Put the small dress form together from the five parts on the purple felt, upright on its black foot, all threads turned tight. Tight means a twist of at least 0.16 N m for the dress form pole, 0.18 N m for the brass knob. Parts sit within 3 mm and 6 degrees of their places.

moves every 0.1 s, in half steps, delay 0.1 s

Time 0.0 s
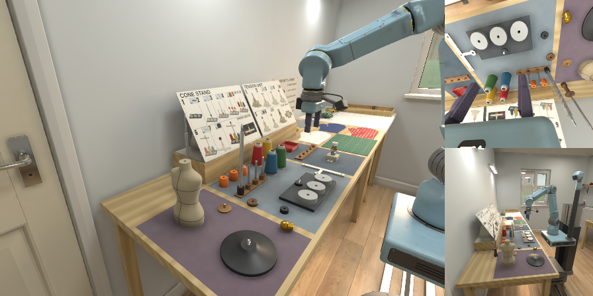C520 R571557423500600500436500423072e644478401

hold
R500496500
R500484500e500484500
R500468500e500466500
R500456500e500456500
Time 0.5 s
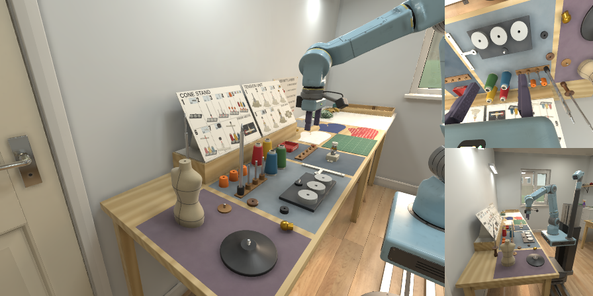C520 R571553423500600500436500423072e645474400

R500448500e502458499
R500452500e502458499
R500458500e500458500
R500460500e500458500
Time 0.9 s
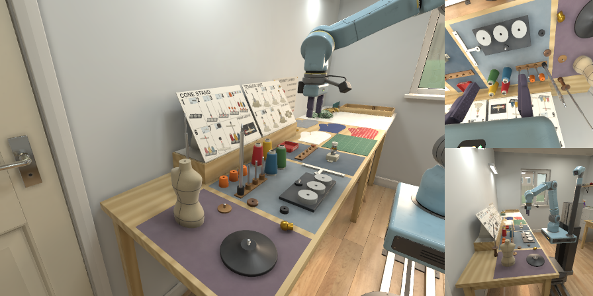C520 R571542423500600500436500423072e645465400

R500458500e500458500
R500458500e500460500
R500460500e500460500
R500466500e498460501
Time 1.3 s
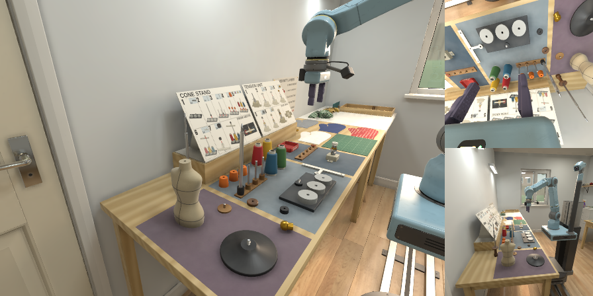C520 R571533423500600500436500423072e645455400

R500478500e496464501
hold
hold
hold
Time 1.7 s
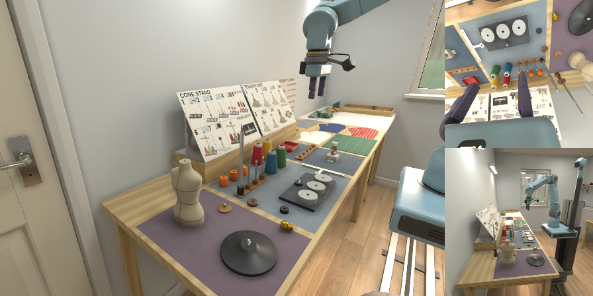C520 R571531423500600500436500423072e644451401

hold
R500498500
B500501500
B500507500
B500518500
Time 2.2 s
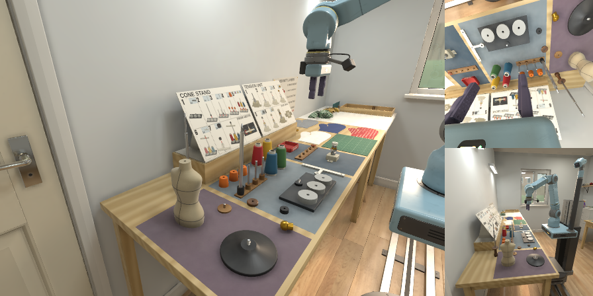C520 R571530423500600500436500423072e644451400

B500530500
B501540500
B501549500
B500555500
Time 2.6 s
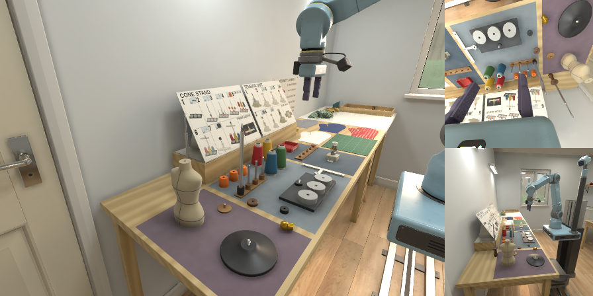C520 R558530408500600500436500423072e633451387

B501559500
B501562500
B500563500
B501562500
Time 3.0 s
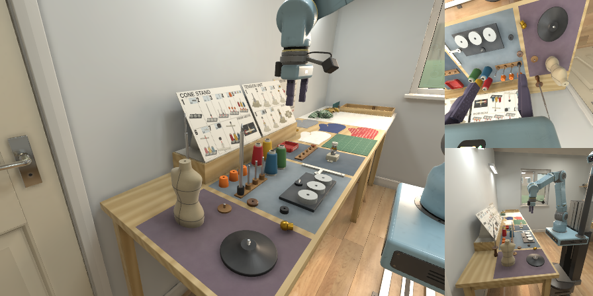C520 R542530389500600500436500423072e615451367

B501558500
B500552500
B501546500
B501537500
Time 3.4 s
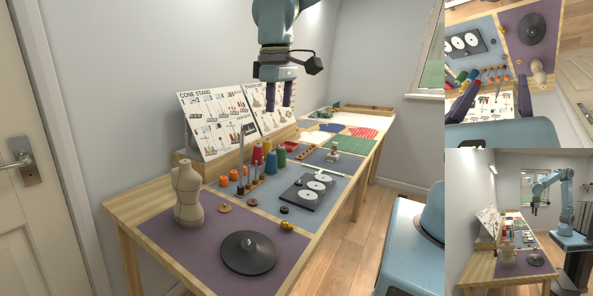C520 R527530371500600500436500423072e600451349

B500527500
B500516500
hold
hold
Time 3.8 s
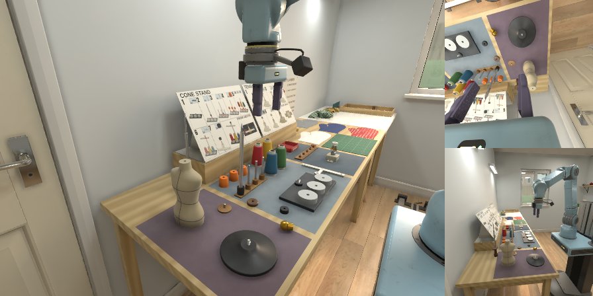C520 R521530366500600500436500423072e595451343

hold
hold
hold
hold
R488500516501498502460
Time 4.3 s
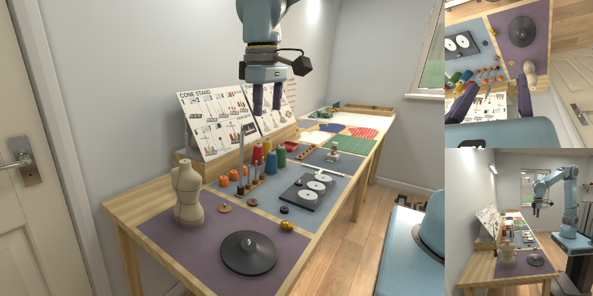C520 R522530366500600500436500423072e595451343

R473502535503496503460
R452504561506494505460
R437506580507492508465
R428508593507492510500
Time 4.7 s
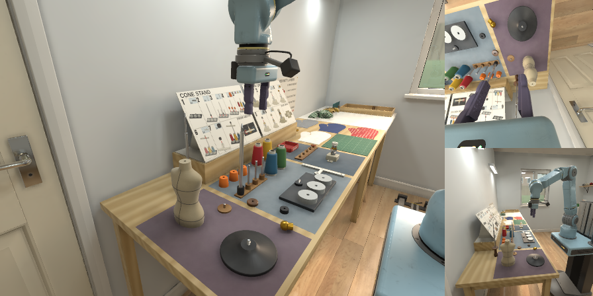C520 R514531375497600503439500421038e586454348

R424506599507490510500
R420506600508490512500
R422506600508490512500
R423506601508490512500
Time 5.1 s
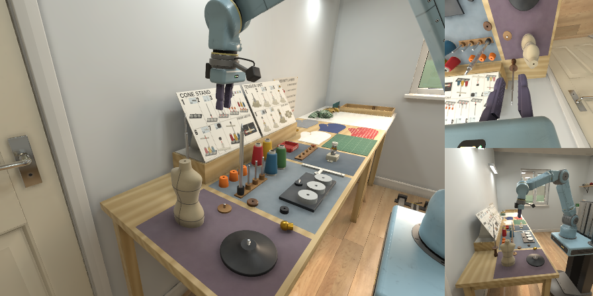C520 R497532397489599507445500417023e572463359

R422506600508490512500
R421506598508490512500
R423506597506490513500
R431510588505492511500
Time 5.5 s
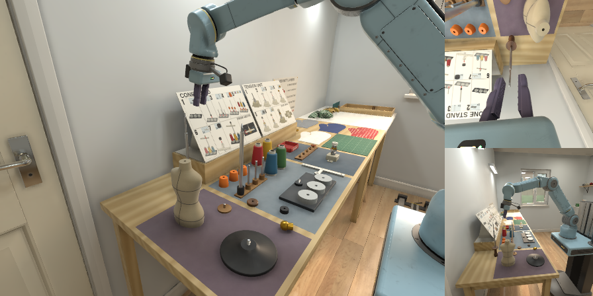C520 R480533419480597511452500412023e558478373

R440516577505494509500
R462522547504496507500
R481526520
R495516504
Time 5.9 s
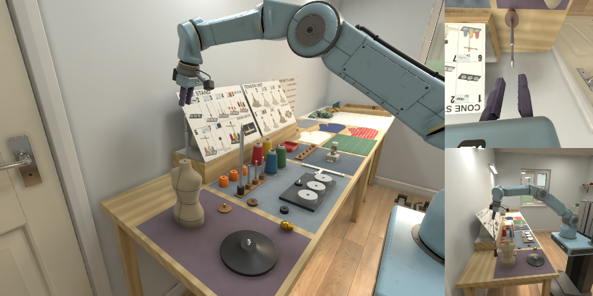C520 R470538432474596513455500410023e551491381

R498510501
R501506502
R500502500
hold
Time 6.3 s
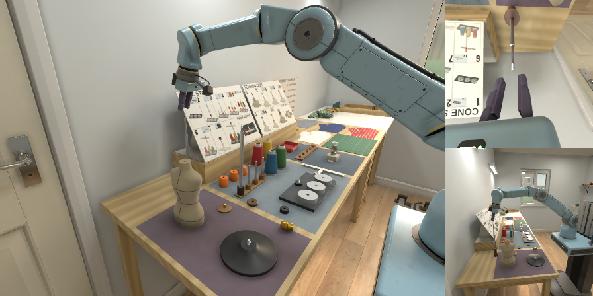C520 R469540433474596513455500411023e551492381

hold
hold
R500518500
R500538500
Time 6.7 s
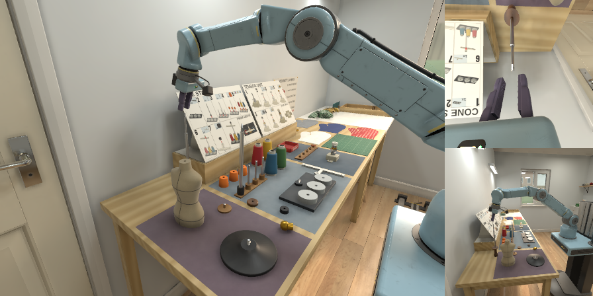C520 R469542432474596513455500411023e551492381

R499556503500498500500
R499562503
R501552502
R501536502
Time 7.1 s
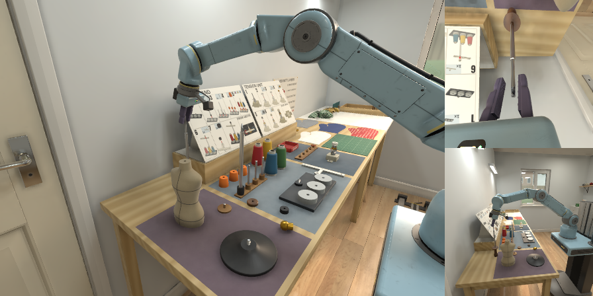C520 R469553433474596513456500410023e550493382

R501520504
R501510504
hold
hold
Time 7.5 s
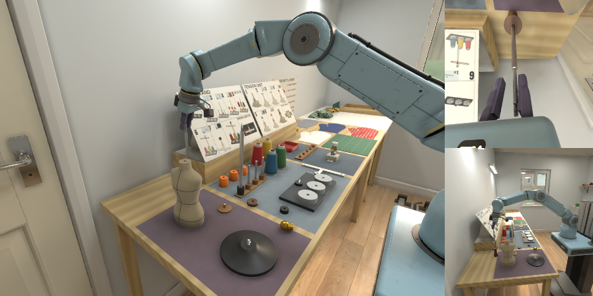C520 R469556434474596513456500410023e550494383

R500500500500500500477
hold
hold
hold
hold
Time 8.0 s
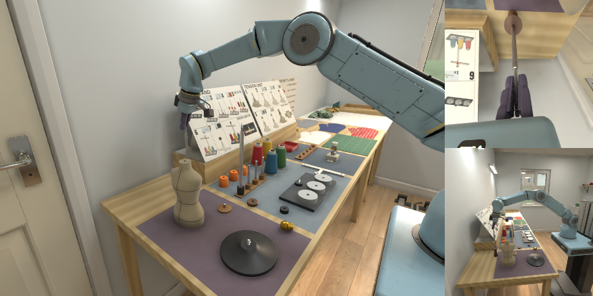C520 R469556434474596513456500410005e550494383

hold
R500498500
R500486500
R500468500
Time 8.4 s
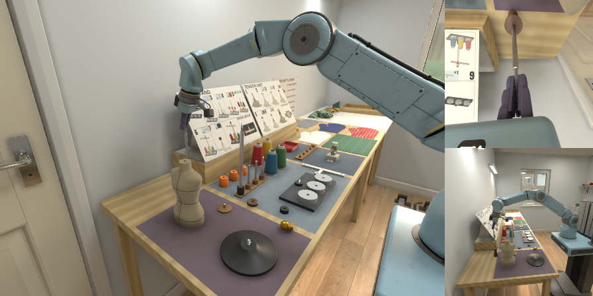C520 R469556434474596513456500410005e550494383

R500452500
R500448500
R500458500
R500472500
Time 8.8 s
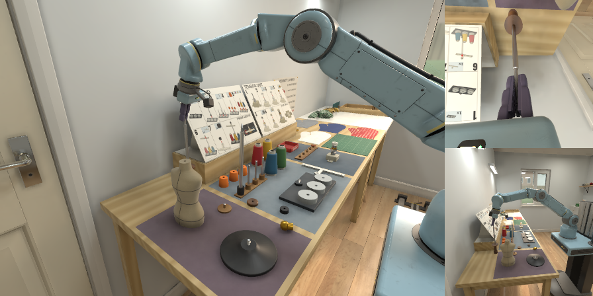C520 R469546434474596513456500410005e551492382

R500488500
hold
hold
hold
R500498500
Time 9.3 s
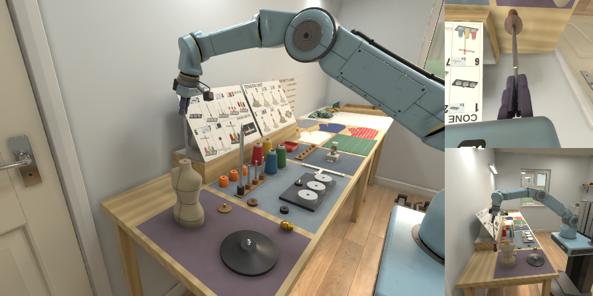C520 R469544434474596513456500410005e551492382

R507498496500496500500
R519500488500486500500
R538498476500472500500
R557498461500458500500
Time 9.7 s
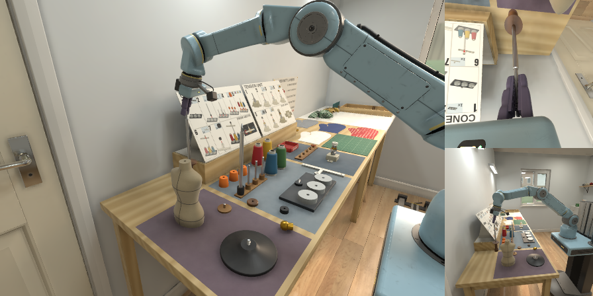C520 R475544430472596509471500404005e556486381

R576498449500444500500
R588498439497434499500
R591500430497428499500
R586500421500424500500
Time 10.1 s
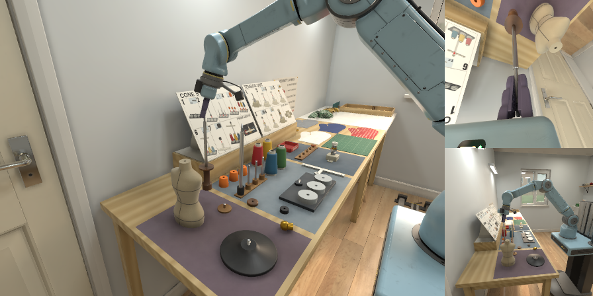C520 R492544418471596496514500401005e574471380

R576500407500422500500
R563500399499422498500
R551500394499424498500
R542500393497426499500
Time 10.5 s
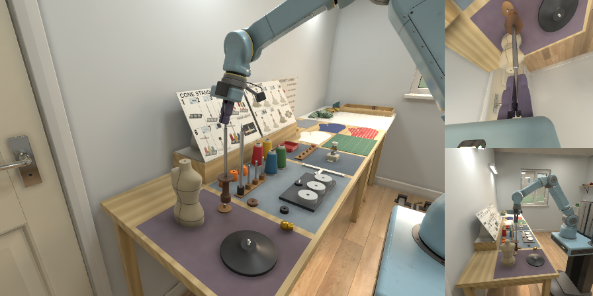C520 R506544396478596481566501425005e586462376

R541500389497426499500
R540500391498428501500
R537500396500430500500
R532500413499442498500
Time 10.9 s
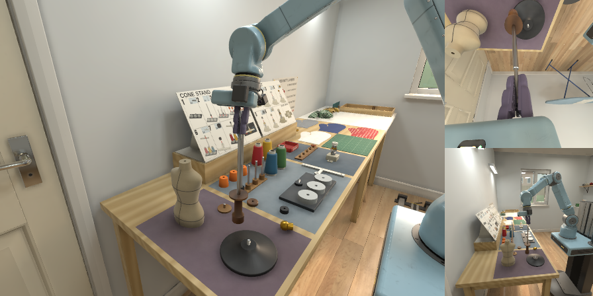C520 R515544373491596472596501471005e591458371

R523500432499456498500
R516498455498470501500
R509498474498482501500
R505498488500490500500
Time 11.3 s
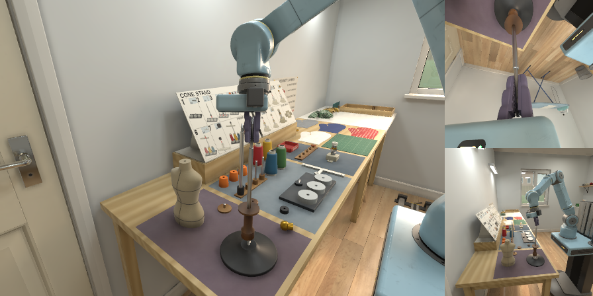C520 R519544362498595470600500496005e591457368

R502498493
hold
R500500500
hold
R500500500
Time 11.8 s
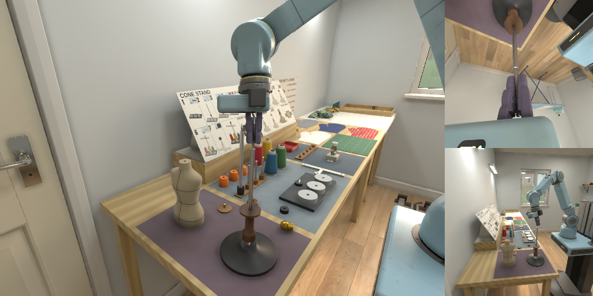C520 R519544361499596471600500498005e592457368

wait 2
R500504500
R500510500
R498512501
R498510501
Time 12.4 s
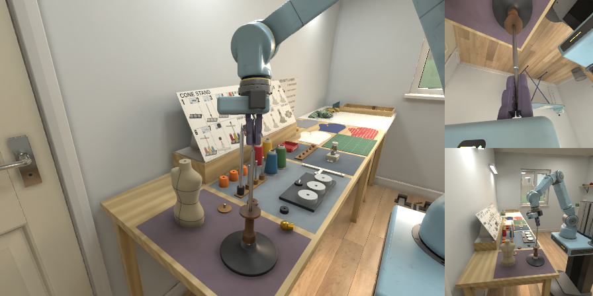C520 R519546361499596471600500498005e591458368

R500512500
R502514499
R500510500
R500502500
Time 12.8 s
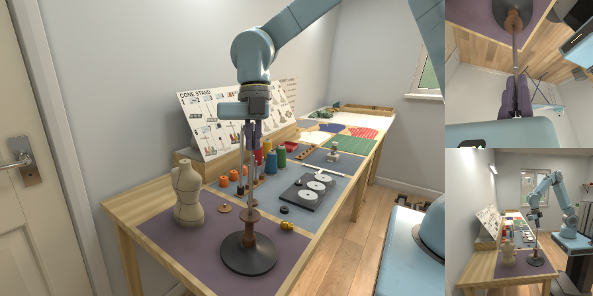C520 R519548361499596471600500498005e590458369

hold
hold
R499502498500500500513
hold
hold
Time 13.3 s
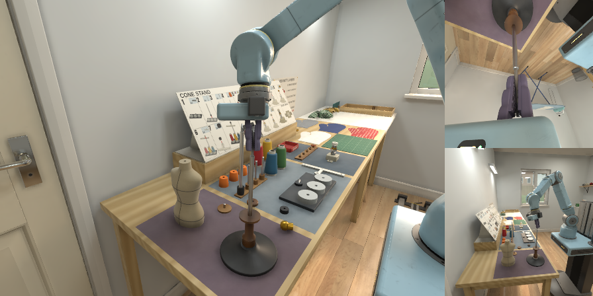C520 R519548361499596470600500498011e590458369

hold
R503500503504482501500
R509500508513450502500
R509500510520428504500
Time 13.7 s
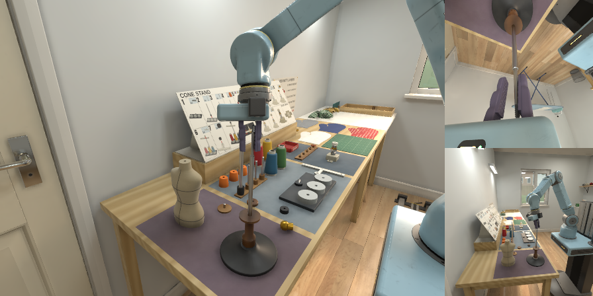C520 R520549361502596473600501509019e589459369

R505500511521422508500
R499500511520422511500
R497500509518422511500
R493498504514428512500
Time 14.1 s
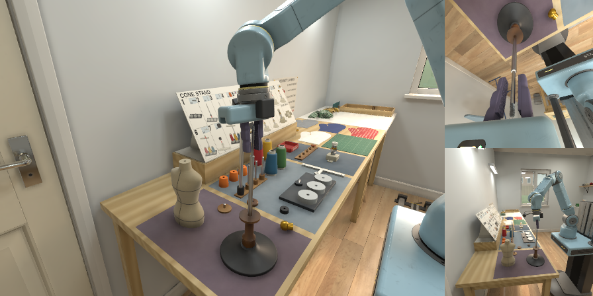C520 R520549364505600493572501569019e589458368

R492498500510442514500
R493500498507462510481
hold
R500500500500522500500
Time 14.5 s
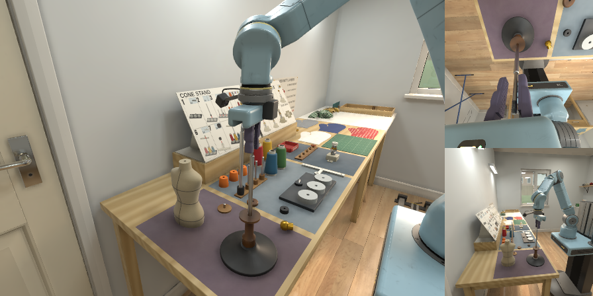C520 R519548363499600500549500587010e590457368

R502500499500568500500
R502500499500598500500
R502500499500606500500
R502500499500606500500
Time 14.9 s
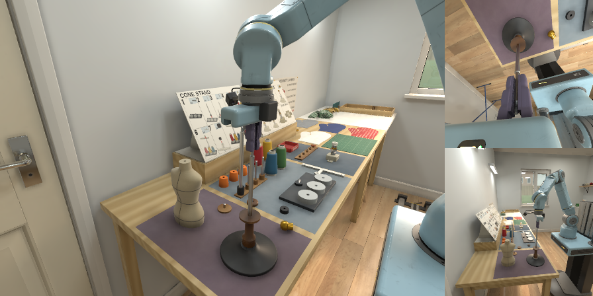C520 R519548363500600500591500541005e590456363

R502500499500606500500
R501500497500606500500
R499500498500606500500
R500500500500608500500
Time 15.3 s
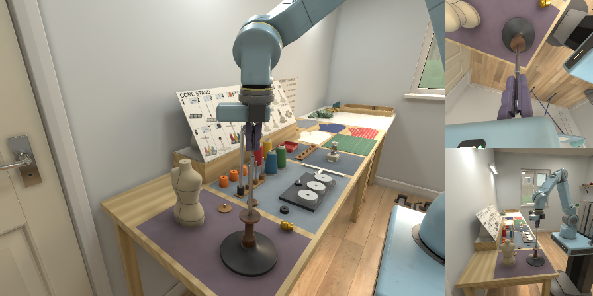C520 R519549362500600500596500473005e589455358

R500500500500606500500
R500500500500606500500
R500500500502608499500
R498500501502606499500
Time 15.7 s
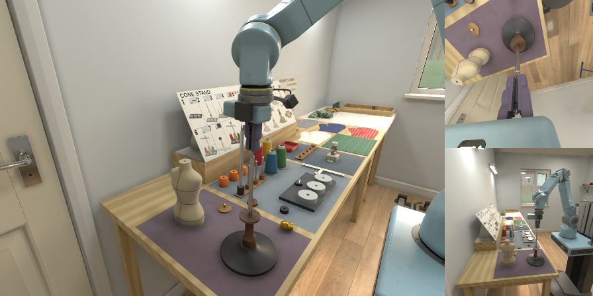C520 R519549362500600500547500411005e588455354

R498500501500604500500
R498500501500608500500
R498500501500604500500
R499500503500606500500
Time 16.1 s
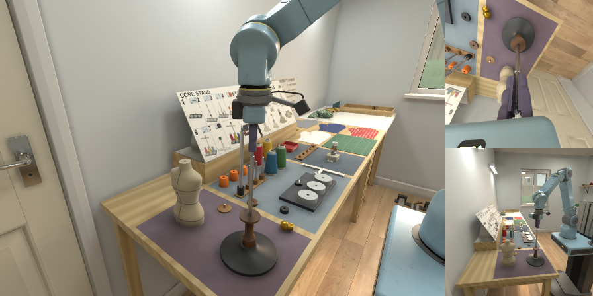C520 R518549362500600500468500405005e587454350

R499500503499604498500
R501500502499606498500
R501500502500606500500
R501500502499606498500
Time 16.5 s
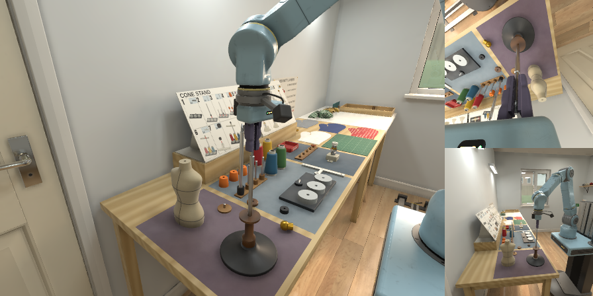C520 R518549363500600500410500457005e586454347

R501500502499604498500
R501500502500606500500
R501500502498606501500
R501500502498606501500
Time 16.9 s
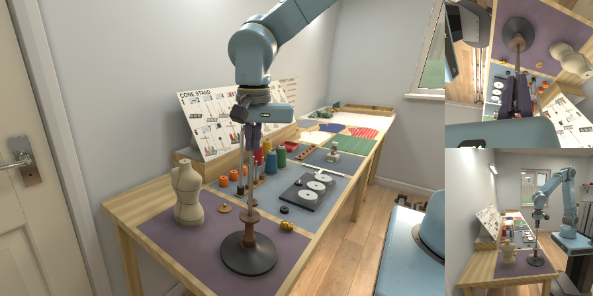C520 R518549363500600500406500535005e585454344

R503500501498606501500
R503500501498606501500
R503500501498606501500
R503500501498606501500
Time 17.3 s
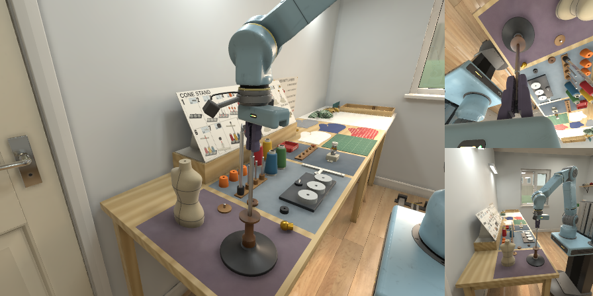C520 R518549363500600500461500592005e584455341

R503500501500606500500
R503500501500582500500
R501500502501536502500
hold
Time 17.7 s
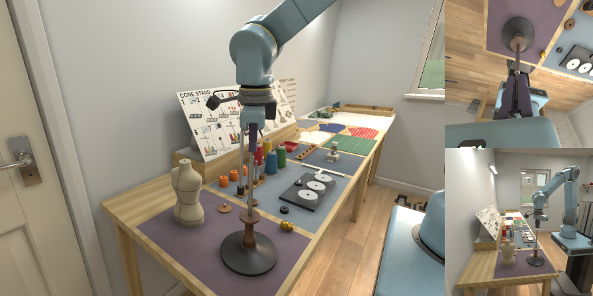C520 R519549363500600500526500597005e583455339

hold
R501500502500502500510
R499500503500494500508
R497500505500458500500
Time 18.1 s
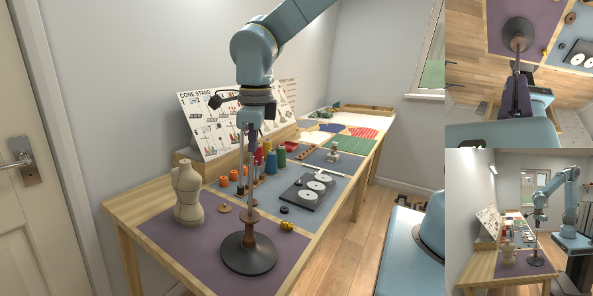C520 R519549363500600500527500596008e583455339

R497500503500418500500
R496500501500400500500
R494500500498396501500
R493500498498394501500
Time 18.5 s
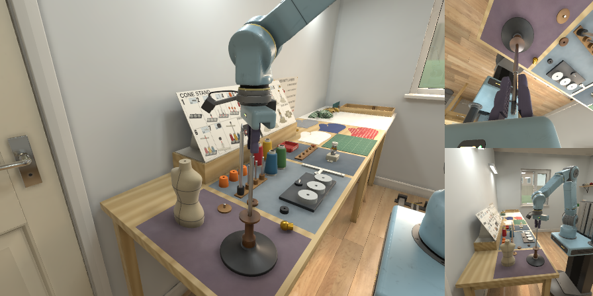C520 R518549364500600500468500595014e583455342

R495500497500394500500
R499500496500396500500
R499500496500398500500
R498500494500398500500
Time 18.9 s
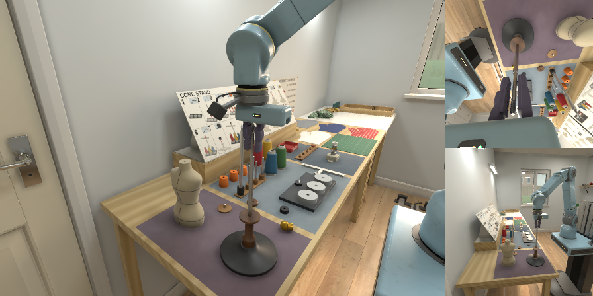C520 R517549363500600499410500543014e584455345

R498500494501394502500
R500500494501396502500
R501500496500398500500
R503500495500394500500
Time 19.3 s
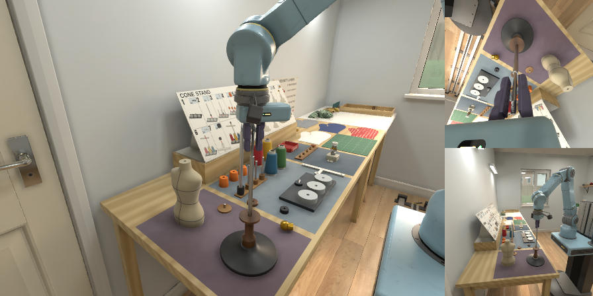C520 R517549362500600499406499466014e585455348

R503500497500394500500
R505500496500396500500
R505500496500398500500
R506500498500396500500
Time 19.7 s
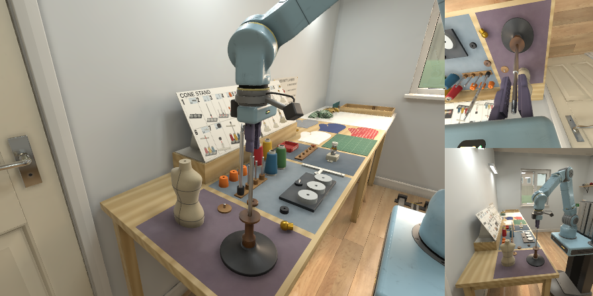C520 R518549361500600499459499409014e586455351

R506500500501394502500
R504500501501394502500
R504500501500396500500
R505500503500396500500
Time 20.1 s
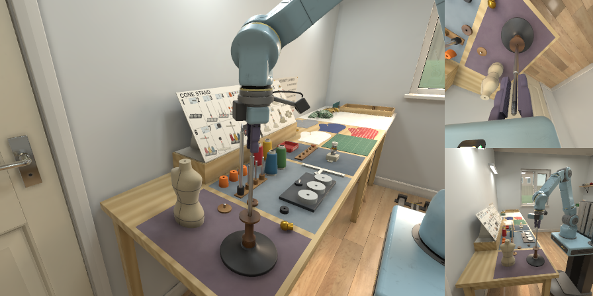C520 R519549361500600500537500407014e588455354

R504500505500396500500
R501500504500396500500
R499500504500398500500
R499500504498404501500
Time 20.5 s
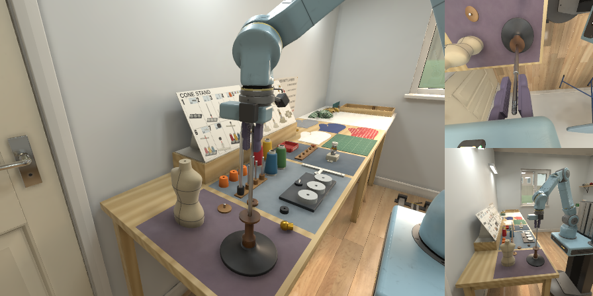C520 R519549362500600500592499461014e589455358

R499500504498416501486e504504526
R499500503501450502500
R498500501501488502500
R499500498500538500500
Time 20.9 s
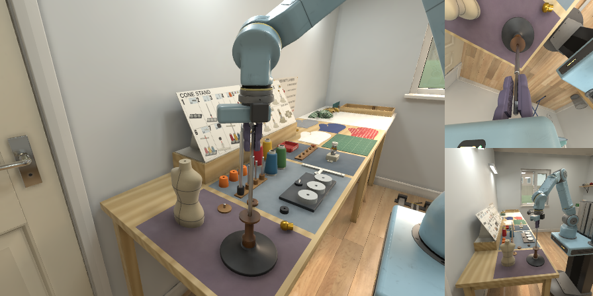C520 R519549363500600500600500510006e589456361

R499500496500580500500
R499500496500600500500
R499500496500602500500
R499500496500604500500
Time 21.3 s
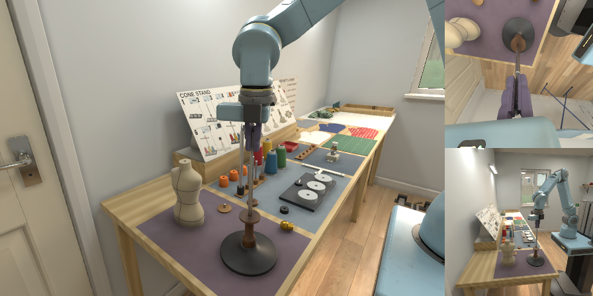C520 R519549363500600500588500452005e588455357

R497500497500602500500
R497500499500602500500
R496500499500602500500
R496500499500602500500
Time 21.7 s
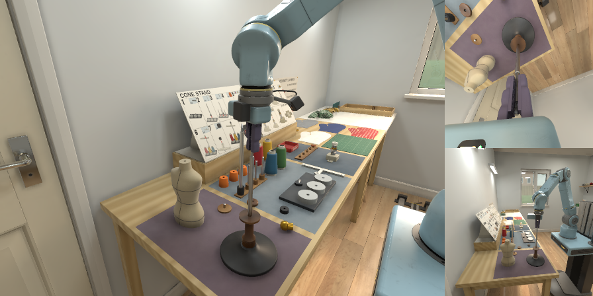C520 R519549362500600500519500402005e587454353

R496500499500604500500
R496500501500602500500
R496500501500602500500
R496500501500602500500
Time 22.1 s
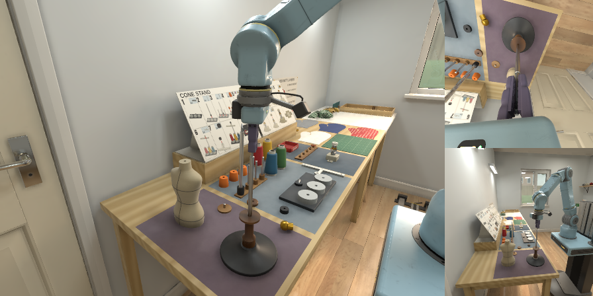C520 R518549362499600500452500412005e586454350

R497500503500602500500
R497500503500602500500
R497500505500602500500
R499500504500604500500
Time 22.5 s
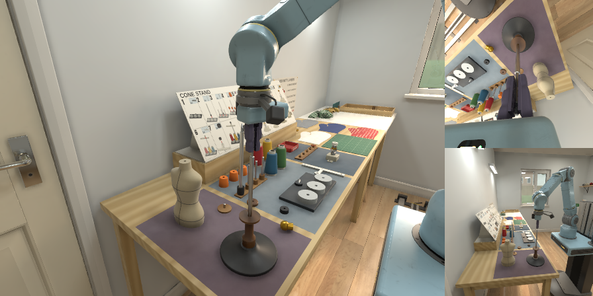C520 R518549362500600500404500471005e585454347

R499500504500602500500
R499500504500602500500
R501500504500604500500
R501500504500604500500
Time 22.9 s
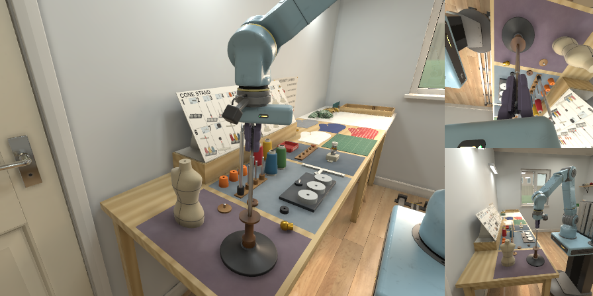C520 R518549363500600500411500547005e584455344

R503500503500604500500
R503500503500604500500
R503500503500604500500
R503500503500602500500
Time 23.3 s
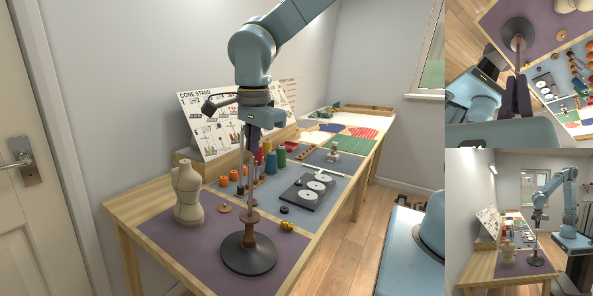C520 R518549363501600500471500596005e583455340

R504500501500598500500
R503500501500564500500
hold
hold
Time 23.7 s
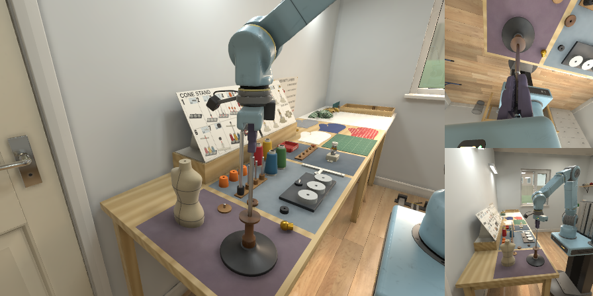C520 R518549363501600500528500596005e583455338

hold
R502500499500500500510
R503500501500494500508
R499498503501458502500
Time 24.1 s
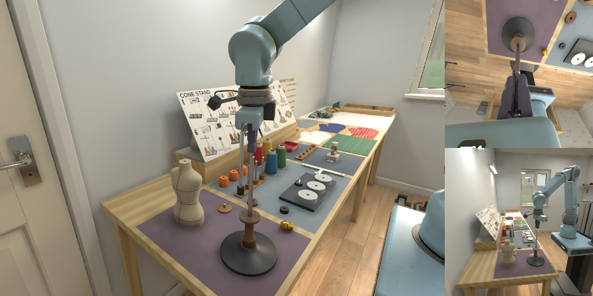C520 R519549363501600500528500596012e583455338

R495500506499418503500
R495500504498400501500
R496500499500398500500
R495500497500396500500
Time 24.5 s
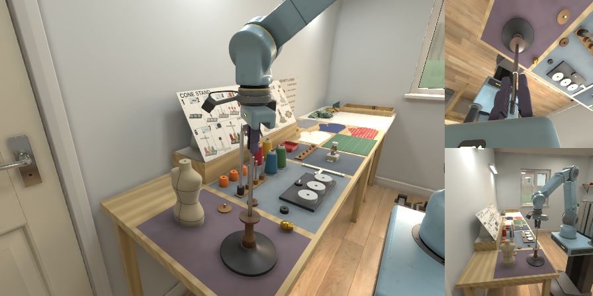C520 R518549364500600499469501595014e583455342

R495500497500394500500
R497502497500396500500
R498500494500398500500
R498500494500396500500
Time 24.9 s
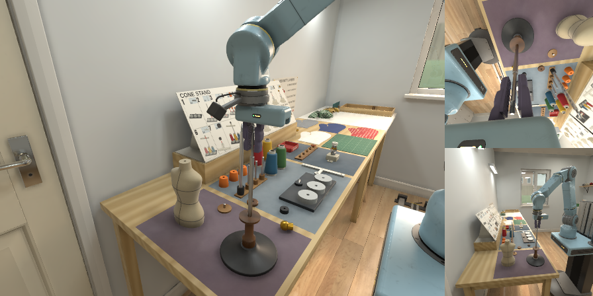C520 R517549363500600499410500544014e584455345

R498500494500396500500
R501500496501398502500
R503500495501394502500
R503500495500394500500
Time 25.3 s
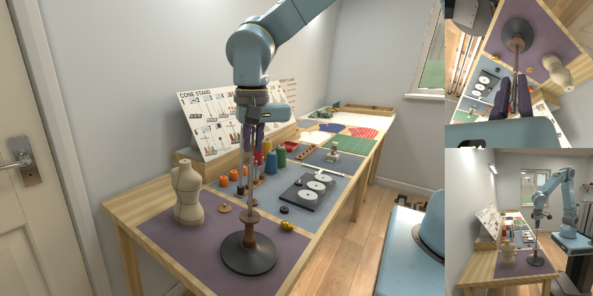C520 R517549362499600499406499466014e585455348

R503500495500396500500
R503500497500398500500
R506500498500396500500
R506500498500396500500
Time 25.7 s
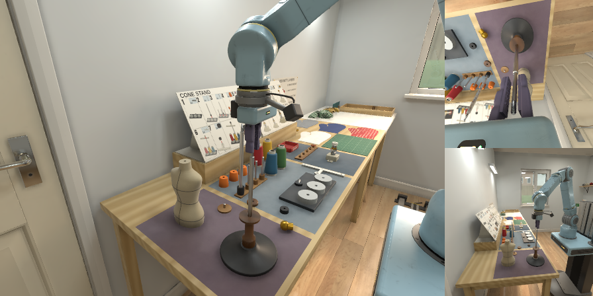C520 R518549361500600499458499409014e586455351

R506500498501394502500
R504500501501396502500
R505500503500396500500e509502522
R505500503500396500500
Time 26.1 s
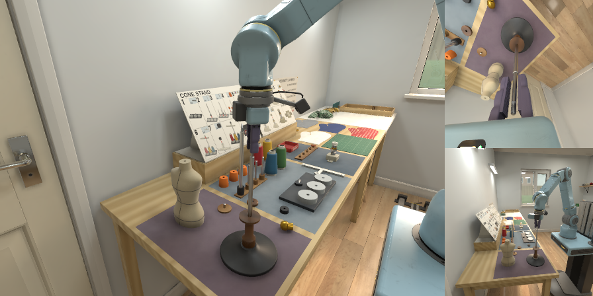C520 R519549361500600500536500407014e588455354

R504500505500396500500
R501500504500398500500
R499500504500398500500
R499500504499404503500
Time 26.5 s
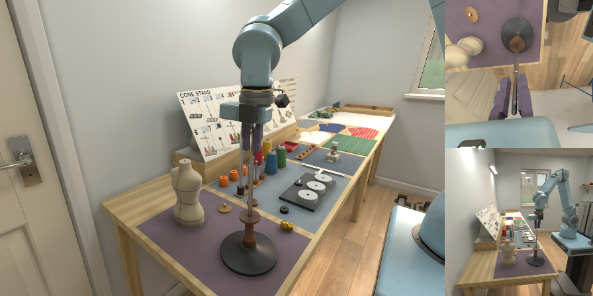C520 R519549362500600500592500460014e589455358

R499500503498416501486
R499500503500450500500
R498500501500490500500
R499500498500538500500
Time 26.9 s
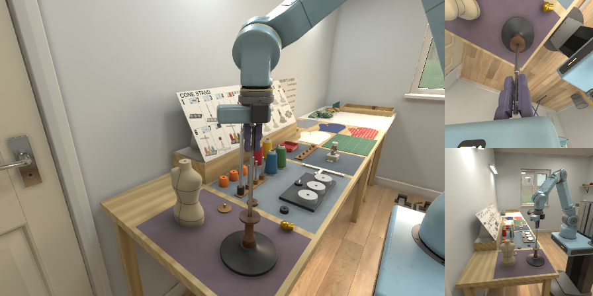C520 R519549363500600499600500508006e589456361

R499500498500580500500
R499500498500600500500
R499500498500604500500
R499500498500604500500
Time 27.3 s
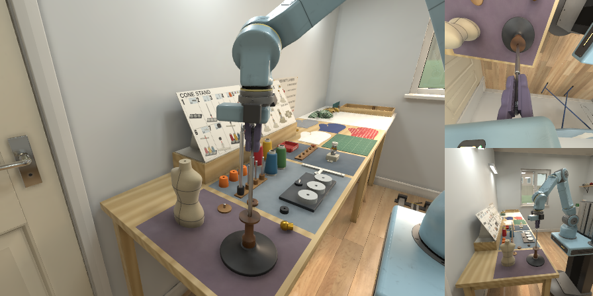C520 R519549362500600499587500451005e589455357

R497500499500602500500
R497500499500602500500
R497500499500604500500
R497500499500602500500
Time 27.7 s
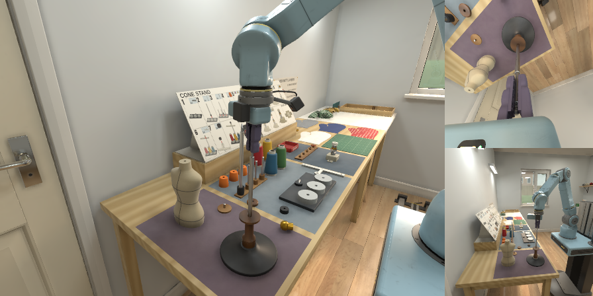C520 R519549362499600500527500404005e588455353

R496500501500602500500
R496500501500602500500
R496500501500604500500
R496500501500604500500
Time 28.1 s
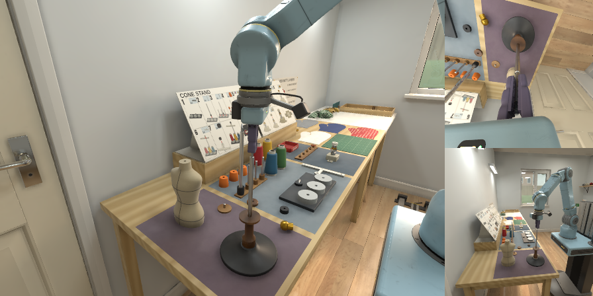C520 R518549362499600500452500412005e586454350

R499500503500604500500
R499500503500602500500
R499500503498602501500
R499500504498602501500
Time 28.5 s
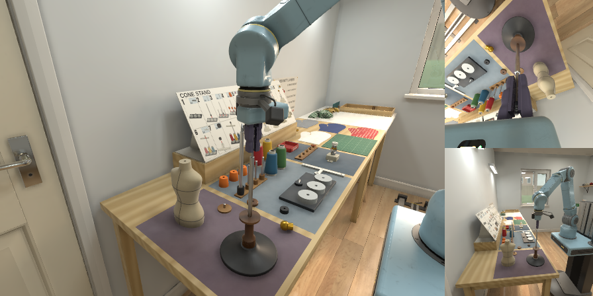C520 R518549362500600501404500472005e585455347

R499500503498604501500
R499500504498602501500
R501500504498602501500
R501500504498604501500
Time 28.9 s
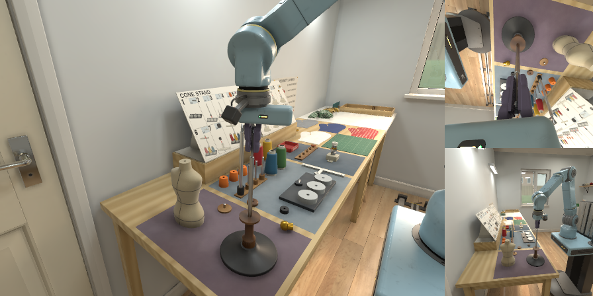C520 R518549363500600501412500548005e584455344

R501500502500602500500
R503500501501602502500
R503500503501602502500
R503500501501602502500
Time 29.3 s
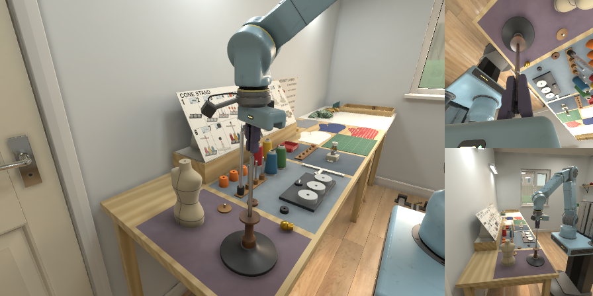C520 R518549363501600500472500596005e583455340

R503500501501598502500
R503500501501564502500
R500500500501524502500
hold
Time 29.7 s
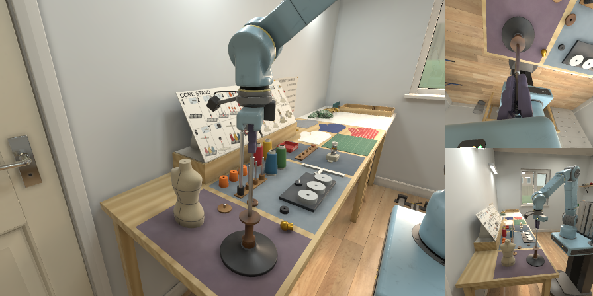C520 R519549363501600500528500596005e583455338

hold
R501498502501500502510
R501498502501494502508
R499500504501458502500
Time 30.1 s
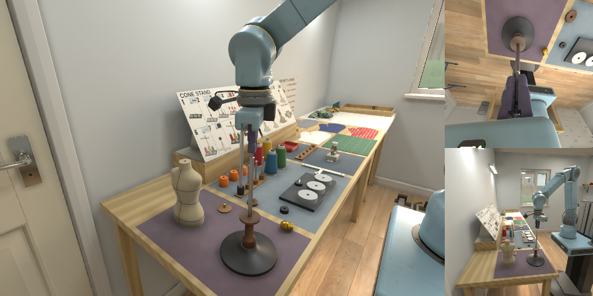C520 R519549364501600500529500596008e583455338

R497500503498418501500
R495500504498400501500
R494500502501396502500
R495500497501396502500
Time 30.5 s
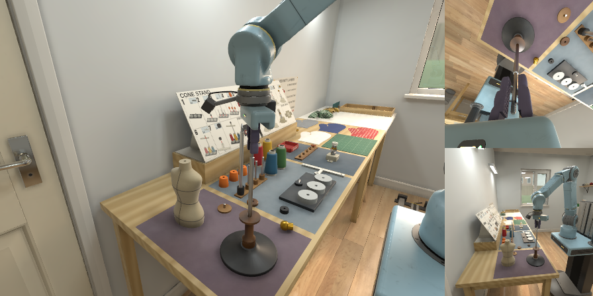C520 R518549364500600499469501595014e583455342

R494500495500396500500
R497500497500396500500
R499502496500396500500
R499500496500398500500
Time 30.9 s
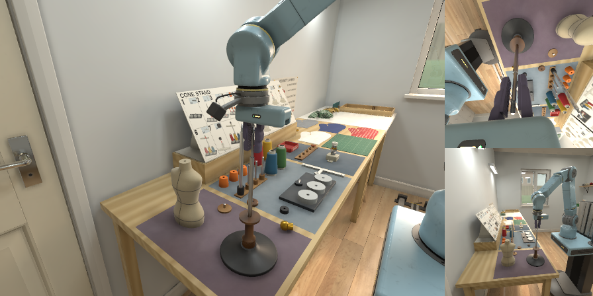C520 R517549363500600499410500544014e584455345

R498500494500396500500
R500500494500396500500
R502500493500396500500
R503500495500394500500
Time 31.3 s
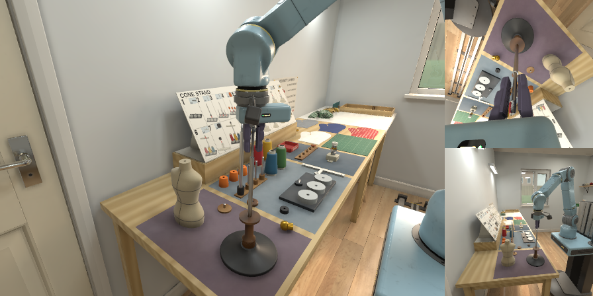C520 R517549362500600499405500468014e585455348

R503500497501394502500
R503500497501396502500
R505500496500396500500
R506500498500396500500
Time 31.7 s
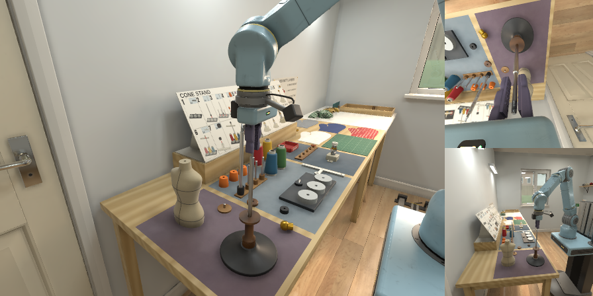C520 R518549361500600499458499409014e586455351

R504500501500396500500e508500520
R504500501500398500500
R504500501501396502500
R504500501501396502500
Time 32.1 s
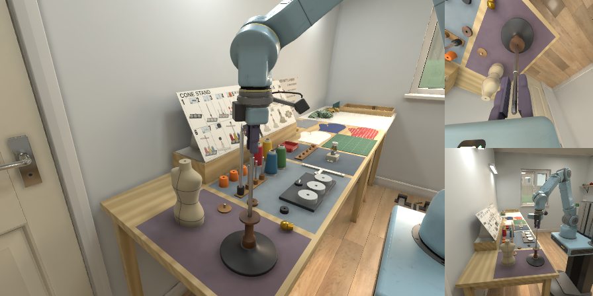C520 R519549361500600499544499410014e588455354

R505500503500396500500
R502500506500398500500
R500500506500396500500
R499500504500404500500
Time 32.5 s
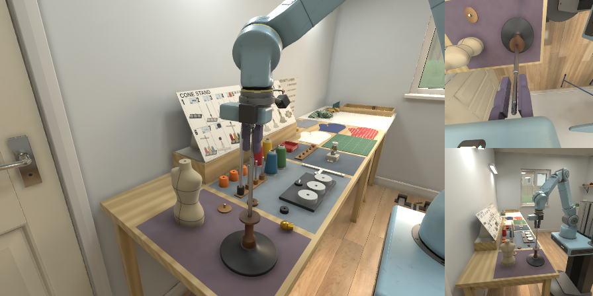C520 R519549362500600500591500459014e589455358

R497500505498414501486
R499500503498450501500
R500500500500488500500
R499500498500538500500
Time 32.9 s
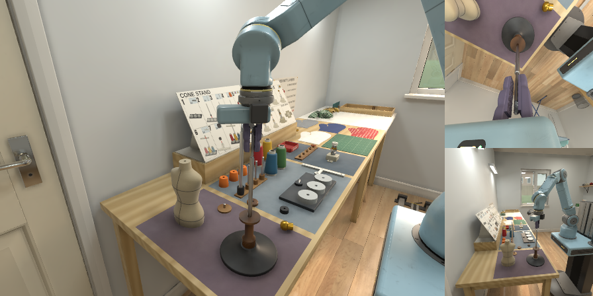C520 R519549363500600499600500508006e589456361

R499500498500582500500
R499500496500600500500
R499500496500604500500
R499500496500602500500
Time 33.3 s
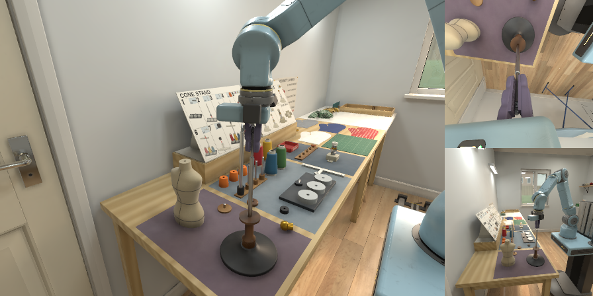C520 R519549362499600499581500442005e588455357

R497500497500602500500
R497500499500602500500
R496500499500602500500
R496500499500604500500
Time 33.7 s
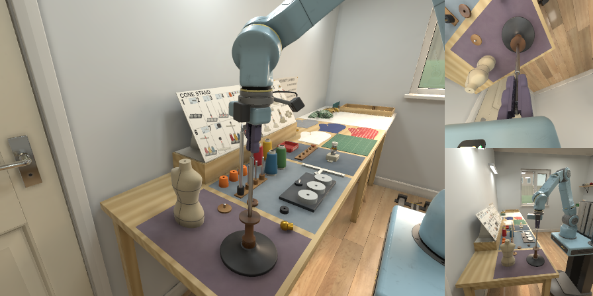C520 R519549362499600500527500404005e588455353

R496500499500604500500
R496500501499604498500
R496500501499602498500
R496500501499600498500
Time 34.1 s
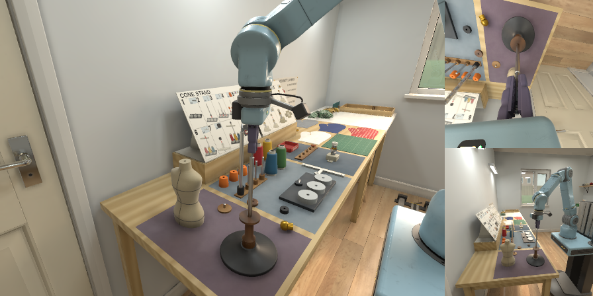C520 R518549362499600500450500413005e586454349

R497500503500602500500
R497500503498604501500
R497500505498602501500
R499500504498602501500
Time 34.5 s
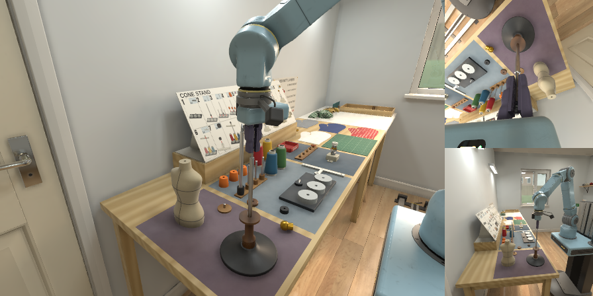C520 R518549362500600501404500474005e585455346

R499500504498602501500
R499500504498602501500
R501500504498604501500
R501500504498602501500
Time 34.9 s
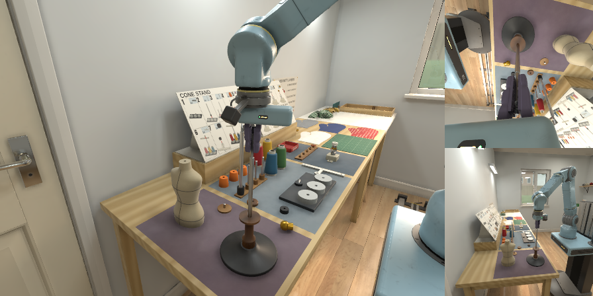C520 R518549363500600501413500549005e584455343

R501500504498602501500
R503500503499604503500
R503500503501604502500
R503500501501602502500
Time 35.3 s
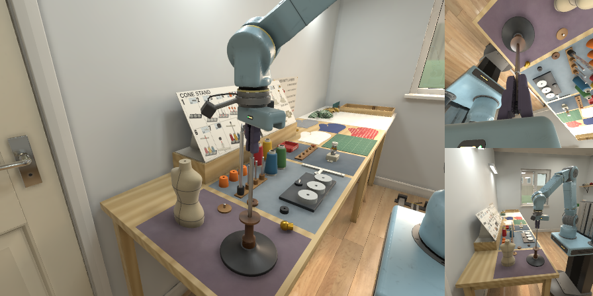C520 R518549363501600500473500596005e583455340

R504500501501598502500
R503500501501562502500
R503500501501524502500
hold
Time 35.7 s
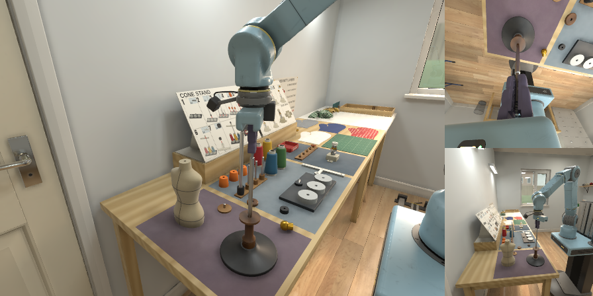C520 R518549363501600500529500596005e582455338

hold
R500500500501500502510
R501500502501494502508
R499500503501458502500
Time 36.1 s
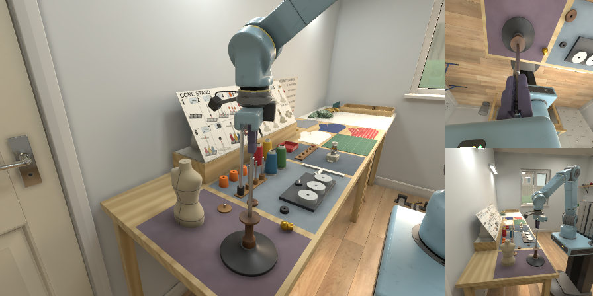C520 R519550363501600500530500595013e583455338

R497500505501418502500
R495500504498400501500
R496500499500394500500
R495500497500394500500
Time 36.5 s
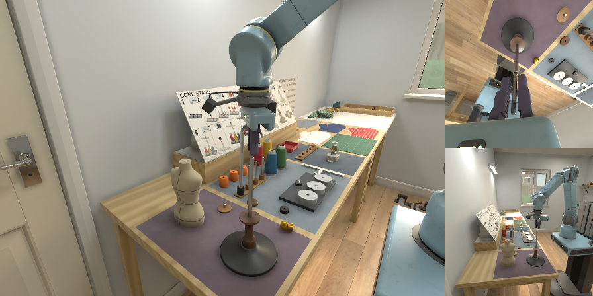C520 R518549364500600499470501595014e583455342

R495500497500396500500
R495500497500396500500
R496500495500396500500
R498500494500394500500
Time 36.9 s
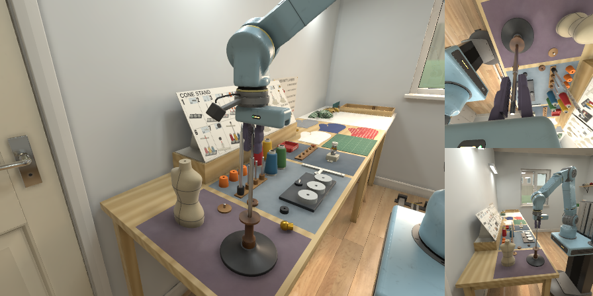C520 R517549363500600500411500545014e584455345

R501500496500396500500
R501500496500398500500
R500500494500396500500
R503500495500394500500e507500521
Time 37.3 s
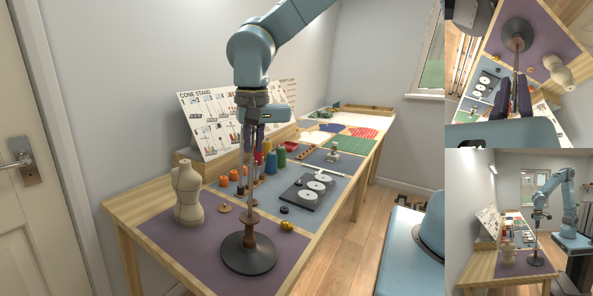C520 R517549362500600499405500468014e585455348

R505500494500396500500
R505500496500398500500
R503500497500396500500
R504500499500394500500
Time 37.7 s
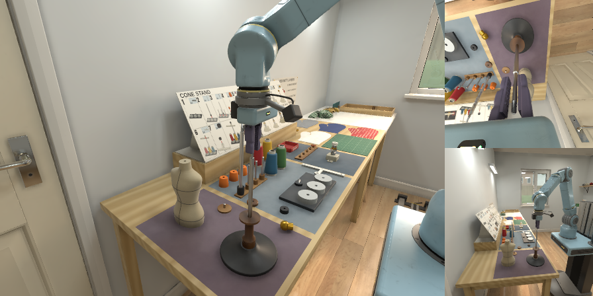C520 R518549361500600500457500410014e586455352

R506500500501396502500
R506500500501396502500
R505500503500398500500
R505502503500396500500
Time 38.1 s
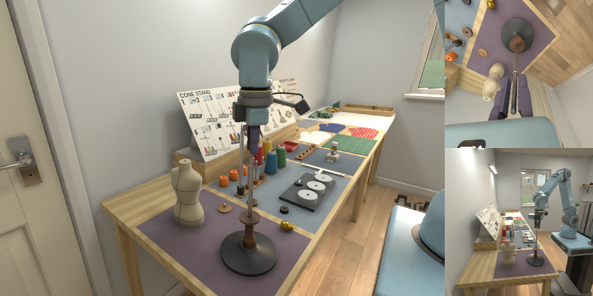C520 R519549361500600500542500409014e588455355

R503500503498394501500
R503500503500394500500
R500500506500398500500
R499500504500406500500
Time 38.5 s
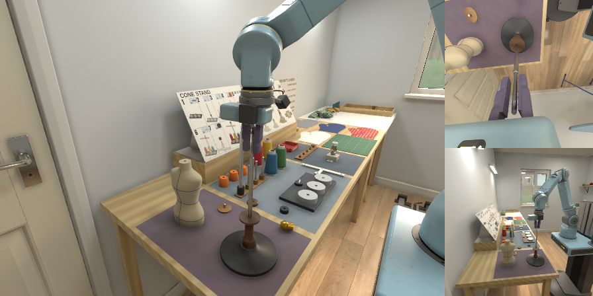C520 R519549362500600500595500468014e589455359

R497500505498416501486
R499500503498448501500
R498500501500488500500
R499500498500538500500
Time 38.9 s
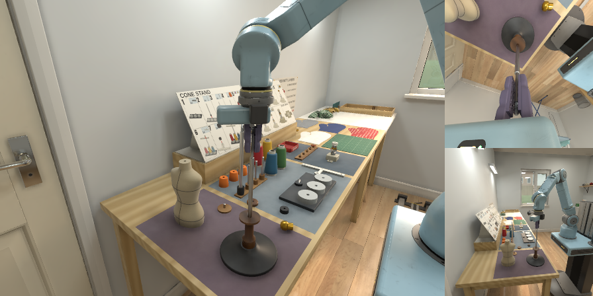C520 R519550363500600499600500507006e589456361

R499500498500582500500
R499500496500600500500
R499500496500602500500
R499500496500602500500
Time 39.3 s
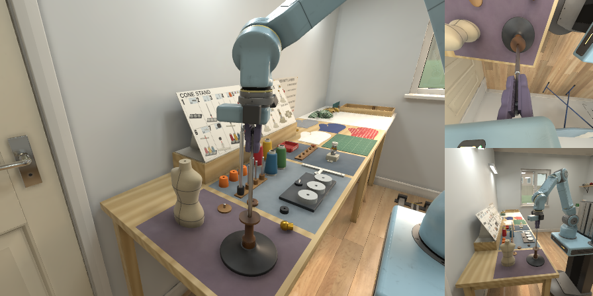C520 R519550363500600499586500449005e588455357

R497500497500602500500
R497500499500604500500
R496500499500604500500
R496500499500602500500
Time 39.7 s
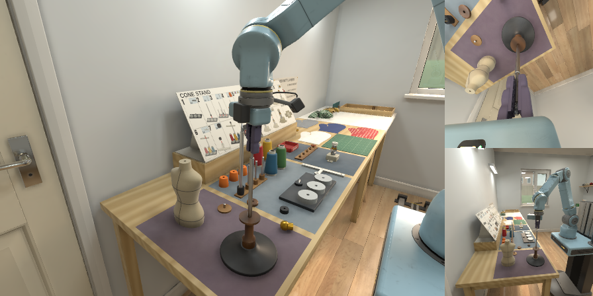C520 R519550362499600500525500403005e587455353

R496500499500602500500
R496500501499604498500
R496500501499602498500
R496500501500602500500
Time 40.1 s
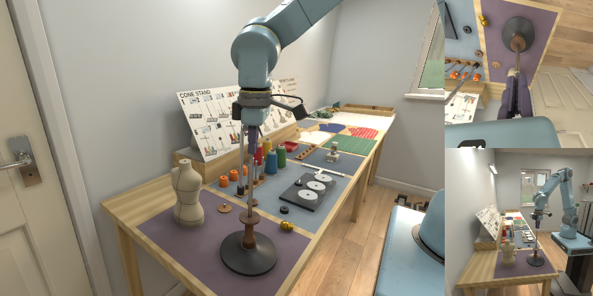C520 R518550362499600500450500414005e586454350

R497500503500602500500
R497498503498604501500
R497498505498602501500
R499498504498604501500
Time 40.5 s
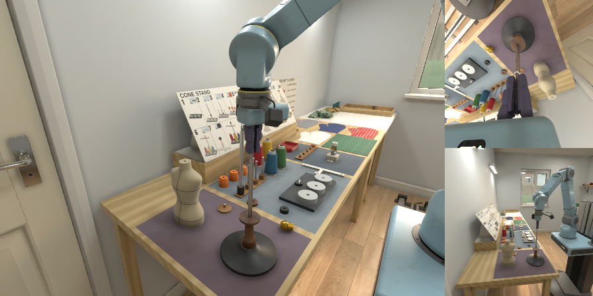C520 R518550362500600501401500483005e585455347

R499498504498604501500
R499498504498602501500
R501498504498602501500
R501498504498604501500
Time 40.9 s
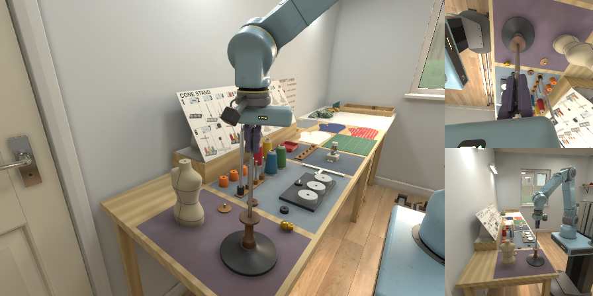C520 R518550363500600501413500550005e584455344

R503498503500602500500
R503498503500602500500
R503498501500604500500
R503500501500602500500
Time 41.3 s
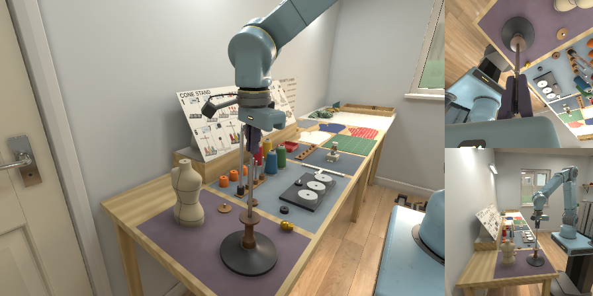C520 R518550363500600500474500597005e583455340

R502500499500596500500
R502500499500562500500
R501500502500526500500
hold
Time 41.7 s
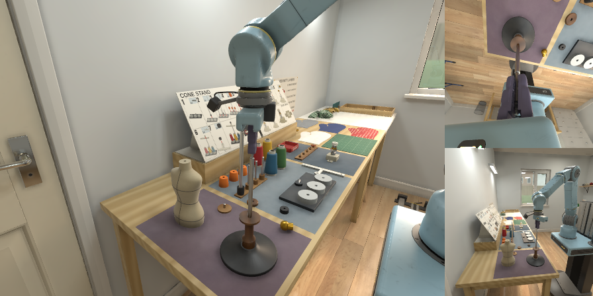C520 R519550363501600500530500595005e582455338

hold
R500500500500500500512
hold
hold
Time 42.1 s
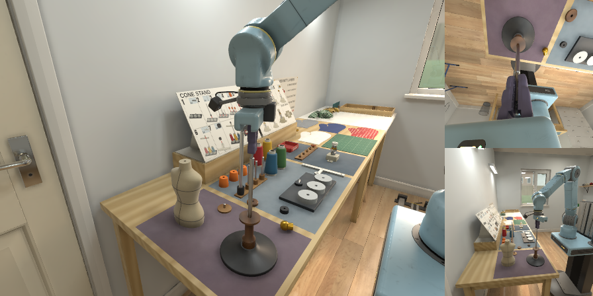C520 R519550363501600500531500595014e582455338

hold
R501498502500498500538
R502484506
R504466511
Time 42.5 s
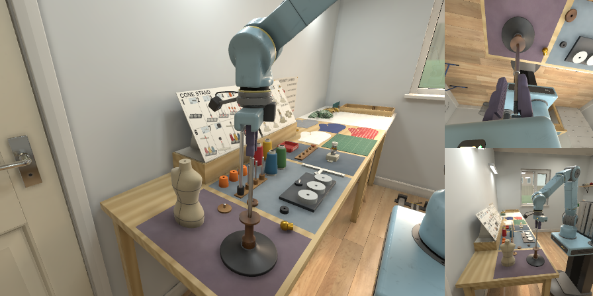C520 R519549364501600500530500595030e583455338

R501438516
R490422522
R464458540
R435514560e430532530
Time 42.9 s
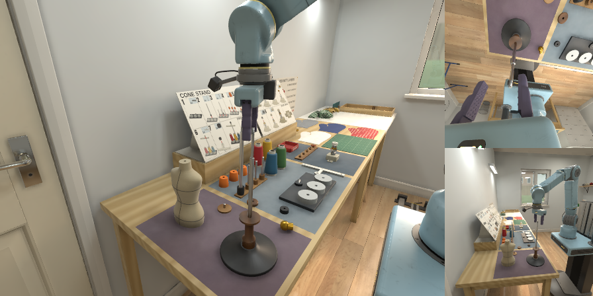C520 R516536369500600500530500595056e585454340

R417548572e406548540
R419554571500498500500
R423554568
R419558569501498502500
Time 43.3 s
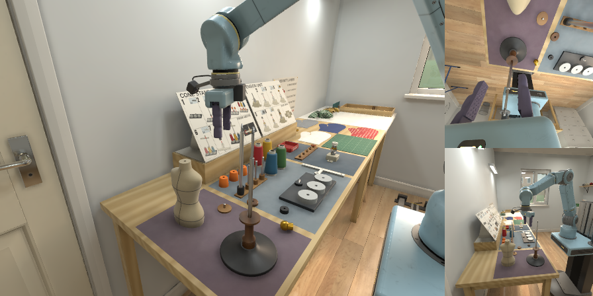C520 R498546385501600499529500596056e565466349

R419558569
R423556568501498502500
R431556561
R444554549
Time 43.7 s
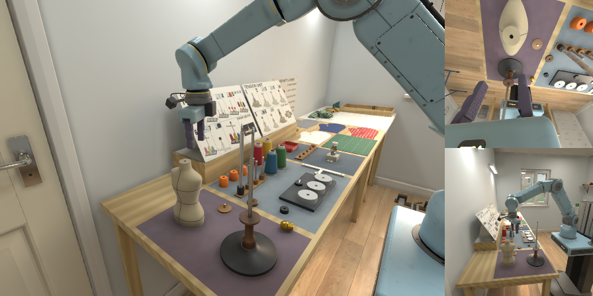C520 R483557398500600499529501596056e548483359

R465544528
R485534511
R496520501
R500512500
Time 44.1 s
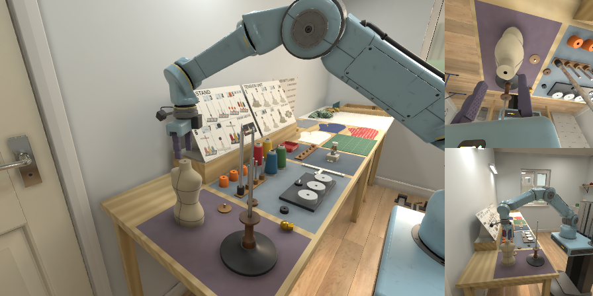C520 R477565403500600499529501596056e543490363

hold
hold
hold
R499518496
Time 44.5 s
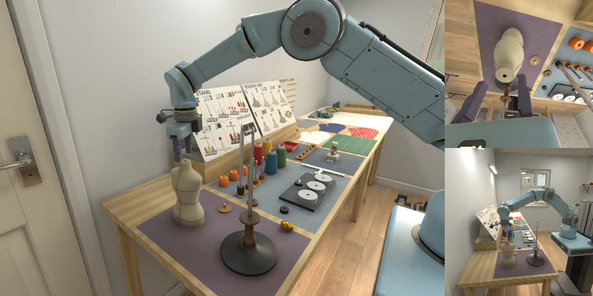C520 R477566403500600500528501596056e543490363

R498536494
R498538492
R498528494503500501500
R498518494
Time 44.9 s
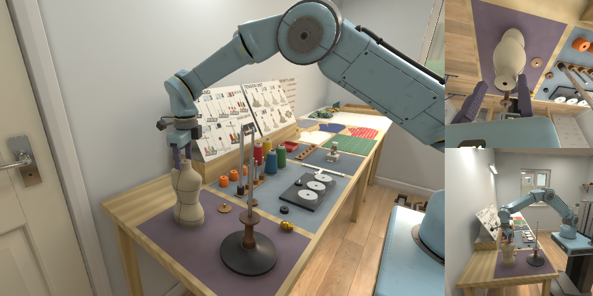C520 R477573402500600500528500596056e541492362

R499510496
R499504498
hold
hold
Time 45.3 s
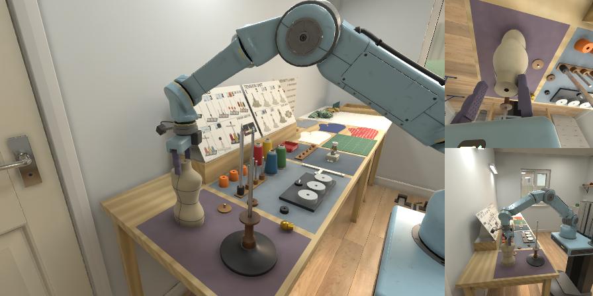C520 R476575401499600501528500596056e541493362

R500500500500500500460
R500500500500500500460
R500500500500500500460
R500500500500500500460
R500500500500500500463
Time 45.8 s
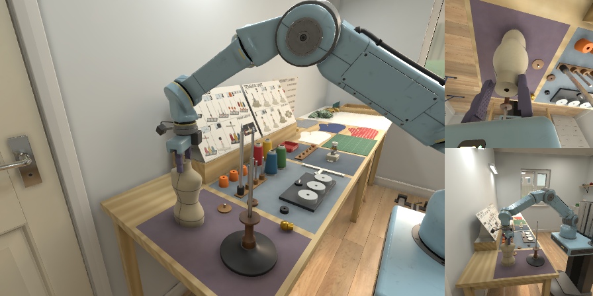C520 R476575401499600501528500596036e541493362

hold
hold
hold
hold
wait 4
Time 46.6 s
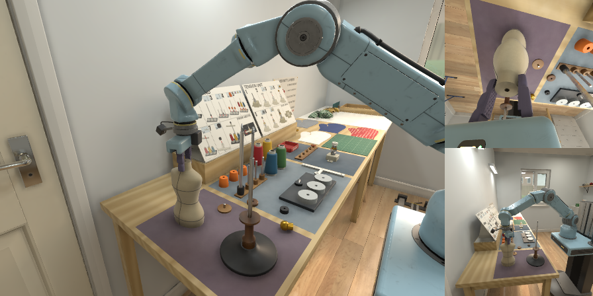C520 R476575401499600500528500596035e541493362

R501500502
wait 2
R500500500500500500500
R500496500
R500482500
R502460499
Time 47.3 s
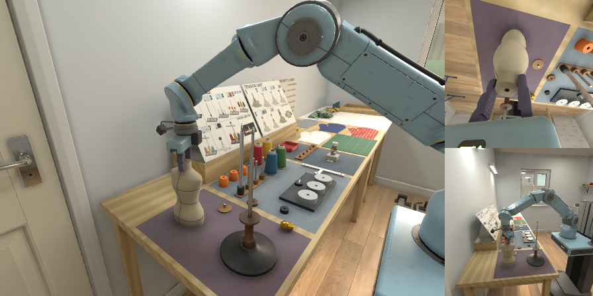C520 R477574401499600500528500596035e541492362

R506430494501498502500
R513404488501496502500
R521392481500494500500
R526390477500494500500
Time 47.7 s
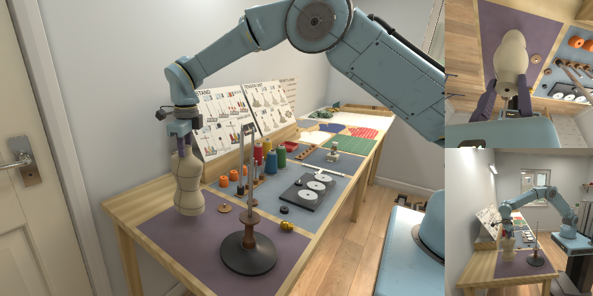C520 R479558400499600501526500596035e548483358

R528388477500494500500e548446485
R530386476500492500500
R529386478500492500500
R528388477500494500500
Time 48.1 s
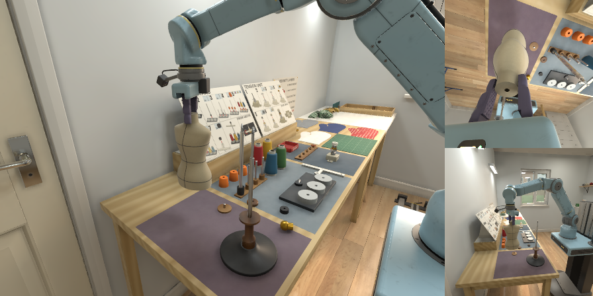C520 R485533395499600501521500598035e558472355

R530386476500494500500
R530388476500492500500
R528388475500492500500
R528390475499494498500
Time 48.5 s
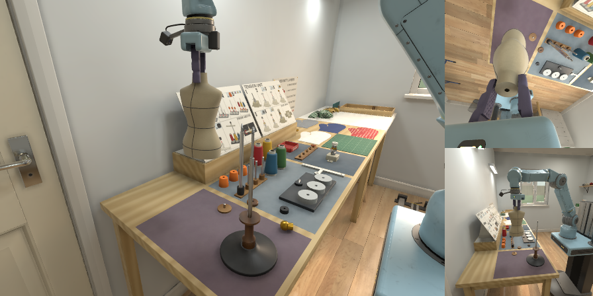C520 R492509390499600501515499599035e565466352

R536394468499494498500
R548410460500492500500
R567438446500492500500
R582470435500492500500
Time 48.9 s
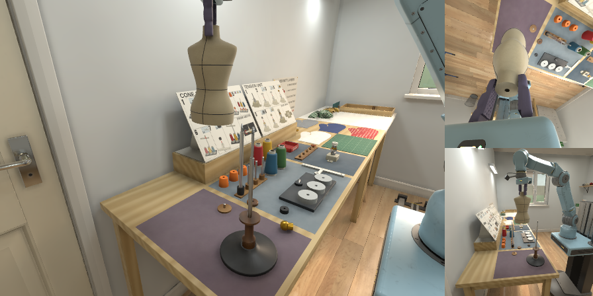C520 R501488382499600501510499600035e575459347

R582490433498492501500
R569498445498494501500
R544508466
R519514481
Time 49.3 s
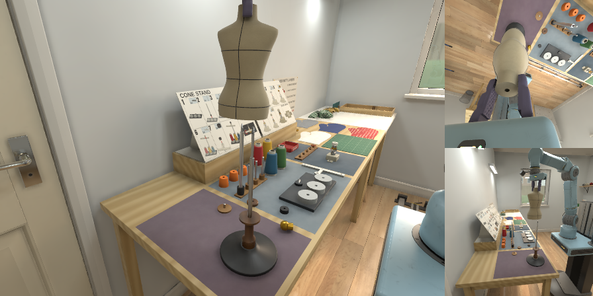C520 R517486369499600501505500600035e594451341

R506512492
R502506499
hold
R500502500
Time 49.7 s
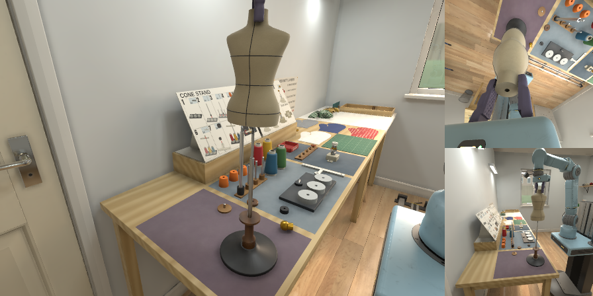C520 R519488367499600500505500600035e595451340

hold
hold
hold
R500504500499500498500
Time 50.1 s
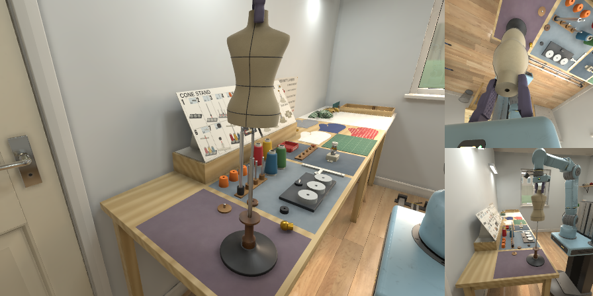C520 R519489367499600500505500600035e595451340

R500508500501500496500
R498508501501500496500
R499506498
R502506499
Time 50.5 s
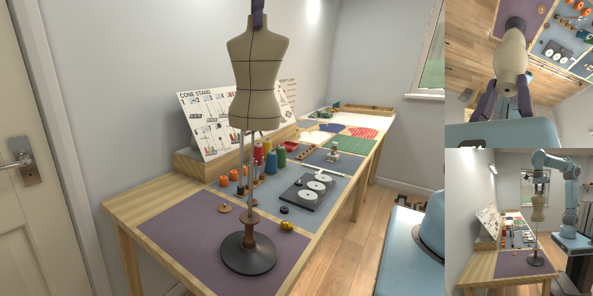C520 R519491367501600501505499600035e594451340

R500508500
R498516501
R500526500
R502542499
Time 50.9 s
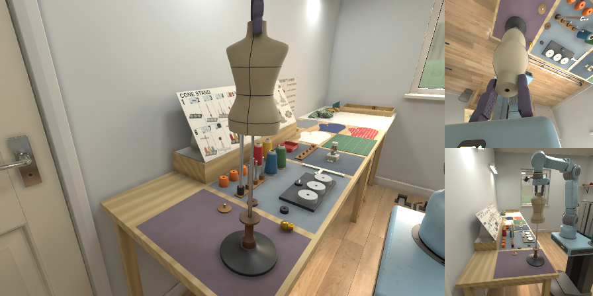C520 R518495367501600501505499600035e594451340

R502560499
R500580500
R500596500
R500606500
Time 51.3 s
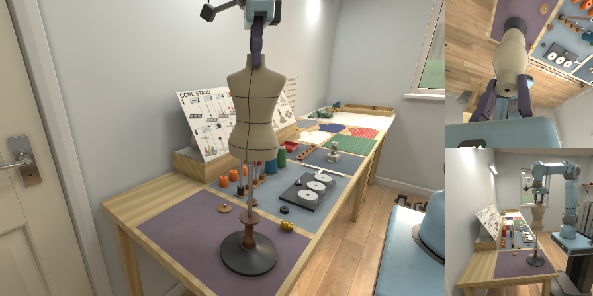C520 R518512367501600501505499600035e594451340

R500606500
R502606499
R502602499
R500584500
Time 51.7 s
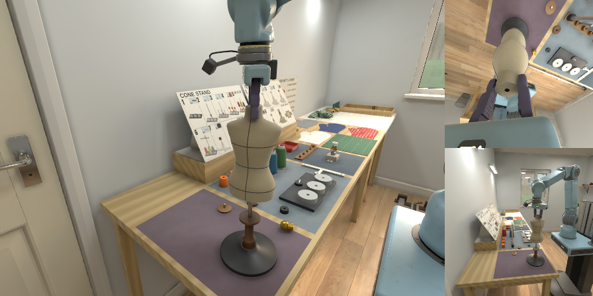C520 R518535367501600501505499600035e589453340

R500566500
R501544502
R503524501
R502512499
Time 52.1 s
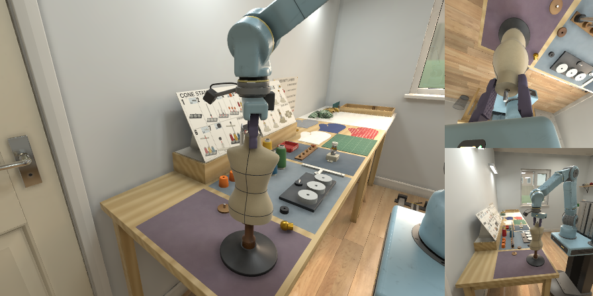C520 R519546367501600500505499600035e584455341

R500508500
hold
hold
R500502500500498500512
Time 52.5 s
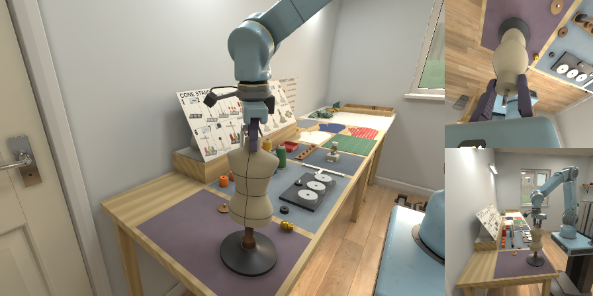C520 R519547367501600501505499600035e583455341

hold
hold
hold
R500496500500500500511
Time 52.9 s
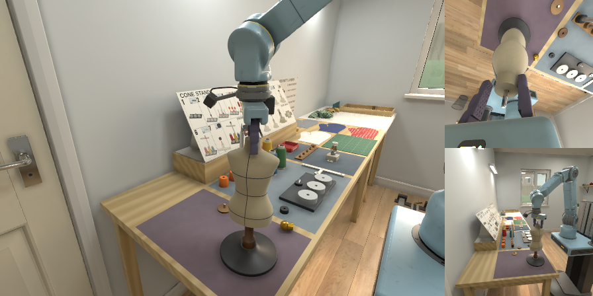C520 R519547367501600501504499600049e583455341

R501482504498500501500
R500462508
R503436522498490501500
R505422536498478501500
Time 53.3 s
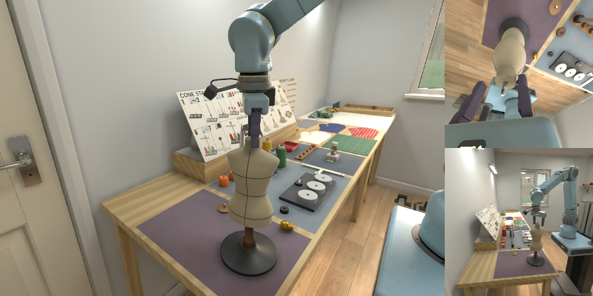C520 R519537371501600499499501600058e587453342

R513448563500458500500
R518480585502438499500
R519498595500430500500
R519502595500428500500
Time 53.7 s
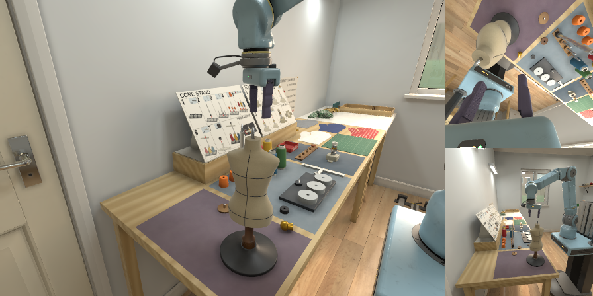C520 R522532386500600499461501592058e588454347

R519504595500428500500
R517514589500424500500
R517528581500418500500
R513556561501412502500
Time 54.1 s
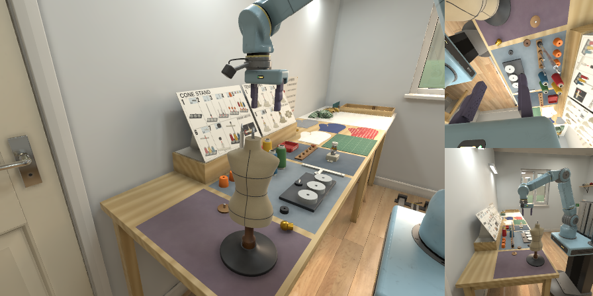C520 R526535406500600499416501555058e585456357

R507586536501408502500
R503608516500408500500
R501618504502408499500
R501618497501410502500
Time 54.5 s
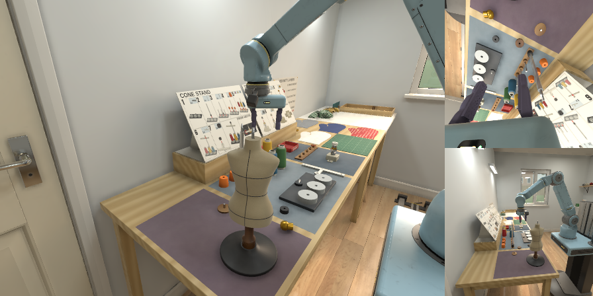C520 R527560411500600500402500480058e580462367

R501620496501410502500
R499622498500412500500e470546566
R499620496500412500500
R501618496501412502500
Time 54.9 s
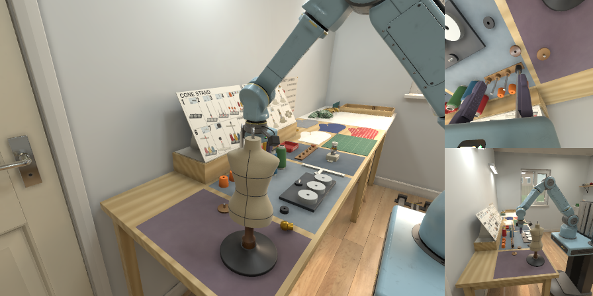C520 R527584411500600499431499428058e573472382

R498616494501414502500
R498606494500426500500
R499590496500442500500
R501566496501464502500
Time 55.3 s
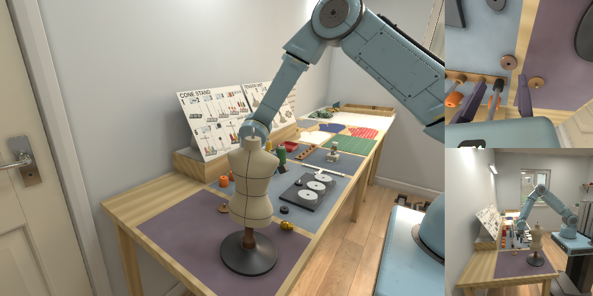C520 R527607410500600499479499402058e566486393

R501544497503484501500
R500524500502496499500
R500512500
R500506500
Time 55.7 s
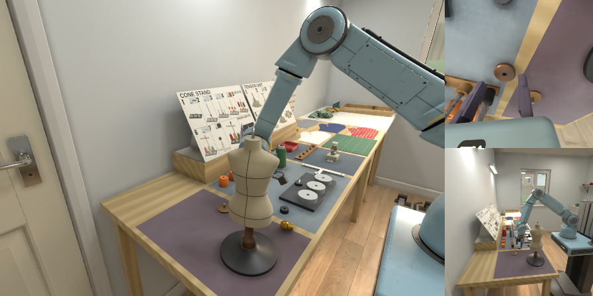C520 R527613410500600499486499401058e563490395

hold
hold
hold
R501512502
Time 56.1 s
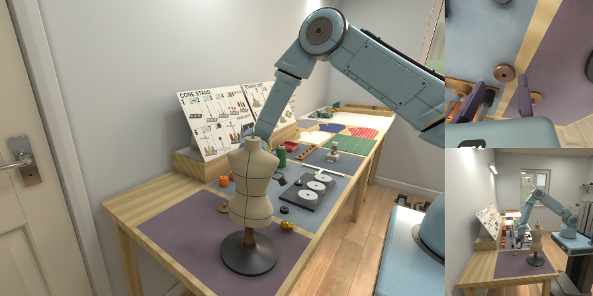C520 R527614410500600499486499401058e563491395

R501526504
R499526504
R499518504
R502512506
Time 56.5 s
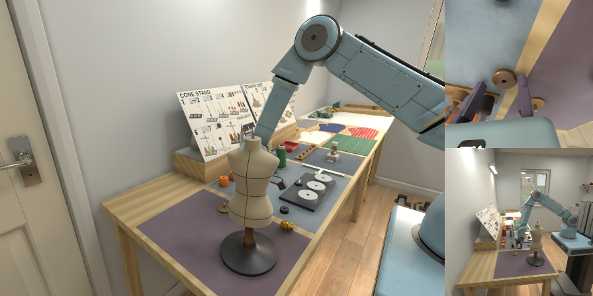C520 R527618410500600499486499401058e561494397

R502508506
hold
hold
R500500500500500500460
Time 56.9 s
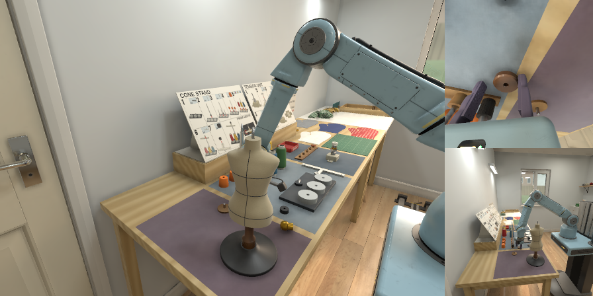C520 R527619411500600499486499401058e561495397

R500500500500500500460
R500500500500500500460
R500500500500500500460
R500500500500500500490
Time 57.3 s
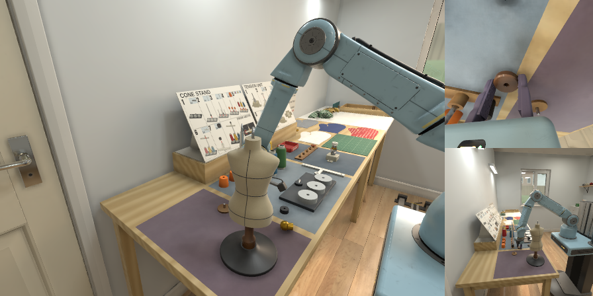C520 R527619411500600499486499401039e561495397

R500500500500500500490
R500500500500500500490
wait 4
R500480500
R500458500
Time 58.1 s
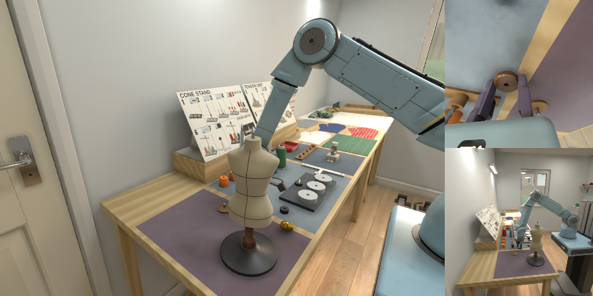C520 R527619411500600499486499401038e562494397

R498428501500506500500
R498404501500512500500
R497388499500518500500
R496382499500522500500
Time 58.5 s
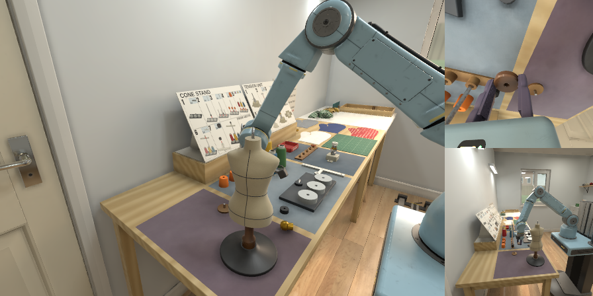C520 R527601411500600500480500402038e570481391

R496382499498526501500
R494380495497530499500
R492382488499538498500
R489384478500546500500
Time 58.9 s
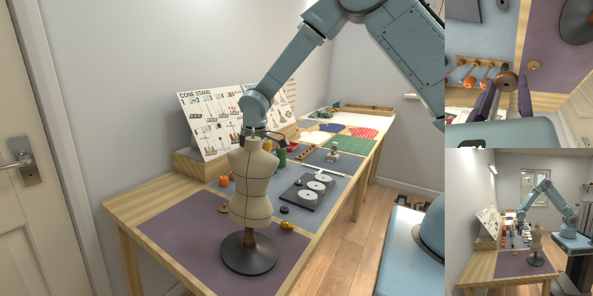C520 R526575410500600499459499409038e579467379

R486386467500558500500
R483392459499568498500
R478396450499574498500
R478400444500580500500
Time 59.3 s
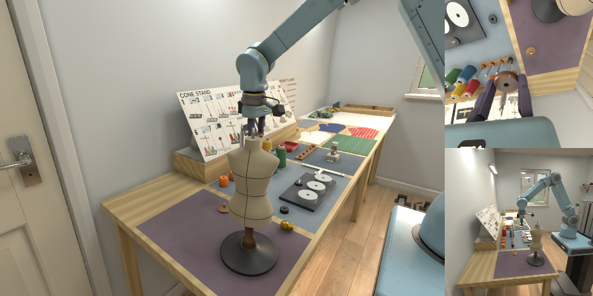C520 R523550403500600500422500437038e585458364

R479412431498586501500
R478428421497588499500
R480454414499586498500
R480478410500580500500
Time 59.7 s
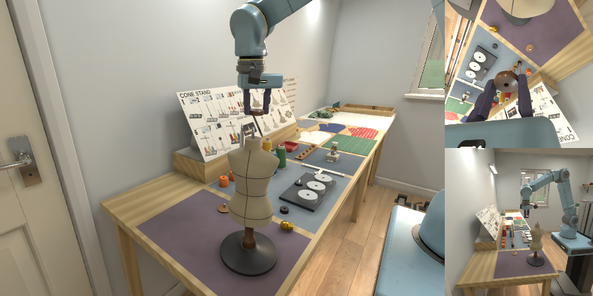C520 R518532384500600500400500505038e588454352

R484494413500572500500
R487498423500562500500
R490504440498546501500
R493512464498528501500
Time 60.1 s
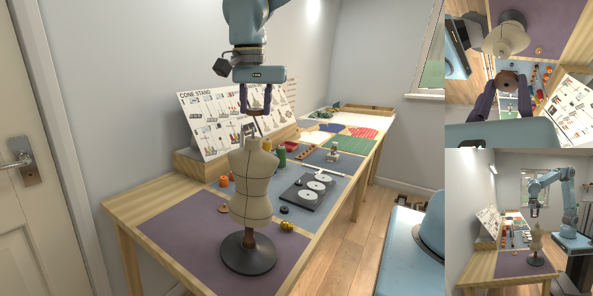C520 R515531369500600500411500546038e589453346

R497516484500514500500
R499512496
hold
R500502500
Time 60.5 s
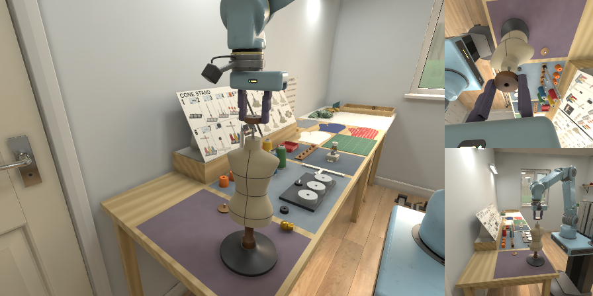C520 R514533366500600500416500554038e588453345

R500502500
hold
hold
R502506499
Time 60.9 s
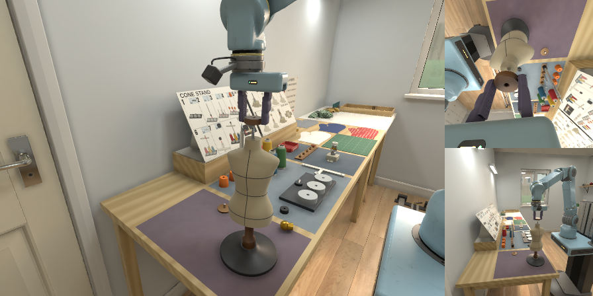C520 R514534366500600500416500554038e588453345

R502514499
R503514501
R501512502
R500518500
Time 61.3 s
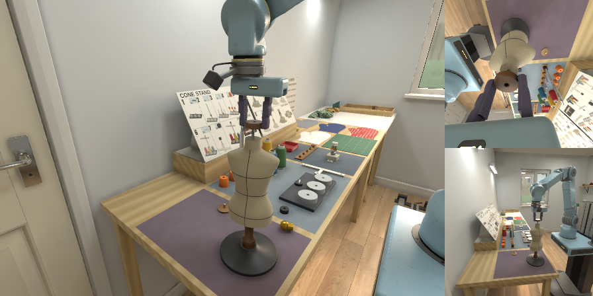C520 R515536366500600500416500554038e588453345

R500528500
R500534500e491506511
R503524501
R503512501
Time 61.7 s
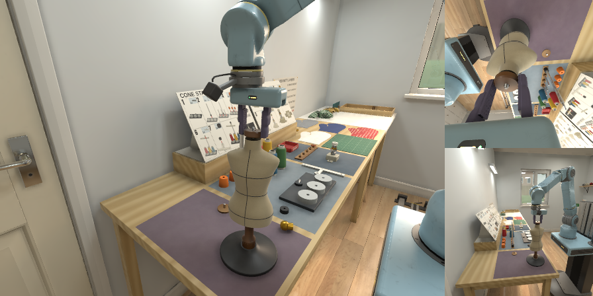C520 R515541365499600500416500554038e586454347

hold
hold
R503504501500500500513
hold
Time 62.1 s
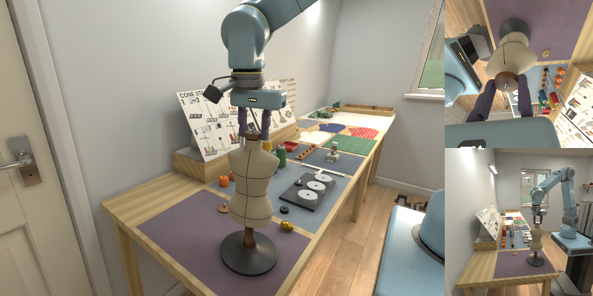C520 R515542365500600500416500554039e586454347

hold
hold
R498490501
R495472504497500499500
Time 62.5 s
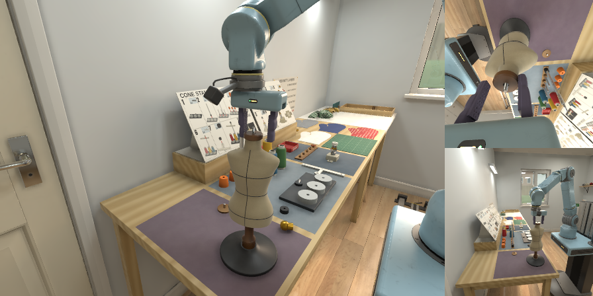C520 R515541366500600500416500554051e586454347

R506460513499506498500
R528454529503516497500
R552476540505528496500
R570522550506540494500
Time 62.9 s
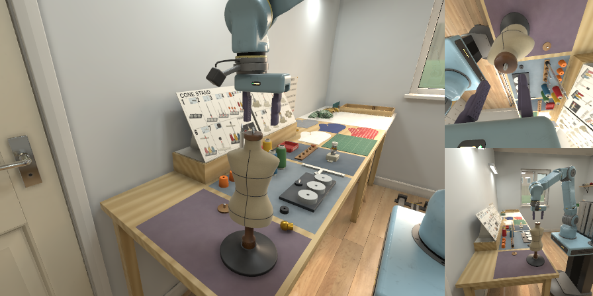C520 R520534371502600501423501564051e591452346

R575560552508546491500
R569580548508546491500
R565590541507544489500
R562594539505544490500
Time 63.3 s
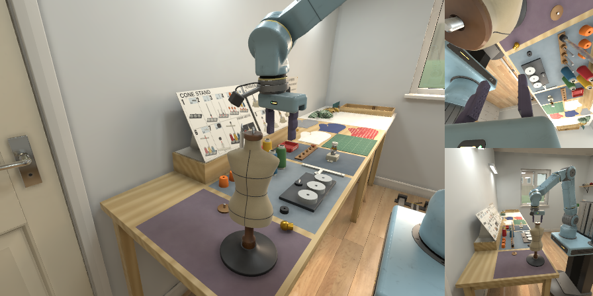C520 R536550382510599505449501586051e591453349

R557596537505544490500
R549598531505544488500
R539608524503546489500
R526610515503546489500
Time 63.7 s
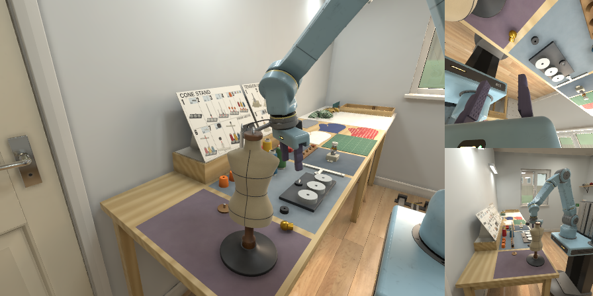C520 R547573389519598503482501598051e578459356

R517612507501544489500
R506616500501544489500
R502608499499538490500
R499590498498528492500
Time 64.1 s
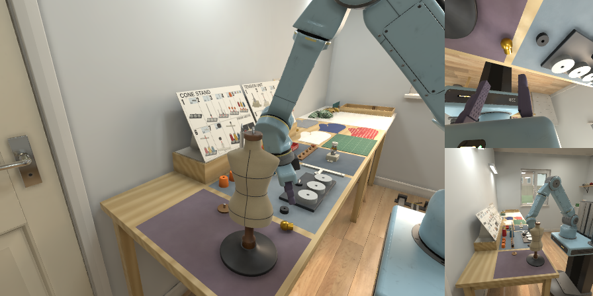C520 R549597389528596495515501599051e558475364

R501568497499520496500e460552533
R501546497
R500526500500502500500
R500512500
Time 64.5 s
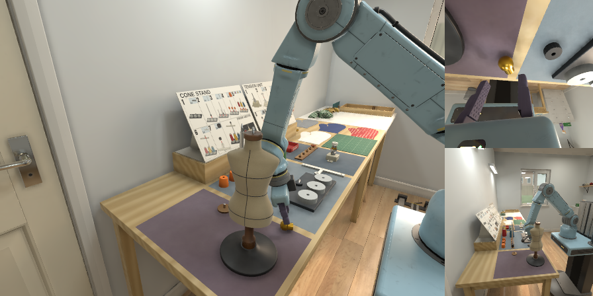C520 R549609389529595492524501597051e551484369

R500506500
hold
hold
R500500500
hold
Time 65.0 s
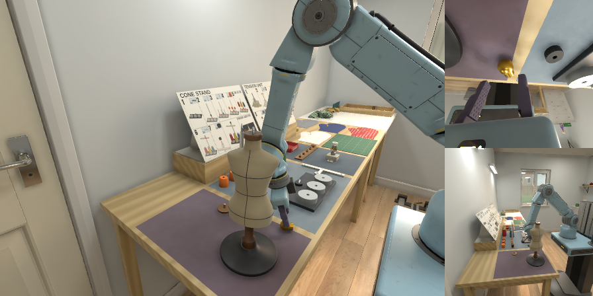C520 R549610389529595492524501597051e551484369

hold
R499520496
R498538494
R496540493
R498530492
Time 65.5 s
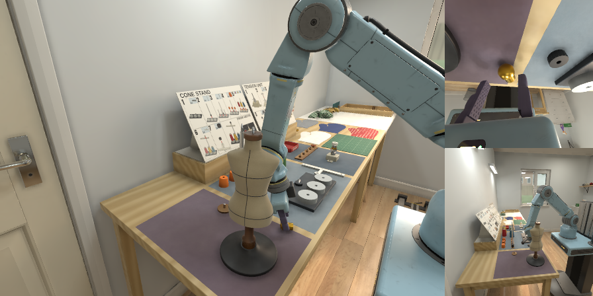C520 R549615388529595492524501597051e547489371

R498520494501498502500
R499512496
hold
hold
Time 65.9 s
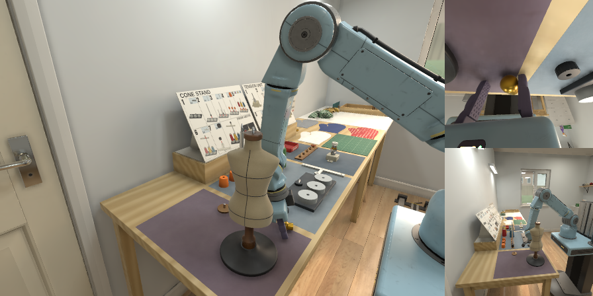C520 R548619387529595492523501597051e545492371

R500500500500502500460
R500500500500502500460
R500500500500500500460
R500500500500500500460
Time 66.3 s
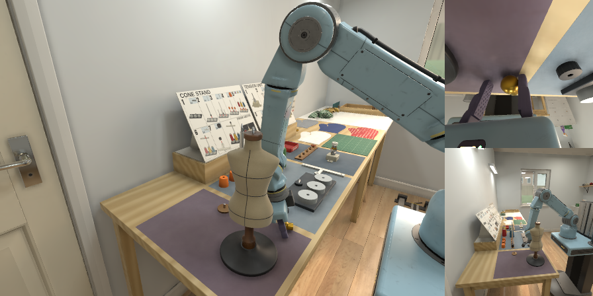C520 R548619387529595492524501597034e545492371

hold
hold
hold
hold
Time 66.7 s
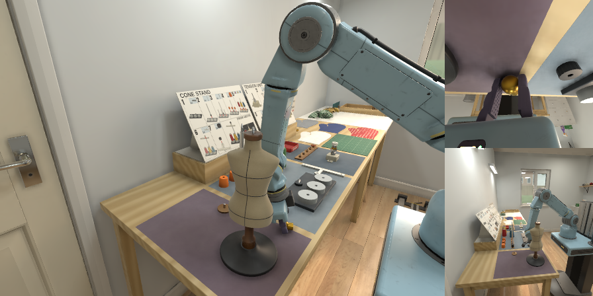C520 R548619387529595492524501597027e545492371

R500482500
R500460500500498500500
R500430500501494504500
R498408501502490508500e560422471
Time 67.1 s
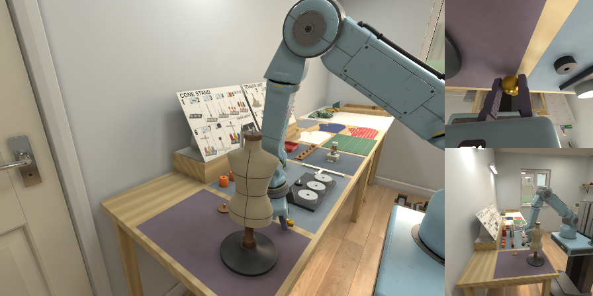C520 R549613387528596493523501597027e550484368

R497392499502486512500
R498388501502482514500
R496384501503478516500
R494386500501476518500
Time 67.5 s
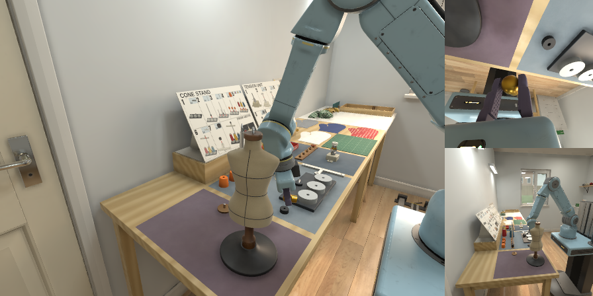C520 R548589387519598498511500599027e569465359

R491386499499470523500
R489388497497464530500
R488400495496458535500
R486410494492456536500
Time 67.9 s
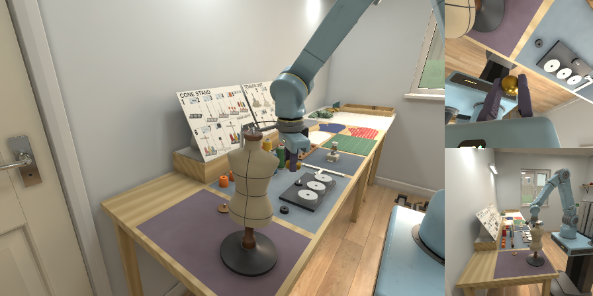C520 R546564387499600499486501599027e594453353

R483418493490456535500
R483428493485456534500
R482436491483456533500
R484436488481454533500
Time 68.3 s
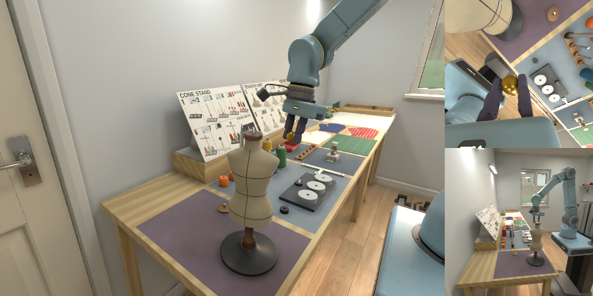C520 R543547385475596486453501588027e606449349

R483436484477452532500
R478438482472448532500
R468446472466444532500
R458456461459440529500
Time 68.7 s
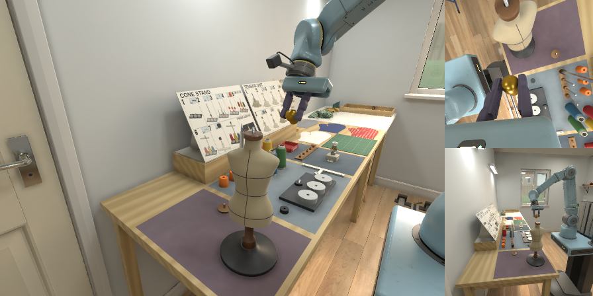C520 R538532381464583457424500565027e605450353

R448472453455440524500
R440486447453440519500
R434494443452440513500e418554592
R439498444454442508500
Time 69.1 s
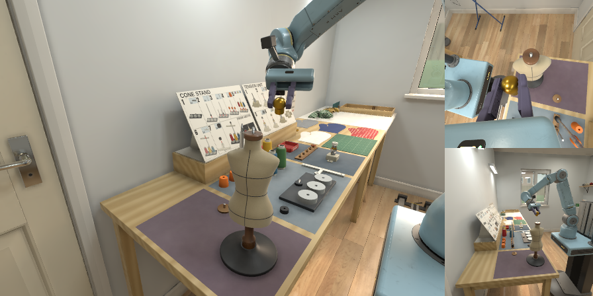C520 R527527370480557420403500525027e590458370

R447500451458450505500
R459502462466462500500
R474510477479476500500
R488514489491490499500
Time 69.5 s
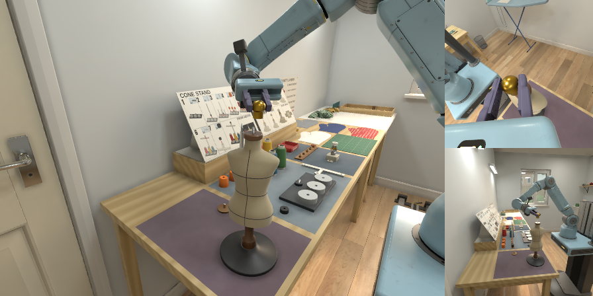C520 R516527361509531405400500490027e576471383

R499510496497496499500
R499506498
hold
R500502500
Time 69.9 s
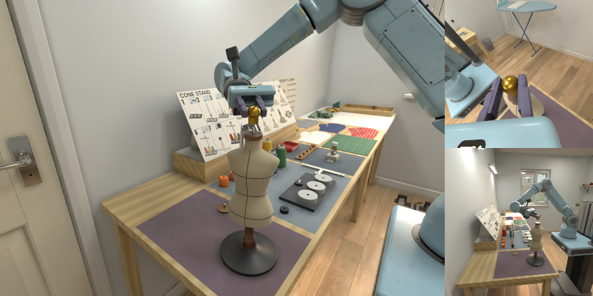C520 R515529360512529405401500487027e575472384

hold
hold
hold
R502504499
R503506501
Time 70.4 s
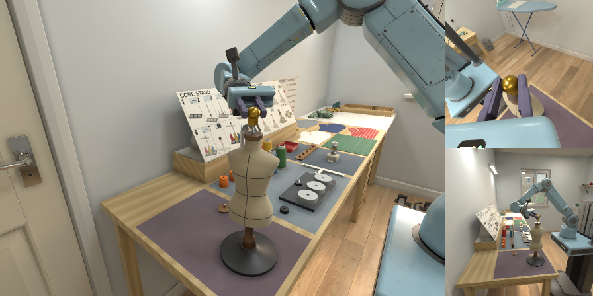C520 R515529360512529405401500487027e575472384

R503506501
R502506499
R500508500
R500510500
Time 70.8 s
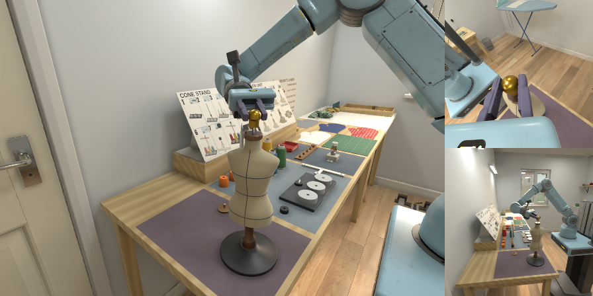C520 R516531360512529405401500487027e575473384

R500512500
R500512500
hold
hold
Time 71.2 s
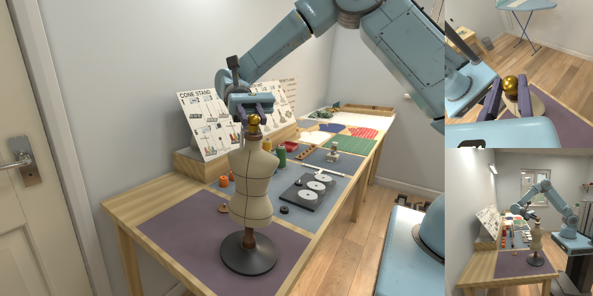C520 R515533360512529405401500487027e574474385

R502504499500500500513
hold
hold
R503500501
R502500499502496499500
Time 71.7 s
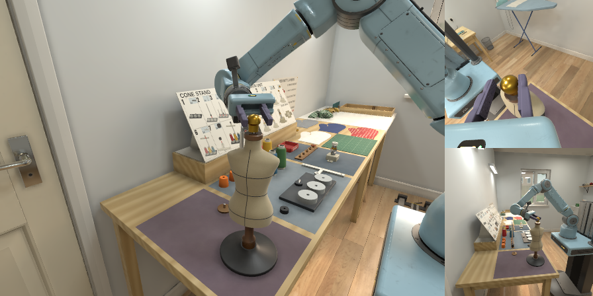C520 R515533360512529405401500487040e574474385

R501500497509472501500
R502500493514446506500
R501502491517436507500
R506502492518434509500
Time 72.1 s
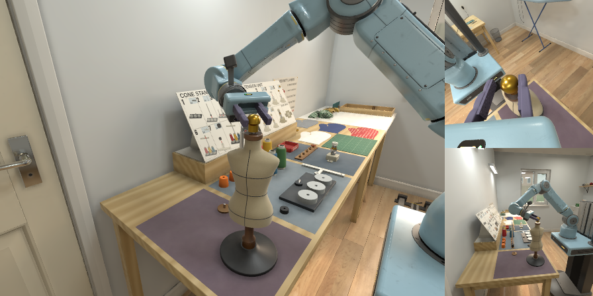C520 R516533359540538417410499456040e568479387

R507502496516436512500e464526492
R510500497514436512500e464512471
R511500495513434515500e466496452
R510502497514430517500e472484437
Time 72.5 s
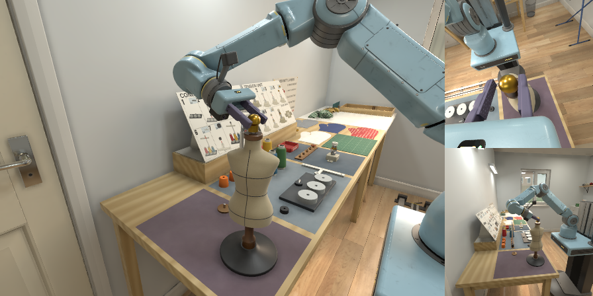C520 R518534358566550444436499423040e560482382

R513502500513422521500e484476436
R513500502508416525500
R514498504504410526500
R513500507502408527500
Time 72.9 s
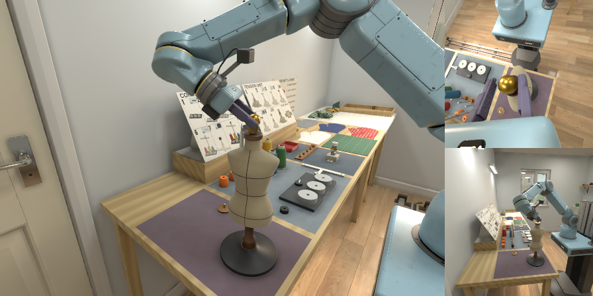C520 R520534358576565492491499400040e560476370

R511500507496408526500e544456480
R509500510491410526500e556456493
R508500512488412523500e567456500
R507500510483412520500e575458506
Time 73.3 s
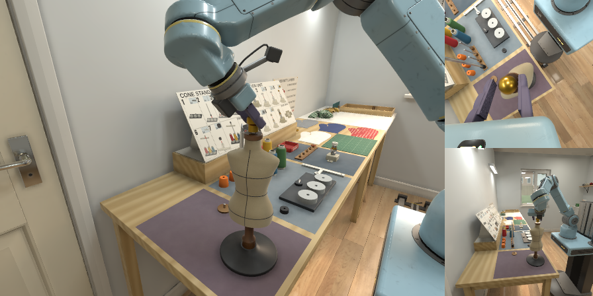C520 R522534360551579535557500418040e572466367

R504500511480410517500e581460513
R504500511479414515500e583468516
R501502510476416510500e580476523
R499502511475416506500e573486534
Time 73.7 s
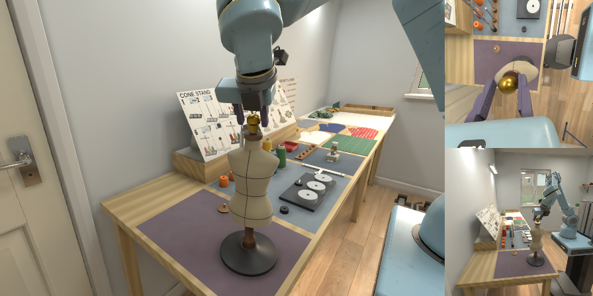C520 R523535363513589544596500472040e589459371

R496500514473414502500e564500551
R496500514474412496500e551518570
R495502512474414491500e534534582
R493502511476414489500e518544585
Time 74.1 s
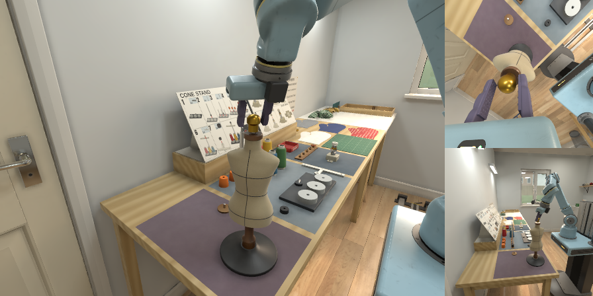C520 R523535365490596526593500537040e600462384

R491500511479416486500e500548575
R490500509484420482500e485546559
R490502503486424481500e472548551
R491502499490434482500e465540536
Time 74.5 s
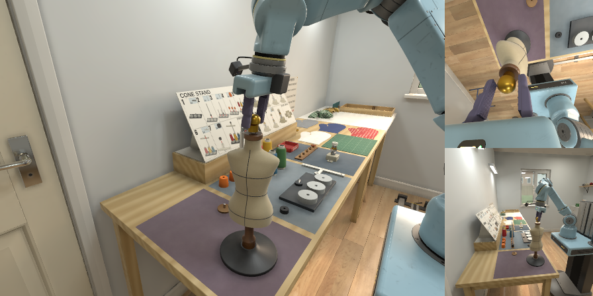C520 R521534367492600505553500585040e598472398

R492500496493450485460
R494500495498476492500
R499500498499506498500
R506500498500550500500
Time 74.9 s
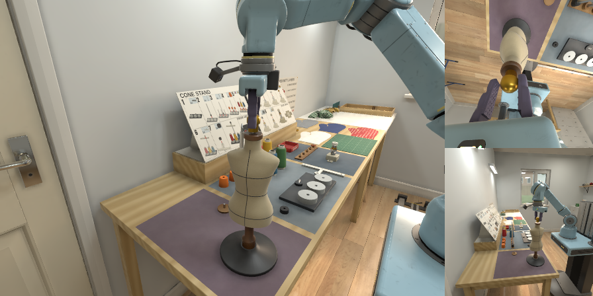C520 R519535366499600500527500596027e594475400

R509500495500584500500
R509500495500598500500e512480479
R508500493500598500500e511480480
R506500492500600500500e509476474
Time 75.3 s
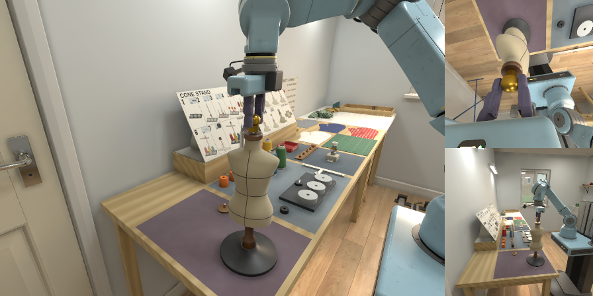C520 R521535365499600500577501563027e596471395

R505500490500600500500e507474469
R503500489500602500500e507474462
R501500489500602500500e505474461
R499500490500602500500e500474460
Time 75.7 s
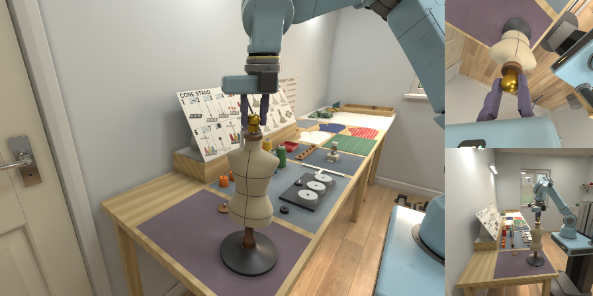C520 R522535362500600500600500492027e597465388

R495500491500602500500e498476459
R493500492500602500500e497478457
R491500492500602500500e495480458
R492500494500604500500e494482460
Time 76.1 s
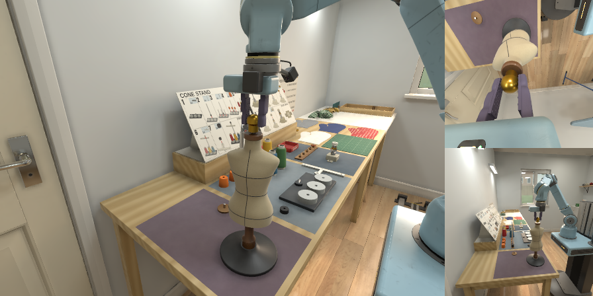C520 R520535360500600500558500419027e597460379

R491500497500604500500e493486463
R489500499500602500500e491488465
R490500501500602500500e491490469
R489500504500602500500e489492472
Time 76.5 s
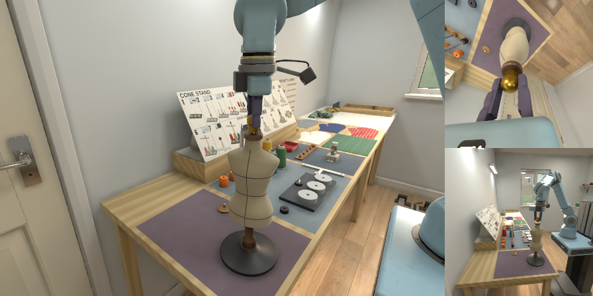C520 R518535359500600500484500401027e595457371

R489500505500602500500e490494474
R492500507500602500500e491494478
R492500509500602500500e493496479
R495500510500602500500e494496481
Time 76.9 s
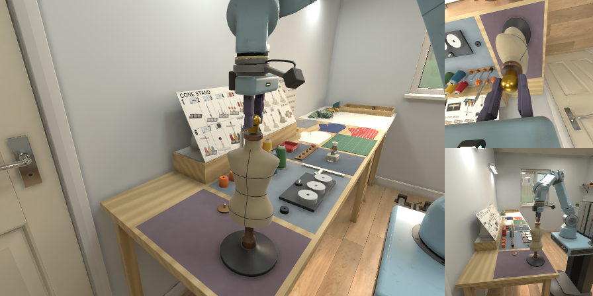C520 R516535361500600500425500434027e593456366

R497500511500600500500
R498500513500602500500
R500500513500602500500
R502500512500602500500
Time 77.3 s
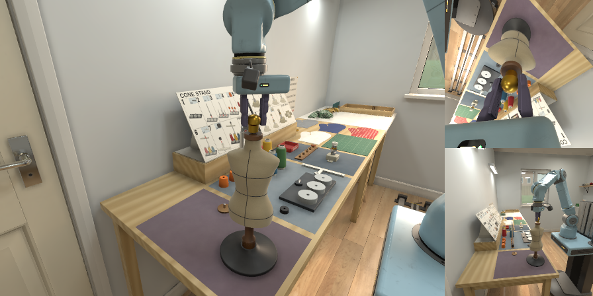C520 R515535363500600499400500505027e592455361

R505500511500602500500
R507500510500602500500e505496488
R509500510500602500500
R511500507500602500500
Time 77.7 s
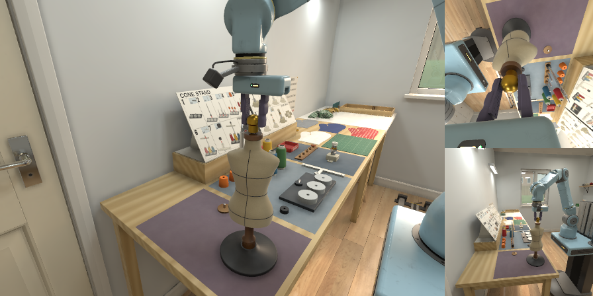C520 R516535365500600499433500574027e592454358

R510500505500596500500
R508500504500558500500
hold
hold
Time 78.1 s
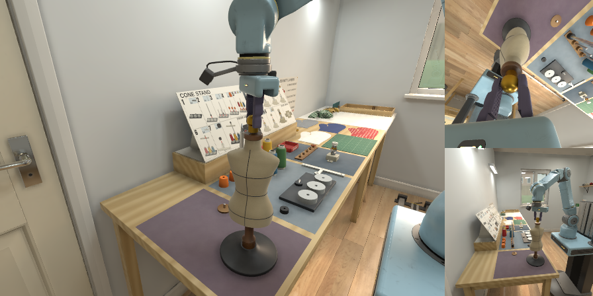C520 R518535366500600499482500598027e593453355

hold
R500500500500500500510
R500500500500494500508
R494500502499458498500
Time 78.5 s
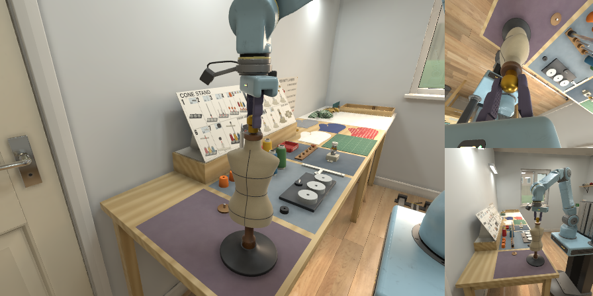C520 R518535366499600499481500598035e593453355

R489500499501418497500
R486500496499400498500e493508523
R489498491500398500500e495508525
R491500490500396500500
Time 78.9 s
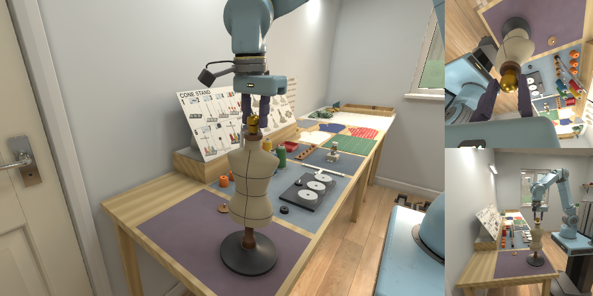C520 R516535365501600500423501564035e591455360

R494500487500394500500
R495500485498398501500
R500500485498398501500
R502500485500398500500e503506522
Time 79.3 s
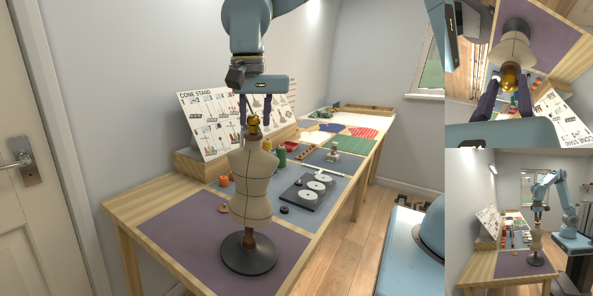C520 R515535362500600499401500490035e591456363

R504500486500398500500
R507502489499396498500
R509502489500398500500
R512500490498396501500e512504524
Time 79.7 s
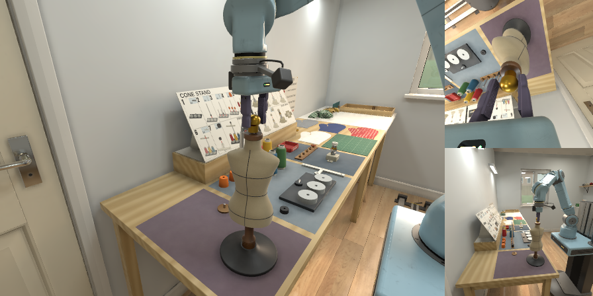C520 R516535360501600500437500422035e592457367

R515500493498396501500e511506528
R514500498500396500500e511506530
R514500498500398500500e511508530
R515500502500396500500e513512534
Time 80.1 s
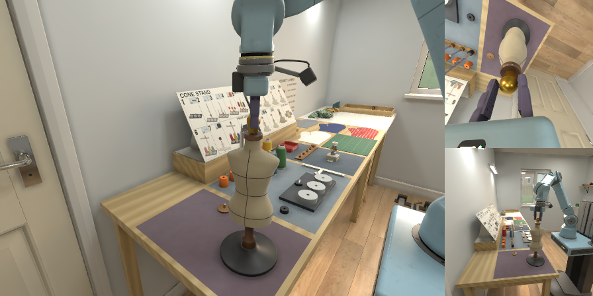C520 R519535359501600500520500402035e595458374

R514500506498398501500
R513500507498396501500
R511500509500398500500
R508502512500398500500e503522545
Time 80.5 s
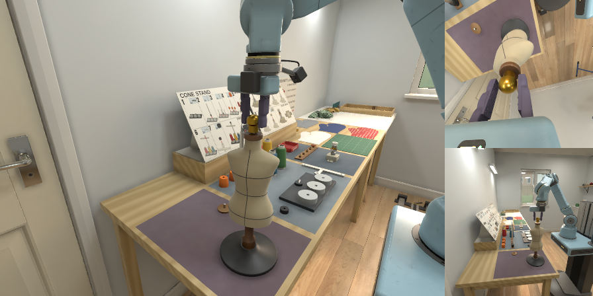C520 R522535360501600500584499445035e597461381

R507500515498396501500e501528550
R503500516497398499500e500528546
R502500512500402500500e497526539
R497500511500402500500e494526535
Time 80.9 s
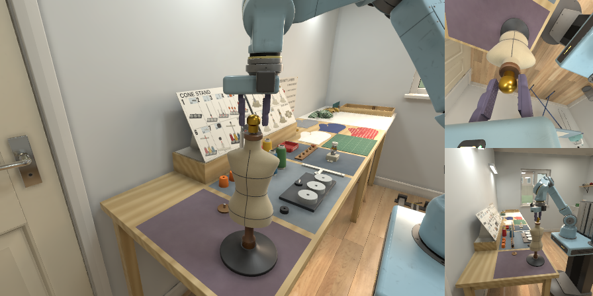C520 R523535363501600500600499510035e597467391

R493500513498402501500e491526532
R490502509498406501500e488526529
R492502507500414500465e486522523
R493500504500442500500
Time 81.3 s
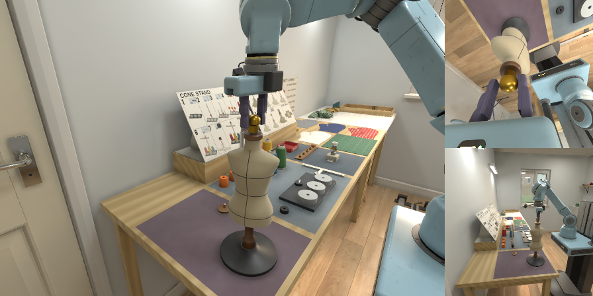C520 R521535365501600500569500572031e595473398

hold
R503500497500526500500
R506500494500570500500
R508500491500594500500e510480478
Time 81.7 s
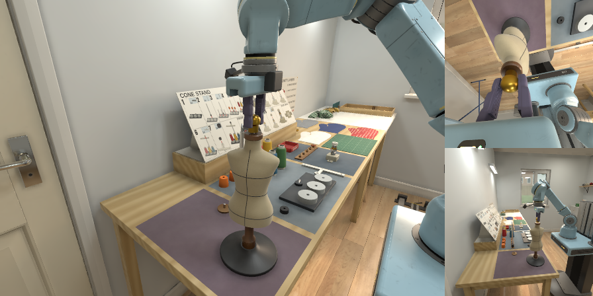C520 R521535365501600500579500561027e596471396

R505500490500598500500
R503500489500598500500
R501500489500598500500
R499500490500600500500e504476465
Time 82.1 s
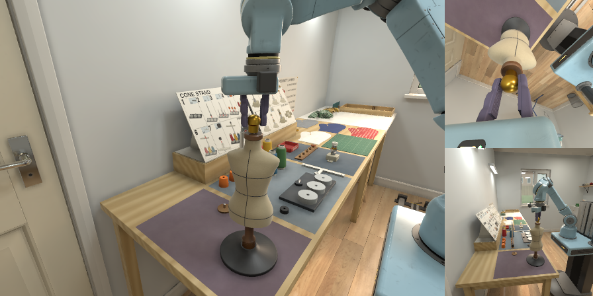C520 R522535362500600499600500491027e597466389

R496500489500604500500e503478463
R495500489500604500500e502476460
R493500492500604500500e499476456
R492500494500604500500e497478457
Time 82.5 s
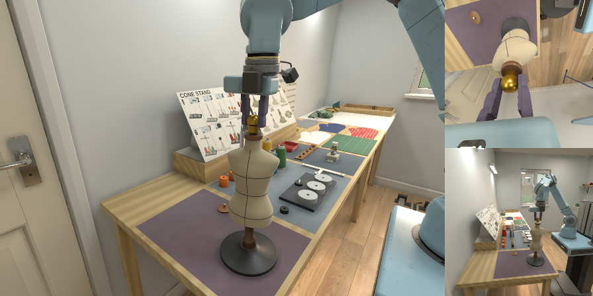C520 R521535360499600499564499423027e597461381

R490500495500600500500e496482459
R491500497500604500500e494484460
R489500499500604500500e493486463
R490500501500604500500e492490467
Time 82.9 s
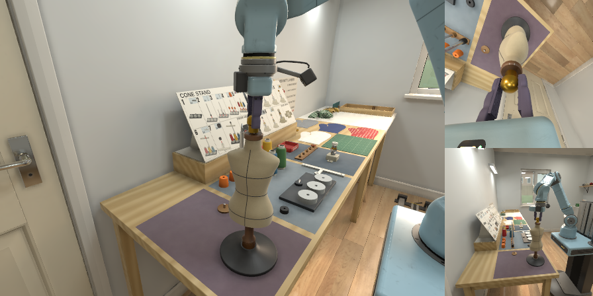C520 R518535359499600499492499400027e595458372

R490500503500602500500e491492469
R491500505500602500500e491492471
R492500509500602500500e490494476
R495500510500602500500e493496479
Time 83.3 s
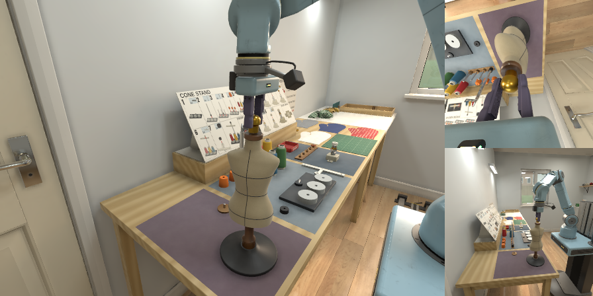C520 R516535361499600500424499435027e593456366

R497500509500602500500e493496479
R499500511500602500500e494496481
R499500511500602500500e497496482
R502500512500602500500e497496482
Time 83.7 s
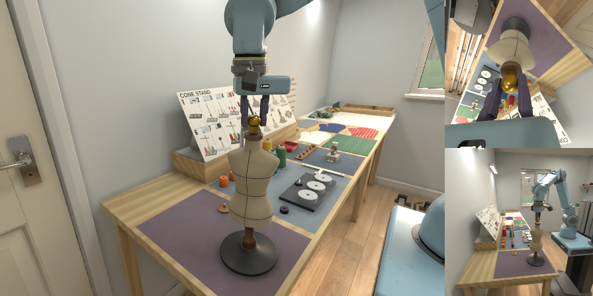C520 R515535363499600501400499507027e592455362

R505498511500602500500e499496484
R507498510500602500500
R509498508500600500500
R511498507500602500500
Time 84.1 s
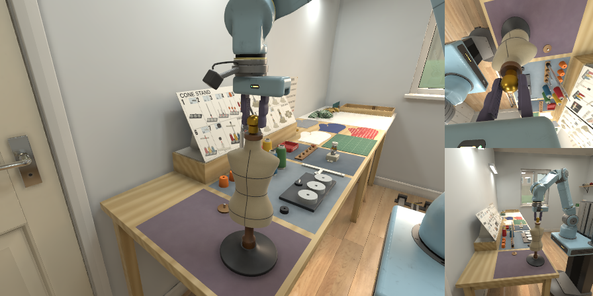C520 R516535365500600501433499574027e592454358

R512498505500602500500
R509498503500576500500
R504498501500538500500
hold
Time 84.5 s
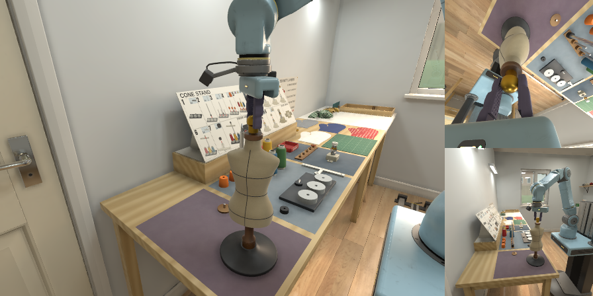C520 R518535366501600501483500599027e593453355

hold
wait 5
R500496500500500500510
R500496500500494500508
R496498499498460501500
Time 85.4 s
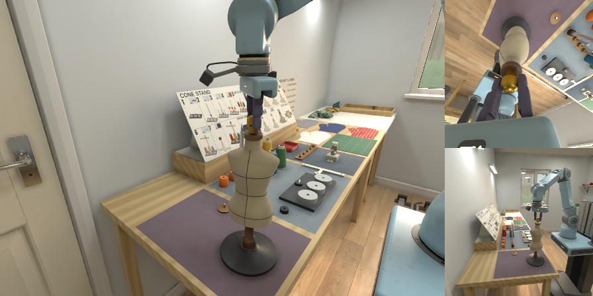C520 R518535366501600501482499598031e593453355

R489500499497420499500e493506523
R486500496497402499500e492508528
R487500493498396501500e494508523
R492502488500396500500e495508518
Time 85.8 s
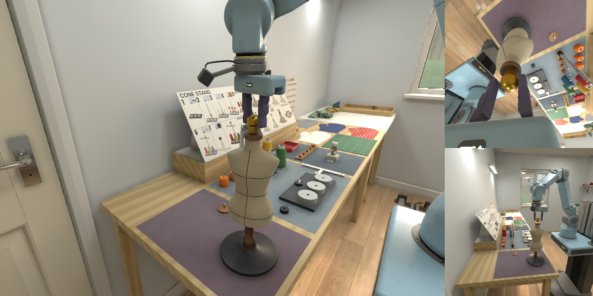C520 R516535365501600499431501572035e591455360

R494500487500396500500e495506518
R496500487500398500500e497506518
R498500486500396500500
R502500485500398500500
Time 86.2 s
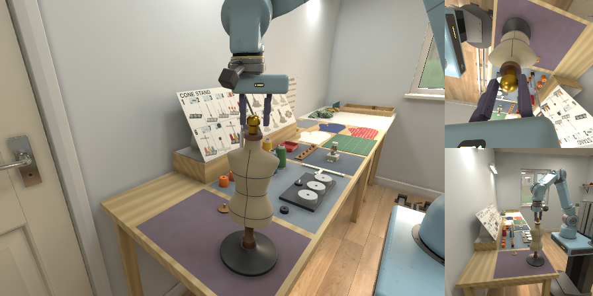C520 R515535363501600500400501501035e591456364

R504500486497398499500
R507500487497398499500e505506524
R509502489500396500500e508506525
R514500491500396500500e511504522
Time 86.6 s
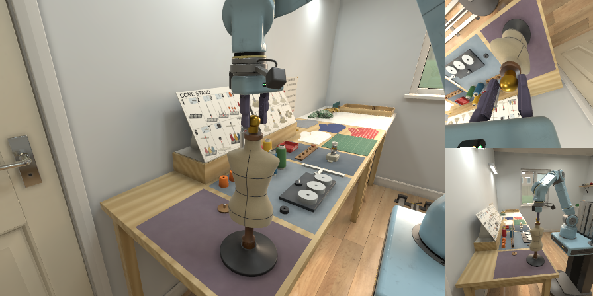C520 R516535360501600499429500430035e592457368

R514500491498396501500e512504524
R513500496498398501500e511506528
R515500500500398500500e511508530
R515500502500396500500e511512534
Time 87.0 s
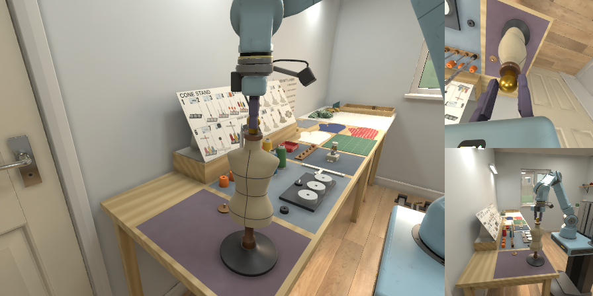C520 R519535358501600500500500400035e595458374

R514500506498396501500e511514536
R513502509498396501500e510516541
R509500510500398500500e507520542
R507500510500398500500e503524545
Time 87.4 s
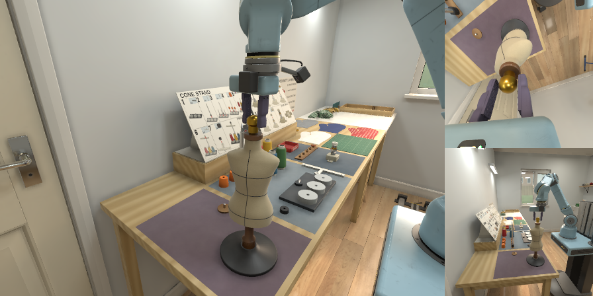C520 R522535360501600500571499430035e597462383

R506500513498398501500
R505500515498398501500
R500502515500398500500
R497502511500402500500e492528536
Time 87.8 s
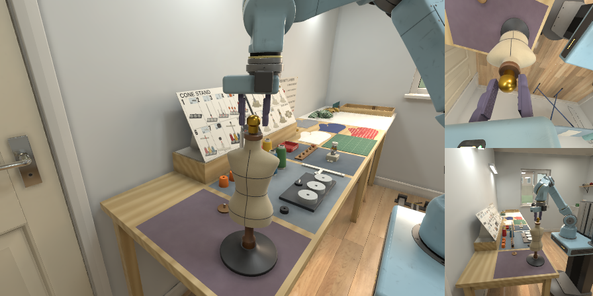C520 R523535363500600500600500500035e597467391

R495500510498404501500e490530536
R493500511497408499500e488526529
R490500509500412500465e486522521
R492500502500442500500
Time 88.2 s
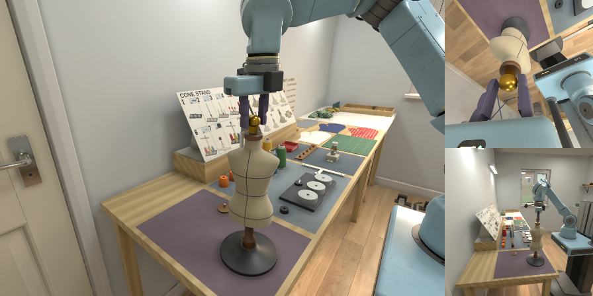C520 R522535365501600499576500566035e595473398

hold
R501500497500526500500
R506500494500570500500
R507500489500592500500e510480478
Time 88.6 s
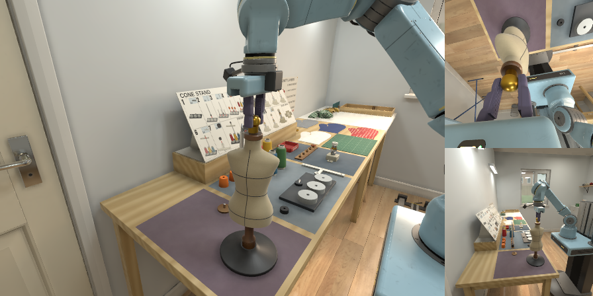C520 R521535365501600499580500560027e596472396

R505500490500598500500e507480477
R503500489500598500500e508476470
R500500487500600500500e506474465
R498500488500602500500e503474461
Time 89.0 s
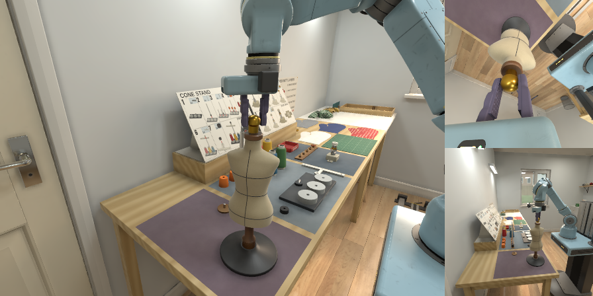C520 R522535362500600499600500499027e597467390

R496500489500602500500e502474460
R495500491500602500500e500474458
R493500492500602500500e497476457
R491500492502602499500e495480456
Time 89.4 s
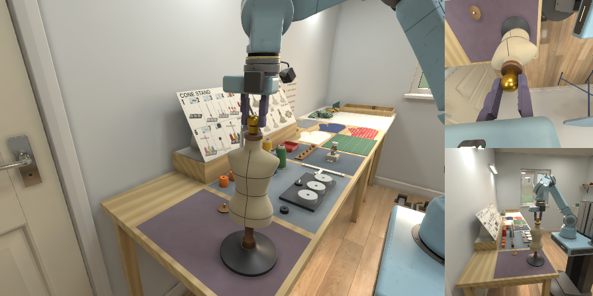C520 R521535360499600498570500429027e597461381

R492500494501602497500
R491500497499602498500
R491500499500602500500
R490500501500600500500e491490469
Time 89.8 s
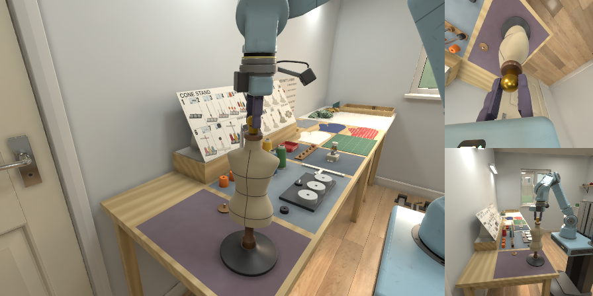C520 R518535359499600500501500400027e595458372

R490500503500602500500e490492476
R491500505500604500500e490492474
R494500506500602500500e492494475
R494500508500602500500
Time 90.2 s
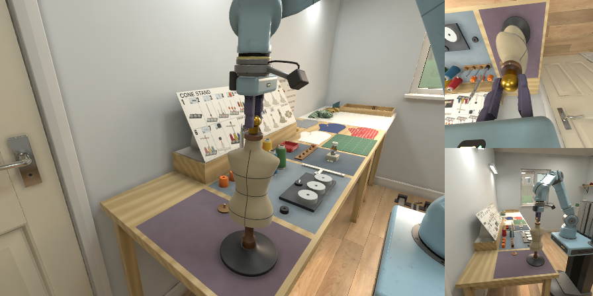C520 R516535360499600501430499428027e593456367

R497500509500602500500
R499500511500602500500
R501500510500602500500
R503500510500604500500e498496486
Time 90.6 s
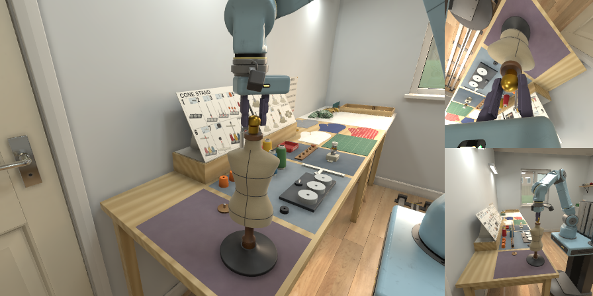C520 R515535363499600501400499498027e592455362

R505500509500602500500e501496489
R507500508500600500500
R509500508500600500500
R511500507500602500500
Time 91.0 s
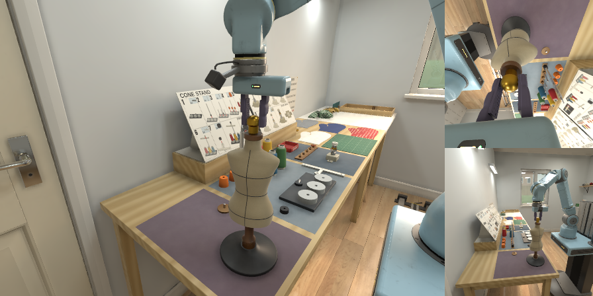C520 R516535365501600501427500568027e592454358

R512500505500602500500
R509500501500578500500
R504500501500536500500
R502500499500510500500
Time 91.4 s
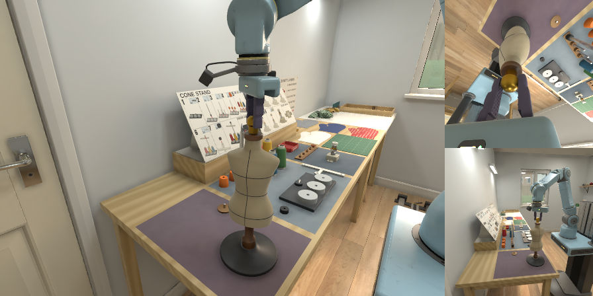C520 R518535366501600500482500598027e593453355

hold
hold
R500500500500500500510
R498500501500494500508
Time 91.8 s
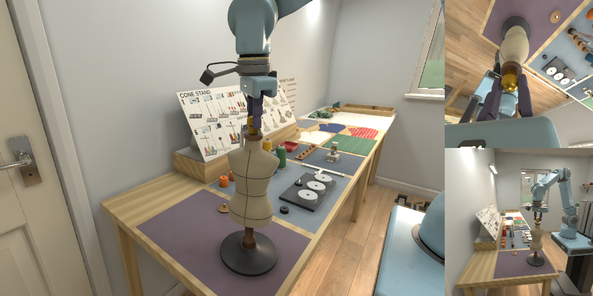C520 R518535366501600500484500599027e593453355

R494500500498458501500
R489500499498420501500e494508523
R486500496498400501500e494508527
R487500493498396501500e493508523
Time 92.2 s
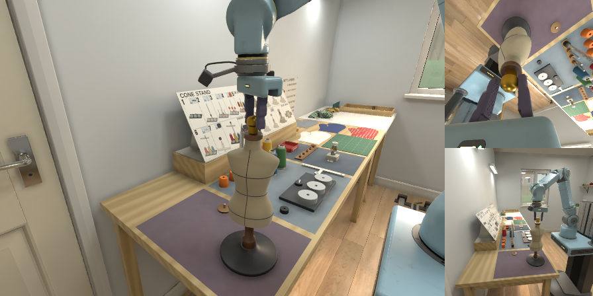C520 R517535366501600500447500584035e592454359

R490500488500396500500e494506521
R494500487500396500500e497506518
R496500487500398500500e497506518
R498500486500398500500e500506519
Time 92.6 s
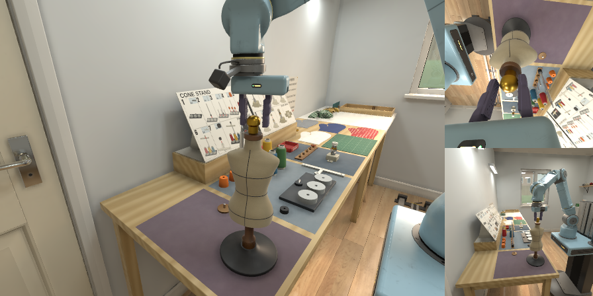C520 R515535363501600500402501521035e591456363

R502500487500398500500
R506500486499396498500
R509500487497396499500
R509500489498398501500e508506525
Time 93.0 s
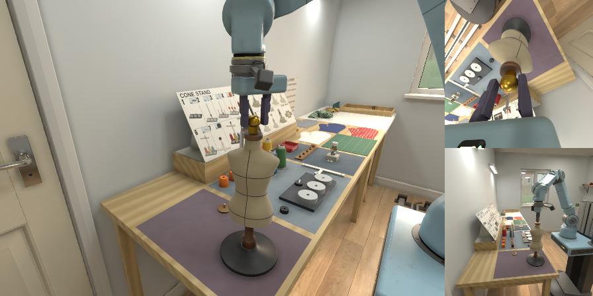C520 R515535360501600500416501446035e592457367

R512500490500396500500e509508529
R513500494500398500500
R513500496498398501500
R515500500498396501500
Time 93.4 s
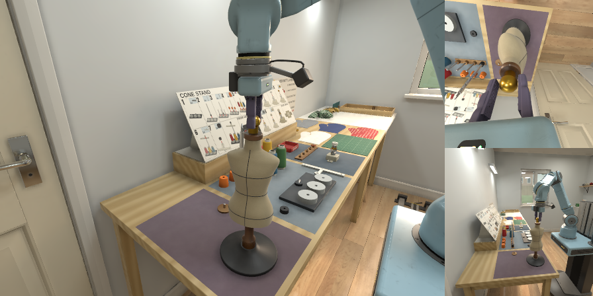C520 R518535358501600500479500402035e594458373

R513502502500396500500e509514537
R514502504500398500500e509516541
R514500506498396501500e509518543
R511500509498398501500e507520542
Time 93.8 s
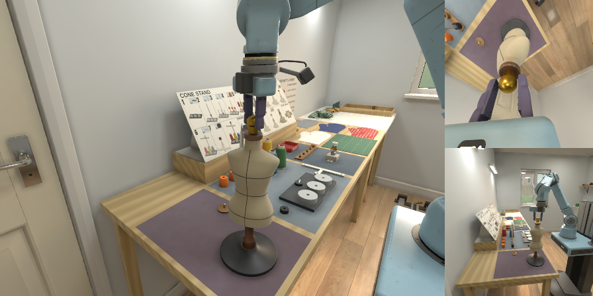C520 R521535359501600500555499417035e597461381

R508500512500398500500e505522542
R506500513500398500500e503524543
R504500513498398501500e500526542
R500502515498400501500e497528539
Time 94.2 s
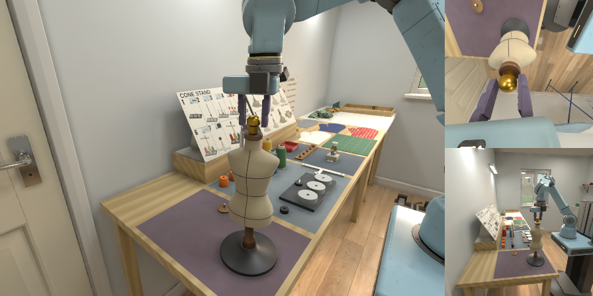C520 R523535362501600500598499480035e597466390

R498502513500402500500e494526533
R493500513500402500500e490526530
R491500511500406500500e487524527
R490500507500414500465e488522523
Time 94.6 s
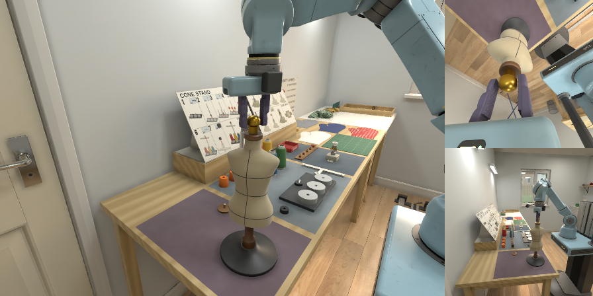C520 R522535365500600500581500559035e596472397

R494500502500444500500
hold
R501500497499526498500
R505500494499570498500
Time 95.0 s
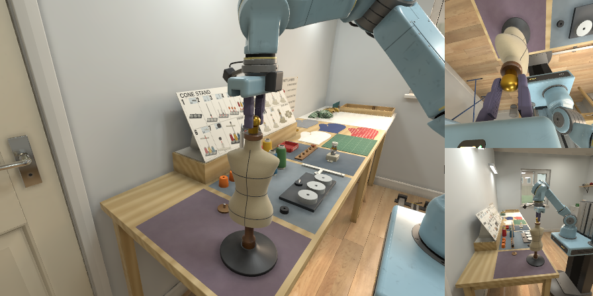C520 R521535365500600500566500575027e595473398

R508500491500592500500e511480480
R505500490500596500500
R503500489500596500500
R500500487500600500500
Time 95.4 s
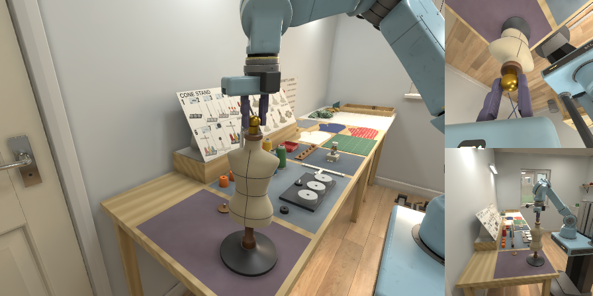C520 R522535363500600499599500517027e597468393

R498500488500602500500e504476465
R496500489500602500500e501478464
R495500491500600500500e500476460
R493500492502602499500e497476457
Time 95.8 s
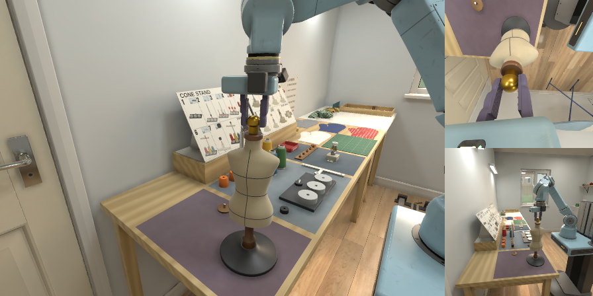C520 R521535361499600498583500444027e597463385

R492500494502604499500e495478456
R492500494500602500500
R491500497500602500500
R489500499499602498500
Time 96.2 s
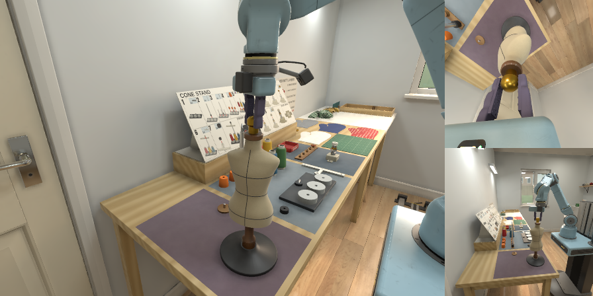C520 R519535359498600499519500402027e596459375

R490500501499604498500e490490468
R490500503500602500500e492492473
R493500504500600500500e490494476
R494500506500602500500
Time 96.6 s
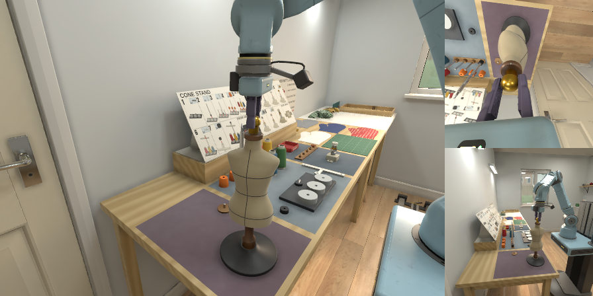C520 R516535360498600500445499417027e594457369

R494500508500604500500
R497500509500600500500
R499500511498600501500
R501500510498602501500e498496486
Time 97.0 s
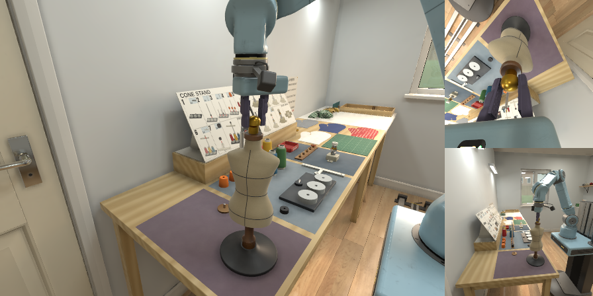C520 R515535362499600501402499480027e592455363

R503500510500602500500e498496488
R505500509500600500500e500496485
R507500508500600500500
R509500508500604500500
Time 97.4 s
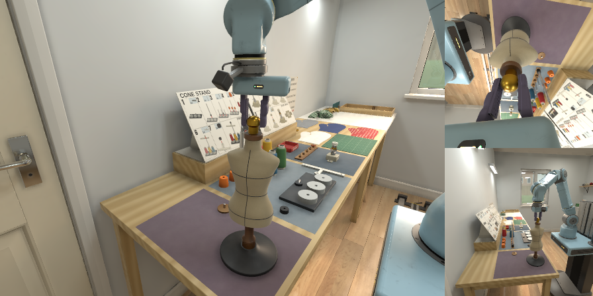C520 R516535365500600501416500554027e592455360

R510500505500602500500
R512500505500602500500
R509500501500578500500
R504500501500538500500
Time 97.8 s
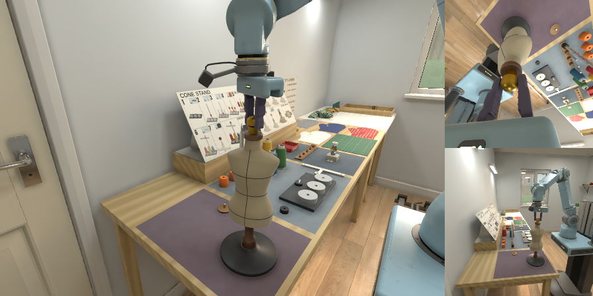C520 R518535366501600501476500597027e593453356

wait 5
R500502500
hold
hold
R500502500500502500510
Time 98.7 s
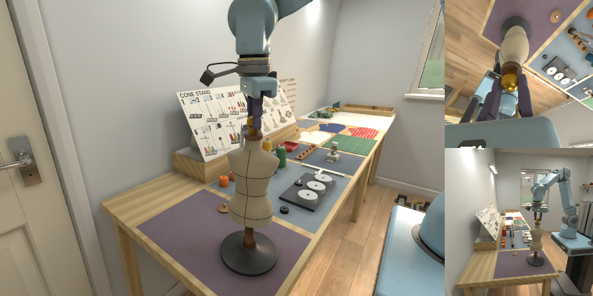C520 R518535366501600500485500599027e593453356

R500502500500496500508
R494502500498458501500
R487502500498418501500e495508525
R487502498498400501500e494510529
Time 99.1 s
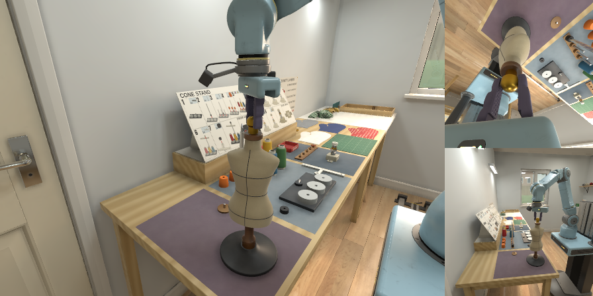C520 R517536366501600500455500589034e592454358

R489500493498398501500e494508523
R490500488500396500500e494506521
R492500488500398500500
R496500487499396498500
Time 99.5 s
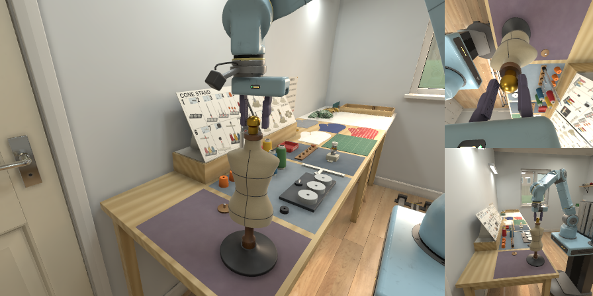C520 R515536364500600500405500532035e591456363

R500500485499396498500
R502500485498396501500
R504500486498396501500e505506524
R507500487500396500500e506508527
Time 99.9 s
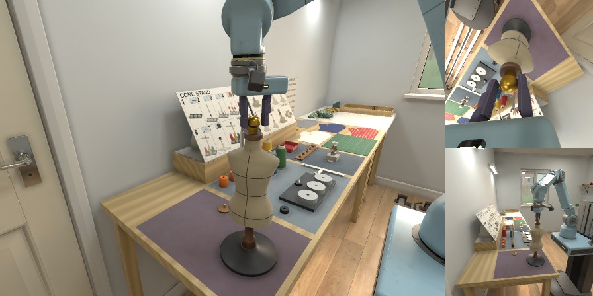C520 R515535361501600500411500455035e591457367

R509500489500396500500e508506525
R512500490498398501500e507506523
R512500492498396501500e510506526
R513502496500398500500e511508528
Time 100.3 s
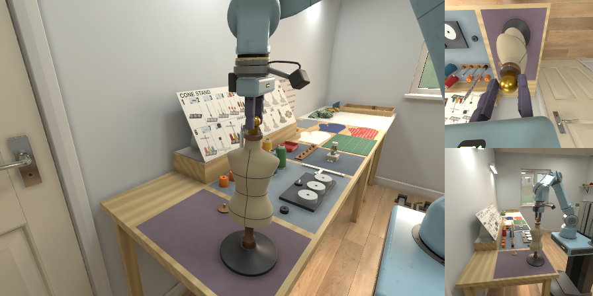C520 R517535359501600499468500405035e593458372

R514502498500396500500e510510532
R515500502500396500500e511512534
R514500506500398500500e511516536
R513500507498396501500e510518541
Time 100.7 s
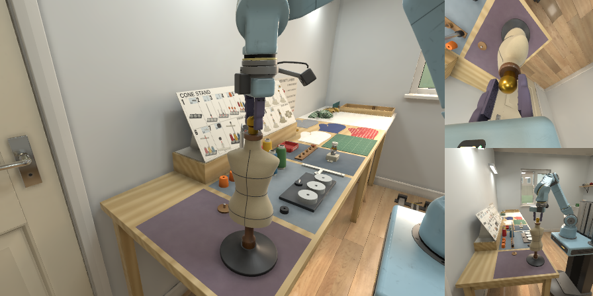C520 R521536359501600500546500411035e596461380

R511500509498398501500e507520542
R510500512500396500500e505524544
R506500513500396500500
R504500513499398498500
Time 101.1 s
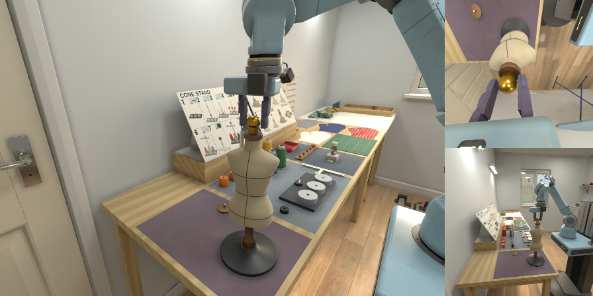C520 R523535362501600500598499479035e597466389

R502500514497400499500
R498502513498402501500e495528537
R493502513498400501500e490530536
R490500509500406500500e488526529
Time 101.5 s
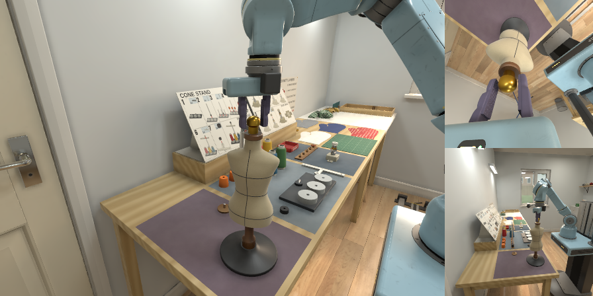C520 R522536364501600499590499543035e596472397

R490500507500414500465
R493500504500442500500
hold
R503500497500526500500
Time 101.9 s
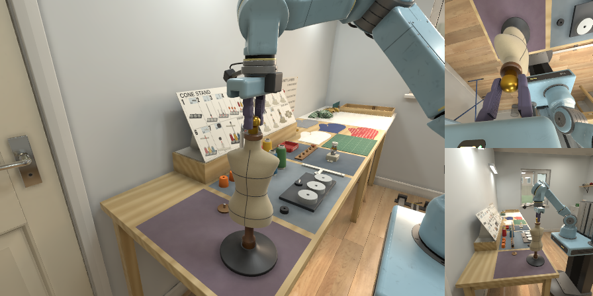C520 R521536365501600500564500577027e594474399

R506500494500570500500
R505500490500594500500e509482482
R505500490500596500500
R503500489500598500500
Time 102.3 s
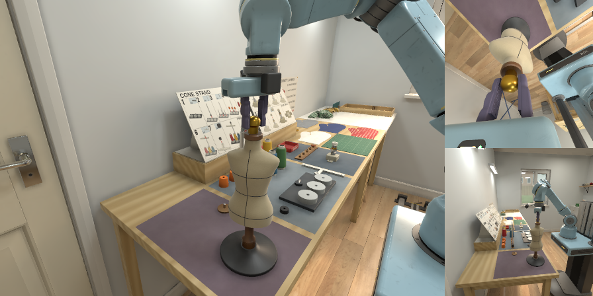C520 R522536363501600499597500525027e596470395

R500500487500600500500
R498500488500602500500e505476467
R496500489500602500500e502478466
R495500491500600500500e500476460
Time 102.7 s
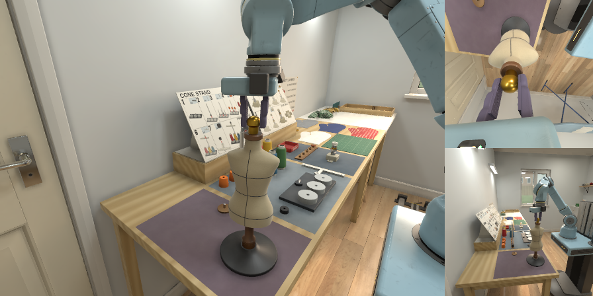C520 R521536361500600498587500450027e597465388

R493500492502602499500e497476457
R492500494502602499500e495478458
R491500497500602500500e495480458
R491500497500602500500e493482458
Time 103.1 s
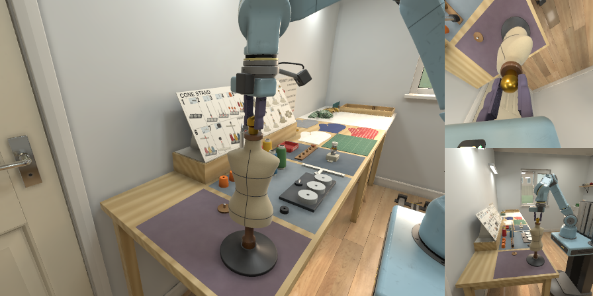C520 R519536359499600499528499404027e596460379

R489500499500602500500e492484461
R490500501500602500500e491488465
R490500503500604500500e490490468
R492500507500600500500e491492471
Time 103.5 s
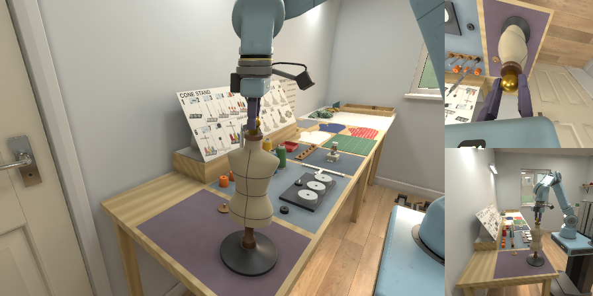C520 R517536360498600500452499412027e594457371

R494500506500602500500e492492473
R494500508500604500500e492494475
R497500509500602500500e493494477
R499498511500604500500e495494478
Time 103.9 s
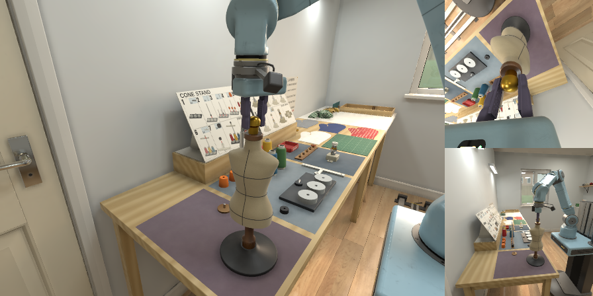C520 R515536362499600501405499470027e592456366

R501498510498604501500
R503498510498604501500
R505498511500606500500
R508500512500606500500
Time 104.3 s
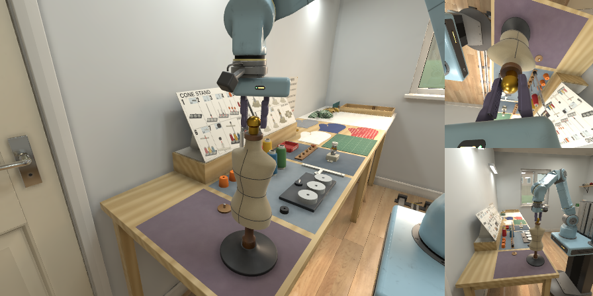C520 R515536364500600501411499545027e592455361

R509500510500604500500
R511500507500604500500e504496486
R512500505500604500500e507496487
R509500503500582500500e507496487
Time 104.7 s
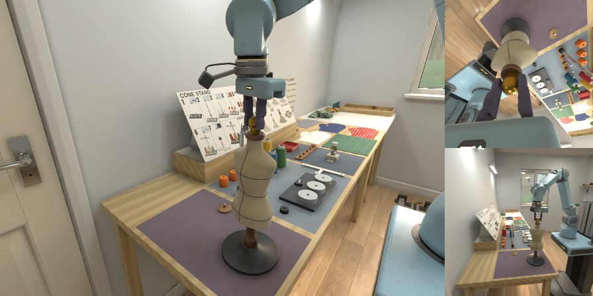C520 R518536366501600501476500597027e592454357

R506500498500540500500
hold
hold
hold
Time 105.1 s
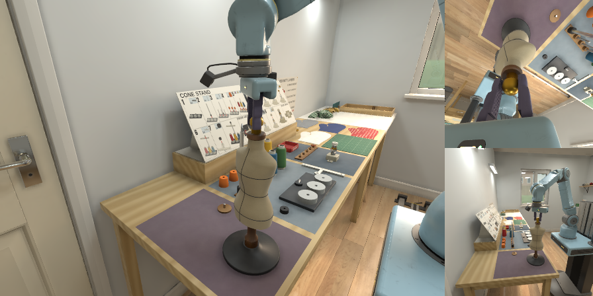C520 R518536366501600501486499599027e593454357

R499498496500500500514
hold
hold
hold
R499490498500498500531
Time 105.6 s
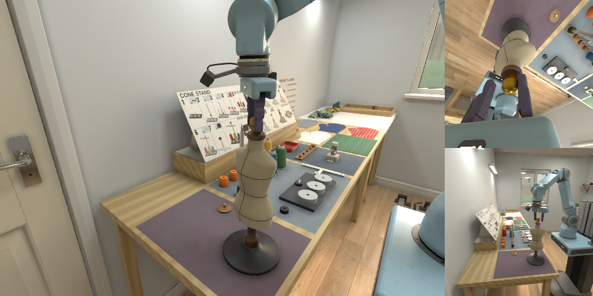C520 R518536366501600501486499599041e593454357

R499472503
R499450503
R501430504
R499434504500500500500
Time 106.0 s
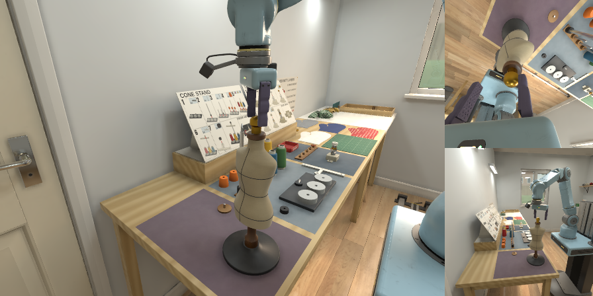C520 R518528367501600501486499599072e595452354

R499452504
R499472503
R500484500
R500494500
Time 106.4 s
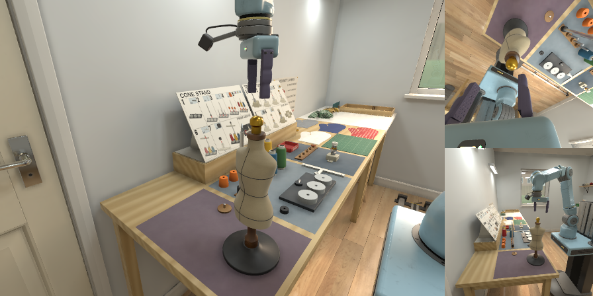C520 R518518367501600501486500599072e597452353

hold
hold
hold
hold
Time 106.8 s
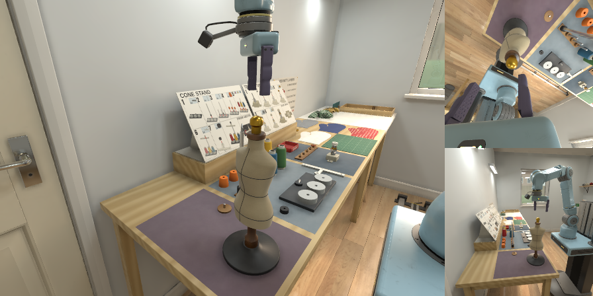C520 R518518368501600501486499599072e597452353

hold
hold
hold
hold
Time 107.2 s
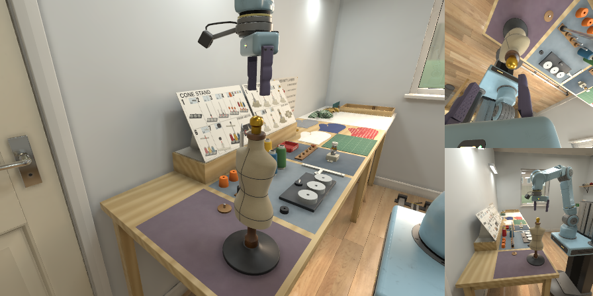C520 R518518368501600501486499599072e597452353

hold
hold
hold
hold
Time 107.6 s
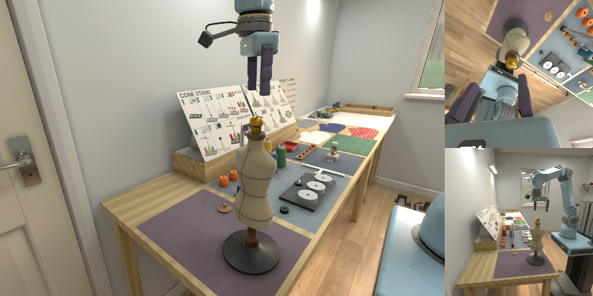C520 R518518368501600501486499599072e597452353

done
